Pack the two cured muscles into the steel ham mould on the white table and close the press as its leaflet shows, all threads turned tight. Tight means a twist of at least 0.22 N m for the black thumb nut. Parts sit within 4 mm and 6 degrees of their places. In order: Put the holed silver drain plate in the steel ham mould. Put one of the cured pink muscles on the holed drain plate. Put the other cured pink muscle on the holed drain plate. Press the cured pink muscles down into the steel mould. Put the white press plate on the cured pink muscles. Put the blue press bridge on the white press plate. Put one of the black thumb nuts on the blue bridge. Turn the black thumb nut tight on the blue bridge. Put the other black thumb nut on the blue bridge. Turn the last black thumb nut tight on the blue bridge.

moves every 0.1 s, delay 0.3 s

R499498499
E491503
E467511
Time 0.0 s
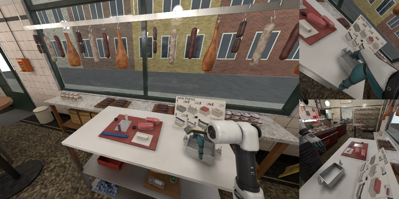C526 R559611338500600500518500598096t515488623i521606624m504606625r487607622l472604602e572624268 E510525

E434522
E401533
E377541
E368544
E374542
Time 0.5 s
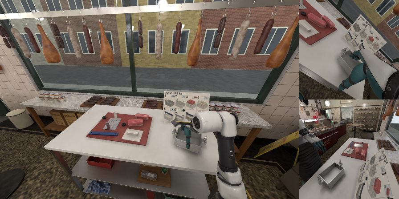C531 R532609349500600500496500600096t515488623i521606624m504606625r487607622l472604602e561622284 E497529

E395535
E429524
R499499498
hold
hold
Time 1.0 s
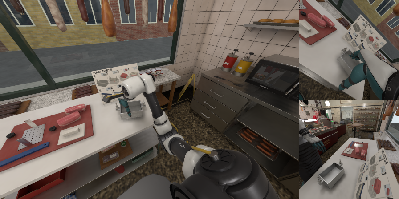C542 R455604348500600500439500579096t515488623i521606624m504606625r487607622l472604602e516618312 E462541

hold
hold
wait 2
B501502501
B503508505
B507517511
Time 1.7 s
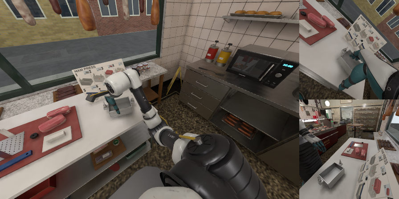C543 R448604346500600500435500576096t515488623i521606624m504606625r487607622l472604602e511618313 E459542

B511526516
B514534520
B516541524
B518547529
B520553532
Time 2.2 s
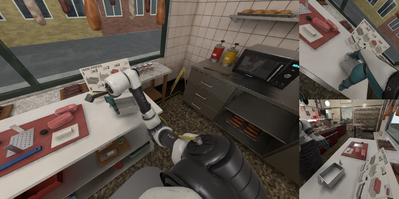C544 R447604345499600500435500576096t515488623i521606624m504606625r487607622l472604602e509618312 E459542

B522558536
B523561537
B524563539
B525566540
B525565540
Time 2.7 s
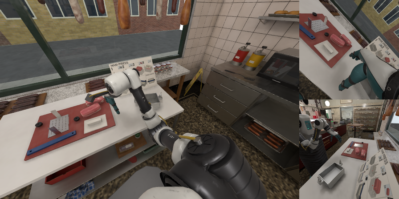C544 R448604345500600500435500576096t515488623i521606624m504606625r487607622l472604602e510618312 E459542

B525564539
B524562537
B522558535
B520554533
B518549530
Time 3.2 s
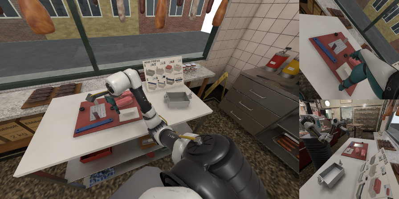C543 R449604345500600500435500576096t515488623i521606624m504606625r487607622l472604602e512618313 E459542

B516542525
B514534521
B511526516
B507518511
B504510506
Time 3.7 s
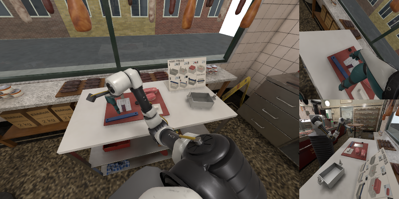C543 R449604346500600500435500576096t515488623i521606624m504606625r487607622l472604602e513617314 E459542

hold
hold
hold
hold
hold
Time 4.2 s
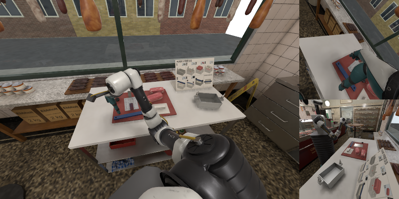C543 R449604346500600500435500576096t515488623i521606624m504606625r487607622l472604602e512617313 E459542

hold
hold
hold
hold
hold
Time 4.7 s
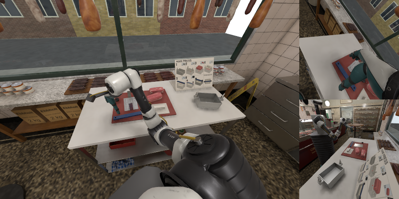C543 R448604346500600500435500576096t515488623i521606624m504606625r487607622l472604602e511618313 E459542

R498499498
R496499497500499502500
R495498497500498503500
R494498497499498504500
R492498496499497505500
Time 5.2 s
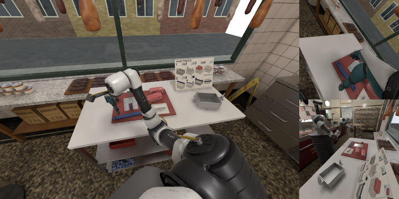C543 R448604346498600500434499575096t515488623i521606624m504606625r487607622l472604602e511618313 E459542

R490499495498497507500
R488498494498497508500
R487497493497496509500
R486496491497495511500
R485495490496495513500
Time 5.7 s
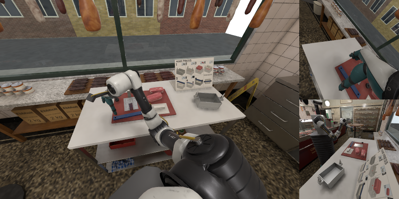C543 R443604344488599497431494572096t515488623i521606624m504606625r487607622l472604602e513619312 E459542

R484493489494496514500
R484491488492496515500
R484488487491496517500
R485486487490496519500
R486483487488497520500
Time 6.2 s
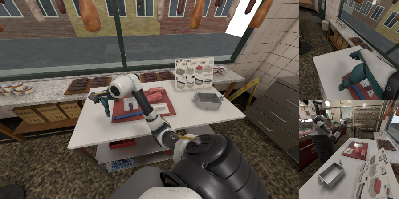C543 R433601339466593486428484567096t515488623i521606624m504606625r487607622l472604602e516620311 E459542

R488480488486497520500
R490476490483498521500
R492473494479500523500
R494470501475502524500
R496469509470504524500
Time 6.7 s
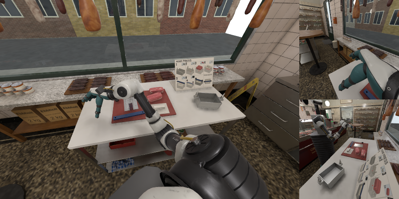C543 R425591332437568464432473568096t515488623i521606624m504606625r487607622l472604602e521622309 E459542

R499468518466505524500
R503469528463506525500
R507472537460507525500
R513477546458508526500
R520483554456510527500
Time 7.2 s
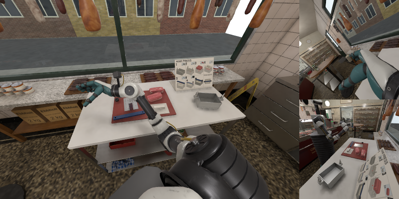C543 R424572340415506448447490584096t515488623i521606624m504606625r487607622l472604602e524624307 E459542

R526493562455511527500
R531504568454511527500
R535516573453512529500
R535527572452514531500
R527531563455515532500
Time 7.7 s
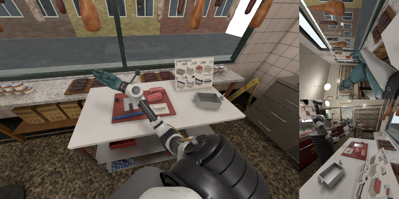C543 R436564372425435488456536582096t515488623i521606624m504606625r487607622l472604602e526626305 E459542

R516526551460516533500
R507520538465516534500
R505514527470516534500
R510507519476517532500
R516500513480518531500
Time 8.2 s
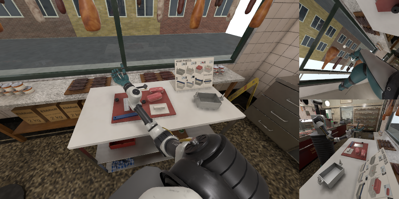C543 R452578407479423561442560555096t515488623i521606624m504606625r487607622l472604602e514626302 E459542

R519498508483518531500
R518499503484517531500
R516500499485517530500
R513502494486517529500
R511506492486517530500
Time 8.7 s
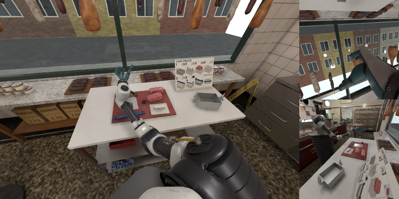C543 R463582415540456581429541557096t515488623i521606624m504606625r487607622l472604602e500621303 E459542

R510515493485516534500
R509524497484513538500
R507530501485510538500
R504530502486509536500
R501528500486509534500
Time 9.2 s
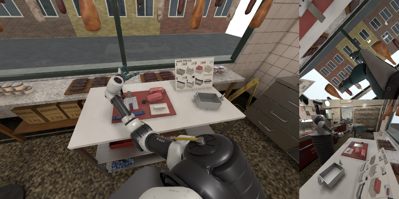C543 R471592413571514568430515570096t515488623i521606624m504606625r487607622l472604602e491614306 E459542

R497524497486509532500
R495521495486509529500
R493519493486509526500
R493516493487509524500
R492513493488509522500
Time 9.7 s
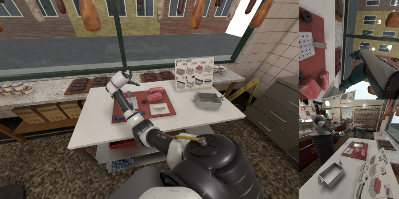C543 R470610412555570546441493581096t515488623i521606624m504606625r487607622l472604602e493611310 E459542

R492510492488508519500
R492508491488508517500
R492506491489508515500
R492505491490507513500
R493504492490506512500
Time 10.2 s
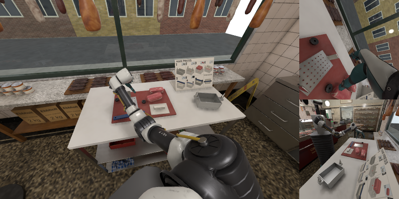C544 R464619408527594519458493591096t515488623i521606624m504606625r487607622l472604602e495609314 E459542

R494502493491505510500
R495500493493504508500
R496500494494503507500
R497500495495503505500
R498499496497502504500
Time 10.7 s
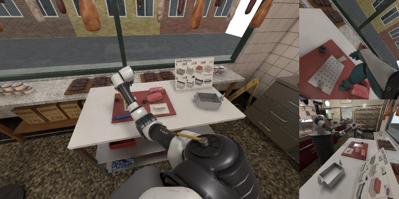C544 R460622403508600501469502595096t515488623i521606624m504606625r487607622l472604602e496608316 E459542

R498499496498501502500
R499499497499501501500
hold
hold
hold
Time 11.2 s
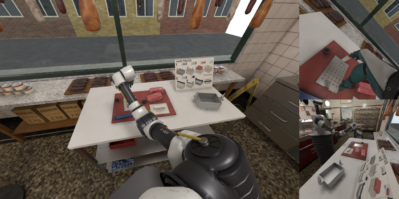C544 R459623402501600495472505596096t515488623i521606624m504606625r487607622l472604602e497607317 E459542

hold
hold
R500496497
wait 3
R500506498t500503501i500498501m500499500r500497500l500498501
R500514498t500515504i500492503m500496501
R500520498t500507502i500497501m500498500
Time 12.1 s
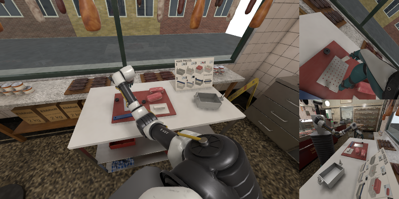C543 R459622402501600495472505596096t515488623i521606624m504606625r487607622l472604602e497608317 E459542

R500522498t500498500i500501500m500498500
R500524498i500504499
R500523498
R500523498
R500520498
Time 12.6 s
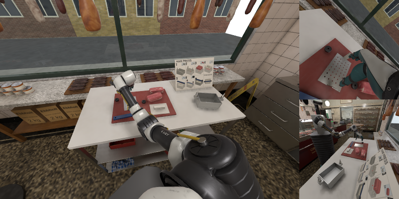C544 R459632401501600495472506596094t515494625i521602625m504603626r488604622l472602603e499612314 E459542

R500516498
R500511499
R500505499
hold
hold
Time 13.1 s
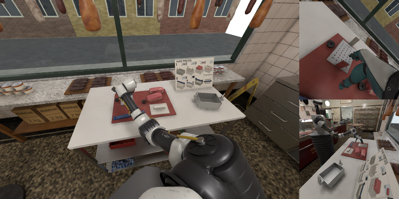C543 R459644401501600495472506596096t515491624i521603625m504603626r488604622l472602603e500615311 E459542

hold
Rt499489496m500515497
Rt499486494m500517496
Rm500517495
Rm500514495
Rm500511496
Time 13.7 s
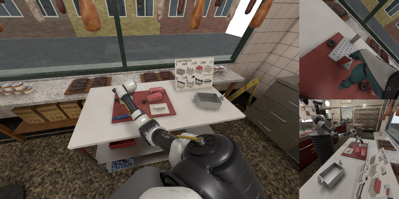C543 R459645401501600495472505596096t514485622i521603625m504612624r488604622l472602603e500615311 E459542

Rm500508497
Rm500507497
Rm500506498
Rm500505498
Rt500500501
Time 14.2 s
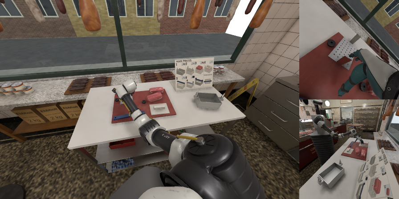C543 R459645401501600495472505596096t514477618i521603625m504632618r488604622l472602603e500615311 E459542

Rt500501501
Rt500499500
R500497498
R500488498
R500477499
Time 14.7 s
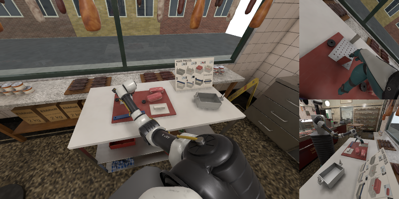C543 R459645401501600495472505596096t514479620i521603625m504638615r488604622l472602603e500615311 E459542

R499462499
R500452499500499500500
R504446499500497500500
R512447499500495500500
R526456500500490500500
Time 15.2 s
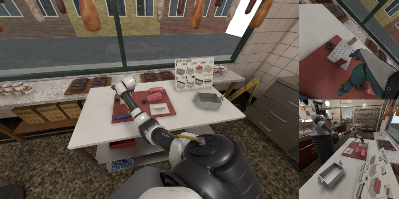C544 R459633401501600495472505596096t514477619i521603625m504638615r488604622l472602603e499611314 E459542

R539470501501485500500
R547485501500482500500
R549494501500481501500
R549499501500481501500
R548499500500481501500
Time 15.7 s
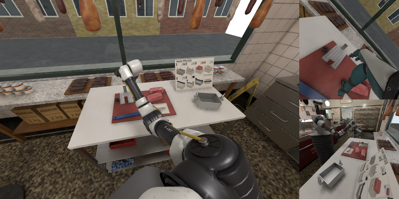C543 R472612402502600497455504589096t514477619i521603625m504638615r488604622l472602603e514607323 E459542

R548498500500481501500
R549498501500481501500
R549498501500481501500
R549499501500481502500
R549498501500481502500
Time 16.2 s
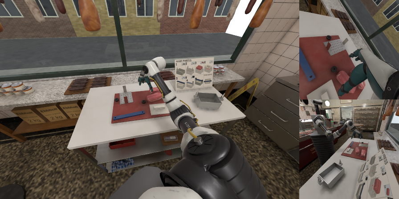C544 R497612402503600498427504568096t514477619i521603625m504638615r488604622l472602603e551600326 E459542

R549497502501482501500
R547498502501482501500
R544499501500483501500
R539498500500485501500
R533498500500487500500
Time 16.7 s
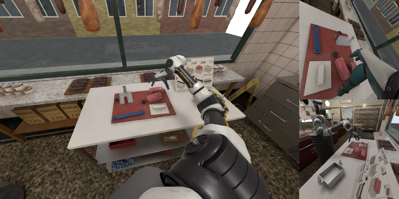C544 R523612404502600500408502538096t514477619i521603625m504638615r488604622l472602603e573581324 E459542

R527498500500489500500
R521499499500491500500
R512499498
hold
hold
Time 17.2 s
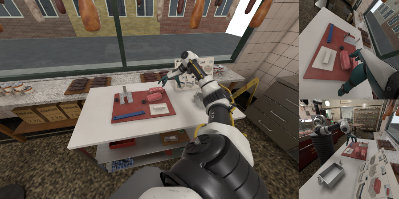C544 R542611404500600500401500514096t514477619i521603625m504638615r488604622l472602603e572577326 E459542

hold
hold
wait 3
R487499499500504500500t501511505m500468510
R473500501500510500500t501519507i500496501m500466510
R461502503500514500500t501511504i499500500
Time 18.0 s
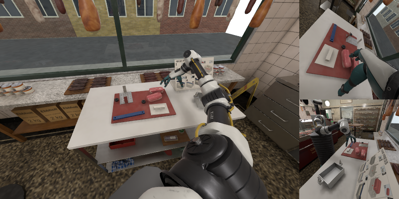C544 R544612404500600500401500511096t514477619i521603625m504638615r488604622l472602603e572577327 E459542

R454502504501517500500i500502499
R450502505501519500500i500504499
R450501505501519500500
R450502505500519500500
R450502505500519500500
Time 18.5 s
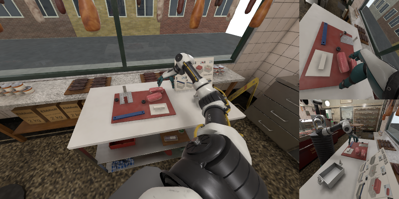C544 R526613407501600500406501534096t515491624i521601626m504604625r488604622l472602603e567585326 E459542

R450502506501519500500
R449502506501519500500
R450502505501519500500
R451502505501519500500
R452503505500519500500
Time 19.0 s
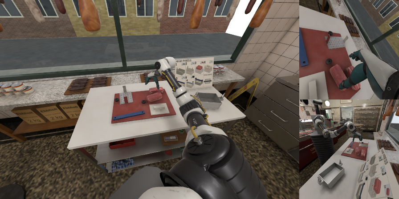C544 R500615411500600500424500565096t515490624i521603625m504604625r488604622l472602603e541600329 E459542

R452503505500519499500
R455502504501517499500
R460502503501515499500
R467502503501513499500
R472501502501511500500
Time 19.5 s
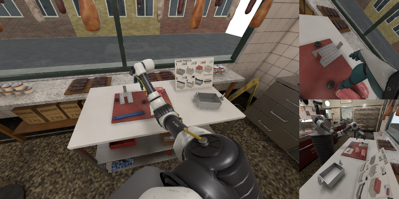C544 R474617415500600499451500587096t515490624i521603625m504604625r488604622l472602603e509602326 E459542

R479500501500508500500
R485499500500506500500
R492499500
hold
hold
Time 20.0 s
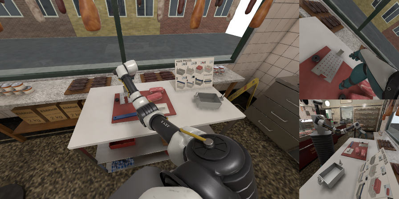C544 R458618417500600500470500595096t515490624i521603625m504604625r488604622l472602603e495596324 E459542

hold
R500498498
hold
B503502500
B511506501
R498498499 B520512501
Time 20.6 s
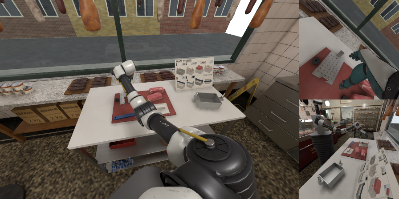C544 R457618417500600500472500596096t515490624i521603625m504604625r488604622l472602603e494595324 E459542

B524514501
R495500500500500499500 B520512501
B511507501
hold
hold
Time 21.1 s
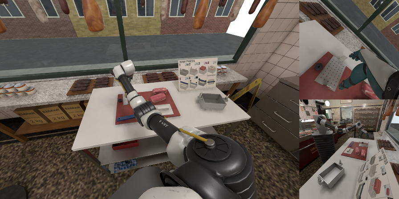C544 R457619417500600500472500596096t515490624i521603625m504604625r488604622l472602603e495595324 E459542

hold
hold
hold
hold
R499498499
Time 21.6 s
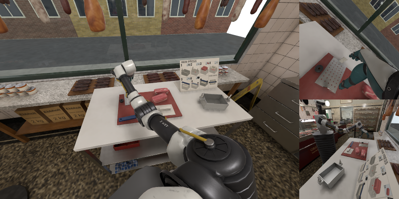C543 R457618417500600500472500596096t515490624i521603625m504604625r488604622l472602603e493596325 E459542

hold
hold
R501509498499500500500
R501520499497500499500
R502523500496500499500
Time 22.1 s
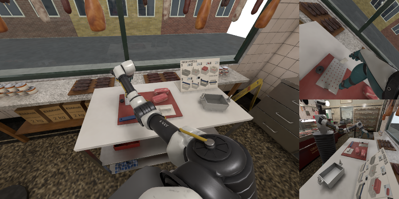C544 R457618417500600500472500596096t515490624i521603625m504604625r488604622l472602603e494595324 E459542

R502518500497501499500
R501509499
R500502498500500500500
hold
hold
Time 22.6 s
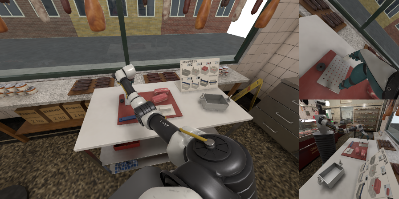C544 R458629417501600495473505596096t515490624i521603625m504604625r488604622l472602603e495595324 E459542

hold
hold
hold
R501497499
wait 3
R500505498
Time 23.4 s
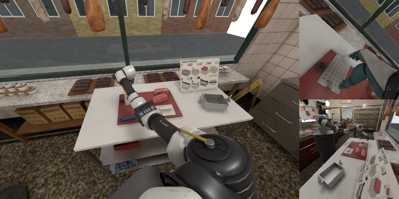C544 R458629418501600495472505596096t515490624i521603625m504604625r488604622l472602603e495595324 E459542

R500514498
R500520498
R500521498
R500521498
R500519498
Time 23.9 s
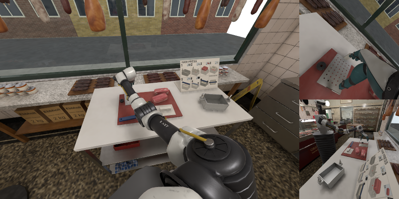C544 R458634418501600495472505596096t515490624i521603625m504604625r488604622l472602603e495597324 E459542

R500514498
R500511498
R500505498
hold
hold
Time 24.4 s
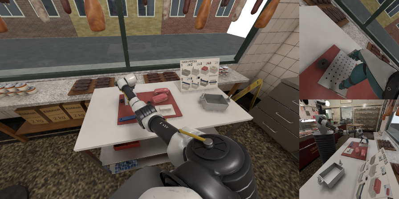C544 R458644418501600495472505596096t515490624i521603625m504604625r488604622l472602603e495599323 E459542

Rt499495498m500510499
Rt498486495m500517496
Rm500517495
Rm501516494
Rt499488494m501516493
Rt499485492m501516493
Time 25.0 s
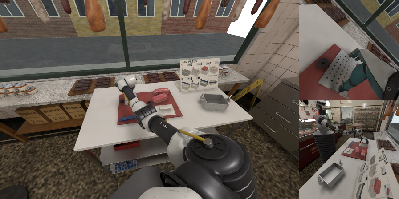C544 R458645418501600495472505596096t514484621i521603625m504615624r488604622l472602603e495599323 E459542

Rt500481490m500516493
Rt501479488m499516492
Rt503479488m497516492
Rt504479488m496516492
hold
hold
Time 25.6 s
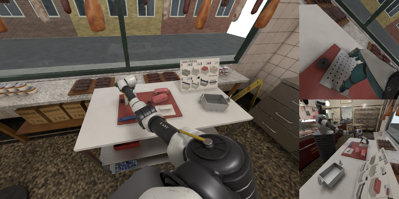C544 R458645417501600495472505596096t511485622i521603625m505618624r488604622l472602603e495599322 E459542

R500487498
R500475498
R500460499
R501451498
R505445498500498499500
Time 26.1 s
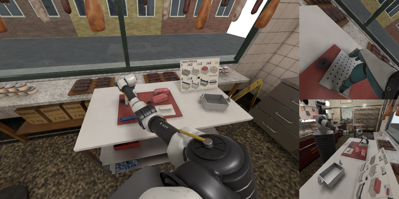C544 R458640417501600495472505596096t512485621i521603625m503617624r488604622l472602603e495598323 E459542

R512445497500495499500
R527456495500490500500
R540470493500485501500
R548485492500482501500
R550493492500481501500
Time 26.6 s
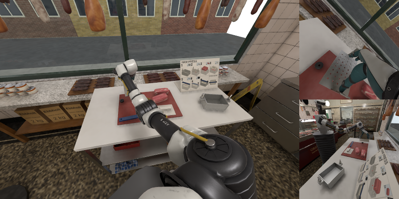C544 R464615417502600496465505594096t513485621i521603625m503617624r488604622l472602603e499595327 E459542

R550498491500480501500
R549498491500481501500
R549498491500481501500
R549498491500481501500
R550498491500481501500
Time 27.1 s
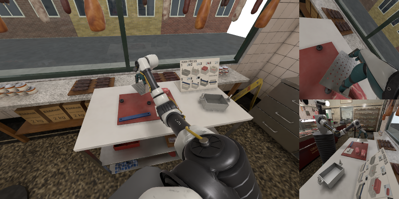C544 R489612413502600497435503576096t513485621i521603625m503617624r488604622l472602603e528600330 E459542

R550498492500481501500
R550497492500481501500
R551497492500481501500
R549497492500482501500
R545498492500483501500
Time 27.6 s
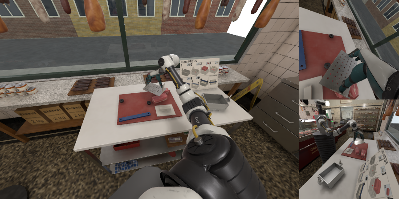C544 R515612409502600499412502548096t513485621i521603625m503617624r488604622l472602603e559590328 E459542

R540498492500485501500
R535497493500487501500
R529497494500489500500
R521498495500491500500
R512498496
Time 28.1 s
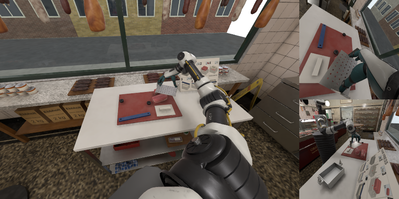C544 R538611405500600500402500519096t513485621i521603625m503617624r488604622l472602603e572579326 E459542

hold
hold
hold
hold
hold
R499498497
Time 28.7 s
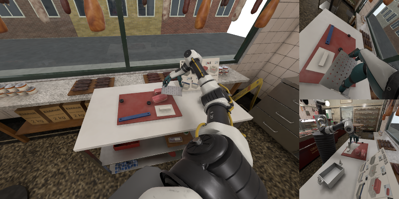C544 R544612404500600499401500511096t513485621i521603625m503617624r488604622l472602603e572577327 E459542

hold
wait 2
B500499500
B498497500
B494494500
B491491500
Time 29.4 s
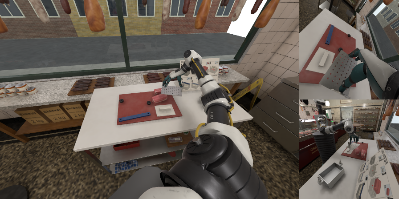C544 R544612404500600499401500511096t513485621i521603625m503617624r488604622l472602603e572577327 E459542

B489488500
B486485500
B483482500
B481479500
B479477500
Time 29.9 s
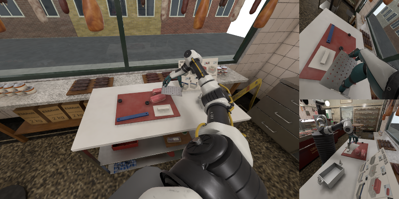C544 R545612404500600499401500512096t513485621i521603625m503617624r488604622l472602603e574577326 E459542

B477475500
B475473499
B473472499
B472470500
B472469500
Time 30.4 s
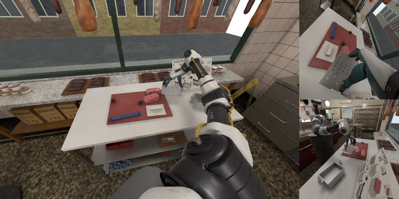C544 R545612404500600499401500512096t513485621i521603625m503617624r488604622l472602603e574577326 E459542

B472469500
B471469500
B471468500
B471468500
B472470499
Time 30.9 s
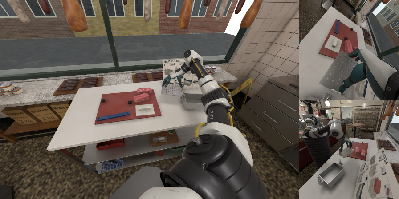C544 R544612404500600499401500512096t513485621i521603625m503617624r488604622l472602603e574577326 E459542

B472471499
B474472500
B476473500
B477475500
B479478500
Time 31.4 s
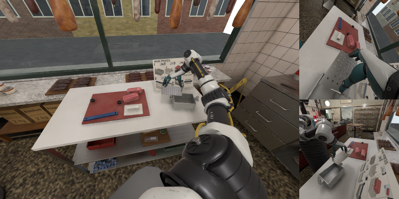C544 R544612404500600499401500512096t513485621i521603625m503617624r488604622l472602603e573577326 E459542

B481480500
B484482500
B487485500
B489488500
B492492500
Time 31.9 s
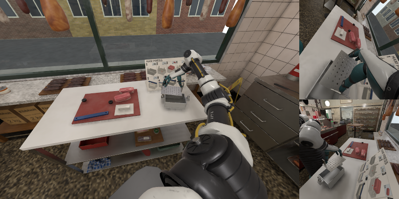C544 R544612404500600499401500512096t513485621i521603625m503617624r488604622l472602603e572577326 E459542

B495495500
hold
hold
hold
hold
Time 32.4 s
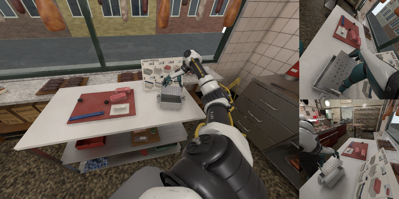C544 R544612404500600499401500512096t513485621i521603625m503617624r488604622l472602603e571577326 E459542

hold
hold
hold
hold
R501507496500498499500
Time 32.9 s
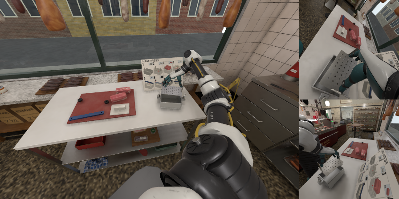C544 R544612404500600499401500512096t513485621i521603625m503617624r488604622l472602603e572577326 E459542

R502516495499497498500
R502521495498497498500
R502522496499497499500
R502519497
R501516497
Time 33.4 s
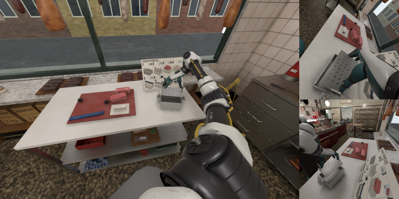C544 R545617404502600498400502509096t513485621i521603625m503617624r488604622l472602603e570580327 E459542

R500511497
R499507497
R499503497
hold
hold
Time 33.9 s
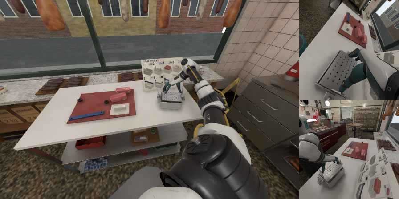C544 R546627403502600498400503507096t513485621i521603625m503617624r488604622l472602603e569583326 E459542

hold
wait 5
R499499498500499499500
R499501498
R499502498500500500500
R500502498
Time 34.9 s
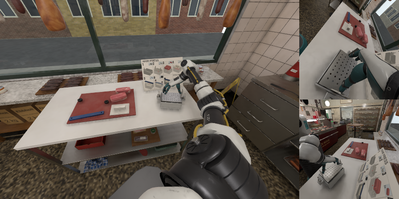C544 R546628403503600498400503506096t513485621i521603625m503617624r488604622l472602603e568583327 E459542

R500502497
R500502497
R500501497
hold
hold
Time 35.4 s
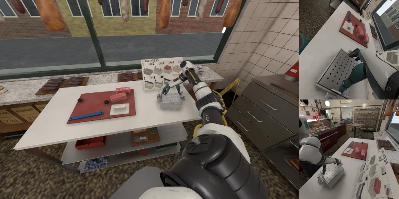C544 R546630403503600498400503506096t513485621i521603625m503617624r488604622l472602603e567584327 E459542

hold
hold
hold
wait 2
R500505497
R500513497
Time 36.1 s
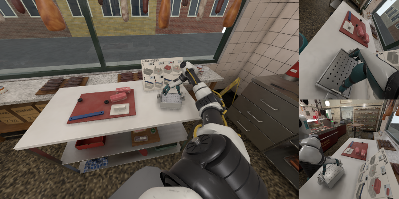C544 R546631403503600498400503506096t513485621i521603625m503617624r488604622l472602603e567584326 E459542

R499518497
R499519498
R500517498
R499514498500500500500
R500510497
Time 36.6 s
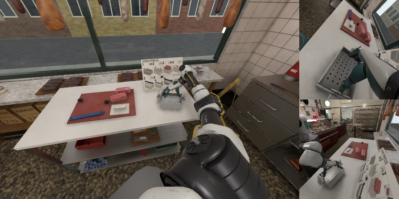C544 R546639403503600497400503506096t513485621i521603625m503617624r488604622l472602603e565587326 E459542

R499506497
hold
hold
Rt502509503i500497500m501488501r500497500l500499501
Rm501484501
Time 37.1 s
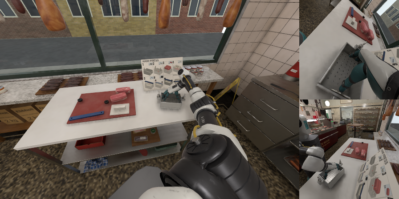C544 R546645403502600497400503506096t513485621i521603625m503617624r488604622l472602603e562589327 E459542

Rt502508503
R499499497l500499501
Rt501507502m500499500
Rt501522503i500496501m500496501
Rt500503501i501505499m500499500
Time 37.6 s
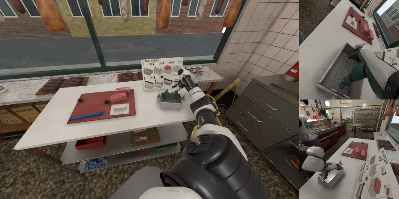C544 R546645403503600497400503506091t515493624i520596627m504602625r488601622l472601604e562589327 E459542

Rt500510501i500499500m500495500
R500496498t500486497i500506498m500501499
R500488498t500500499i500501500m500499500
R500478497t500489498i500504499m500503500
R500465497501500500500
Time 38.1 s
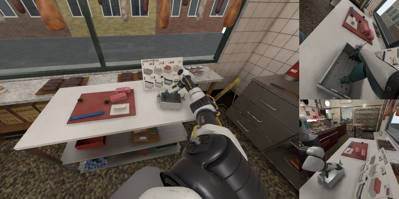C544 R546645403503600497400503506077t515504627i521596627m504598625r488601622l472599605e562589327 E459542

R498456497501501501500i500501499
R492451499501504501500
R484453502501507501500
R473468505500512501500
R465484508500516501500
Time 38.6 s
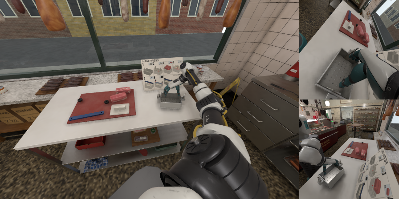C544 R544627404502600499400502508091t515494625i521599626m504600625r488601622l472599605e570583326 E459542

R461495509500518500500
R462498510501518500500
R461498510501518500500
R462498509501518500500
R461499509501518500500
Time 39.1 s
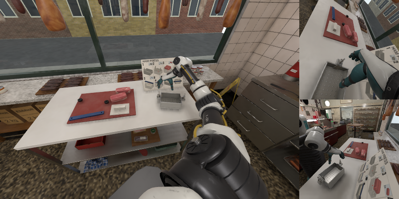C544 R527618409501600498407502536092t515493625i521600625m504601625r488601622l472599605e566587327 E459542

R462499509501518500500
R462498510501518500500
R462498510501518500500
R462499509501518500500
R463499509501518500500
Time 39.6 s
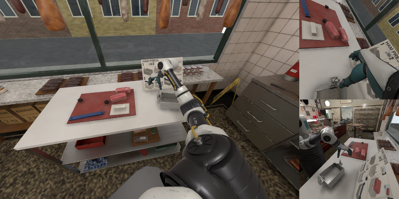C544 R507618415501600499424501565092t515493625i521600625m504601625r488601622l472599605e547597329 E459542

R463499509501518499500
R463499509501518499500
R464499508501517500500
R467499507501516500500
R471499507501514499500
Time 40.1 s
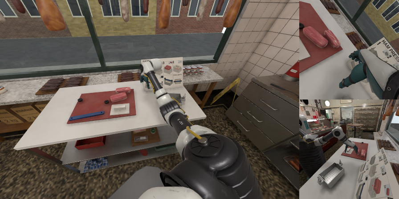C544 R487619421500600499451501587092t515493625i521600625m504601625r488601622l472599605e520599330 E459542

R475499506501512499500
R479498504501510500500
R483498502501508500500
R491498501
hold
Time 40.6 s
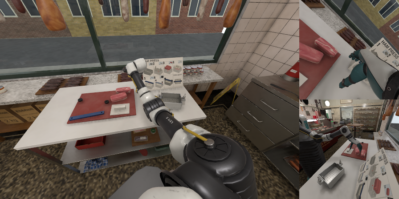C544 R472619426500600500474500597092t515493625i521600625m504601625r488601622l472599605e503593329 E459542

R501498498500500500500
hold
hold
B505503500
B514507500
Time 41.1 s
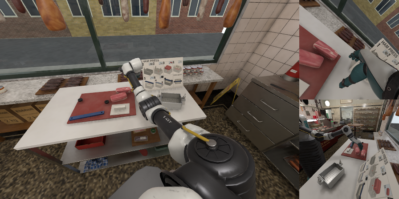C544 R469619426500600500478500598092t515493625i521600625m504601625r488601622l472599605e500591329 E459542

B523512499
B531516499
B537518499
B539519499
B538520499
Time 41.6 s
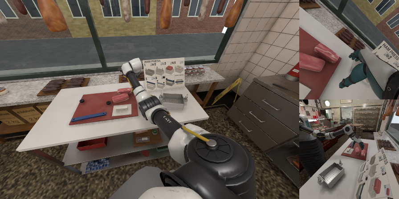C543 R468618426500600500478500598092t515493625i521600625m504601625r488601622l472599605e498591330 E459542

B536519499
R502496497 B530515499
B523511500
B514507500
hold
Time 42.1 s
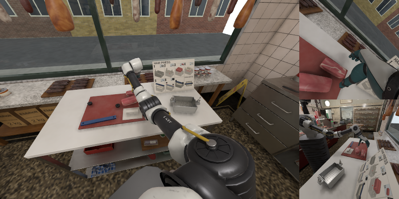C544 R470619426500600500478500597092t515493625i521600625m504601625r488601622l472599605e501591329 E459542

hold
hold
hold
hold
hold
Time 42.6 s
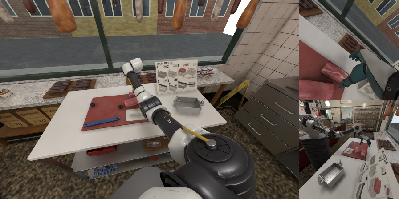C544 R470618426500600500478500598092t515493625i521600625m504601625r488601622l472599605e500591329 E459542

hold
hold
hold
R501511498t500508500i500490500m500491500r500491500l500492504
R500524498t500510500i500488500m500488500r500488500l500490504
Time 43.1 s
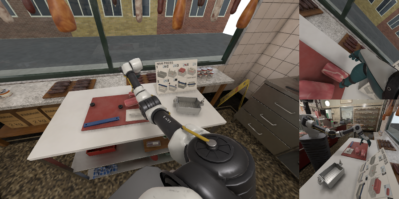C544 R469619426500600500478500598092t515493625i521600625m504601625r488601622l472599605e500591329 E459542

R500531498500499500500t500509499i500490500m500489500r500489500l500495502
R501529498t500501499m500495500r500495500l500499500
R501526498t500503500m500498500
R501519498t500507501i500496500m500498500
R500509498t500503500i501500500m500499500
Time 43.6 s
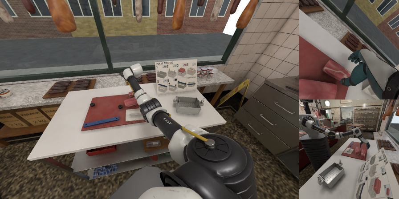C544 R470631426500600500477500597069t515504624i521587626m504588625r488588622l473588609e501595328 E459542

Rt500507500i500497500m500498500
Rt500498500i500502500m500501500
Rt500498500m500501500
hold
R500498498500499500500
R500502498
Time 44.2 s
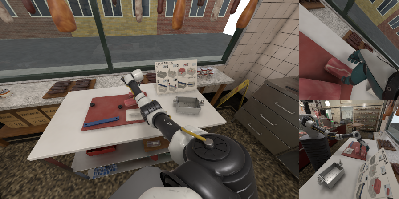C544 R470637426500600500477500597063t515509625i521586626m504587626r488588622l473587610e501596327 E459542

R501508498
R500514498
R500516499
R500514499
R500510498
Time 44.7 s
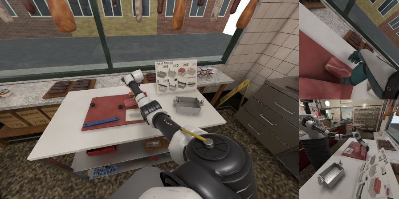C544 R470640426500600500476500597065t515507625i521587626m504587625r488588622l473587610e501597327 E459542

R500506497
hold
hold
hold
hold
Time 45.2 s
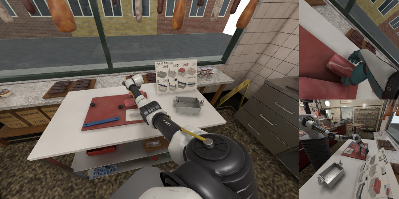C544 R470647426500600500476500597065t515507625i521587626m504587625r488588622l473587610e501597326 E459542

R500498499
hold
R500497499
hold
hold
hold
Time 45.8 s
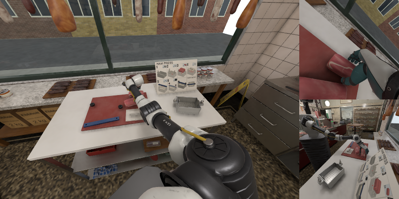C544 R470647426500600500476500597065t515507625i521587626m504587625r488588622l473587610e501596327 E459542

Rt500510500i500489500m500488500r500488500l499492499
hold
Rt500510500i500489500m500488500r500488500l500493499
Rt500510500i500487500m500487500r500488500l500491499
Rt500506499i500496499m500498499r500496500l500495500
Rt501523495i500491498m500497498r500497499l500498500
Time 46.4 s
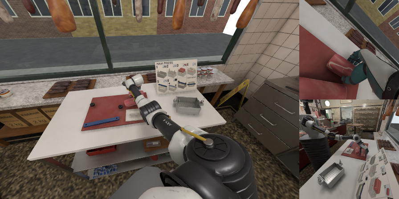C544 R470647427500600500476500597048t515515625i521578626m504578626r488577622l472579609e501596327 E459542

Rt503539488i500485495m501495496r500500499
Rt503540487i499482495m501491497r500495499
R500492498t502540487i499476494m501486497l500497500
R500483498500501501500
R500469499l500497500
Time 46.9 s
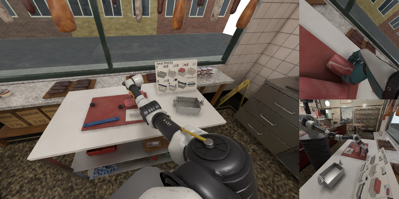C544 R470647427500600500476500597044t517517624i521577625m504576625r487575622l473574609e501596327 E459542

R500456498
R502447497
R505444496501501500500
R516449493500502500500
R531461488500504499500
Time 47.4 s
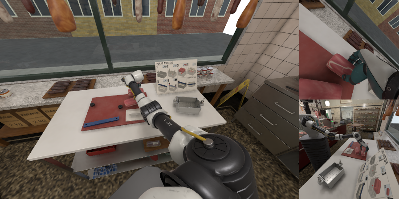C544 R470633426499600500477500597044t517517625i521576625m504575626r487574622l472570609e502596327 E459542

R541475484500506499500t500540486m500487496r501494498
R546487482499507500500
R543495483499506500500
R539498485499506500500
R532498487500505500500
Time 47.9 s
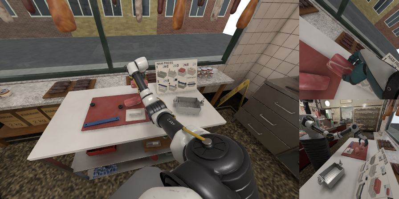C544 R484614421500600501484499599044t517517625i521576625m504575626r487573622l472570609e514601328 E459542

R527498489500504500500
R518498492
hold
R501497498
hold
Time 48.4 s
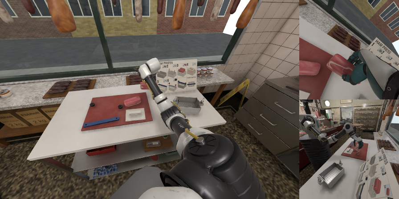C544 R501614415500600501493499600044t516517625i521576625m503575626r487574621l472570609e531606326 E459542

hold
R501496498500501500500 B498499499
R501496498 B493495496
R501496498500500500500t499540486i500477494r501495499 B486491491
B479486487
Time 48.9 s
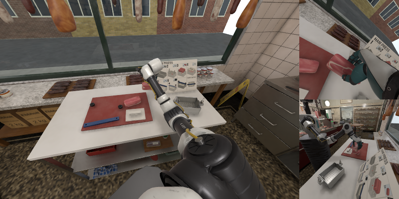C544 R502614414500600500493500600044t516517625i521576625m503575626r487574621l472570609e532606325 E459542

B473482483
B468478480
B464476478
B462475477
B461475477
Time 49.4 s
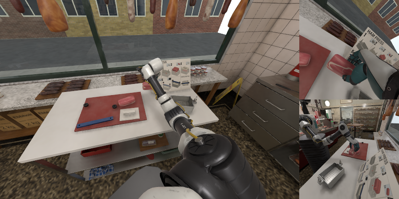C544 R503614414500600500494500600044t514517624i521575625m504575626r488574622l472570609e536606325 E459542

B463476477
B467479479
B471481482
Rt503540487 B476484486
B483489489
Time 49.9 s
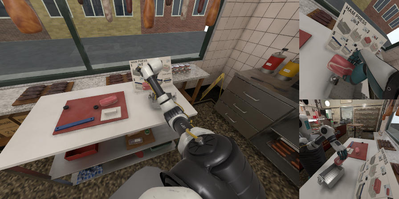C544 R502614414499600500494500600044t514517624i521575625m504575626r488575622l472570609e533606325 E459542

B491494494
hold
hold
hold
hold
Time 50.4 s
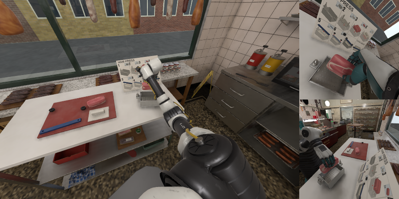C543 R501613414499600500494500600044t515516624i521575625m504575626r488575622l472570609e529606326 E459542

hold
hold
hold
hold
hold
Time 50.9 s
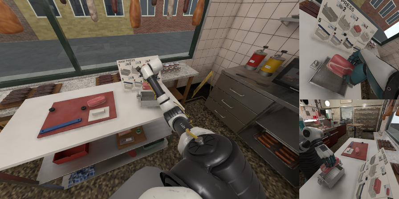C544 R502614414500600500494500600044t515516625i521575625m504575626r488574622l472570609e532606326 E459542

hold
R500501498505499500500
R500506497511499500500
R500510496515499501500
R499511496517498501500
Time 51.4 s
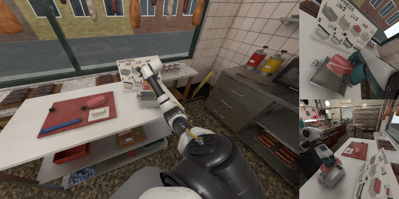C544 R502614414500600501493499600044t515516625i521575625m504575626r488574622l472570609e532607325 E459542

R498514496519497501500
R498517496519498501500
R498524496514498501500t504540487
R498531497510498501500
R499532498
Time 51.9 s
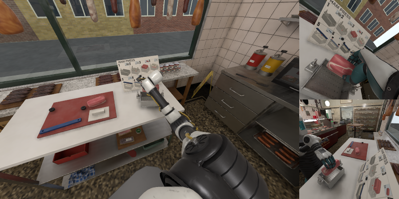C544 R502621415498595531490469595044t515516625i521575625m504575626r488574622l472570609e543618312 E459542

R500529498502500500500
R500523498
R500518498
R500512499
R500508498
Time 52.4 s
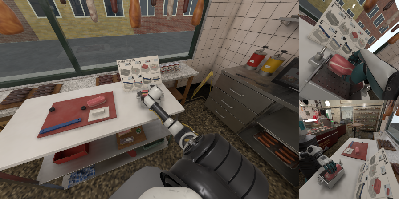C544 R501638415497591542489458590044t516516625i521575625m504575626r488574622l472570609e544624304 E459542

R500503498
hold
hold
R500499499t500522496i499488498m501493498r500498500
Rt500499500i500499500m500499500r500499500
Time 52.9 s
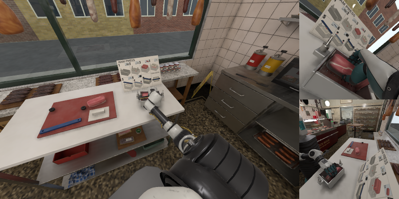C543 R501644415497590542489457590044t516516625i521575625m504575626r488574622l472570609e543625303 E459542

Rt500498500i500502500m500502500r500502500l500502500
Rt500497500i500504500m500504500r500504500l500505500
Rt500495500i500506500m500506500r500507500l500510500
R499499498t499498500i500505500r500505500l500509500
R499493498499500500500t499501500m500502500r500502500
R499484499497500500500
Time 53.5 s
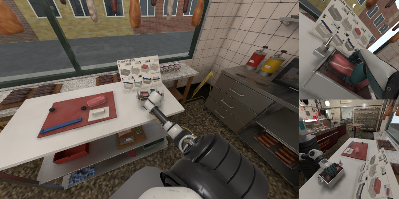C543 R501644415497591542489458590053t516512625i521581626m504580626r488578622l472576609e543625303 E459542

R500472500494500499500t500503500i500499500m500499500r500499500l500501500
R500462501491500499500i500496500m500497500
R495456502489498499500
R488453504487496498500
R478460506487493497500
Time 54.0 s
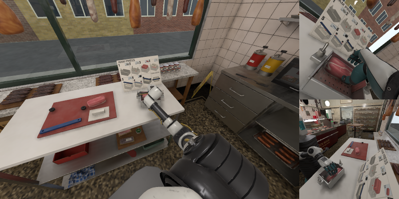C543 R501634415498594535489465593053t515514625i521582626m504581626r488580622l472582609e543622308 E459542

R466475509488489497500
R459488510490487497500
R458494510491487498500
R462497509493488498500
R468497507495490499500
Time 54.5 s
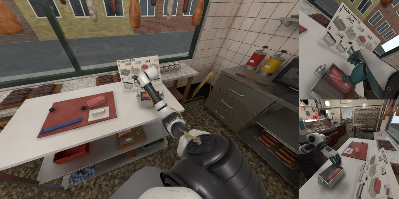C544 R488619419498599512473488595050t515514625i521580626m504579626r488580622l472582609e523609323 E459542

R473497505496491499500
R478498504496493499500
R484498503497495499500
R493498501
hold
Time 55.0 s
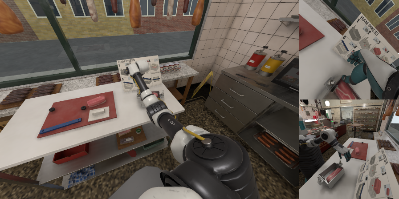C544 R471619423500600500455500589050t515514625i521580626m504579626r488580622l472582609e506595329 E459542

hold
hold
hold
B502503502
B507512507
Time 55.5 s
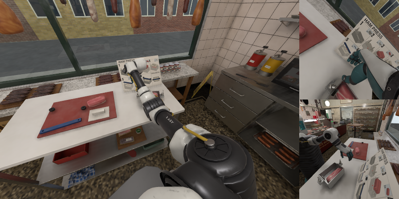C544 R469619423500600499454501589050t515514625i521580626m504579626r488580622l472582609e504593330 E459542

B514524513
R494497497 B521535520
B526544526
B529550529
B530553530
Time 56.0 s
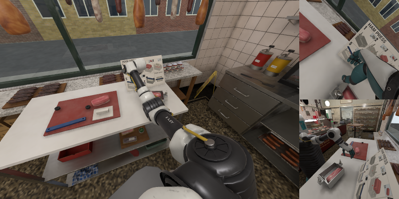C544 R467618423500600500454500589050t515514625i521580626m504579626r488580622l472582609e501593329 E459542

B529551529
B526546526
B521536521
B515526516
B508513508
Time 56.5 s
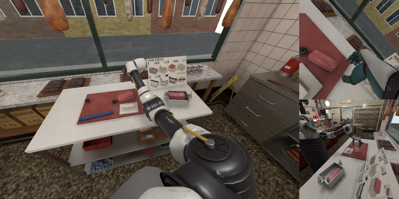C544 R470619423501600500454501589050t515514625i521580626m504579626r488580622l472582609e507593330 E459542

hold
hold
hold
hold
hold
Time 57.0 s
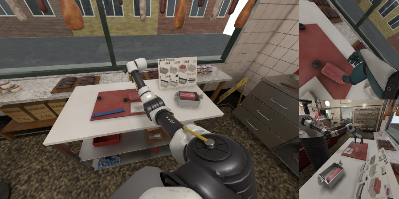C544 R470618423500600500454501589050t515514625i521580626m504579626r488580622l472582609e506594330 E459542

hold
hold
hold
hold
R500500498t500499500i500501500m500501500r500501500l500501500
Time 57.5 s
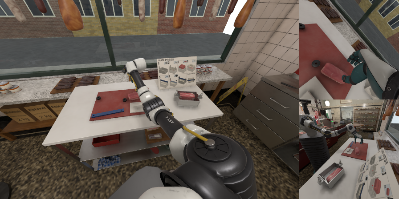C544 R469619423500600500454501589050t515514625i521580626m504579626r488580622l472582609e505593330 E459542

R499511497t500492500i500508500m500508500r500508500l500507500
R499523497
R500530497
R501530497l501501500
R501526497
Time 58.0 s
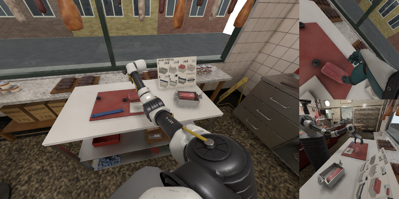C544 R469624423500600499454501589062t515508625i521586626m504586626r488586622l472589609e505595329 E459542

R500519498
R500510498
hold
hold
hold
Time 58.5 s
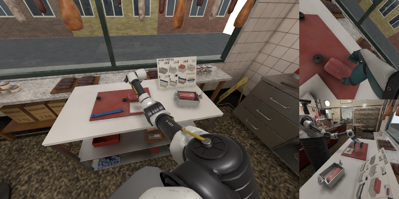C544 R469637423500600499454501589066t515506625i521587626m504587626r488588622l473588609e506599327 E459542

R500505498501499500500
R499512498
R499516497
R500515498
R500513498
R500509498
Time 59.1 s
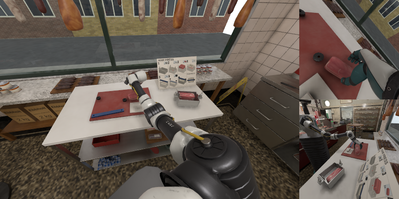C544 R469641423500600500453500588066t515506625i521587626m504587626r488588622l473588609e506601326 E459542

R500504498
hold
hold
hold
Rt500511500i500489500m500488500r500488500l499491500
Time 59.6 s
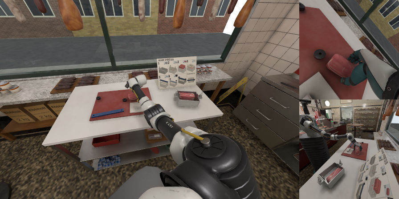C544 R469647423500600500453500588066t515506625i521587626m504587626r488588622l473588609e506601325 E459542

hold
Rt500510499i500489499m500487499r500488500l500492499
Rt500510500i500488500m500490500r500488500l500492499
Rt500506499i500496500m500498499r500496500l500495500
Rt501523495i499491498m500496498r500497499
Rt502539489i499485496m501493497r500499499
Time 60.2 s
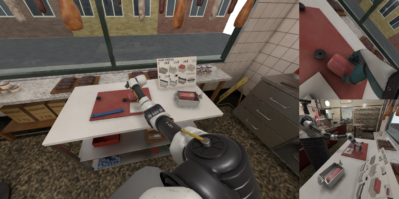C544 R469647423500600500453500588047t516514625i521577625m504576626r488575622l473578609e506601325 E459542

Rt502540487i499482495m501490497r500495499
R500492499t502540486i500477494m501486496l500496500
R499483498500500501500t502540487
R499469499r501494498
R500457498
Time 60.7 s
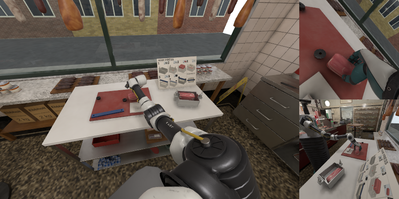C544 R469647422500600500453500588044t516517624i521576625m504576626r487574622l472574609e506601325 E459542

R502449498
R506446498500501500500
R515449500500503500500
R529459500500506500500
R542473501500508500500
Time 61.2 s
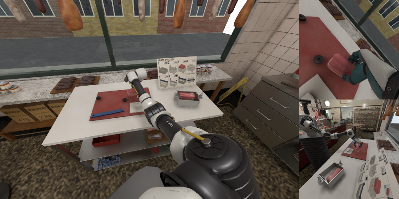C544 R470629422499600500453500588044t517517625i521576625m504575626r488574621l472570609e507598328 E459542

R549486501500509500500
R553494501499510500500
R553496501499510500500t500540486r500495499
R552496501500510500500
R552497500500510499500
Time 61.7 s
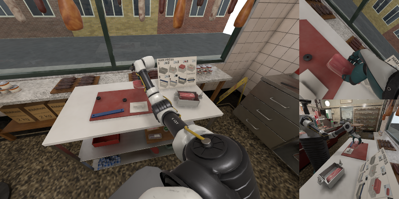C544 R489614423499600500465499594044t517517625i521576625m504575626r488574621l472570609e522599330 E459542

R553497500500510499500
R553497501500510500500
R553497501500510500500
R552497501500510500500
R551497501500510500500
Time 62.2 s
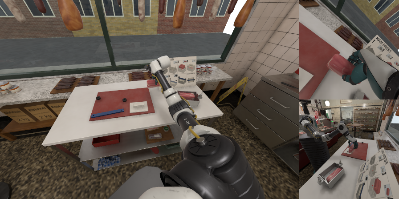C544 R518614424500600500483500599044t516517624i521576625m504575626r488574621l472570609e545598329 E459542

R548496501500510500500
R544497500500509500500
R539497500501507500500
R533496500501506499500
R526496499500505499500
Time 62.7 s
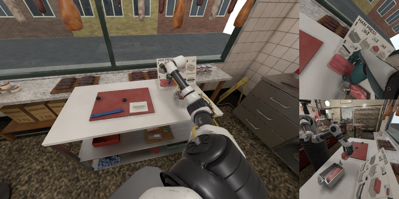C544 R544614425499600500502500600044t516517624i521576625m504575626r488574621l472570609e564590326 E459542

R518497498500504500500
R508497498
hold
hold
hold
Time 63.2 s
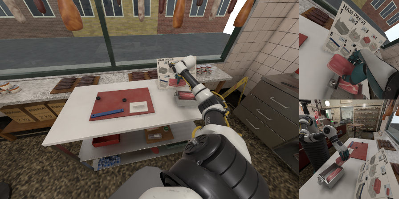C544 R559614426499600500511500599044t516517624i521576625m504575626r488574622l472570609e572585323 E459542

hold
hold
R499497497
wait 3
B496500500
B485498500
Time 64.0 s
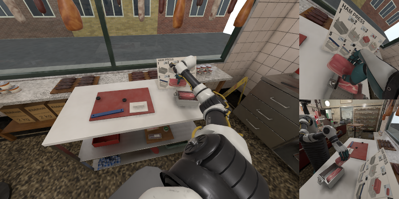C544 R559614426500600500511500599044t516517624i521576625m504575626r488574621l472570609e572585323 E459542

B471496501
B458494501
B451494501
B449493501
B454494501
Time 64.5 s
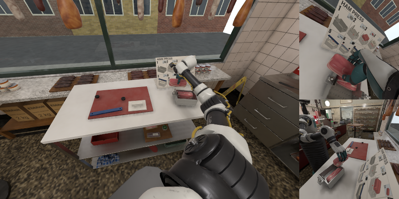C544 R560614425500600500511500599044t516517624i521576625m504575626r488574622l472570609e575584321 E459542

B465495501
B481498501
hold
hold
hold
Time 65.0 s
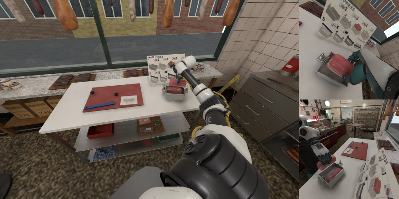C543 R558613427499600501511499599044t516517624i521576625m504575626r488574622l472570609e568586326 E459542

hold
hold
hold
hold
hold
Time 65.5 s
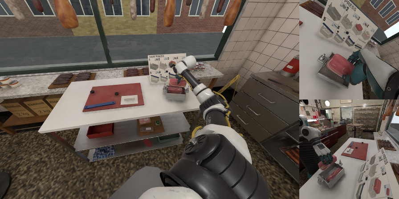C544 R559614426500600500511500599044t516517624i521576625m504575626r488574622l472570609e572585323 E459542

hold
hold
R501506499496499500500
R501515500491497501500
R499525502488496502500
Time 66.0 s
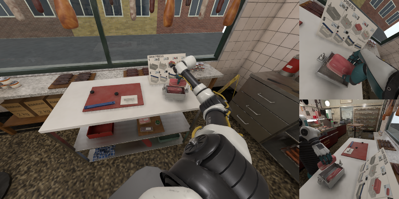C544 R559614426500600500511500599044t516517624i521576625m504575626r488574622l472570609e572585323 E459542

R498530502488496501500
R497530499492497500500
R498527498496499500500
R501522497
R501517497
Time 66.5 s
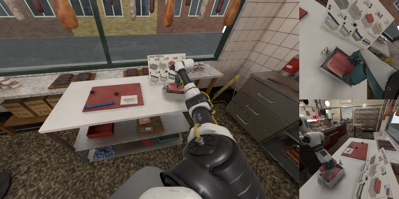C544 R559628426498598482505518598044t516517624i521576625m504575626r488574622l472570609e554588331 E459542

R500512496
R499507497
R499502497
hold
R500496497
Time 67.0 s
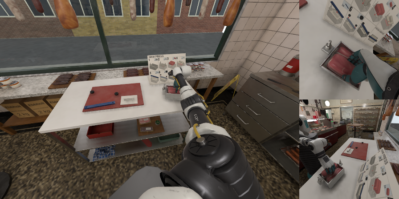C544 R559639426498598481505519598044t516517624i521576625m504575626r487574622l472570609e551590331 E459542

hold
R500497497t499531492i499483497m500490498r501496499
Rt499511498i500494499m500496499r500499500
Rt500499500i500501500m500501500r500501500l500501500
Rt500497500i500503500m500503500r500503500l500504500
Rt501496500i500505500m500505500r500505500l500506500
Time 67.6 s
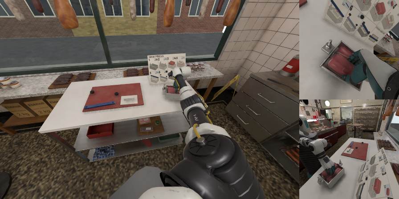C544 R559639427498598481505519598045t515516625i521576626m504576626r488575622l472570609e551590331 E459542

Rt500496500m500504500l500510500
R500497497t500499500i499500500m500501500l500508500
R500489497502500500500t499501500i500498500
R500478497503500499500t499502500m500499499
R499464496504500499500
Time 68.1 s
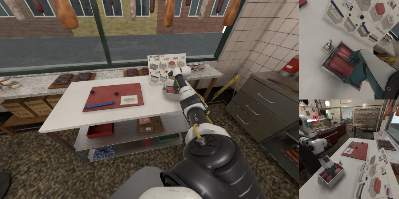C544 R559639427498598481505519598054t516512625i521581626m504581626r488580622l472580610e551590332 E459542

R493456495506499500500t500501500
R479459493506499500500t500501500
R463470491504498500500
R451483491503498500500
R446493491502498500500
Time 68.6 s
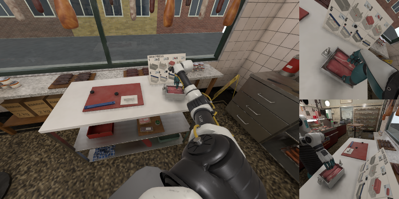C544 R555622426499599490505510599051t515514625i521579626m504580625r488580622l472581610e560590328 E459542

R445498491501497500500
R445499491501497500500
R446499491501497500500
R445499491501497500500
R445498491502497500500
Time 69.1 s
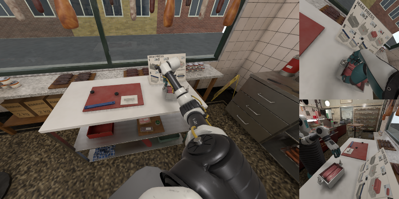C544 R527618422500600494500506600050t515514625i521579626m504580625r488580622l472581610e547598328 E459542

R446498490502498500500
R446498490502498500500
R446499491501497500500
R446499491501497500500
R446498491502497500500
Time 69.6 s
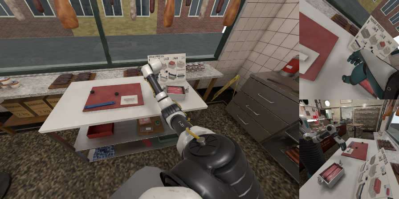C544 R498618419500600497496503600050t515514625i521579626m504580625r488580622l472581610e523604327 E459542

R448498491
R452498492502498500500
R457498492502498500500
R464499493501498500500
R470498494501498500500
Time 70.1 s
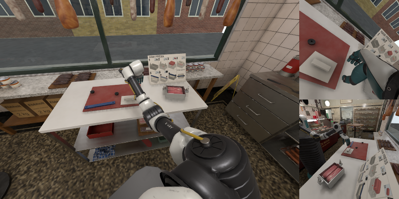C544 R470618415500600499491501600050t515514625i521579626m504580625r488580622l472581610e501601323 E459542

R476498495
R487498496
R496498498
hold
hold
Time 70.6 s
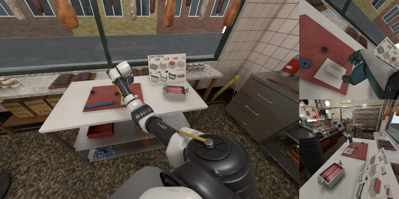C544 R456618413501600500489500599050t515514625i521579626m504580625r488580622l472581610e491597321 E459542

R500498498
hold
R500498498
hold
R501499499
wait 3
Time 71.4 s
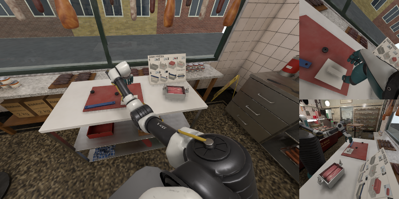C544 R455618413501600500489500599050t515514625i521579626m504580625r488580622l472581610e491598321 E459542

R513497501
R528497504500501500500
R541498507500503501500
R549499509500503501500
R552498510500503500500
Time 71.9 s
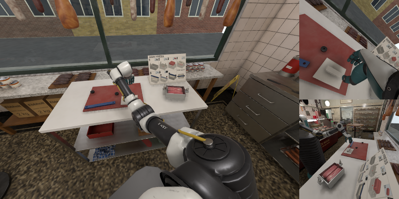C543 R461618415501600501489500599050t515514625i521579626m504580625r488580622l472581610e495599322 E459542

R554497510500503500500
R553497509500503500500
R553498509500503500500
R553498510500504500500
R553497510500504500500
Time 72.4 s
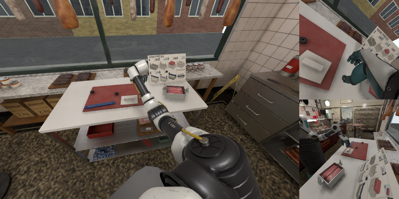C544 R489618420500600500495500600050t515514625i521579626m504580625r488580622l472581610e515603327 E459542

R554498510500503500500
R554498510500503500500
R553497510500503500500
R553497510500503500500
R553497509501504500500
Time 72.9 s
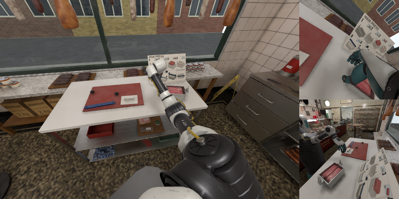C544 R518618426500600500501500600050t515514625i521579626m504580625r488580622l472581610e537600329 E459542

R552498509501504500500
R549498508500503500500
R544498507500502500500
R536497506500502499500
R529497505501502499500
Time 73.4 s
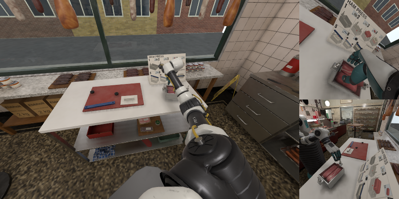C544 R545618431499600500507500600050t515514625i521579626m504580625r488580622l472581610e553592330 E459542

R522498503501502500500
R517498501
R509498500
hold
R499498497
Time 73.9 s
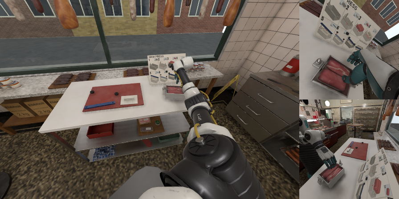C544 R561618435499600500510500599050t515514625i521579626m504580625r488580622l472581610e556587331 E459542

hold
hold
B501499500
B506496499
B515491498
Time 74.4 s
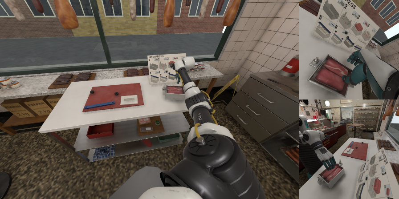C544 R561618435500600500510500599050t515514625i521579626m504580625r488580622l472581610e556587331 E459542

B521487498
B519488498
B510494499
hold
hold
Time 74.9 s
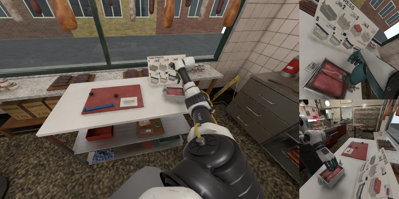C544 R561619435499600500510500599050t515514625i521579626m504580625r488580622l472581610e556587331 E459542

hold
hold
hold
hold
hold
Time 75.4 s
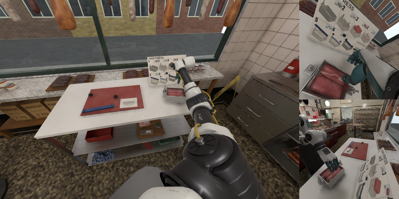C543 R561617435500600501510499599050t515514625i521579626m504580625r488580622l472581610e556587332 E459542

hold
hold
R500509496t500494500i500506500m500506500r500506500l500506500
R499522497t500487500i500513500m500513500r500513500l501510499
R499530497
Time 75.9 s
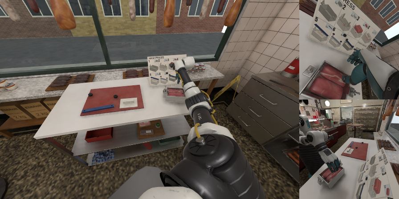C544 R561618435500600500510500599050t515514625i521579626m504580625r488580622l472581610e556587331 E459542

R500530497l500505498
R500526497l500503499
R499521497
R499516497
R500511497500500499500
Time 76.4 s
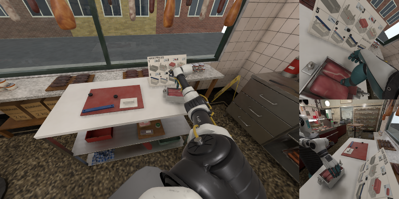C544 R561633434499600500510500599076t515501625i521592626m504592625r488593622l473591608e555592329 E459542

hold
R499499498
hold
hold
hold
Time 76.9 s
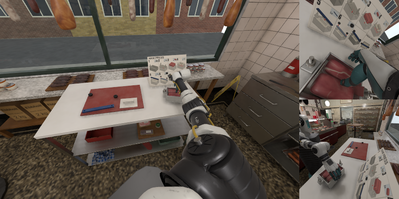C544 R561639434500600500510500599076t515501624i521592626m504593625r488593622l473594608e554594329 E459542

hold
hold
R500497498
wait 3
R499499498
R499501498500501501500
R500503498
R500502498
R499502498
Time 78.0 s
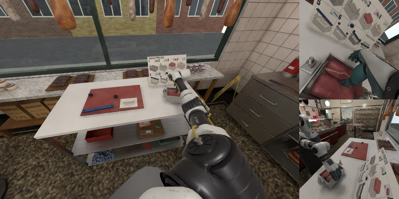C544 R561639434500600500511500599076t515501624i521592626m504593625r488593622l473594608e553593329 E459542

R499502497
R500503497
R500498497
hold
hold
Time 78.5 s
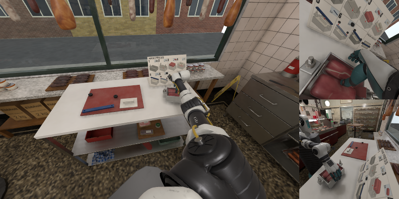C544 R561641435499600500511500599076t515501624i521592626m504593625r488593622l473594608e552593330 E459542

hold
Rt500501500
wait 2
R500499498501500499500
R500500498
hold
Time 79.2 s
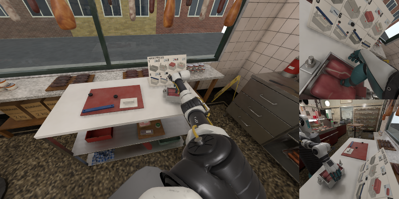C544 R561641435499600500511500599076t515501624i521592626m504593625r488593622l473594608e552593330 E459542

R499501497t499502500
hold
R499501496
hold
hold
R500501497
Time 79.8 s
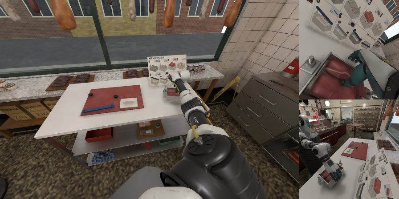C543 R561641435500600500511500599076t515501624i521592626m504593625r488593622l473594608e552594329 E459542

R500499497
R500493497t499500500
R500484498t499499500
R500472498t500499500
R499466498
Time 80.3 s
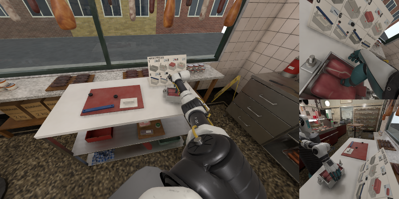C544 R561641434500600500511500599075t515503624i521592626m504593625r488593622l473594608e554594329 E459542

R499466497
R499468497
R499472498
R500477498
R500481498
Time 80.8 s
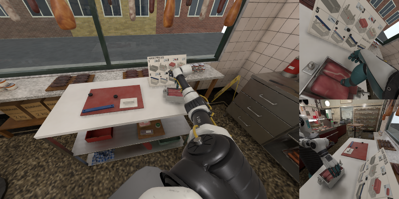C544 R561627434500600501511499599075t515502624i521592626m504593625r488593622l473594608e557590329 E459542

R500486497
hold
hold
R499498498
hold
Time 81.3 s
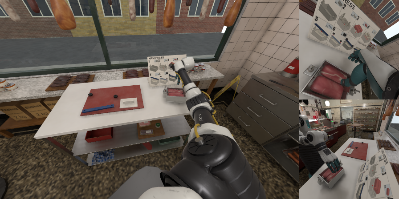C544 R561618434500600500511499599075t515502624i521592626m504593625r488593622l473594608e558588330 E459542

R499501498
R500512498
R500523499
R500531500
R499531500500499500500
R499528499
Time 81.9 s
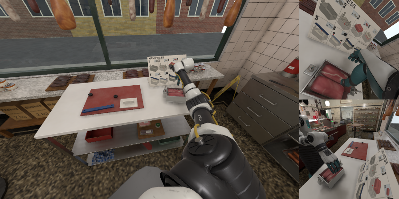C544 R561623434500600500511500599075t515502624i521592626m504593625r488593622l473594608e557589330 E459542

R500521498
R500515497
R500510497
hold
R500499498
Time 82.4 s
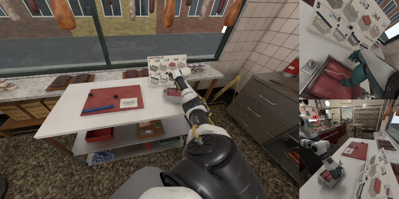C544 R561638434500600500510500599075t515502624i521592626m504593625r488593622l473594608e553593329 E459542

hold
hold
R499498498
R499500498
R500501497
R500502497
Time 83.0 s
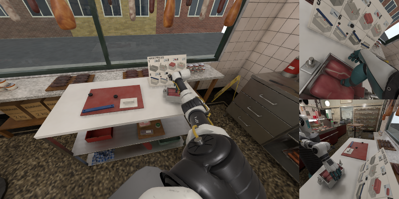C544 R561639435500600500510500599075t515502624i521592626m504593625r488593622l473594608e552593329 E459542

R500502497
R499502498
R500503498
R499498497
hold
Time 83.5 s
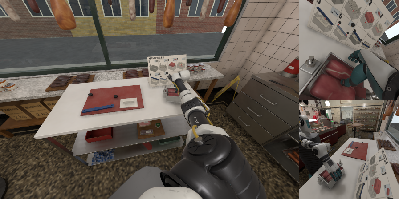C544 R561641435500600500510500599076t515501624i521592626m504593625r488593622l473594608e552594330 E459542

R500498498
hold
hold
hold
R499499497
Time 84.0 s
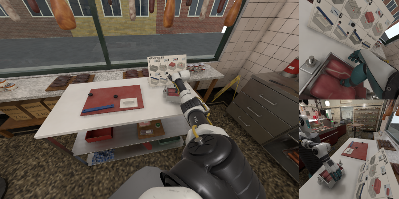C544 R561641435500600500510500599076t515501624i521592626m504593625r488593622l473594608e552593330 E459542

R500500497501501500500
R500501497
hold
R499501496
hold
R500501496t501499500
hold
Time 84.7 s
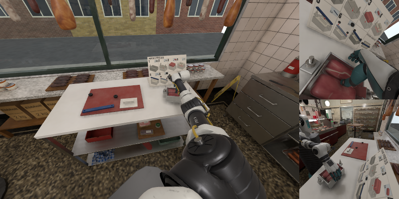C543 R561641435500600500511500599075t515502624i521592626m504593625r488593622l473594608e553594329 E459542

hold
R499500497
R499494497t501497500
R499486497
R500475498t500499500
R500467498
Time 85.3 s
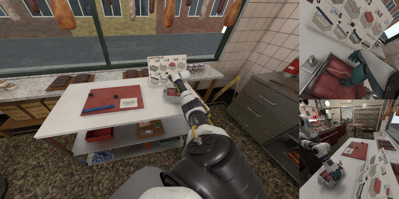C544 R561641434500600500511500599075t515502624i521592626m504593625r488593622l473594608e554594329 E459542

R500465497500500500500t499501500
R500467497
R499472498
R499476498
R500481497
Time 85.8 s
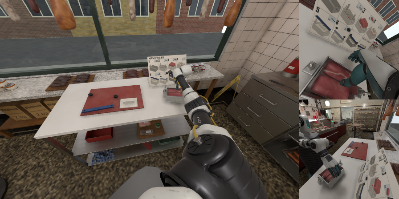C544 R561627434500600501511499599076t515501624i521592626m504593625r488593622l473594608e557591329 E459542

R500485497
R500491498
hold
hold
hold
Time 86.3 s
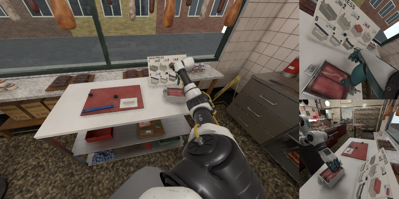C544 R561618434500600501511499599076t515501624i521592626m504593625r488593622l473594608e558588330 E459542

hold
R499510498
R499522499
R500530499
R500531499
R500528499
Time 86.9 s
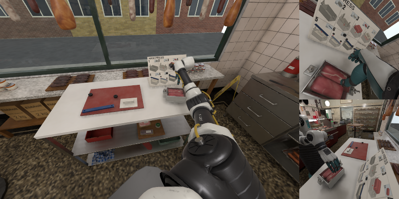C544 R561621434500600500511500599076t515501624i521592626m504593625r488593622l473594608e557589330 E459542

R500523499
R500516498
R499511497
R500505497
hold
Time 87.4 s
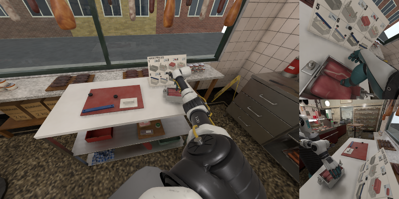C544 R561637434500600500511500599076t515501624i521592626m504593625r488593622l473594608e554593329 E459542

hold
hold
R499498498
R500500498
R500502498
R500502498
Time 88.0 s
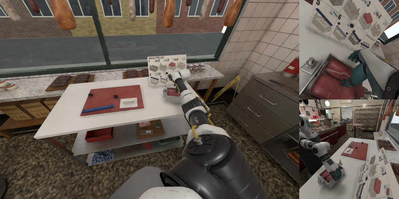C544 R561639434500600500511500599076t515501624i521592626m504593625r488593622l473594608e553594329 E459542

R499502498500499500500
R499502497
R499503497500500500500
R500498498
hold
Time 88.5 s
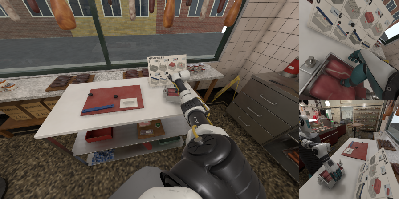C544 R561641435500600500510500599076t515501624i521592626m504593625r488593622l473594608e552594329 E459542

R500498498
hold
hold
hold
R499499497
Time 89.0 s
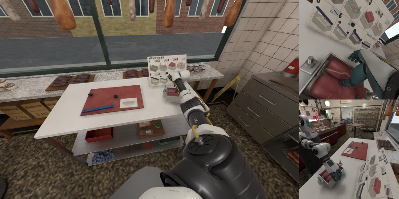C544 R561641435500600500511500599076t515501624i521592626m504593625r488593622l473594608e552593330 E459542

R499500497
R499501496t501500500
hold
Rt501499500
R499501496
Rt501498500
Rt501497500
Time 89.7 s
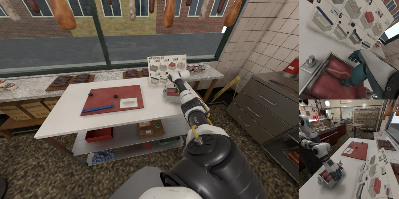C543 R561641435500600500511500599075t515503624i521592626m504593625r488593622l473594608e552594330 E459542

hold
R499500496t501496500
R499494497
R500486497t501495500
R500474498t500499500
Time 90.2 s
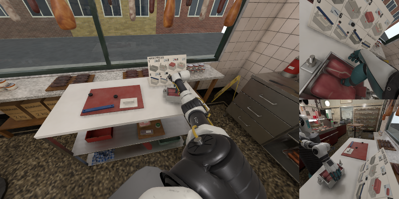C544 R561641434500600500511500599074t515503625i521592626m504593625r488593622l473594608e553594329 E459542

R500467498t500501500
R499465498
R499467497
R499472497t499501500
R500476498
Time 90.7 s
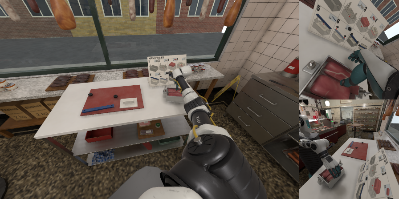C544 R561629434500600500511500599077t516500625i521592626m504593625r488593622l473594608e556591329 E459542

R500481498
R500486497
R500491497
hold
hold
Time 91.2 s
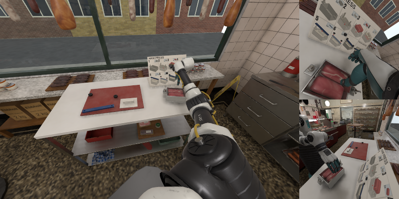C544 R561618434500600500511500599076t515501625i521592626m504593625r488593622l473594608e558588330 E459542

hold
R488498495t500511500i500489500m500488500r500488500l500489502
R475498491500499500500
R463499487500497500500t500510500i500489500m500488500r500488500l500487501
R456498486500497500500t500509500m500495500r500495500l500497500
R453498485500497500500t500502500i500495500m500495500r500495500l500497500
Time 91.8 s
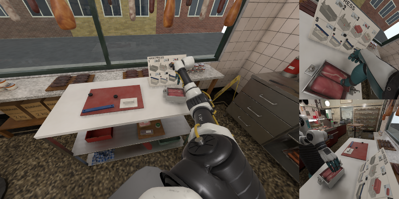C544 R557617433500600500511500599064t515507625i521586626m504586625r488586622l473587609e557589329 E459542

R451499484500497500500t500502500i500496500l500498500
R451499484500497500500t500499500i500499500m500500501
R450499485500497500500t501510499i500495499m500498500
R451498485500497500500t500503500i500499500m500499500
R451498485499497500500t500510498i500495499m500496499
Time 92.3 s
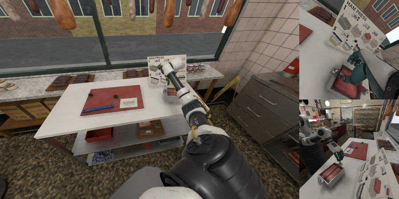C544 R533618426500600501505499600046t515515625i521576626m504576625r488576622l473578610e549598327 E459542

R451499484499497500500t500498500i500502500m500499500
R451499484500496500500t500497500m500501500
R451499484500496500500
R452498485500497501500m500501500
R452498485500497501500
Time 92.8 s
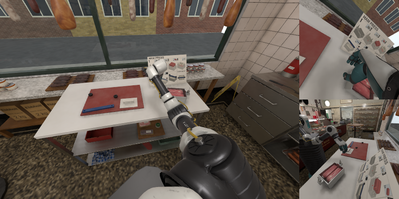C544 R507618419501600500500500600037t515522624i521574625m504574625r488576622l473578610e530606326 E459542

R452498485500497500500
R452499485500497500500
R454499485500497500500
R458498486500497500500
R463498488500498500500
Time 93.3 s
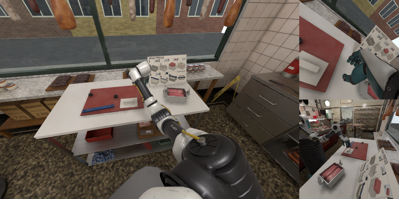C544 R481618412500600500494500600042t515518624i521575625m504576625r488576622l473578610e509607322 E459542

R469498490500498500500
R474499491
R480498493500499500500
R485498494500499500500
R492498496
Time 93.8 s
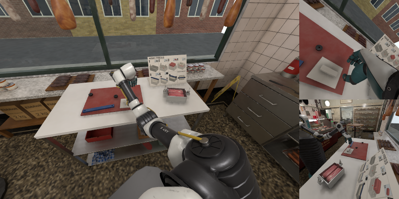C543 R461618406500600500489500599042t515518624i521575625m504576625r488576622l473578610e494605317 E459542

hold
hold
hold
R500498498
hold
R500499499
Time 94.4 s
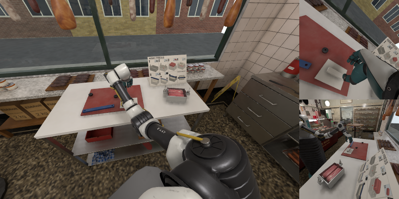C544 R455618405500600500488500599042t515518624i521575625m504576625r488576622l473578610e491604316 E459542

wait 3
Rt500499500i500501500
Rt500493501i500509502m500505501r500494498l500499500
Rt500482502i501520502m501515502r501477487l502484496
Rt500475500i502522500m502524501r502467467l505468482
Rt500478497i502519497m502524499r502473454l506465461
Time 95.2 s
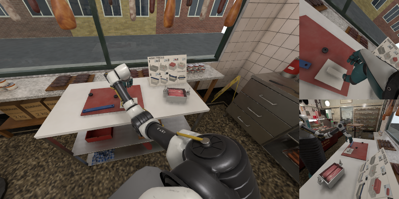C544 R455618405500600500488500599046t515516624i521578626m504577625r488574621l473578610e492604316 E459542

Rr502489462l503481458
Rr501499479l501495474
R500498498m500502499l500500491
Rt500499500l501500495
Rl500501497
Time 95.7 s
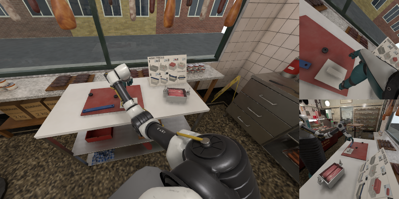C544 R455618405500600500488500599096t515489623i523605625m506605626r490540569l478539564e492604316 E459542

Rl500500498
Rt500503501i500499500m500498500
R500504498t500512501i500488501m500487500
R500514498t500511501i500486501
R500524498t500513500i500488500m500488500
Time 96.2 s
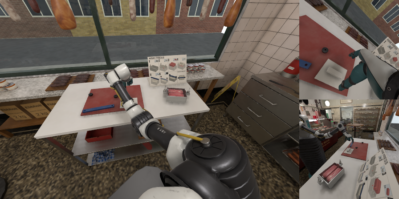C544 R455618405500600500488500599096t515488623i523605625m506606625r490540567l479539560e492604316 E459542

R500530498t500512500i500489500m500488500
R500530498501499501500t500505500i500499500m500497500r500500499
R501528498t501518499i500491500m500490499r500500497l500501498
R501522498t500506500i500498500m500497500r500500499l500500499
R500517498t501520498i500489499m500489499r500500498l501500498
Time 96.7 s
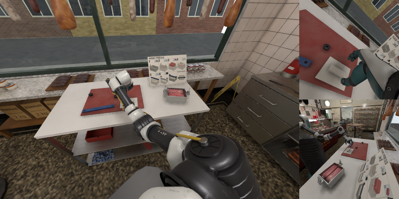C544 R455632404500600500488500599064t515507624i523586626m506587625r490540566l479539560e494609313 E459542

R500510499t500495501i501500500m500501501r500500502l501500501
R500504499i500502500
Rt499489500i500504500l500500501
Rm500501500
Rt500501500i500499500m500499500
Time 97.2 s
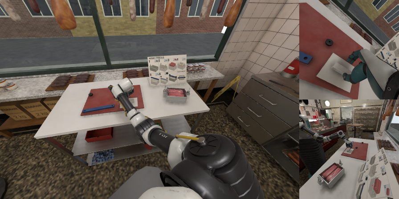C543 R456640404499600500487500599052t515515625i524581626m506582625r491540566l479539559e496612311 E459542

R500502498t500506500i500495500m500495500
R500509498
R500514498500500499500t500505500i500495500m500495500
R500515499t500504500i500498500r500500499
R500514499t501517497i499492499m500492498r500500497l500500498
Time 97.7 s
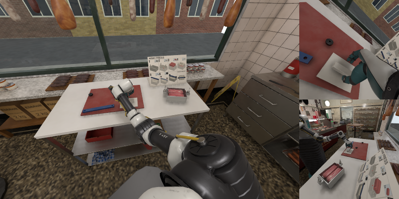C543 R456643404500600500487500599048t515515624i524579625m506579626r490540566l479539559e496613311 E459542

R500511498t500507499i500496500m500496499r500500499l500500499
R500506498t500496500i500501500m500501500r500500501l500500501
hold
Ri500502500
hold
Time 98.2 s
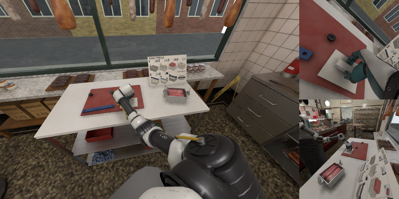C543 R456650404500600500487500599033t515525623i523573625m506573625r491540565l479539559e496614310 E459542

Rt500501500m500499500
Rt500512500i500489500m500489500
Rm500489500
Rt500510500i500488500m500488500
Rt500502500i500498500m500498500
Rt501514496i499494498m500494497r500500498l500500498
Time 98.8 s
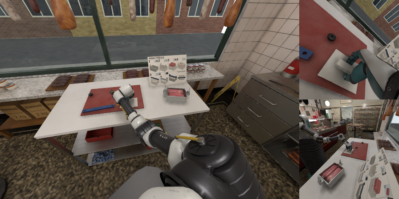C543 R456650404500600500487500599025t515527624i523567625m506567625r491540566l479539560e496614310 E459542

R500499498t503529489i498487495m500488494r500500497
Rt504535483i498483493m499484492l501500497
Rt504534484r499500497
R500492499t504535484i497481493m499482492r499500497l501501497
R500482499r500500497
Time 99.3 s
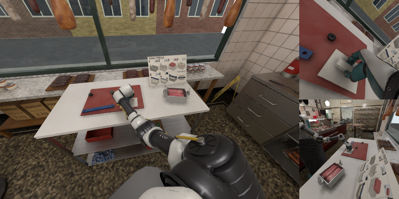C543 R456650404500600500487500599018t515531624i524564625m506564625r491540564l479539558e496614310 E459542

R500468500r500500497l500500498
R500456499r500501497l500500498
R502448499500501500500
R506444500r500501498l500501498
R519452502500501500500
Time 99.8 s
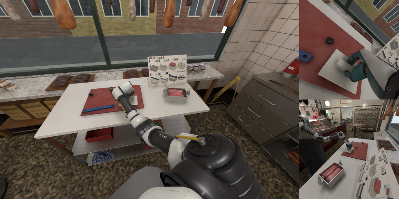C544 R456639404500600500487500599018t515531624i522564625m506564625r490540559l479540554e495612311 E459542

R534463505500502500500
R546476507500503500500r500501499l500501499
R552489508499503500500
R553496509499503500500
R553497509500503500500r499501499
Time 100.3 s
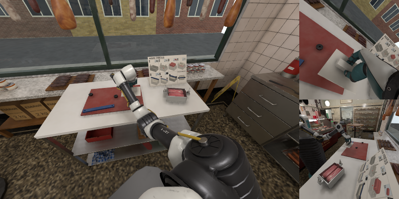C544 R469618407500600501491499600018t515531624i522564625m506564625r490542557l478541552e502608319 E459542

R552497508500504500500
R553497508500504500500
R553497509500503500500
R554497509500503500500
R554497509500504500500
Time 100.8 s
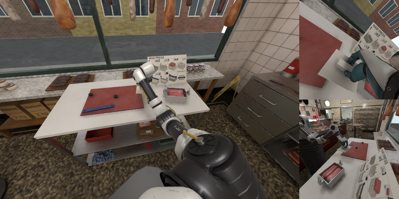C544 R498617412500600500497500600018t515531624i522564625m506564625r490543556l478542551e527609323 E459542

R553497509501504500500
R553497508501503500500
R553497508500503500500
R552497508500504500500
R550497508500504500500
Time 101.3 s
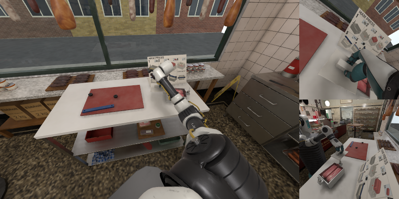C544 R527618417500600500503500600018t515531624i522564625m506564625r490543556l478542551e556601324 E459542

R545497507500503499500
R539496506501502499500
R533497505501502500500
R528497504500502500500
R518497502
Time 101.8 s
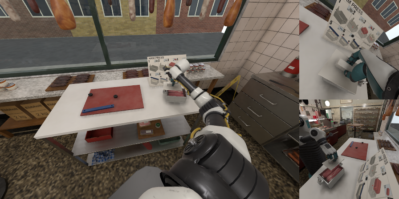C544 R552618422500600500509500600018t515531624i522564625m506564625r490543556l478542551e574586321 E459542

hold
hold
hold
hold
hold
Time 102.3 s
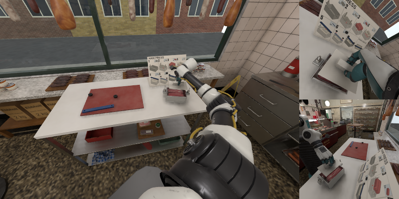C544 R560617423500600500511500599018t515531624i522564625m506564625r490543556l478542551e577582320 E459542

R500498497
hold
hold
R499498498t503535484
R499506498501499500500
R499515498501498500500
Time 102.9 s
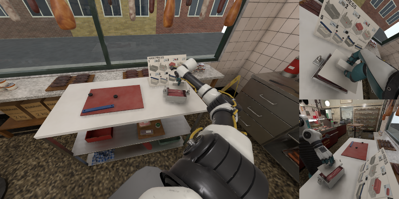C544 R560618423500600500511500599018t515531624i522564625m506564625r490543556l478542551e578582320 E459542

R500518498
R500516498500499500500
R500511498
R500508498
hold
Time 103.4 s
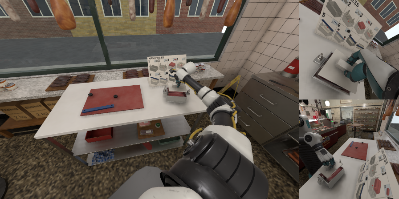C544 R560624423500600501509499600018t515531624i522564625m506564625r490543556l478542551e577585319 E459542

R499499498
hold
hold
hold
hold
hold
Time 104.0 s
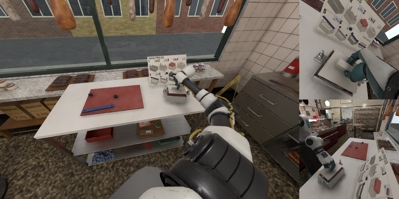C544 R560628423500600500508500600018t515531624i522564625m506564625r490543556l478542551e576587319 E459542

hold
R500497498500501500500
R500498498
R500501498
R499502498
R499503498
R500502498
R500503498
R500503498
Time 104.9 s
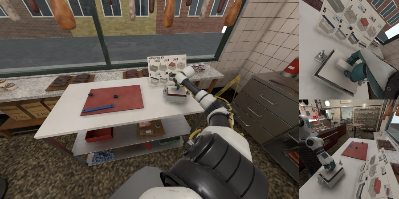C544 R560630423500600500509500600018t515531624i522564625m506564625r490543556l478542551e576588319 E459542

R500503498
R500502498
R499503498
R499503498
R500503498
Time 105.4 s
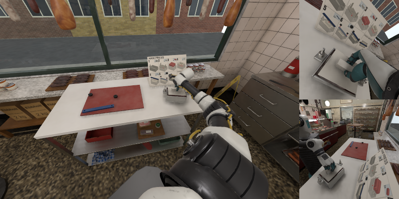C544 R560633423500600500509500600018t515531624i522564625m506564625r490543556l478542551e575590319 E459542

R500502498
R500502498
R499503498
R499503498
R500501499
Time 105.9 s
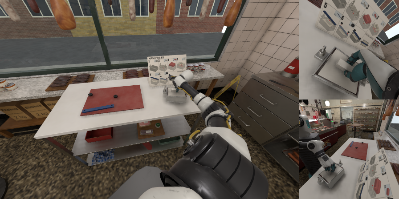C544 R560636423500600500509500600018t515531624i522564625m506564625r490543556l478542551e574592318 E459542

R500500498
hold
R500498499
hold
hold
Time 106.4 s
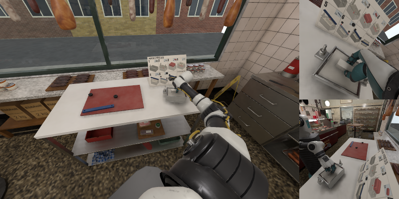C543 R560637423500600501509499600018t515531624i522564625m506564625r490543556l478542551e574593318 E459542

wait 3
Rt502530487i499484494m499485493
Rt500513496i500493498m500493498
Rt500499500i500501500m500501500
Rt500497500i499503500m500503500
R499499498t500496500i499505500m500505500
Rt500491500i500510500m500509500r500500503l501498502
Ri501506500m500507500r500499504l501498503
Rt500495500r501497505l501498506
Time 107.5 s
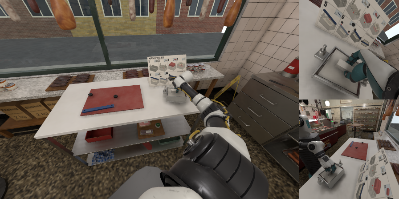C544 R560637423500600500509500600023t515528624i523566625m506566625r490543556l478542551e573593318 E459542

R500497498r500498505
R500490498r500500504
R500480498r500501503l500500502
R498468498r500500502l500500502
R494459497r500500502
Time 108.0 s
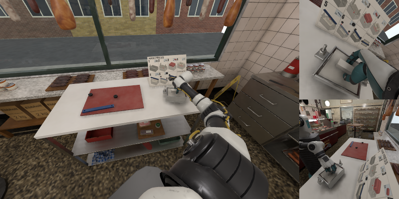C544 R560637423500600500509500600038t515520624i523573625m506574625r490540563l479539557e574592318 E459542

R479462495500499500500
R463472493500498500500r500500501
R451484492500497500500
R447493491500497500500
R446498491500497500500
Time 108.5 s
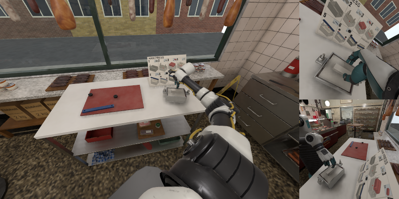C543 R554621422500600501508499600038t515520624i523573625m506574625r490541566l478539559e574587321 E459542

R447499491500497500500
R446499491500496500500
R447499491500496500500
R447498491500497500500
R447498491500497500500
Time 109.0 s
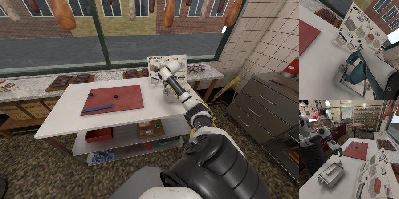C544 R526618418500600501503499600038t515520624i523573625m506574625r490541566l479539559e551602324 E459542

R449498491500497500500
R452498491500497500500
R457499492500497500500
R463498493500497500500
R469498494
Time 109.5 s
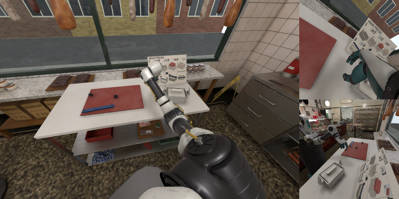C544 R498618415500600501497499600038t515520624i523573625m506574625r490541566l479539559e524608324 E459542

R475498494500499500500
R485498496500499500500
hold
hold
hold
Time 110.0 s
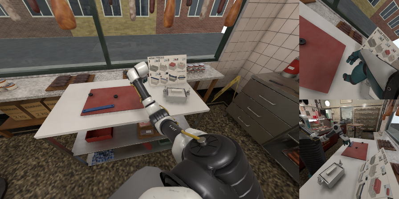C544 R481618412500600500493500600038t515520624i523573625m506574625r490541566l479539559e511607323 E459542

hold
R499498498
R499498499
R500498499
hold
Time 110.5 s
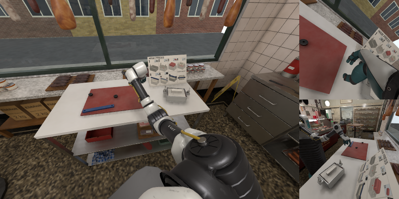C544 R480618412500600500492500600038t515520624i523573625m506574625r490541566l479539559e510607323 E459542

hold
hold
B501502501
B504510505
B510522511
B516534517
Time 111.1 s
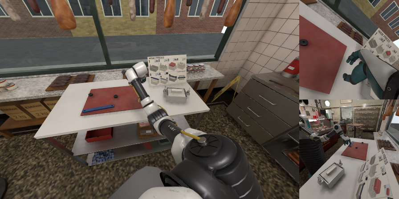C544 R480618412500600500492500600038t515520624i523573625m506574625r490541566l479539559e510607323 E459542

B520544522
B523552526
B525556528
B525556528
B523554527
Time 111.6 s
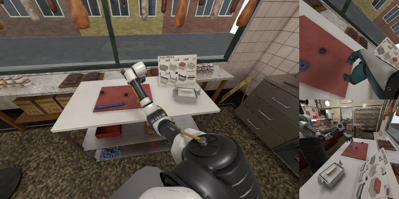C544 R479618411500600500492500600038t515520624i523573625m506574625r490541566l479539559e509607322 E459542

B520547523
B517539519
B513528514
B507515508
hold
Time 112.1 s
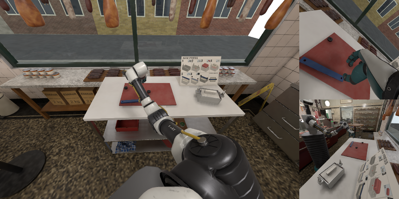C543 R482618413500600500492500600038t515520624i523573625m506574625r490541566l479539559e513607323 E459542

hold
hold
hold
hold
hold
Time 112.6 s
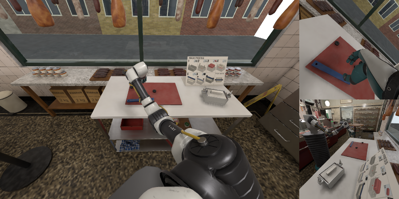C544 R481618412499600500492500600038t515520624i523573625m506574625r490541566l479539559e511607323 E459542

hold
hold
hold
hold
R499511498t500497500i500503500m500503500
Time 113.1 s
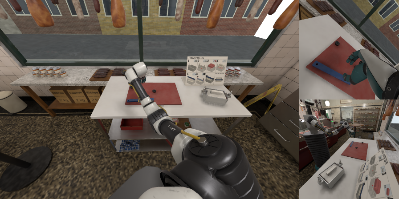C544 R480618412500600500492500600038t515520624i523573625m506574625r490541566l479539559e511607323 E459542

R498525498
R499535498
R500539498500499500500
R500538498
R500533498
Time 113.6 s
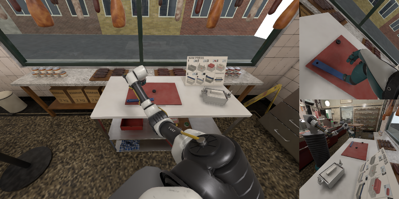C544 R480628412500600500492500600044t515517624i523576625m506577625r490541566l479539559e512611320 E459542

R499526498
R499519498
R499509498
R500501499
hold
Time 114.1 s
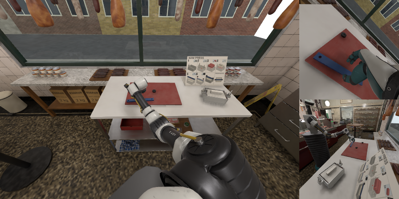C544 R480645412500600500492500600044t515517624i523576625m506577625r490541566l479539559e513615316 E459542

hold
R500506498
R500515498
R499517498
R500512499
R500506499
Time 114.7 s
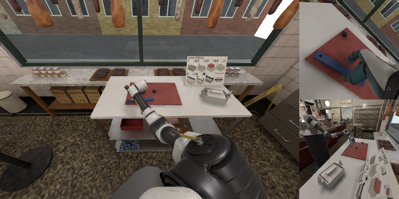C543 R480648412500600500492500600044t515517624i523576625m506577625r490541566l479539559e513616315 E459542

hold
hold
hold
Rt500512500i500489500m500489500
hold
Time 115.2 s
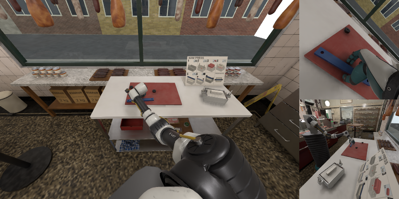C544 R480653412500600500492500600044t515517624i523576625m506577625r490541566l479539559e513617314 E459542

Rt500511500i500488500m500488500
Rt501501500i500500499m500500499
Rt502514496i499495498m500496497r500500498l500500498
Rt503529488i498488495m500489494r500500497l501500497
Rt504534485i498483494m499485493r500500497
Rt504531486m499485494r500500497l501501497
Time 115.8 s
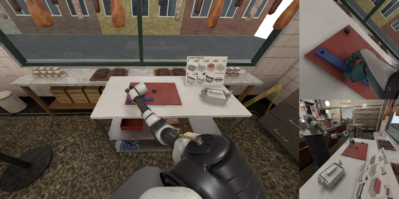C544 R480653412500600500492500600026t515526624i524567625m506567625r490541566l478539559e513617314 E459542

R500492499t504533486i498480494m499482493r500500497
R500483499r500500497l500500498
R500469499r500500497l500500498
R500456498
R501447499500500499500t504534485r500501497l500501498
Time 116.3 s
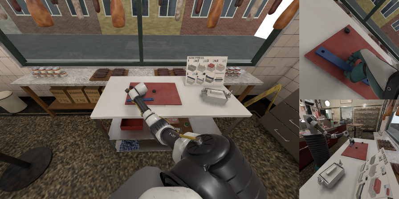C544 R480652412500600500491500600022t515529623i524566625m506566624r490541561l479540555e513616315 E459542

R503444499
R513448501
R529457504500500500500r499501499l500501499
R542470507
R551485509500501500500
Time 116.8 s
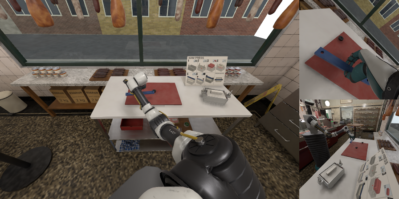C544 R481628412500600500492500600022t515529624i524566625m506566624r490541557l478541552e514610321 E459542

R553494510
R550496509
R545496507
R540497506500501500500
R533497505
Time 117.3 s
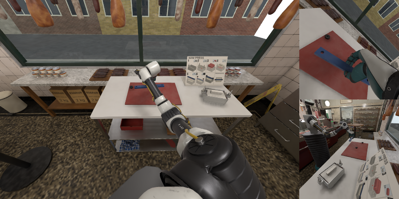C544 R505619417500600500492500600022t515529624i524566625m506566624r490542556l478542551e536606326 E459542

R528497504
R519497502
R509497500
hold
hold
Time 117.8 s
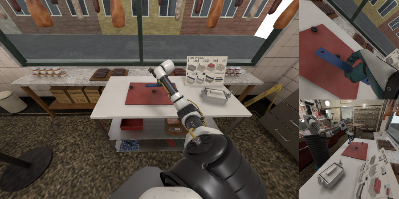C544 R524618420500600500493500600022t515529624i524566625m506566624r490542556l478542551e551600326 E459542

hold
B499497497
B498491493
R502498499 B497485488
B495478482
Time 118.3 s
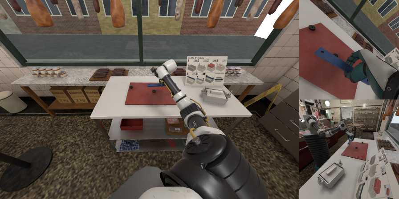C544 R525618421500600500493500600022t515529624i524566625m506566624r490542556l478542551e553600326 E459542

B494473477
B493468474
B492464471
B491461468
B490459466
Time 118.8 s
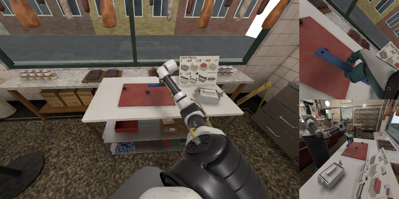C544 R526619421500600500493500600022t515529624i524566625m506566624r490542556l478542551e556600326 E459542

B489458465
B489457465
B490458465
B490460466
B491463469
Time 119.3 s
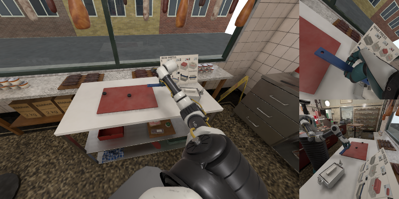C544 R525619420500600500493500600022t515529624i524566625m506566624r490542556l478542551e556600326 E459542

B492466472
Ri497481492m500484493r500501499 B493470475
B494475480
B496481485
B498488490
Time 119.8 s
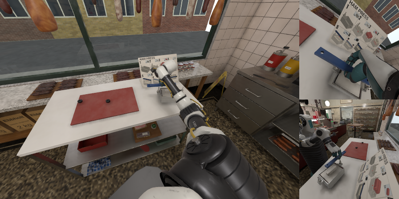C544 R525619420500600500493500600022t515529624i524566625m506566624r490542556l478542551e553600325 E459542

B499494495
hold
hold
hold
hold
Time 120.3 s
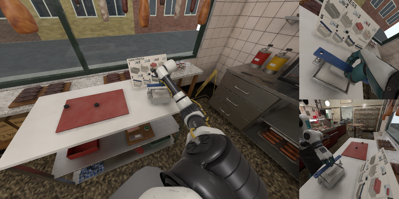C544 R524618420500600500493500600022t515529624i524565625m508566624r490543556l478542551e551600325 E459542

hold
hold
hold
hold
R499502497501502499500
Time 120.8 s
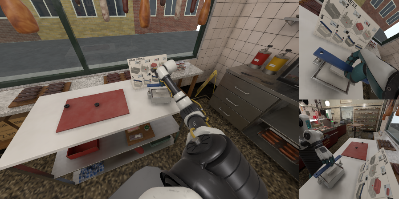C544 R525619421500600500493500600022t515529624i524565625m508566624r490543556l478542551e552600325 E459542

R500506496502504499500
R500508497
R500505498501501500500
R499502498
R499499498
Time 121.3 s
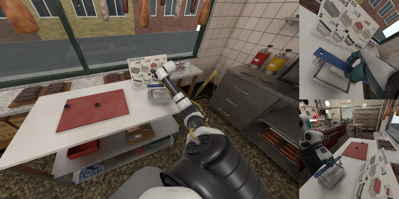C544 R525621420501600501497499600022t515529624i524565625m508566624r490543556l478542551e552602324 E459542

hold
hold
hold
Rt506534485i497481494
hold
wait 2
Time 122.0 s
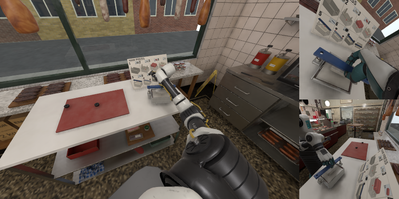C544 R525623420501600502497498600022t515529624i524565625m508566624r490543556l478542551e552603324 E459542

R500498498
R499500498
R499502498
R500503499
R500502499
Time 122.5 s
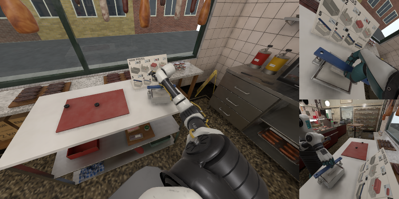C544 R525623420501600502497498600022t516529624i525565625m508566624r490543556l478542551e552603324 E459542

R500502498
R500503498
R500503498
R500503498
R500503499
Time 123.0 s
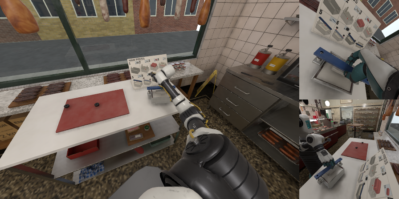C544 R525626420501600502497498600022t516529624i525565625m508566624r490543556l478542551e552604323 E459542

R500503499
R500502498
R500502498
R500502498
R499503498
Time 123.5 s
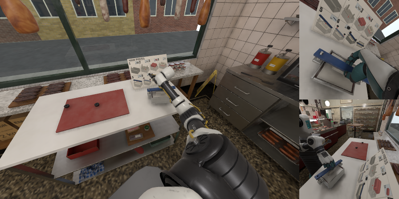C544 R525629420501600502497498600022t516529624i525565625m508566624r490543556l478542551e552605322 E459542

R499503498
R500503498
R500501498
hold
R500497499
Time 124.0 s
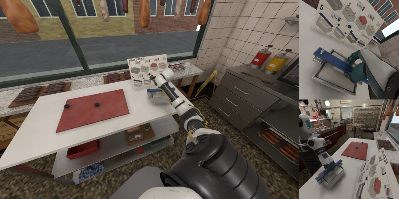C544 R525632420501600502497498600022t516529624i525565625m508566624r490543556l478542551e552606321 E459542

hold
hold
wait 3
R500498498t503520493i498489496m499491497
Rt500502500i500499500m500499500
Rt500498500i500502500m500502500
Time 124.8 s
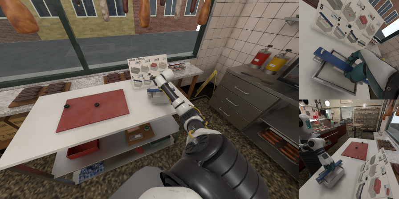C544 R525632420501600502497498600022t516529624i525565625m508566625r490543556l478542551e551606321 E459542

Rt500496500i500504500m500504500
Rt500491500i500509500m500509500r500499502l500500501
Rt500487500i499512500m499512500r500499504
Rt500491500i499508500m499507500l501498505
Rt500496500r500499506l500499503
Rr500500504l501498505
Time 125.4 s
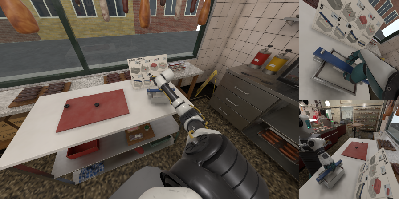C544 R525632420501600502497498600042t515519624i525575626m508576625r490542558l478542552e552606322 E459542

Rr500501503l501499504
R499494499r500500502l501499503
R499485499l500500502
R496475498500499500500r500499501l500500501
R488467497499497500500r500499501
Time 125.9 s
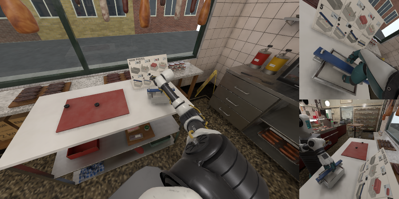C544 R525631420501600502497498600049t515515624i524579625m507579625r490542564l479539559e551606322 E459542

R476469495499493500500
R461480493500489500500
R451491492500486500500r500500501
R446496492500485500500
R447498493500486500500
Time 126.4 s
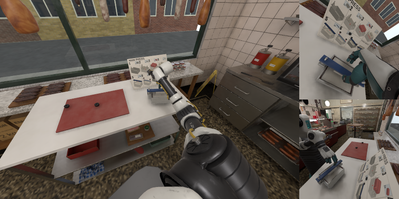C544 R515619419501600501487499599049t515515624i524579625m507579625r490540565l478539559e544604326 E459542

R447499492499485500500
R448498492500485500500
R448498492500485501500
R448498492500485501500
R448498492500486500500
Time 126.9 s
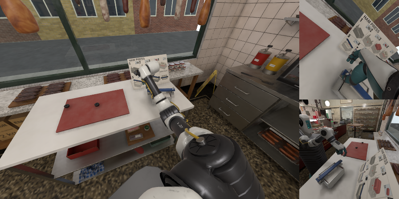C544 R486618416501600501460500592049t515515624i524579625m507579625r490540566l478539559e522605326 E459542

R449498492500486500500
R452498492500486500500
R457498493500488500500
R462498493500489501500
R468498494501491501500
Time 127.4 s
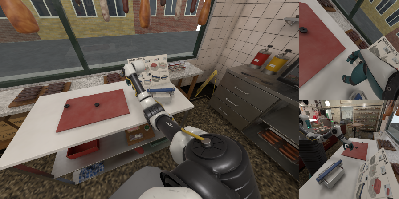C544 R459619413501600500437501578049t515515624i524579625m507579625r490540566l478539560e502599326 E459542

R474498495501493500500
R481498496500495500500
R491497497500497500500
hold
hold
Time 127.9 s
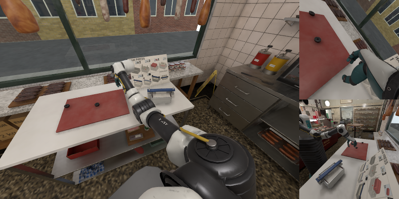C544 R443619411501600500426501567049t515515624i524579625m507579625r490540566l478539559e492591326 E459542

hold
hold
B500501501
B505506510
R499498498 B514517526
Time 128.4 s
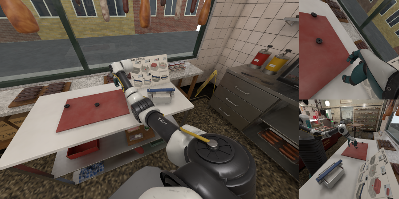C544 R442618411501600500425500566049t515515624i524579625m507579625r490540566l478539560e491590326 E459542

B522529542
B526535551
B525533548
B519524535
B509511517
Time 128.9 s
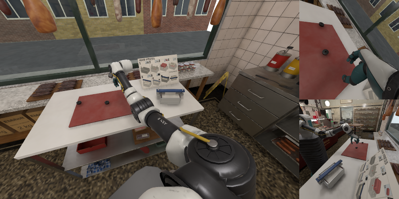C544 R440618410500600500425500566049t515515624i524579625m507579625r490540566l478539560e489590325 E459542

hold
hold
hold
hold
hold
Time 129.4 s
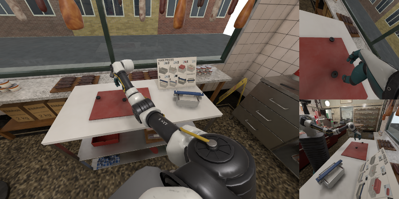C543 R443618411500600500425500567049t515515624i524579625m507579625r490540566l478539560e492591326 E459542

hold
hold
hold
hold
R500510498t500498500i500502500m500502500
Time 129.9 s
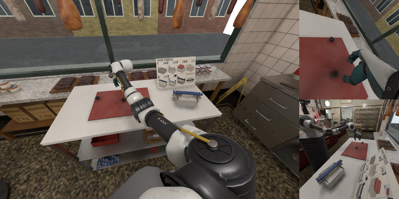C544 R442619411501600500425501566049t515515624i524579625m507579625r490540566l478539560e492590325 E459542

R499522497
R500532497
R502535498
R502534498
R502528498
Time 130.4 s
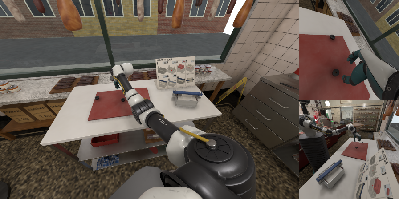C544 R442627411501600500425501566052t515513624i524580625m507580625r490540566l478539560e492593324 E459542

R501522498
R501517497
R501509498
hold
hold
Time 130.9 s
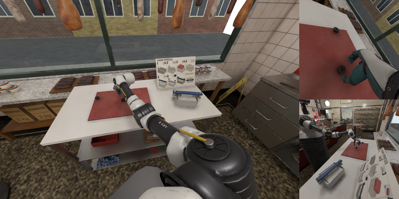C544 R443643410501600500425501566052t515513624i524580625m507580625r490540566l478539560e493597323 E459542

R500497498
R500499498
R500504498500500501500
R499509498
R499513499
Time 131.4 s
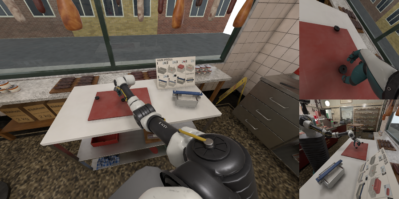C544 R443644410500600500425500566052t515513624i524580625m507580625r490540566l478539560e494598322 E459542

R499513499
R500510498
R500507498
R500503498
hold
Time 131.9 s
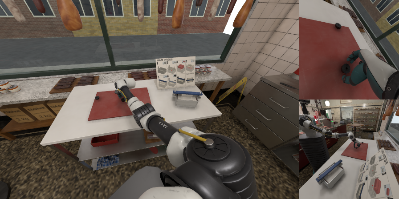C544 R443651410500600500425500566052t515513624i524580625m507580625r490540566l478539560e493597322 E459542

hold
Rt500512500i500488500m500488500
hold
Rt500512500i500487500m500488500
Rt500508500i500494500m500495500
Rt500498500i499498500m499500500
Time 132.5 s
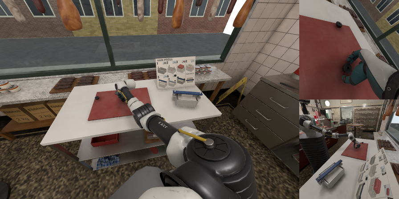C544 R443652411500600500425500566040t515519624i524574626m507574625r490540566l478539560e493597323 E459542

Rt501513497i498492498m499494498r500500498l500500499
Rt503528490i498485495m499487494r500500497l501500497
Rt504538484i498480493m499483492r500500497
R500492498t504536485r500500497l501501497
R500482498501500500500t504537485i497478493m500482493r500500497
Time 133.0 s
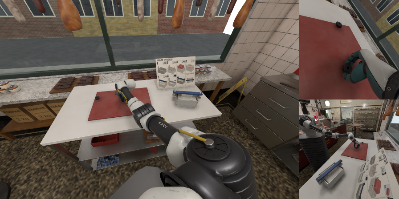C544 R443652411500600500425500566029t515524624i524568626m506567625r490540565l478539559e493597323 E459542

R501469498r500500497l501501498
R501456498t504536485r500500497l500500498
R503448498t504533488i496481494m499484494l500500498
R506443499500499500500t503529490i496483495m499486495r500501497l500500498
R517449499t503525492i496485496m499488496l500501498
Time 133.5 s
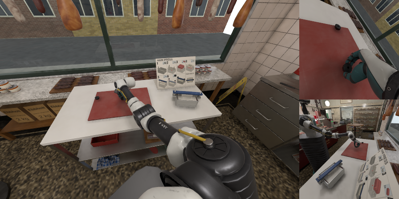C544 R443643410499600501425499566026t515525624i526567626m507566625r490540561l479540555e494598322 E459542

R533460500499498500500t503522493i497486496m500490496
R547475500499497500500t502520494i498487496r500501499l500501499
R555488501500497500500t502519495m500491497l500501499
R558496501500497500500t502525492i497485495m500489496r499501499
R558499501499497500500t503530490i497483495m500487495r499501499
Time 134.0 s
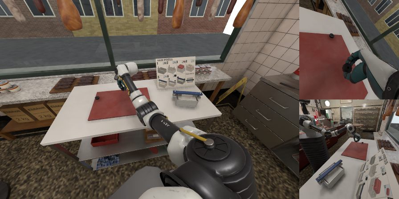C543 R453619411499600501424499565027t516525624i524568626m506567625r490541557l478541552e503597327 E459542

R556499501499496500500t503533488i497482494m500486494
R556499501500496500500t504536486i497480493m499485493
R557498501500497500500
R557498501500497500500m499485494
R557498501500497500500t504535486
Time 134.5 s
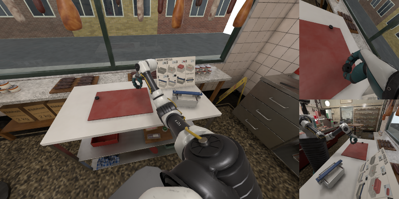C544 R483617412499600501420499560027t515524624i524567626m507566625r490542556l478542551e531601329 E459542

R556498501499497500500t503533488i498481494m500486495
R556498501499497500500
R556498501500497500500t503530489i497482494m500487495
R556498501500497500500t503528491i497484495m500488495
R554498501500497500500t502525492i497485495m501489496
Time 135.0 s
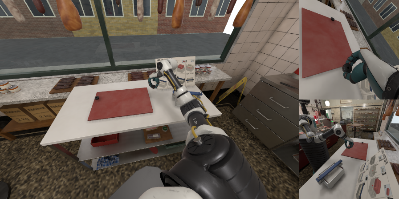C544 R514618413500600500417499555027t515525624i524567626m505566625r490542556l478542551e559592327 E459542

R549498500500498500500t502524492m501490496
R543498500500498500500t502524493i498486496
R536498500t502526492
R529498499500499500500t503530490i498484495m499488495
R519498498500499499500i497483495
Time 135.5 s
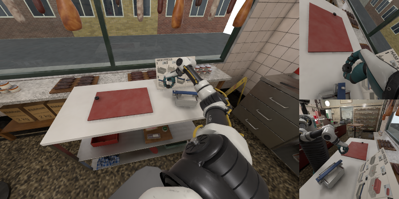C544 R542618414499600500414499551027t515524624i524567626m507566625r490542556l478542551e574579324 E459542

R508498498t504531489i497483494m499487495
hold
R499499497
Rt504532488i497482494
Rt504533488m500486494
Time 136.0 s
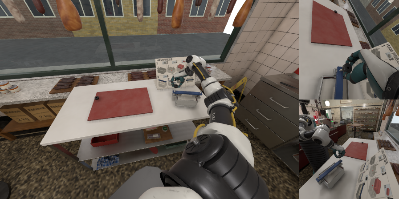C544 R553618414500600500413500549027t515524624i524567626m506566625r490542556l478542551e574577325 E459542

hold
hold
R499498497
Rt504532488
hold
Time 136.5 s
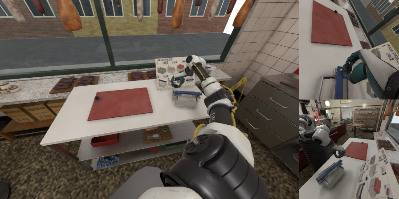C544 R553618414500600500413500549027t515524624i524567625m506566625r490542556l478542551e575577325 E459542

Rt503531489m500487495
hold
hold
R499502498
R498507498
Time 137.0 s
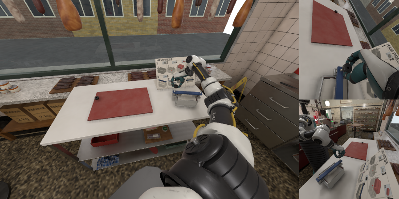C544 R553618414500600500413500549027t515524624i524567625m506566625r490542556l478542551e575577325 E459542

R498508498
R499505498t503530489i498483494m500488495
R499502498
hold
hold
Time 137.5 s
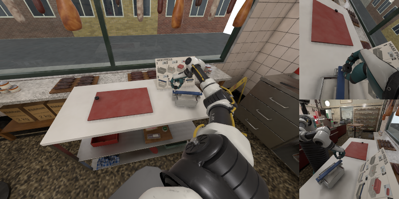C544 R553621414500600500413500549027t515524624i524567625m506566625r490542556l478542551e574578325 E459542

R500497497
hold
Rt504531489m499487495
hold
hold
hold
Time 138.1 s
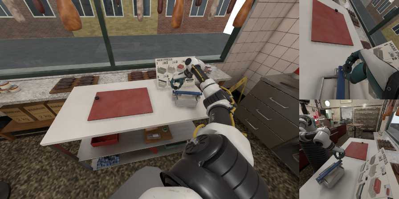C544 R553622414500600500413500549027t515525624i525567625m507566625r490542556l478542551e574578324 E459542

hold
R500500498
R500502498
R500503497
R500503497
R499502498
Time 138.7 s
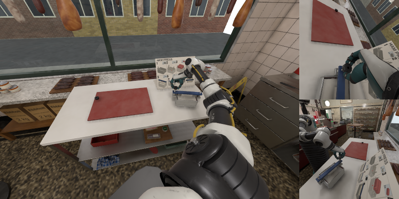C544 R553622414500600500413500549027t515525624i525567625m506566625r490542556l478542551e574579325 E459542

R499502498
R499502497
R499503497
R500503498
R500503498
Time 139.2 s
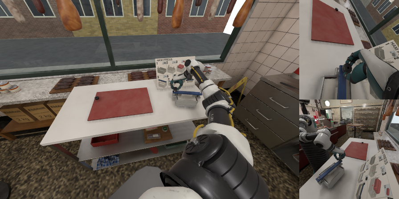C544 R553624414500600500413500549027t515525624i525567625m506566625r490542556l478542551e573580324 E459542

R499502497
hold
Rt505532488i496482494
R499499498
hold
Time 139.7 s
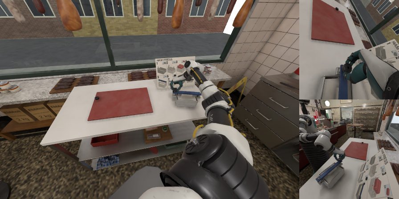C543 R553626414500600501413500549027t515525624i525567625m506566625r490542556l478542551e573580325 E459542

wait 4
Rt502517496i499491498m500493498
Rt500501500i500499500m500499500
Rt500498500i500502500m500502500
Rt500496500i500504500m500504500
Rt500491500i500510500m500511500r500499502l500499501
Rt500488500i500513500m500515500r501497503l501497503
Rt500492500i500508500m500510500r500499506l500499504
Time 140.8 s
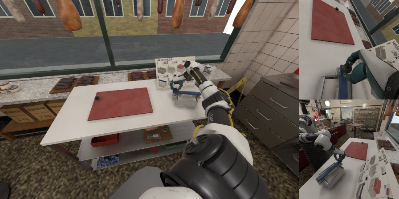C544 R553626414500600500413500549033t516521624i524570626m506568625r490542556l478542551e573581325 E459542

Rt500497500r500499504l500499503
Rl500501504
Rt500501500r500500502
R493498498500502500500r500500502
R481498500500507500500r500500502l500500501
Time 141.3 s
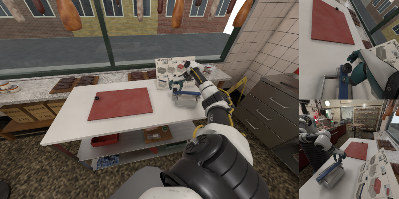C544 R553626414500600500413500549055t515511624i524581626m506582625r490540562l478540556e573581324 E459542

R476498501500508500500r500500502
R479497501r500500502
R483498503t500508500r500500502l501499501
R485498508t499512500
R490498513t496515500
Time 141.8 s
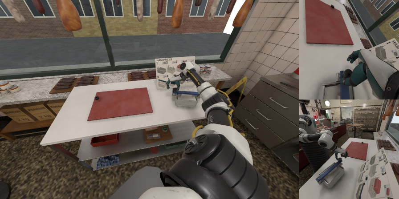C543 R546626415500600500417500556063t516503624i524581626m506581625r490540565l478540558e572583324 E459542

R497498516501500500500t493517500l500500501
R505499515t490513500
R512500510t488505500
R514500503t489498500
R516499497t492493500
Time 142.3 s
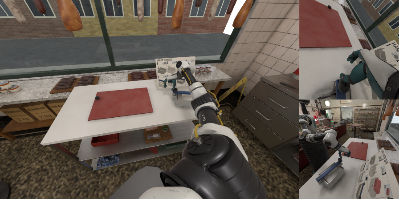C543 R543626422499600500418499557045t520521624i524581626m506582625r490540566l478539560e561585331 E459542

R515497490t496491500
R511497485t500489500
R505498483t503489500
R499498482t506490501
R491498483t509493501
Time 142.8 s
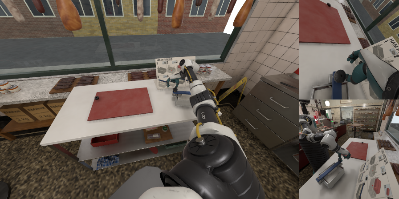C544 R549626420500600500418500557047t506519623i524581626m506582625r490540566l478539560e564583329 E459542

R486498487t512498501
R483498494t512503501
R483498501t510508501
R485498507t505510501
R490499512t501513500
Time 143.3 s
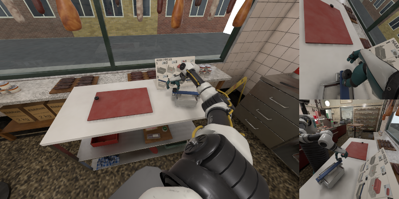C543 R545627415500600500418500557064t515502624i524581626m506581625r490540566l478539560e572583324 E459542

R497499514t497513500
R504499514t495510500
R510499510t490505500
R514499505t488499500
R517500498t488494500
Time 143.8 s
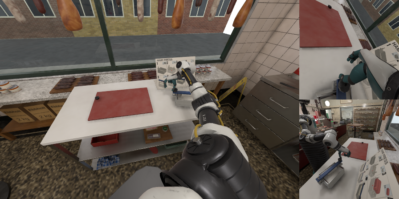C543 R543626421499600500418499557048t527518624i524581626m506581625r490540566l478539560e561585330 E459542

R517500491t489489501
R514500486t493485501
R508499482t499482502
R500498481t504484501
R492498483t508490501
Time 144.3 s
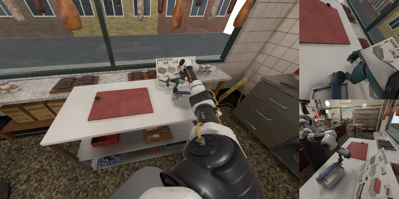C544 R549627421500600500418500557045t507522623i524581626m506582625r490540566l478539560e563583329 E459542

R487498487t510495500
R484498493t511501501
R484498500t509506501
R486498507t506509501
R490499511t502512500
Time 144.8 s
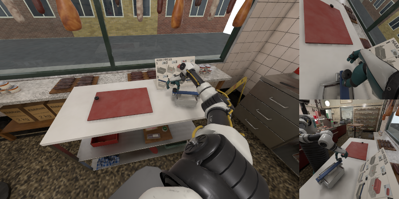C543 R546627415500600500418500557065t513501624i524581626m506581625r490540566l478539560e573583324 E459542

R495499514t497515500
R502499514t492516500
R508499512t492513500
R514499508t487508500
R517500500t488499500
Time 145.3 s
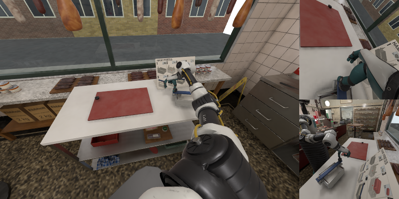C543 R543627421499600500418499557055t530511624i524581626m506582625r490540566l478539560e562586330 E459542

R516500493t486494501
R514499486t488489501
R514499481t493484502
R515499476t500483501
R512498476t504486501
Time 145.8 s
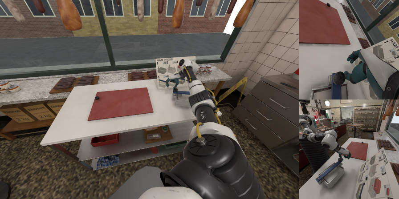C544 R549627421500600500418500557040t508526622i524581626m506582625r490540566l478539560e563583329 E459542

R506497485t507495501
Rt507501501
Rt505504500
Rt503503500
Rt501502500
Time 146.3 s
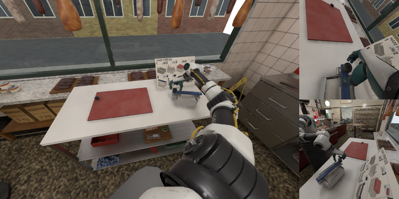C543 R553627414500600501418500557057t512509625i524581626m506582625r490540566l478539560e577579322 E459542

hold
R500497496
hold
R500498497
hold
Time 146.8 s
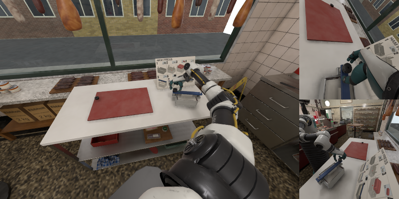C544 R553627414500600500418500557054t515512625i524581626m506582625r490540566l478539560e578578322 E459542

hold
R487498500
R476498501
R474499501
R480498501
R484498505t501508500
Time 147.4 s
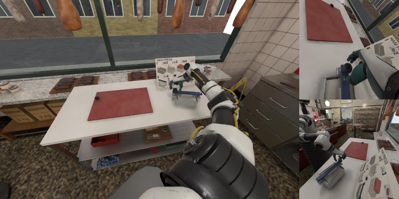C544 R550627414500600500418499557054t515512625i524581626m506582625r490540566l478539560e575581323 E459542

R488499510t499512500
R492499514t496514500
R498499516t492514499
R506499514t489510499
R512499510t487504499
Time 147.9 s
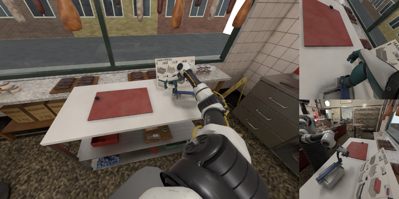C543 R542627418499600500418499557059t523507625i524581626m506582625r490540566l478539560e565586328 E459542

R515499503t491498500
R515499497t495495500
R514497491t498494501
R511497487t501492501
R507498484t504493501
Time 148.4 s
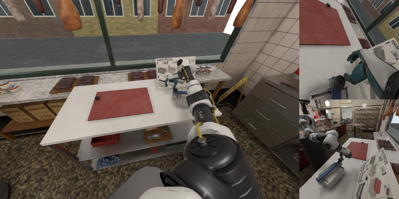C544 R546627423499600500418500557045t510521623i524581626m506582625r490540566l478539560e558583332 E459542

R501498482t506493501
R494498482t508494501
R488498485t510497501
R484498490t510501500
R482498496t508505500
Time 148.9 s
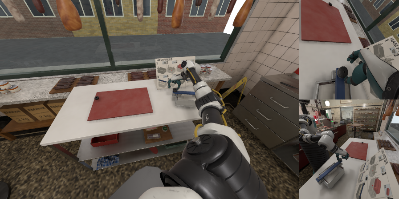C544 R550627417501600501417500556056t508511624i524581626m506582625r490540566l478539560e571583324 E459542

R483498502t505508500
R486498508t502510500
R491499513t499511500
R494499514t496511500
R493499511
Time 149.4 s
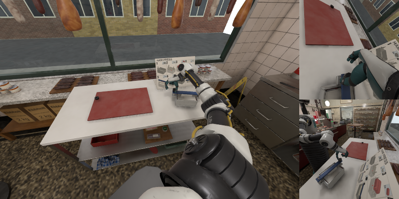C543 R543627416500600500418500557061t521505624i524581626m506582625r490540566l478539560e569585325 E459542

R492499504t491503500
R495498490t493499500
R502497477t496496500
R512497473
R521497478t500496500
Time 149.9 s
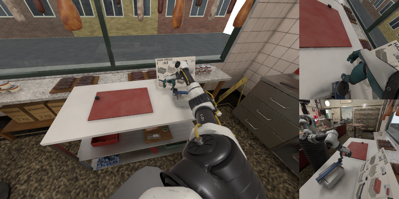C544 R540628420500600500418500557049t518517624i524581626m506582625r490540566l478539560e563587328 E459542

R528497492t499496500
R531498503t500498500
R522499505
hold
hold
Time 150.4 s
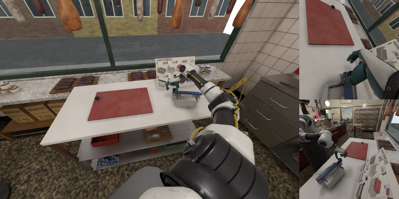C543 R549627413500600501418500557054t515512624i524581626m506582625r490540566l478539560e578579322 E459542

hold
Rt500504500i500497500m500496500
Rt500512500i500488500m500488500
Rt500512500i500488500m500488500
Rt500511500i500487500m500488500
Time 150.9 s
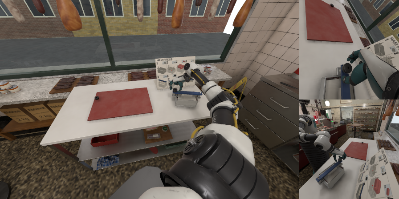C544 R553627414500600500418500557054t515512624i524581626m506581625r490540566l478539560e577579322 E459542

Rt500510500i500494500m500495500
Rt500502499i500497499m500498499
Rt501517495i499490497m500492496r500501498l501500498
Rt503531488i498483494m499485493r500500497
R500498497500501500500t504536485i497480493m499482492r500500497l501500497
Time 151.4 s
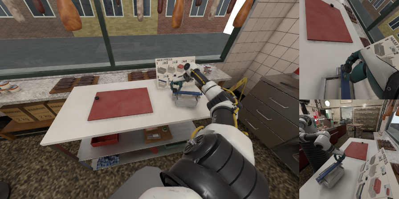C544 R553627414500600500418500557030t515524625i524569626m506569626r490540566l478539560e577579322 E459542

R500497498500508500500r500500497
R500497498500516500500t504536485i496478493m500481493r500500497l500500498
R501497498500521500500r500500497l500500498
R501497498500520500500r500500497l500500498
R500497498501514500500
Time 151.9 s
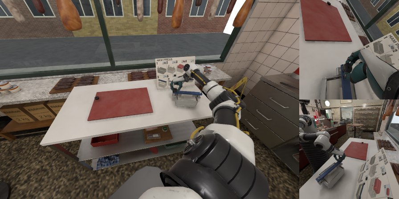C544 R553627414500600500425500566026t515526624i524568625m506567625r490540562l479540556e582575320 E459542

R500497498501510500500r500501497l500501498e498454506
R499498499500507500500e494464507
R498498498
Rm499483492r500501498l500501498
hold
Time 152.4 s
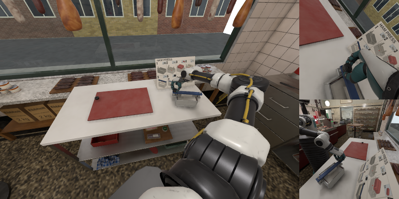C543 R553628414499600500444500583027t515525624i524567626m506566625r490541558l478541553e584553320 E459542

hold
Rt505538484i498480493r499502499
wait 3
Rt502524492i498488496m500490496
Rt500504499i499498499m500498499
Rt500498500i500502500m500502500
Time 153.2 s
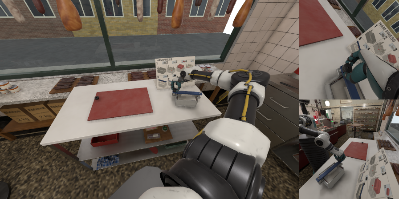C543 R553627414499600500444500583027t515524624i525566626m505566625r490543556l478542551e584553321 E459542

Rt500497500i500504500m500504500
Rt500494500i500508500m500508500r500499501l500499501
Rt500492500i500510500m500510501r500499502
Rt500495500i499507500r500498506l501498505
Rt500499500m501503500r500499504l501499504
Rr501497504l501498504
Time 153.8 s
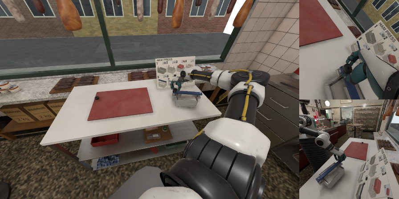C544 R553627414499600500444500583043t515517624i525575625m505574625r490542557l478541552e584553320 E459542

Rr500499505l501500504
R501497496500499500500t500501500e503510497
R502497496500496500500r500501503l500500502e507534493
R500498496500493499500l500500501
R498499497500491499500
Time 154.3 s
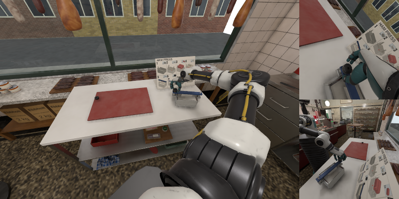C544 R553627414499600500444500583047t515516624i524578625m506577625r490540565l479539559e585554320 E459542

R498498498500491500500
R498499497500491500500
R499499497500491500500
R500498498500491500500
R500498498500491500500
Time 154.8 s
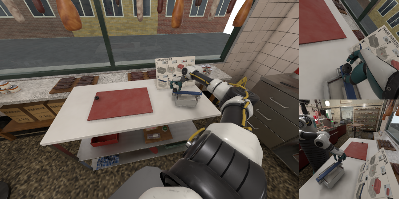C544 R553627414500600500432500573046t515516624i524578625m506577625r490540566l479539559e584571319 E459542

R499498498501491500500
R500498498501492500500
R500498497500492500500
R499498497
R498498497500498500500
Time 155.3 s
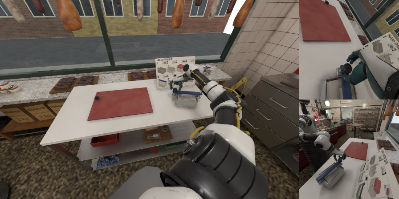C544 R553627414499600500420499560046t515516624i524578625m506577625r490540566l479539559e579578321 E459542

hold
R500498498
hold
hold
Rt500506500i500494500m500494500
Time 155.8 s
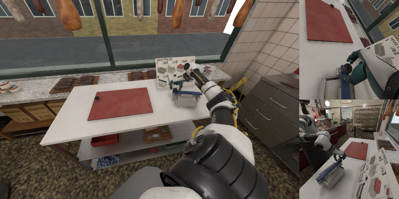C544 R553627414499600500417499556046t515516624i524578625m506577625r490540566l479539559e577579322 E459542

Rt500512500i500488500m500488500
Rt500512500i500488500m500488500
Rt500507500i500494500m500495500
Rt501506499i499496499m500498499
Rt502521494i498489497m499491496r500500498l500500498
Rt504535487i498482494m499484493r500500497
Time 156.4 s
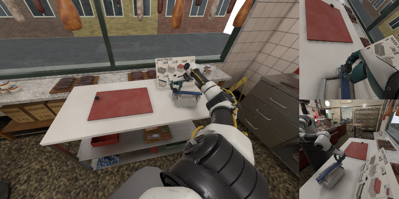C544 R553627414499600500418499557030t515523625i524568626m506567626r490540566l479539559e577579322 E459542

Rt505539484i498480493m499482492l501500497
R499498498500502499500t505539483i497478492m499481492r500500497
R500497498500510499500r500500497l501501497
R500497498500519500500r500500497
R500497498501522500500m501482492r500500497l500500498
R499497498501518500500r500501497l500500498
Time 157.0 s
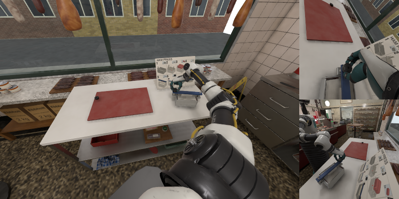C544 R553627414500600500421500562026t515525624i524567625m504565625r490540561l479539556e579578321 E459542

R500497498500513500500
R500497499500511501500e499462504
R498497498500507500500r499501498l500501499e496465506
R497497498
hold
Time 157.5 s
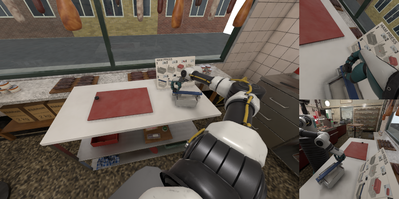C544 R553627414499600500443500582027t515525624i524567625m506565625r491541558l479540553e585558319 E459542

Rt505539484i497481493m499484493r500502499l500501499
hold
Rt504538485i497481494
hold
hold
R499498497
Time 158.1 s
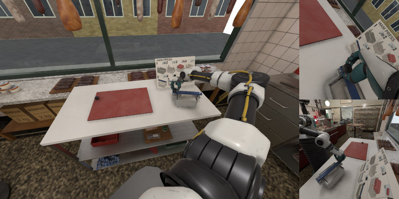C543 R553627414500600500445500584026t514524624i524566626m506565625r490543556l478542551e584554320 E459542

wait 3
Rt503528492i498487496m500489496
Rt501508498i499496499m500497499
Rt500499500i500501500m500501500
Rt500497500i500504500m500503500
Rt500496500i500506500m500506500
Rt501492499i500511500m500513500r500499502l500500503
Ri499508500m500509500r500498506l500499504
Rt501498500r500498504l501497504
R501497497r500498506l501498504
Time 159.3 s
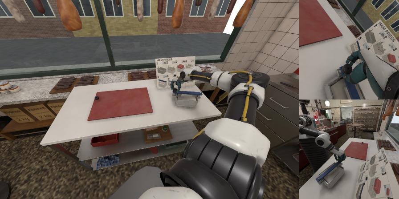C544 R553627414500600500445500584041t514517624i524573626m506572625r490543556l478542552e585554320 E459542

R502497497500496500500t500503500r500499505l500500503e506528493
R500498496500492500500t500502500l500500503e504548493
R498499497500491500500r500500502e498545496
R499497498500491500500
R499499497500490500500l501500501
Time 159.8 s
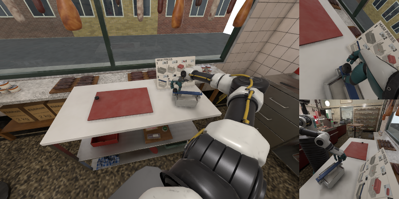C544 R553627414500600500441500580047t515516624i523578626m506577625r490540565l478540558e586563318 E459542

R499499497500490500500
R499498497500490500500
R499498498500491500500
R500498498500491499500
R500498498500491499500
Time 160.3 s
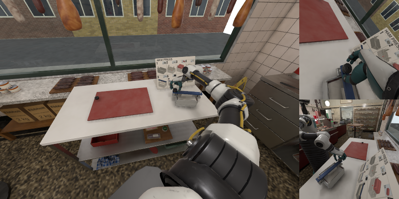C544 R553627414500600500427500568046t515516624i523578626m506577625r490540566l479539559e582575320 E459542

R499498498500492500500
R499498498500495500500
R499498497
hold
hold
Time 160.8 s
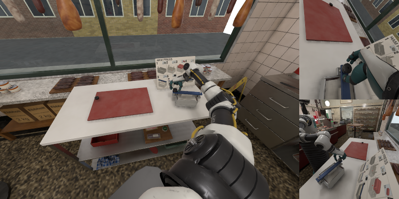C544 R553627414500600500418500557046t515516624i523578626m506577625r490540566l479539559e576580323 E459542

Rt500508500i500491500m500492500
Rt500512500i500488500m500489500
Rt500511500i500487500m500489500
Rt500498500i500494500m500495500
Rt500503499i500497499m500499500
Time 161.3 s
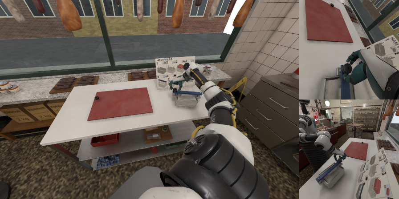C544 R553627414500600499418500557034t515522624i524570626m506571625r490540566l479539559e576580323 E459542

Rt502519495i499490497m500493497r500500499l500500499
Rt504534488i498484494m500487494r500500497l500500497
Rt505541484i497480493m500483493
R500498498501503500500t505539484r500500497l501500497
R500497498501513500500i497479493m499483493r500500497
R500497498500521500500t505539484l501501498
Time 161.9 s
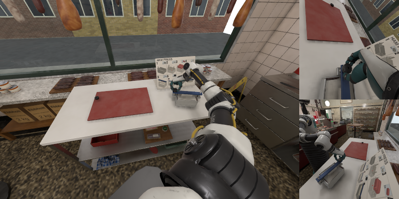C544 R553627414500600499418500557027t514524624i524566625m506566625r490540564l479539558e576580323 E459542

R500497498500523500500r500500497l500500498
R500497498501519500500
R498497498501515500500t506538484m499483492r500501497l500500498
R497498498500510500500
hold
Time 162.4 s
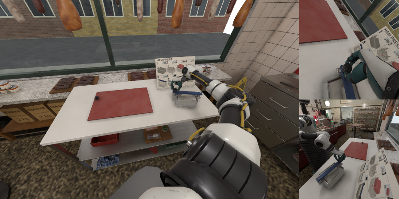C544 R553627414500600500437500578027t514524624i525566626m506566625r490540560l479540554e586565318 E459542

Ri496480493m500484493r499501499l500501499
hold
hold
R499498498500500500500t507538485i497481493r500501499l500501499
hold
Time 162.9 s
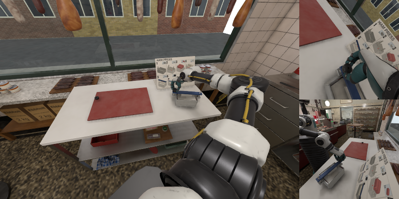C543 R553627415500600500447500585027t513524624i524566626m506565625r490541557l479541552e585557319 E459542

hold
hold
Rt505530490i498485495m500489495r500501500
Rt501511498i499495499m500496499
Rt500499500i500501500m500501500r500499500
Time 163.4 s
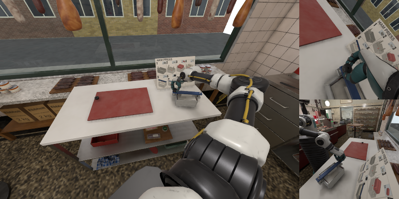C543 R553627415500600499447501585027t515523624i523566626m506565624r490542556l478542551e585557319 E459542

Rt500497500i500503500m500503500r500499500
Rt500496500i500505500m500505500
Rt501492499i500511499m500512500r500500503l500498504
Ri500509500m500509501r500499504l500499503
Rt500498500i500505500r500499507l501498506
R500498496500499500500t500502500m500501500
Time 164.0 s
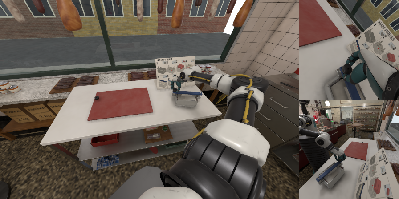C544 R553627415500600499447500585040t515517624i523572626m506572625r490542557l478541552e586558319 E459542

R501497497500494500500r500500504l501499504e502525496
R501497497501489500500t500502500l500500502
R499499497500487500500r500500502
R499497497500486500500l500500501
R498499497500486500500
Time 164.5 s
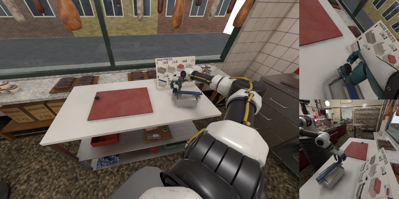C544 R553627414500600500440500580046t515516624i523577626m506577625r490541565l479539559e586564318 E459542

R499498498500486499500
R498498498500486500500
R498498497500488500500
R499499497500493500500
hold
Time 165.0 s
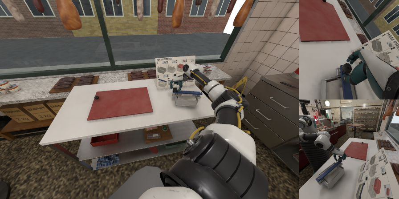C544 R553626414500600500421500562046t515516624i523577626m506577625r490541566l479539560e579578321 E459542

hold
Rt500502500i500497500m500498500
Rt500512500i500488500m500488500
Ri500488500
Rt500504500
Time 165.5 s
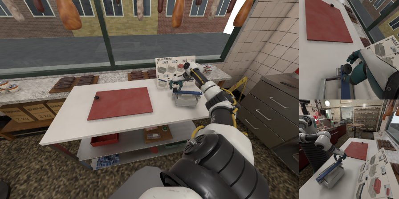C544 R553627414500600500417500556045t515516624i523577626m506577625r490541566l479539560e576579322 E459542

Rt501509498i500499499m500500499r500500499l500500499
Rt502524493i499492497m500494496r500500497l500500497
Rt504537486i498485494m500487493l501500497
R499497499500508500500r500500497
R499497499500518500500t503538485i498481494m499484494r500500497l501501497
R499497499501524500500
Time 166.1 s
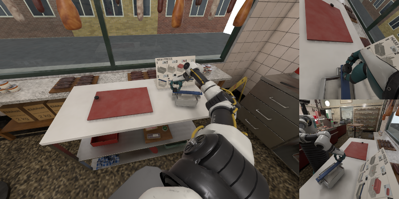C544 R553627414500600500418500557029t516523624i523567625m506567624r490541564l479539558e576579322 E459542

R499497499501522500500r500500497l500500498
R499497499501518500500r500500497l500500498e509461498
R498497500500514500500e502455503
R497497500500508500500e497465505
Rt507538485r499501498l500501499
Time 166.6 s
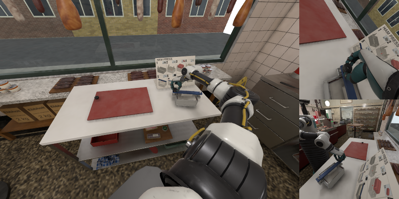C544 R553627414500600500440500580027t514524624i525566625m505566624r490540560l479540554e586563319 E459542

hold
hold
R499499498t507539484r500501499l500501499
hold
R498498498
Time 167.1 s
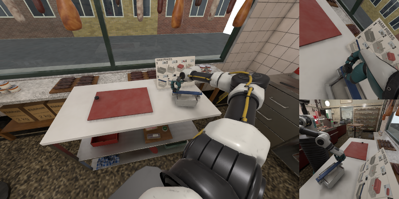C543 R553627415500600499448501586026t514523624i525565625m505565624r490541557l479541552e585555320 E459542

hold
R498498498500500500500t505530490i497487496m500489496r500501500
Rt502511498i499496499m500496499
Rt500499500i500501500m500501500r500499500
Rt500497500i501503500m500503500r500499500
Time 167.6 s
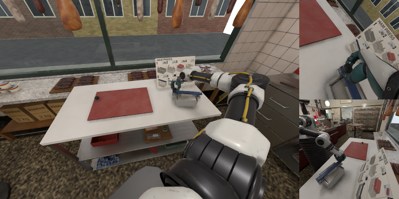C543 R553627415500600499448501585027t514523624i524565625m505565624r490542556l478542551e585555320 E459542

Rt500496499i500505500m500505500
Rt501492499i500511500m500512500r500500503l500499504
Rt502494500i499509500m501509501r500499504l500499503
R500498497t502498500r500499507l501498506
Rt501502500l500500503
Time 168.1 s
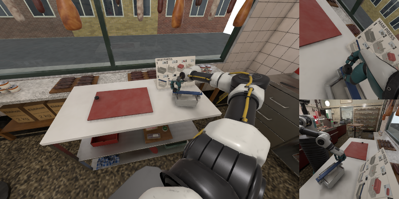C544 R553627414500600499448501585040t513517624i525572625m505572624r490541557l478541552e585555320 E459542

R501497497501496500500t500503500r500500504l500500503e504524495
R500497497501491500500l500500502
R499499497500489500500r500500502
R499498497500489500500
R498498497500489500500
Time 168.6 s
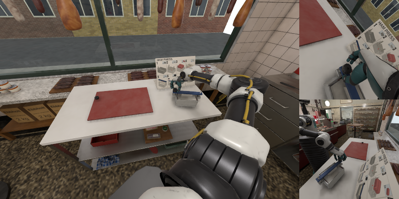C544 R553627415500600500443500582046t515516624i524577625m506577625r490540565l478540558e586564318 E459542

R499498498500485500500l501499501
R500498498500478500500
R498498497500481500500
R497499497500491500500
hold
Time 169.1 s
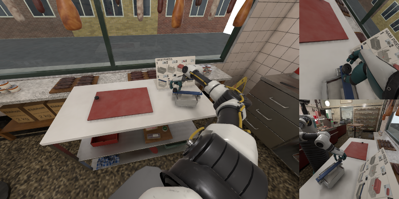C544 R553627415500600500422500563046t515516624i524577625m506577625r490540566l479539560e579578321 E459542

hold
hold
R502497497500500499500
R504497496
hold
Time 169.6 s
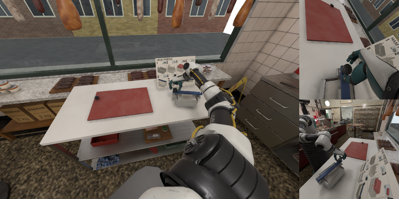C544 R552627414500600500418500557046t515516624i524577625m506577625r490540566l479539560e576580323 E459542

R501498497501500500500
hold
hold
R499498497t500505500i500495500m500494500
Rt500511500i500489500m500488500
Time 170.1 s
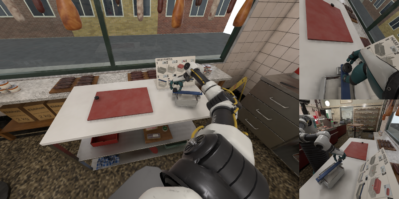C544 R554627414500600500417500556046t515516624i524577625m506577625r490540566l479539560e577578322 E459542

Rt500511500i500489500m500488500
Rt500510500m500495500
Rt501504499i499497499m500497498
Rt502519494i498491497m500491495r500500497l500500498
Rt504532487i498484494m499484492
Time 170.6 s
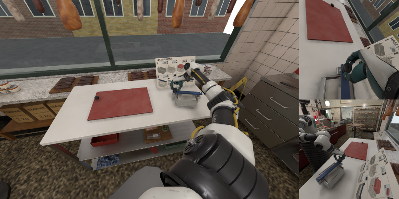C544 R554627414500600500417500556030t515524625i524570626m506568626r490540566l479539560e578578322 E459542

Rt504534485i498481494m499482492r500500497l501500497
R500497498500502500500t504535485i497480494m499481492r500500497l501501497
R500497498500509500500i497480494r500500497
R500497498501517500500r500500497l500500498
R501497498501521499500m500482493r500500497l500500498
R501497498500520500500
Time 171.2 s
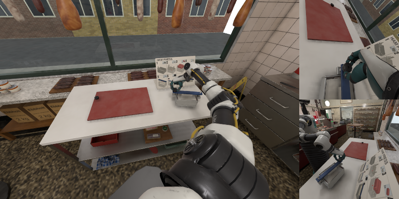C544 R554627414500600500419500559026t515527624i524569625m505567624r490540562l479539556e580577321 E459542

R499498499500518500500r500501497l500501498
R498498500500513500500
hold
Rt505536485r499501499l500501499
hold
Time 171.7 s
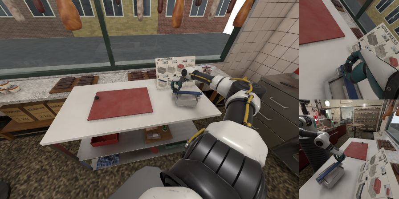C543 R554627414501600499443501582026t514526624i525568625m505566625r491541558l479540553e586558319 E459542

hold
R499498498500500500500t506537485r500502499l500501499
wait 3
Rt504527491i498487496m501488495
Rt501508498i499496499m500496499
Rt500499500i500501500m500501500
Rt500497500i500504500m499503500
Rt500495500i500506500m500506500r500500501l500500501
Rt501492500i500510500m500511500r500499502l500499501
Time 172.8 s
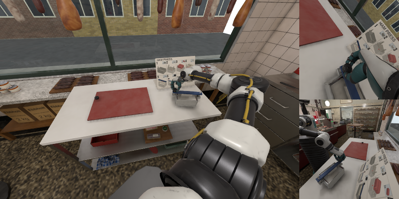C544 R553627414500600499445501583028t513523624i525567625m505566625r490543556l478542551e585557319 E459542

Rt502493500i499506500m501508500r500498506l501498505
Rt501497500r500499504l501497505
R500498497500499500500t501501500r500498506l501499505
R501498497501494500500r500499505l500500503
R501498497501489500500r500498503l500500502
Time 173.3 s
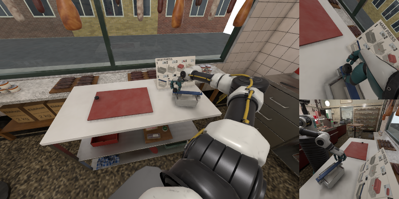C544 R553627414500600499445501583047t514515624i524577625m505577625r490542560l478540554e586557319 E459542

R500498497500486500500r500500502l500500502
R499498498500485499500
R498498498500485500500
R499498498500486500500
R500499497500487500500
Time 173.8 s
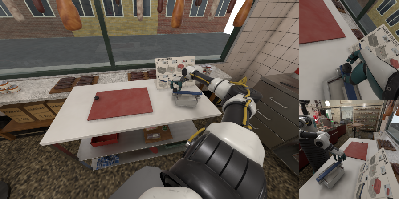C544 R554627414500600500432500573046t515516624i524577625m506577625r490540565l478539559e583573319 E459542

R499499497500491500500
hold
hold
hold
Rt500504500i500496500m501496500
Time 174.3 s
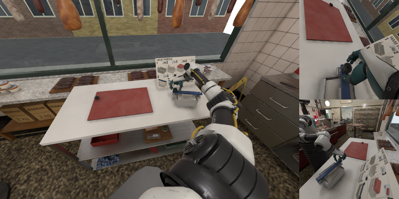C544 R553627414500600500417500556046t515516624i524577625m506577625r490540566l478540559e577579322 E459542

Rt500512500i500489500m501489500
Ri500489500m500489500
Rt500510500i500490500m500490500
Rt501506498i499498499m500499499
Rt502521493i498492497m499493496r500500497l501500498
Rt504535486i498485494m499487493
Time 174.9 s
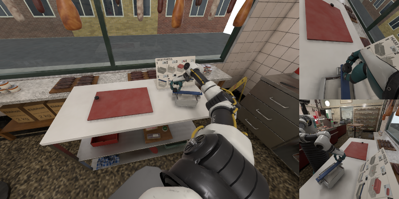C544 R553627414500600500418500557030t515523625i524569625m506568625r490540566l478540559e577579322 E459542

Rt504536486i498483495m499485494r500500497l501500497
R499497498500501500500t505536485i498480494m500483493r500500497
R500497498500510499500r500500497l500500498
R500497498500520499500r500500497l500500498
R500497498500523500500t505536485i497481494r500500497l500501498
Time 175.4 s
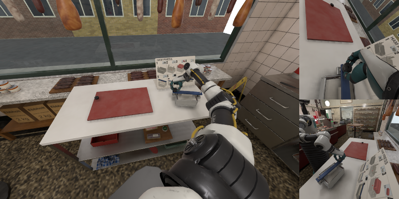C544 R553627414500600500418500557027t515526624i524568625m506567624r490540562l479540556e577579322 E459542

R499497498501519501500
R501496498501514500500t508536485r500501498l500501498
R499497498500511500500e501462503
R498497499500507500500e498477504
Rt511537485r499501498l500501498
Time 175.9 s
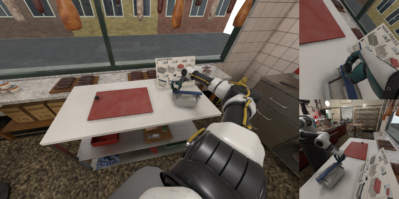C544 R554627414500600500441500581026t511526623i525567625m507567624r490540558l479541553e586562318 E459542

hold
hold
R499498497t512538484r500502499
hold
hold
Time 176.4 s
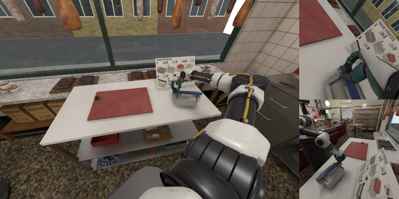C544 R553627414500600499446501584026t511525624i525566625m507566624r490542556l478542551e585556320 E459542

Rt513538484
Rt510529490i497486495m498488495
Rt503510498i499495499m499496499
Rt499499500i500501500m501501500
Rt500497500i500503500m501504500
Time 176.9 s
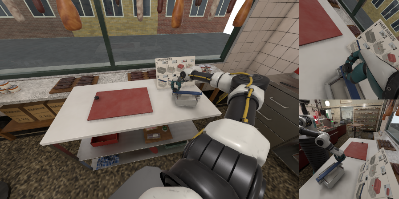C544 R553627414500600499446501584026t512525624i525567625m507566624r490543555l478542551e585556320 E459542

R499498497500500500500t500496499i500505500m501505500
Rt503491499i499511500m500512500r500498504l500498504
Rt504492500i499508500m500507501r500499503l500499503
Rt503496501m499504501r500498506l501498505
R501498497t502501501
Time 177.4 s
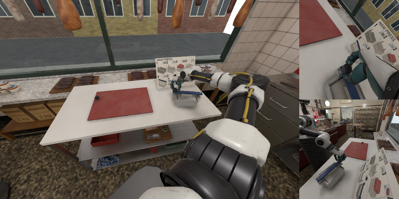C544 R553627414500600499446501584040t511518623i525573625m507573624r490543556l478541551e585556319 E459542

R502498497500496500500l500500502e504527494
R501498497500491500500r500500502l500500502e501545494
R498498497500488500500t500501500r500500502
R498498497500487499500r500500502
R499498497500488499500r500500502l500500502
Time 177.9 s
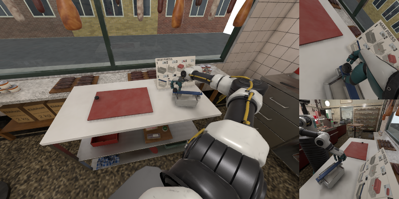C544 R554627414500600499441500580047t515515624i524577625m506577625r490541563l478540557e586565318 E459542

R499498498500488500500r500500502
R500498498500488500500
R500498498500488500500l501500501
R499498498500490500500
R499498498500494500500
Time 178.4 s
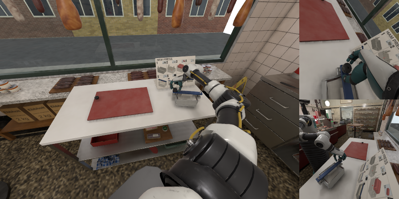C544 R554627414500600499424501564047t515516624i524577625m506577625r490541566l478539559e580577321 E459542

R499498497
hold
hold
Rt500510500i499491500m500490500
Rt500512500i499489500m500488500
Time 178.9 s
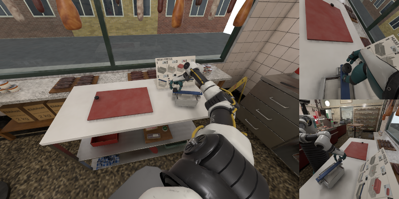C544 R553627414500600499417501556047t515516624i524577625m506577625r490541566l479539560e576580323 E459542

Rt500512500i500489500m500488500
Rt500498500i500499501m500494500
Rt500505499i500498500m500498499
Rt502521494i499491497m500491495r500500498l500500498
Rt503530490i498487496m499487494r500500497
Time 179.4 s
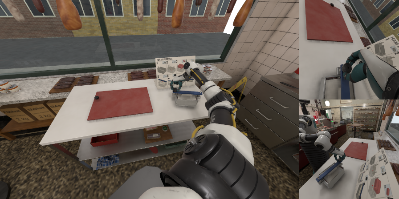C544 R553627414500600499418501557031t515522625i524569626m506566626r490541566l479539560e576579323 E459542

Rl501500497
R500498498500504500500t503529490i498486496m499486495r500500497
R500497499501514500500t503531489i498484495m500485494r500500497l501500497
R500497499501522499500t504534487i498482495m500483493r500500497
R500497498501523500500t506538484i497481494m499482492r500500497l500500498
R501497498501520500500t508539484m499481491r500500497l500500498
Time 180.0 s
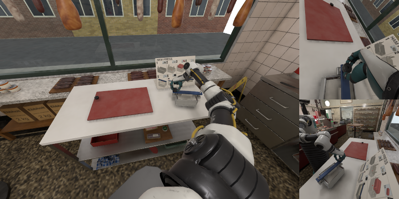C544 R553627414500600499420501561027t514525624i524568625m506565625r490541562l479539557e579577321 E459542

R500498499500517500500t510538484l500500498
R498499500499514500500r500501498l500501498e500488501
R498498500500509500500
Rt513539484i497484494m498482492l500501499
Rt514538484r499501499l500501499
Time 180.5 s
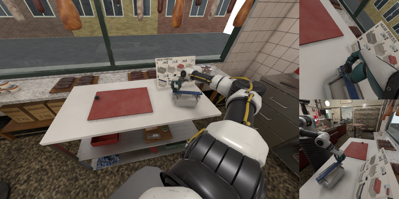C544 R553627415501600499447501585026t510525624i524566625m508566625r490540558l479540553e586559319 E459542

hold
hold
R499498498500500500500t514538485i497485495m498483493r500501499
hold
hold
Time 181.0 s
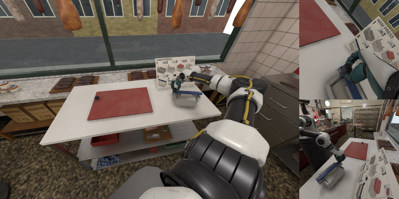C543 R553627415501600499451501587026t511524624i524565625m507565625r490542557l478541551e586559319 E459542

hold
Rt508525493i498491497m500490496
Rt501504499i500498499m500498499
Rt499498500i500501500m500502500
Rt500497500i500504500m500504500
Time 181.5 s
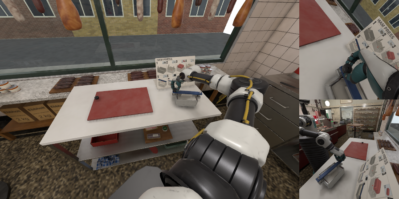C544 R553627415501600498450502587026t512523624i524566625m506564625r490543556l478541551e585558319 E459542

Rt501494499i500508500m500509500r500499502l500499501
Rt503493499i500510500m500511500r500497503l501498503
Rt504495500r500498506l500498505
Rt502499500
R500498497500498500500t501502501r500500503l500500502e502512497
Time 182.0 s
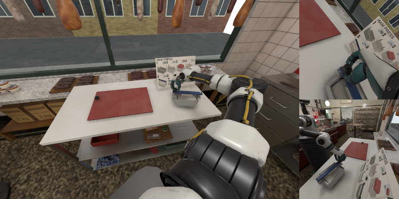C544 R553627415500600498451502587040t512517624i524572625m506571625r490542557l478541552e586558319 E459542

R501498497501492500500r500500502l501500502e500531498
R501498498501486500500r500500502
R499498498500483500500r500500502
R499499497499480500500i500500501r500500502l500500502
R499498498500476500500r500500502
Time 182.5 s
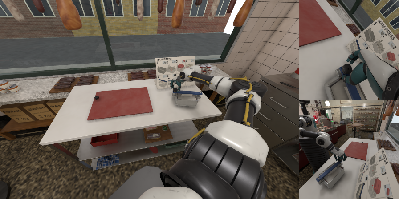C544 R553627415500600499444501583047t515515624i524577625m506577625r490540563l479539557e585568318 E459542

R498498498500478500500
R497499497500488500500
hold
hold
hold
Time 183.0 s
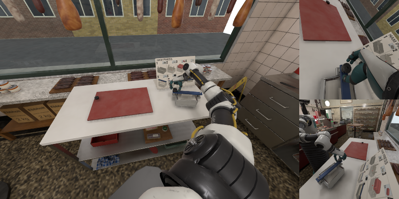C544 R553627415500600499418501557046t515516625i524577626m506577625r490540566l478539559e574581323 E459542

hold
R501497496
R502497495501500500500
R502497495
hold
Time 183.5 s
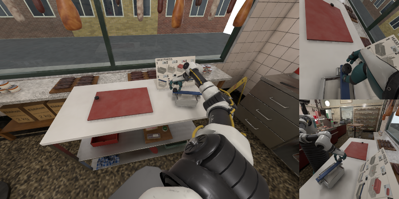C544 R553627415500600499418501557046t515516625i524577626m506577625r490540566l478539559e575580323 E459542

hold
hold
Rt500506500i500493500m500495501
Rt500512500i500487500m500488501
Rt500512500i500487500m500488500
Rt500510499i500498499m500494499
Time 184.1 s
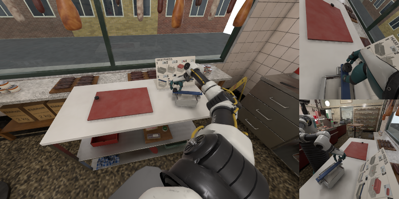C544 R554627414500600500417500556046t515516625i524577626m506577625r490540566l478539559e577579322 E459542

Rt501507498i499493498m500496498
Rt503522493i498486496m500489495r500501498l500500498
Rt504533487i497479494m499482493r500500497l501500497
Rt503529490i497482495m499485494r500500497
R500497497500502500500t503526491m499486495r500500497l501501497
R500497497500509500500t504526491i498483495r500500497
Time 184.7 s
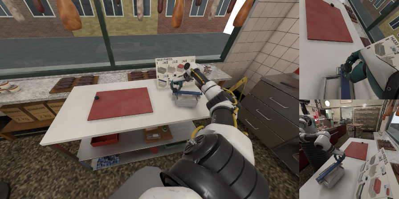C544 R554627414500600500417500556028t515526624i524569626m506568625r490541565l478539558e577579322 E459542

R501497498501517500500t504528490i498482494m500486494r500500497l500501498
R501497498501522500500t506534486i497480493m500483492r500500497l500500498
R501497498500521500500t508537484i496478492m500481491l500500498
R501497498500515500500r500501497l500501498e505450502
R499497499500509500500t512536485e498454505
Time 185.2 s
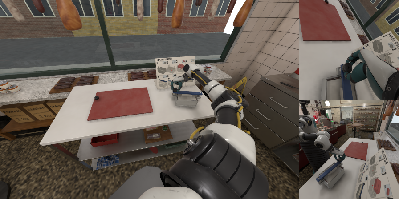C544 R554627414500600500428500569026t512526624i525568626m506567625r490540560l479540554e584570318 E459542

Rt513535485l500501499
Rt514536484r499501499l500501499
hold
R500497498t515537484m499481492r500502499
hold
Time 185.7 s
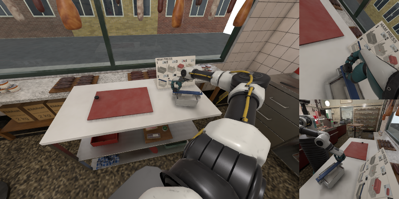C544 R554626414500600499442500581025t508527624i526566625m507567625r490541557l478541552e585554320 E459542

hold
Rt509524493i497487496m499489496
Rt501504499i499498499m500498499r500499500
Rt499499500i500502500m500502500
Rt500497500i500504500m500504500
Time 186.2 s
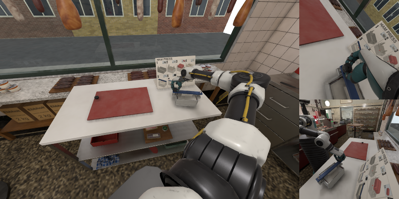C544 R554627414500600499442500581026t510526624i526567625m507567625r490543556l478542551e585554320 E459542

Rt501493500i500507500m500508500r500500502l500499501
Rt504490500i499510500m500509500r500499502
Rt504493500i498507500m500506500r500499505l501498505
Rt503498500i498503500l500499504
Rt502501500i499500500
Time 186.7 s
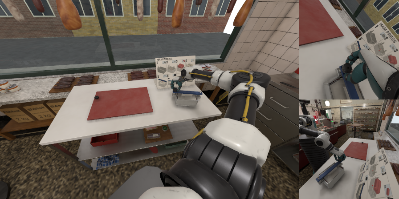C544 R554626414500600500442500582038t510520624i526573625m507574625r490542557l478541551e585554320 E459542

Rr500500502l501499503
R501497497501499500500l501499503e503508498
R502497497501496500500r500500502e505531494
R500498496500493500500r500500502l500500502
R498500496499492500500
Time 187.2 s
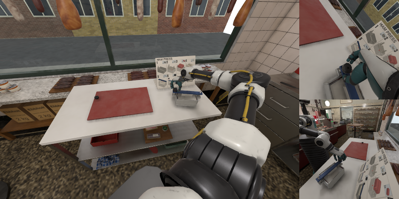C544 R554626414500600500442500582047t515516624i524578625m507578625r490541562l479539557e585555319 E459542

R499499497500491499500r500500502
R498498497500491499500
R499498497500492500500r500499501
R499498498500492500500
R500498498500491500500
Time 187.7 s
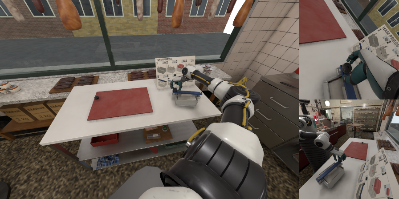C544 R554627414500600500432500573047t515516624i524578625m507578625r490541565l479539559e584571319 E459542

R499498498500491500500
R500498497500492500500
R499498497500493500500
hold
hold
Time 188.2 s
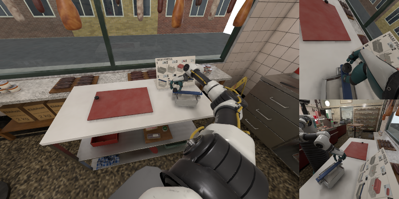C544 R554627414500600500421500561047t515516624i524578625m507578625r491540566l479539560e579578321 E459542

hold
R501498498501494500500
R501498498501487500500
R499499498500484500500
R498499498500485499500
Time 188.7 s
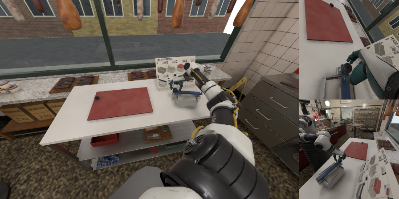C544 R554627414500600500417500556047t515516624i524578625m507578625r491540566l479539560e576579323 E459542

R497498497500490499500
hold
hold
hold
hold
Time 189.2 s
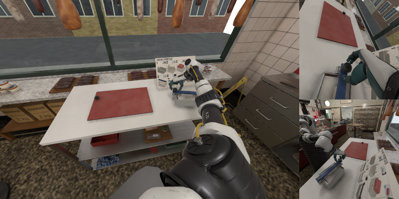C544 R554627414500600500407500536047t515516624i524578625m507578625r491540566l479539560e566581329 E459542

Rt500506500i500494500m499494500
Rt500512500i500488500m499488500
Rt500511500i500488500m500488500
Rt500510500i500495500m500495500
Rt501505499i499496499m500498499
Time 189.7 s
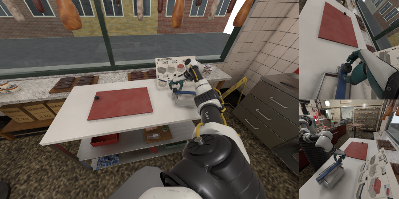C544 R554627414500600500407500536040t515519624i524574625m506574625r491540566l479539560e565581329 E459542

Rt502520494i498489497m500491496r500501498l500501498
Rt504533487i497481494m499484493r500500497l501500497
Rt504537485i497479493m499482492l501500497
R500498497500501500500t504537484i497477492m499481492r499500497l501500498
R500498498500509500500r499500497l500500498
R500498498501518500500r500500497l500500498
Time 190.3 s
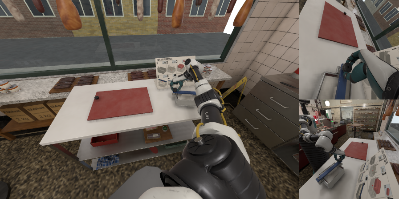C544 R554627414500600500407500536027t515526624i524569626m505567625r491540563l479539557e565581329 E459542

R501497498501522500500r500501497l500500498
R501497498501524500500
R500497499500522500500t510536485m500480492r500501497l500501498
R501497500500514500500
R501497500501507500500t515536485i496480493r500501498l500501498
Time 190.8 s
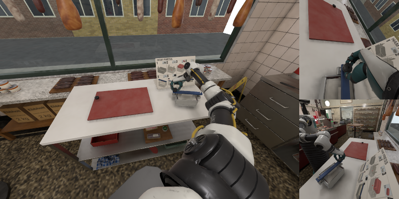C544 R554627414500600500421500561025t509527623i525567625m505567625r490541559l479539554e580577321 E459542

R501497500501505500500
R500499498500499500500t516537484m500480491r499501499l500501499
hold
Rt517537484i496480493r500501499
R500498498
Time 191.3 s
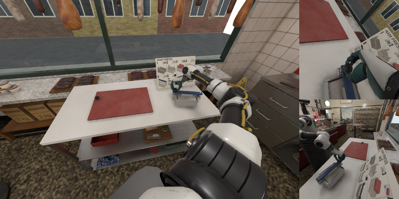C544 R553627414500600500428500570025t507527623i525566625m505568625r490542556l478541551e584572319 E459542

Rt518537484
Rt511524493i497487497m500488496
Rt501504499i499498499m500498499
Rt499498500i500501500m500502500
Rt500497500i500504500m500503500
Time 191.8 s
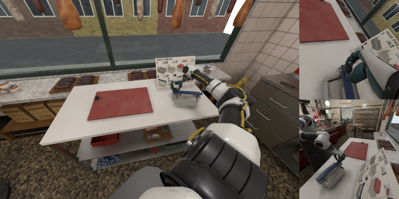C544 R553627413500600500428500569026t509526624i525567626m505567625r490543556l478541551e583572319 E459542

Rt502492500i500507500m500507500r500499502l500499501
Rt505485500i500514499m501515499
R499498498t506490501i499511500m501509500r500499505l501498505
Ri499505500r500499504l501499504
Rt503501500i499500500r500497504
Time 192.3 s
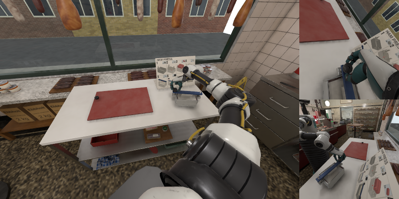C544 R553627413500600500428500570044t509517624i525576625m505577625r490542557l478541552e583572319 E459542

Rr500499505l500500502
R499494498t501501500
R499485498r500501503l500500502
R493477498
R477477500500501500500l500500502
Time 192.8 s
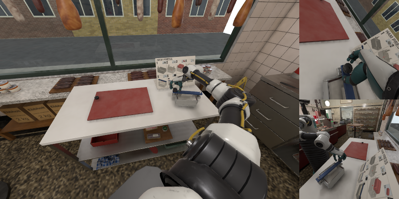C544 R553626414500600500428500570052t515513624i524581625m506581625r490540564l478539557e583572319 E459542

R461482502500502500500
R449491504500503500500l501500501
R445497505500503500500
R443499506500503500500
R444498506
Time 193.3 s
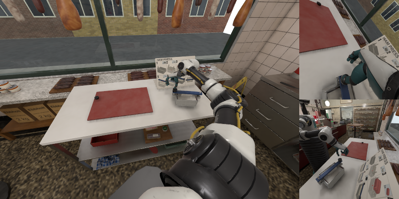C544 R539618415500600500430500572052t515513624i524581625m506581625r490540566l478539559e575581323 E459542

R443498505500502499500
R443498505501503499500
R444499505501503500500
R445499505500503500500
R447498504500503500500
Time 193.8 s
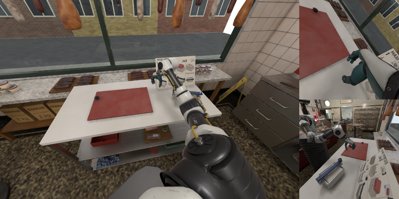C544 R508618419500600499434501575052t515513624i524581625m506581625r490540566l479539559e544597330 E459542

R451498504501502499500
R458498504501502499500
R463498503501502500500
R470498502
R479498500501501500500
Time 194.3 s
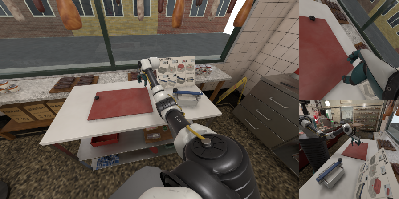C544 R482618423501600499437501578052t515513624i524581625m506581625r490540566l479539559e516594332 E459542

R490498499
hold
hold
hold
hold
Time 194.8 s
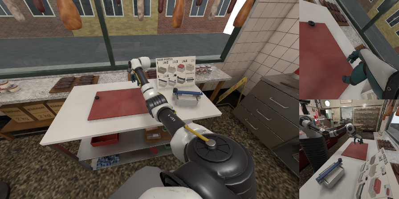C544 R472618424500600500439501579052t515513624i524581625m506581625r490540566l479539559e508591332 E459542

hold
R499498499
hold
hold
hold
B501501501
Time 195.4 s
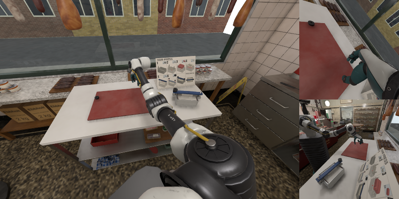C544 R472618424500600500438500579052t515513624i524581625m506581625r490540566l479539559e508590332 E459542

B507506504
B515515510
B523523515
B530530520
B536536523
B540539525
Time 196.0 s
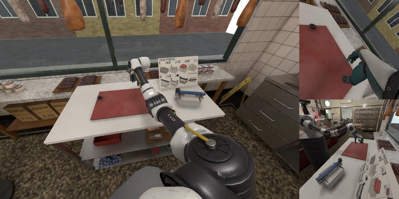C544 R470617424500600500438500579052t515513624i524581625m506581625r490540566l479539559e505590332 E459542

B542541526
B539540526
B537538525
B533532522
R503497498 B527526517
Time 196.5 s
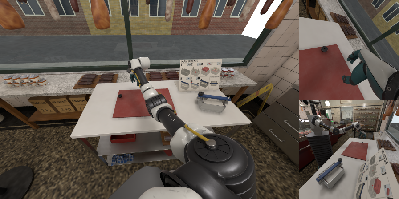C544 R472618424501600500438501579052t515513624i524581625m506581625r490540566l479539559e508590332 E459542

B519519512
B510510506
hold
hold
hold
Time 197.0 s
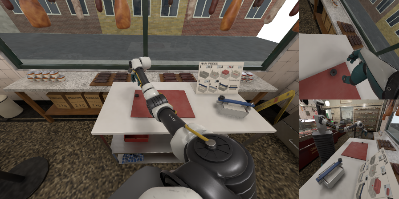C544 R474618424501600500438501579052t515513624i524581625m506581625r490540566l479539559e511591332 E459542

hold
hold
hold
hold
hold
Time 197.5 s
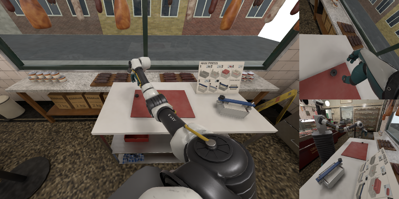C544 R472618424500600500438500579052t515513624i524581625m506581625r490540566l479539559e507590332 E459542

hold
hold
R500510497
R499522497
R500532497
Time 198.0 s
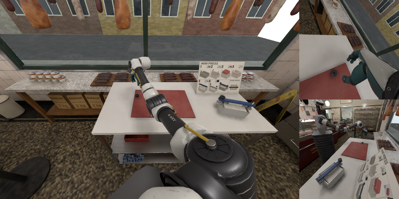C544 R472618425500600500439500579052t515513624i524581625m506581625r490540566l479539559e508590332 E459542

R501534497
R501534496
R501528496501499500500
R500523497
R500516497
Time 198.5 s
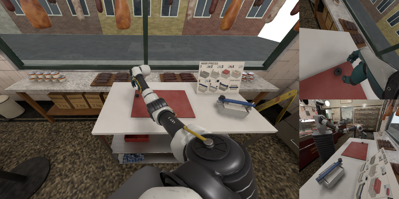C544 R472634424500600500439501579052t515513624i524581625m506581625r490540566l479539559e509596329 E459542

R500508497
R500502498
hold
hold
R500503498
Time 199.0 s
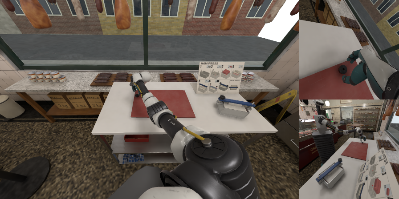C544 R472643423500600500438500578052t515513624i524581625m506581625r490540566l479539559e509598328 E459542

R499509498
R499513498
R500513499500500501500
R500510498
R501507498
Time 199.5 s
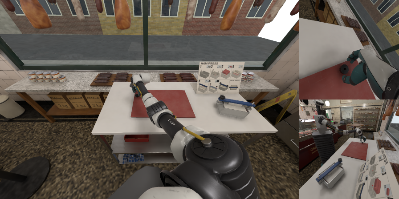C544 R472647423500600500438500578052t515513624i524581625m506581625r490540566l479539559e509598328 E459542

hold
R500499498
hold
R500498498
Rt500506500i500494500m500494500
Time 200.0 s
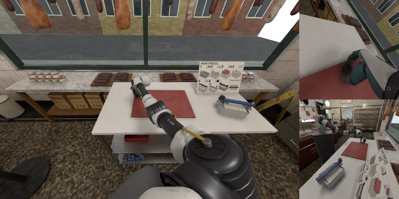C544 R472651423499600500438500578052t515513624i524581625m506581625r490540566l479539559e508598328 E459542

Rt500512500i500488500m500488500
Rt500512500i500488500m501488500
Rt500511500i500490500m501489500
Rt501507498i499496499m500496498
Rt502521493i498491497m499491496r500500497l500500498
Rt504535486i497484495m499486493
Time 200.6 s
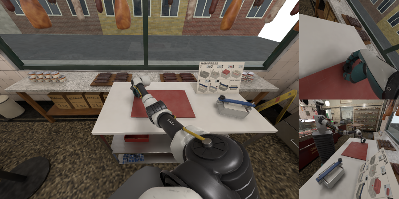C544 R472651423499600500438500578030t515524625i524569626m507569626r490540566l479539559e508598328 E459542

Rt504535485i498482494m499484493r500500497l500500497
R500496498t504536486i498479494m500482493r500500497
R500488498t504535486l501501498
R500478498r500500497l501501498
R500466498i496481494r500500497l500501498
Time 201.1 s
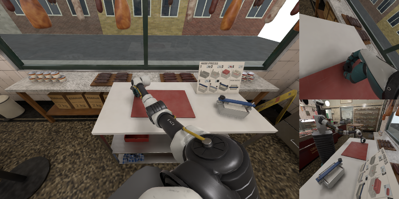C544 R472651423499600500438500578026t515527624i525569625m506568625r490540562l479539556e508598328 E459542

R501456498t504533487i496483494m499484493l500500498
R502448498500501499500t504531488i496484495m499485494r499501497l500500498
R506447497t504530489i497484495l500501498
R518452496500505500500
R533462495500508500500r500501499l500501499
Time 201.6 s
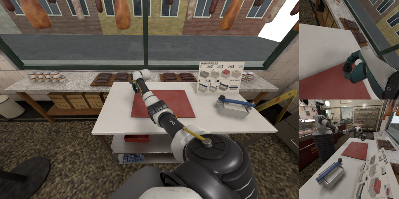C544 R473633423500600500438500579027t514526624i524568625m507568625r490540558l479540553e510597329 E459542

R544477494499511500500
R551489494499513500500
R553496493500513500500r500502499
R552497493500513500500
R550498493500513500500
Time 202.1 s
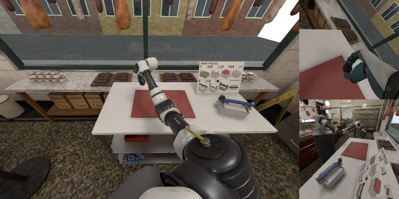C544 R491617421500600500452500588027t514526624i524568625m506568625r490542556l478542551e524599330 E459542

R547498493500512500500
R541498494500511500500
R536498495500509500500
R529498496499507500500
R523497496499506500500
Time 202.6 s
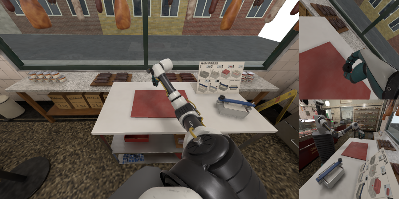C544 R517617418500600501473500596027t514526624i524568625m506568625r490543556l478542551e550601326 E459542

R513498497
R504498498500501500500
hold
hold
hold
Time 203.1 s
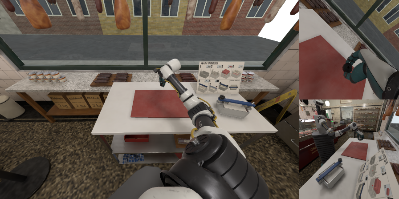C544 R526616417500600500482500598027t514526624i524568625m506568625r490543556l478542551e561597324 E459542

B499499499
B496496497
R501498498 B493492495
B490489493
B488486491
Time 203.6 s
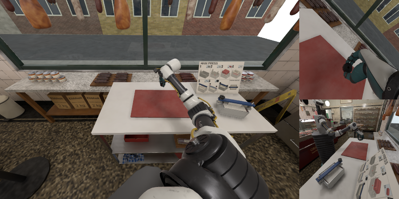C544 R527616417500600500482500598027t514526624i524568625m506568625r490543556l478542551e562597324 E459542

B485483489
B483481488
B481479486
B478476484
B476473483
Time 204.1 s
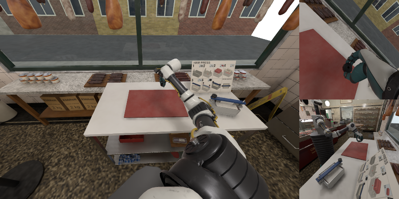C544 R527617417500600500482500598027t514526624i524568625m506568625r490543556l478542551e562597324 E459542

B475472482
B473471481
B472470480
Rt505530489m499486495 B471468479
B470467478
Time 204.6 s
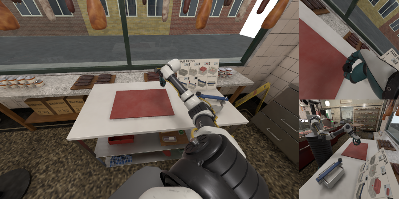C544 R527617417500600500482500598027t514526624i524568625m506568625r490543556l478542551e562597323 E459542

B470467478
B470467478
B470467478
B470467479
B471468479
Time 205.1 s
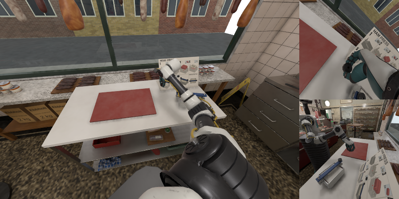C544 R527617417500600500482500598027t516526624i524568625m505567625r490543556l478542551e561597324 E459542

B471469480
B473471480
B474472481
Rt503529489 B476474483
B478476485
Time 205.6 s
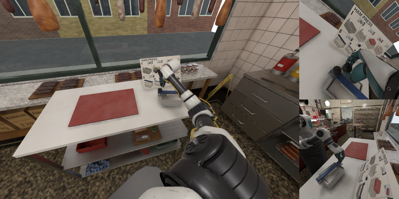C544 R526616417500600500482500598027t516526624i524568625m505567625r490543556l478542551e561597324 E459542

B480478485
B483480487
B486483489
B487486491
Rt502530489i498483494 B490489493
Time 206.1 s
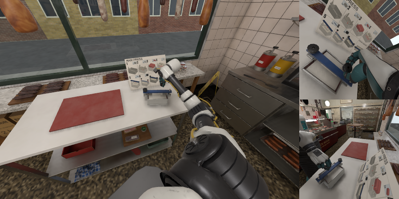C544 R526616417500600500482500598027t516526624i524568625m505567625r490543556l478542551e560597324 E459542

B493492495
B496495497
hold
hold
hold
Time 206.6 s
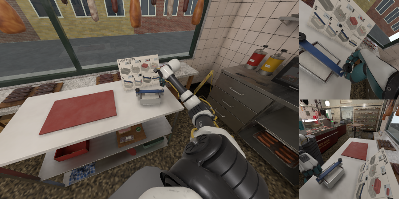C544 R526616417500600500482500598026t514526624i525568625m505568625r490543556l478542551e560597324 E459542

hold
hold
R501499498
R501503497
R501508496
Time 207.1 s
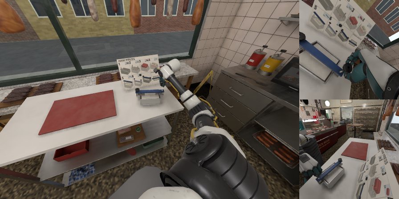C544 R527617417500600500482500598026t514526624i525568625m505568625r490543556l478542551e561597324 E459542

R500508496
R500506498
hold
hold
R499498498t505531489
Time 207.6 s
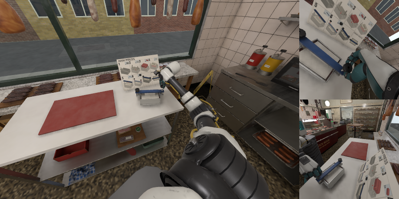C544 R527621416500600500482500598026t514526624i525568625m505568625r490543556l478542551e563598322 E459542

hold
hold
R500498499
hold
hold
hold
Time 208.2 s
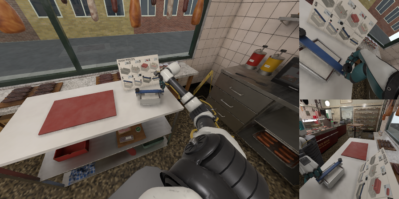C544 R527621416500600500482500598027t515526624i525568625m505567625r490543556l478542551e563598322 E459542

hold
R500498499
R501499499
R501501498
R500503498
R500503499
R500503499
R499503498
R499504498
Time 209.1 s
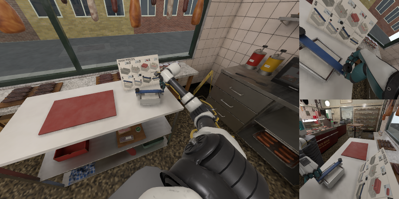C544 R527622416500600500482500598027t515526624i525568625m505567625r490543556l478542551e563598322 E459542

R500503499
R500502499
R499502498i497482494
R499502498
R500500499
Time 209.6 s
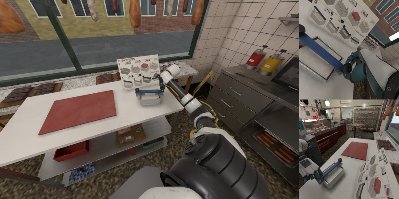C544 R527625416500600500482500598027t515526624i525568625m505567625r490543556l478542551e563599321 E459542

hold
R500498499
hold
hold
hold
hold
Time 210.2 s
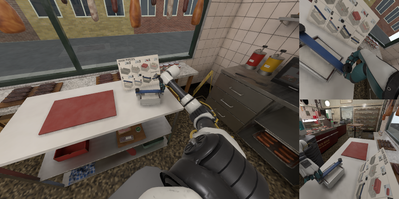C544 R527626416500600500482500598027t515526624i525568625m505567625r490543556l478542551e563599321 E459542

hold
Rt502519494i498489497m500492497
Rt500503500i500498500m500499500
Rt500498500i500502500m500502500
Rt500497500i500504500m500504500
Rt500492500i500508500m500508500r500499501l500499501
Rt500486500i499514500m500513500r500499502l500500503
Rt500490500i499509500m501509500r500498506l500499504
Rt500496500r500499504
Rr500499507l501498505
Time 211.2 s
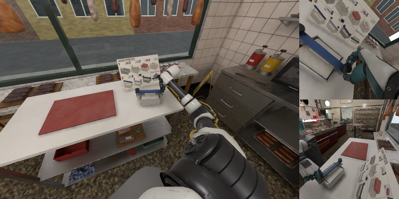C544 R527626416500600500482500598046t515516625i525577625m506576625r490542557l478541552e563599321 E459542

Rr500499505l501498503
R496498502500498500500r500499503l501499503
R489498512500494500500r500500502
R484498517501490500500l500500501
R482498514501488500500
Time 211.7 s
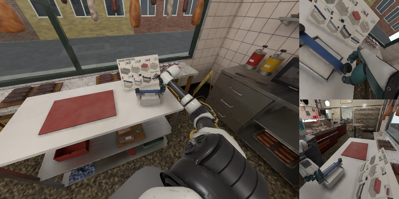C544 R527626417500600500481500598054t515512624i524582625m506581625r490540565l479539558e562600322 E459542

R486498511501488500500t501507500
R491498512501489500500t500513500
R497499512501489500500t497515500
R504499512501488499500t493516500
R509498508501488499500t491510499
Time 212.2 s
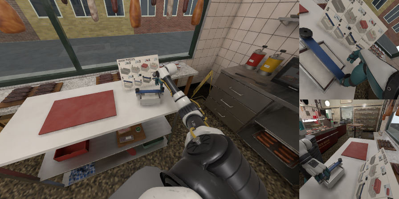C543 R519626424499600499461500592063t521503624i524582625m506581625r490540566l479539559e548599328 E459542

R512498503501488500500t489504499
R513498497500488500500t492498499
R513498492500488499500t494494500
R509499487500488500500t497491501
R505499483500488500500t500490501
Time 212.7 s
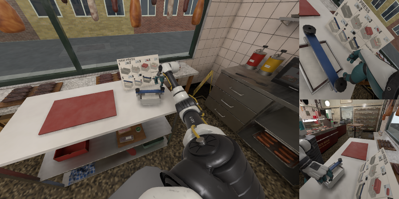C544 R522626428500600500443500582042t513524623i524582625m506581625r490540566l479539559e547594331 E459542

R500498481500488500500t503489501
R495498481500488500500t506490501
R490498483500489500500t509492501
R485499487500489500500t511497501
R483498492500490501500t511502501
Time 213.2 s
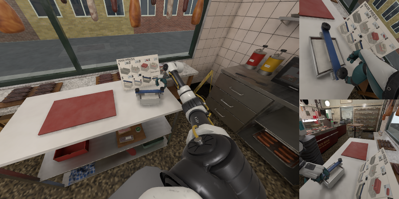C544 R524626421501600500426500567055t506511623i524582625m506581625r490540566l479539559e554593328 E459542

R482498499t509507501
R485499506t505511501
R490499511500500500500t501514501
R496499514t497515500
R503499515t495512500
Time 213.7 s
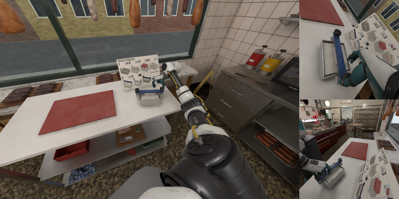C543 R517626419500600500418500557065t523501624i524582625m506581625r490540566l479539559e549594331 E459542

R510499512t488510500
R515499507t487503500
R517499500t488497500
R517499493t491492500
R515499488t494488500
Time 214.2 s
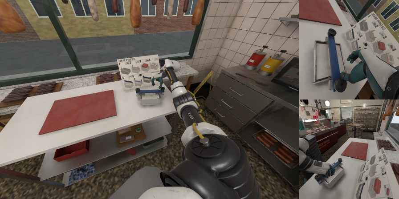C544 R519626425500600500418500557042t520524624i524582625m506581625r490540566l479539559e542588335 E459542

R509499484t499486501
R501498482t503486501
R494498482t507489501
R488498486t510494501
R485498492t512500501
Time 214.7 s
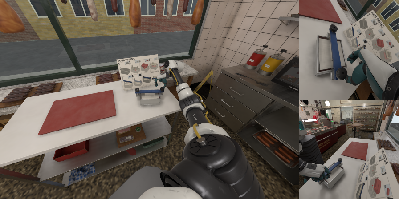C544 R523626421501600500417500556054t505513623i524582625m506581625r490540566l479539559e551591330 E459542

R483499499t510505501
R485499506t508510501
R488499511t503513500
R494498514t497516500
R501498515t495516500
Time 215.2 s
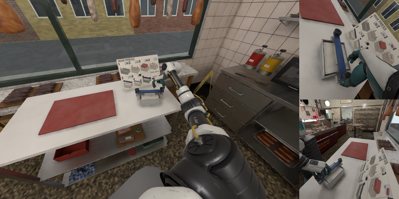C543 R517626419500600500417500556066t521500624i524582625m506581625r490540566l479539559e550594331 E459542

R509499513t492511500
R515499507t491504500
R517499500t489499500
R518499495t487494500
R516499489t489488501
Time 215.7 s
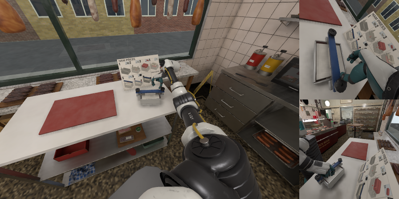C544 R518626425500600500418500557043t523523623i524582625m506581625r490540566l479539559e542588335 E459542

R514499482t494484501
R515499476t500484502
R513498476t505488501
R507497485t506496501
Rt505502500
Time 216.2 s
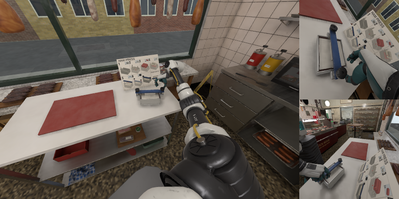C544 R526626419501600500417500556053t507513624i524582625m506581625r490540566l479539559e555591329 E459542

Rt504504500
hold
hold
R488498499
R476498500
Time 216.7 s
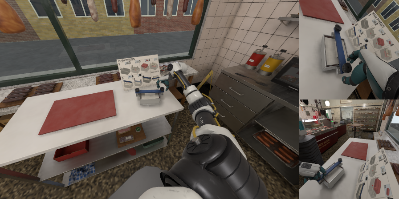C544 R527626417500600500418500557054t514512624i524582625m506581625r490540566l479539559e561591327 E459542

R475499501
R480498502
R484498506t501510500
R487499511t499513500
R493499515t495516500
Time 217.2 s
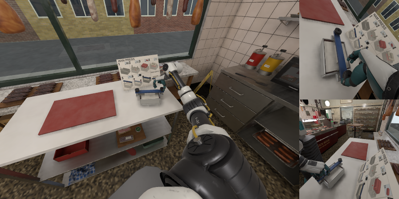C544 R519626418500600500418501557064t516502624i524582625m506581625r490540566l479539559e553594329 E459542

R500499517t491515500
R508499514t489509500
R514500509t491501500
R517498502t494497500
R516497496t497495500
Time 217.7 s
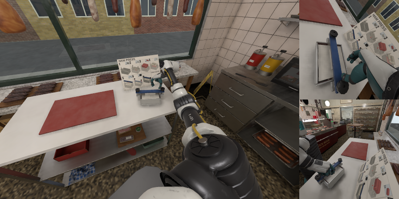C544 R517626425500600500418500557045t516521624i524582625m506581625r490540566l479539559e542590334 E459542

R513497490t501493500
R509498486t503493500
R505498483t505492501
R498498482t507493501
R491498483t509495501
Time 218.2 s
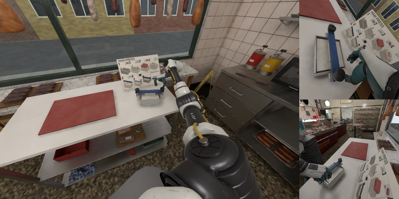C544 R524626423500600500417500556049t509517624i524582625m506581625r490540566l479539559e548590332 E459542

R486498487t510499500
R482498493t509503500
R481498500t506507500
R484498507t503509500
R489499512t500511500
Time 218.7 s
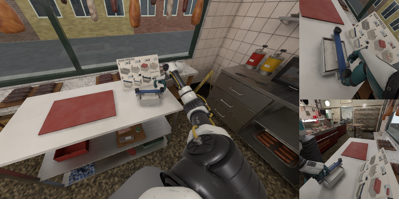C544 R520626417501600500417500556062t517504624i524582625m506581625r490540566l479539559e554594329 E459542

R495498515t496511500
R501498516t494509500
R509499513t492504500
R514500508t490500500
R517499502t489496501
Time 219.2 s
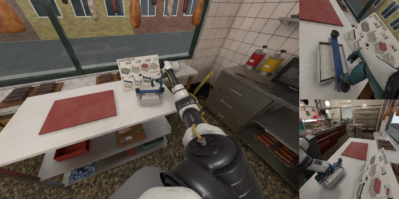C544 R516626424500600500418500557049t525517624i524582625m506581625r490540566l479539559e543591334 E459542

R518499496t490491501
R516499489t493488501
R512499483t498487500
R511498478t501491500
R511497476t503495500
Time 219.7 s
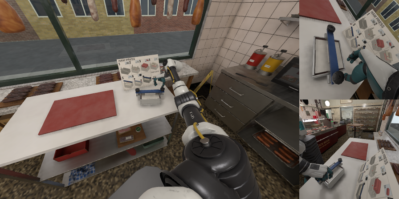C544 R523627424500600500418500557049t510517624i524582625m506581625r490540566l479539559e546589333 E459542

R507497484t505501500
R502498494t504503500
hold
hold
hold
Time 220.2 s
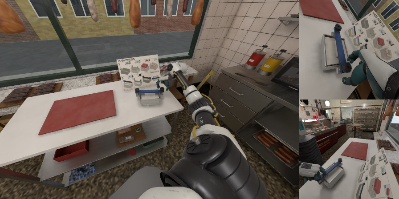C544 R527626417500600500417500556056t514511624i524582625m506581625r490540566l479539559e561591327 E459542

hold
Rt501512500i500488500m500488500
hold
Rt500511500i500488500m500488500
Rt500510500i500492500m500495500
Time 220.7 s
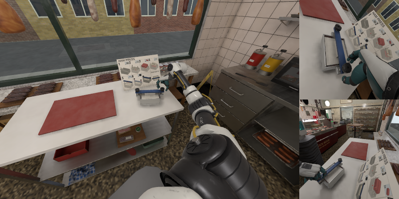C544 R527627417500600500418500557049t515514624i524579625m506578625r490540566l479539559e561591327 E459542

Rt500505500i499500500m500495500
Rt501505499i499496499m500496499r500500499
Rt502520494i498488497m499490496r500500497l500500498
Rt503533487i498481494m499483492l501500497
R500498498500508500500t504536485i497480493m499482492r500500497
R500498498500522500500t504537484i497478493m499481492r500500497l501501497
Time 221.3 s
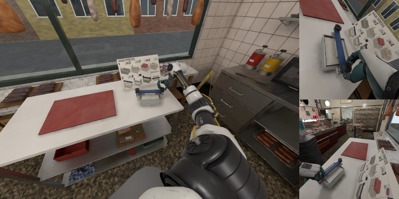C544 R527626417500600500418500557028t515524624i524569626m506567625r490540565l479539559e561591327 E459542

R500498498500531500500
R500498498500534500500r500500497l500500498
R499498499501535500500r500500497l500500498
R499498499501535500500
R499498499500535500500t505537484r499501497l500501498
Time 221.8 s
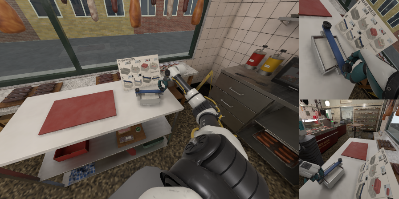C544 R527627417500600500446500584026t515526624i524568626m505566625r490540561l479540554e566594322 E459542

R499498499500535500500
R499498499500535500500
R500498499500536500500r500501499l500501499
R500498499499536500500
R500498499499536499500
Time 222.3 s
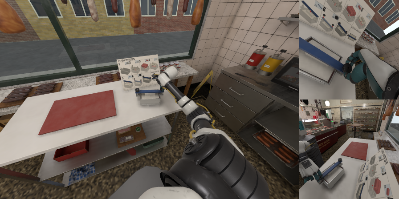C544 R527627417500600500508500600026t513525624i524567625m505565625r490541557l479541552e556604321 E459542

R500498499500536499500t509537485i497481493r500502499
R500498498500535499500
R500497498500530499500t514536486i497483494m500482492
R500497498500521500500
R500497498500514500500t518534487
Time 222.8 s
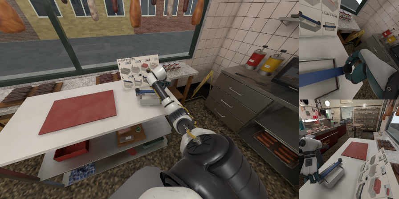C544 R528627417500600500567500574025t507525623i525565625m505566625r490543556l478542551e533607325 E459542

R500497498500513500500t519534487
R500497498500513500500i495485495m500483493
R499497499500512500500t520533487m500484493
R500498498500498500500
Rt522533487
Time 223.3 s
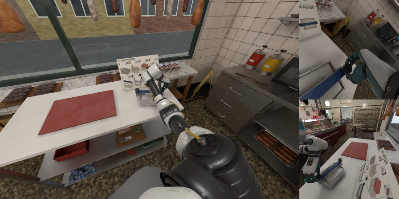C544 R528627416500600500586500551024t506526623i525564625m506565625r490543556l478542551e524603328 E459542

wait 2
Rt520534487i497482494
Rt514526492i497487496m499488495
Rt506509499i499495499m500496499
Rt500499500i500501500m500501500
R499498499t501497500i500503500m500503500
Rt501496500i500505500m500505500
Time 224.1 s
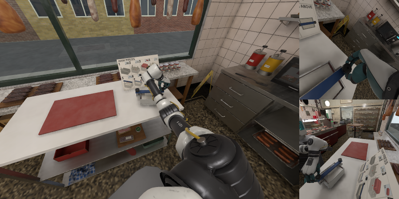C544 R528627416500600500585500553026t508525624i525566625m506565625r490543556l478542551e525603328 E459542

Rt505487500i500516500m500515500r500498504l500500503
Rt507488501i499512500m500515500r500499503l500499503
Rt505494501m500508500r500498506l501498506
Ri499501500r500499504l500499503
Rt501502500r500500504l500500503
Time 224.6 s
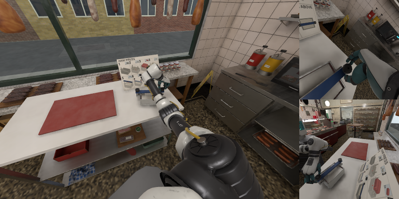C544 R528627416500600500585500552052t512513624i525580626m506579626r490542559l478541553e525603328 E459542

R500497498r500500502l500500502
R500489499t501501500r500500502
R500478499r500500502
R501467497r500500502l501500501
R502461495r500499501
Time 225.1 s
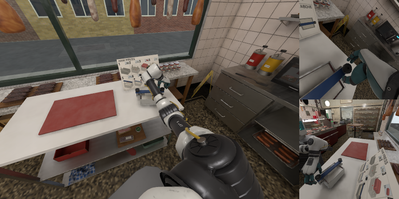C544 R528625416500600500585500552053t514513624i524581626m506581625r490541564l478540558e525603328 E459542

R504461493r500499501
R506464491l500499501
R507469491
R506477492
R503486495
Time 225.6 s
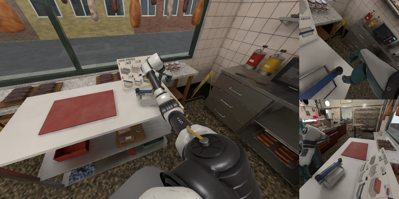C544 R529607414500600501585500552052t515513625i524581626m506581625r490540566l479539559e525597332 E459542

R501493497
hold
hold
hold
hold
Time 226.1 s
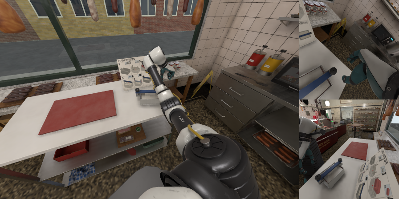C544 R531601412500600500585500552052t515513625i524581626m506581625r490540566l479539560e526595333 E459542

hold
hold
hold
hold
hold
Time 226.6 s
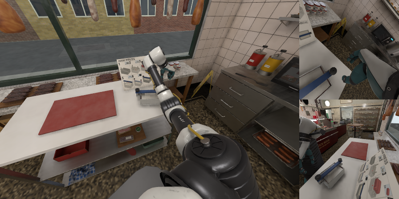C544 R531601412500600500585500552052t515513625i524581626m506581625r490540566l479539560e526595333 E459542

hold
hold
hold
hold
hold
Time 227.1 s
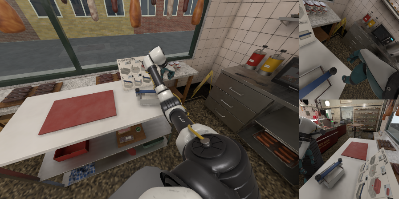C544 R531601412500600500585500552052t515513625i524581626m506581625r490540566l479539560e526595333 E459542

done
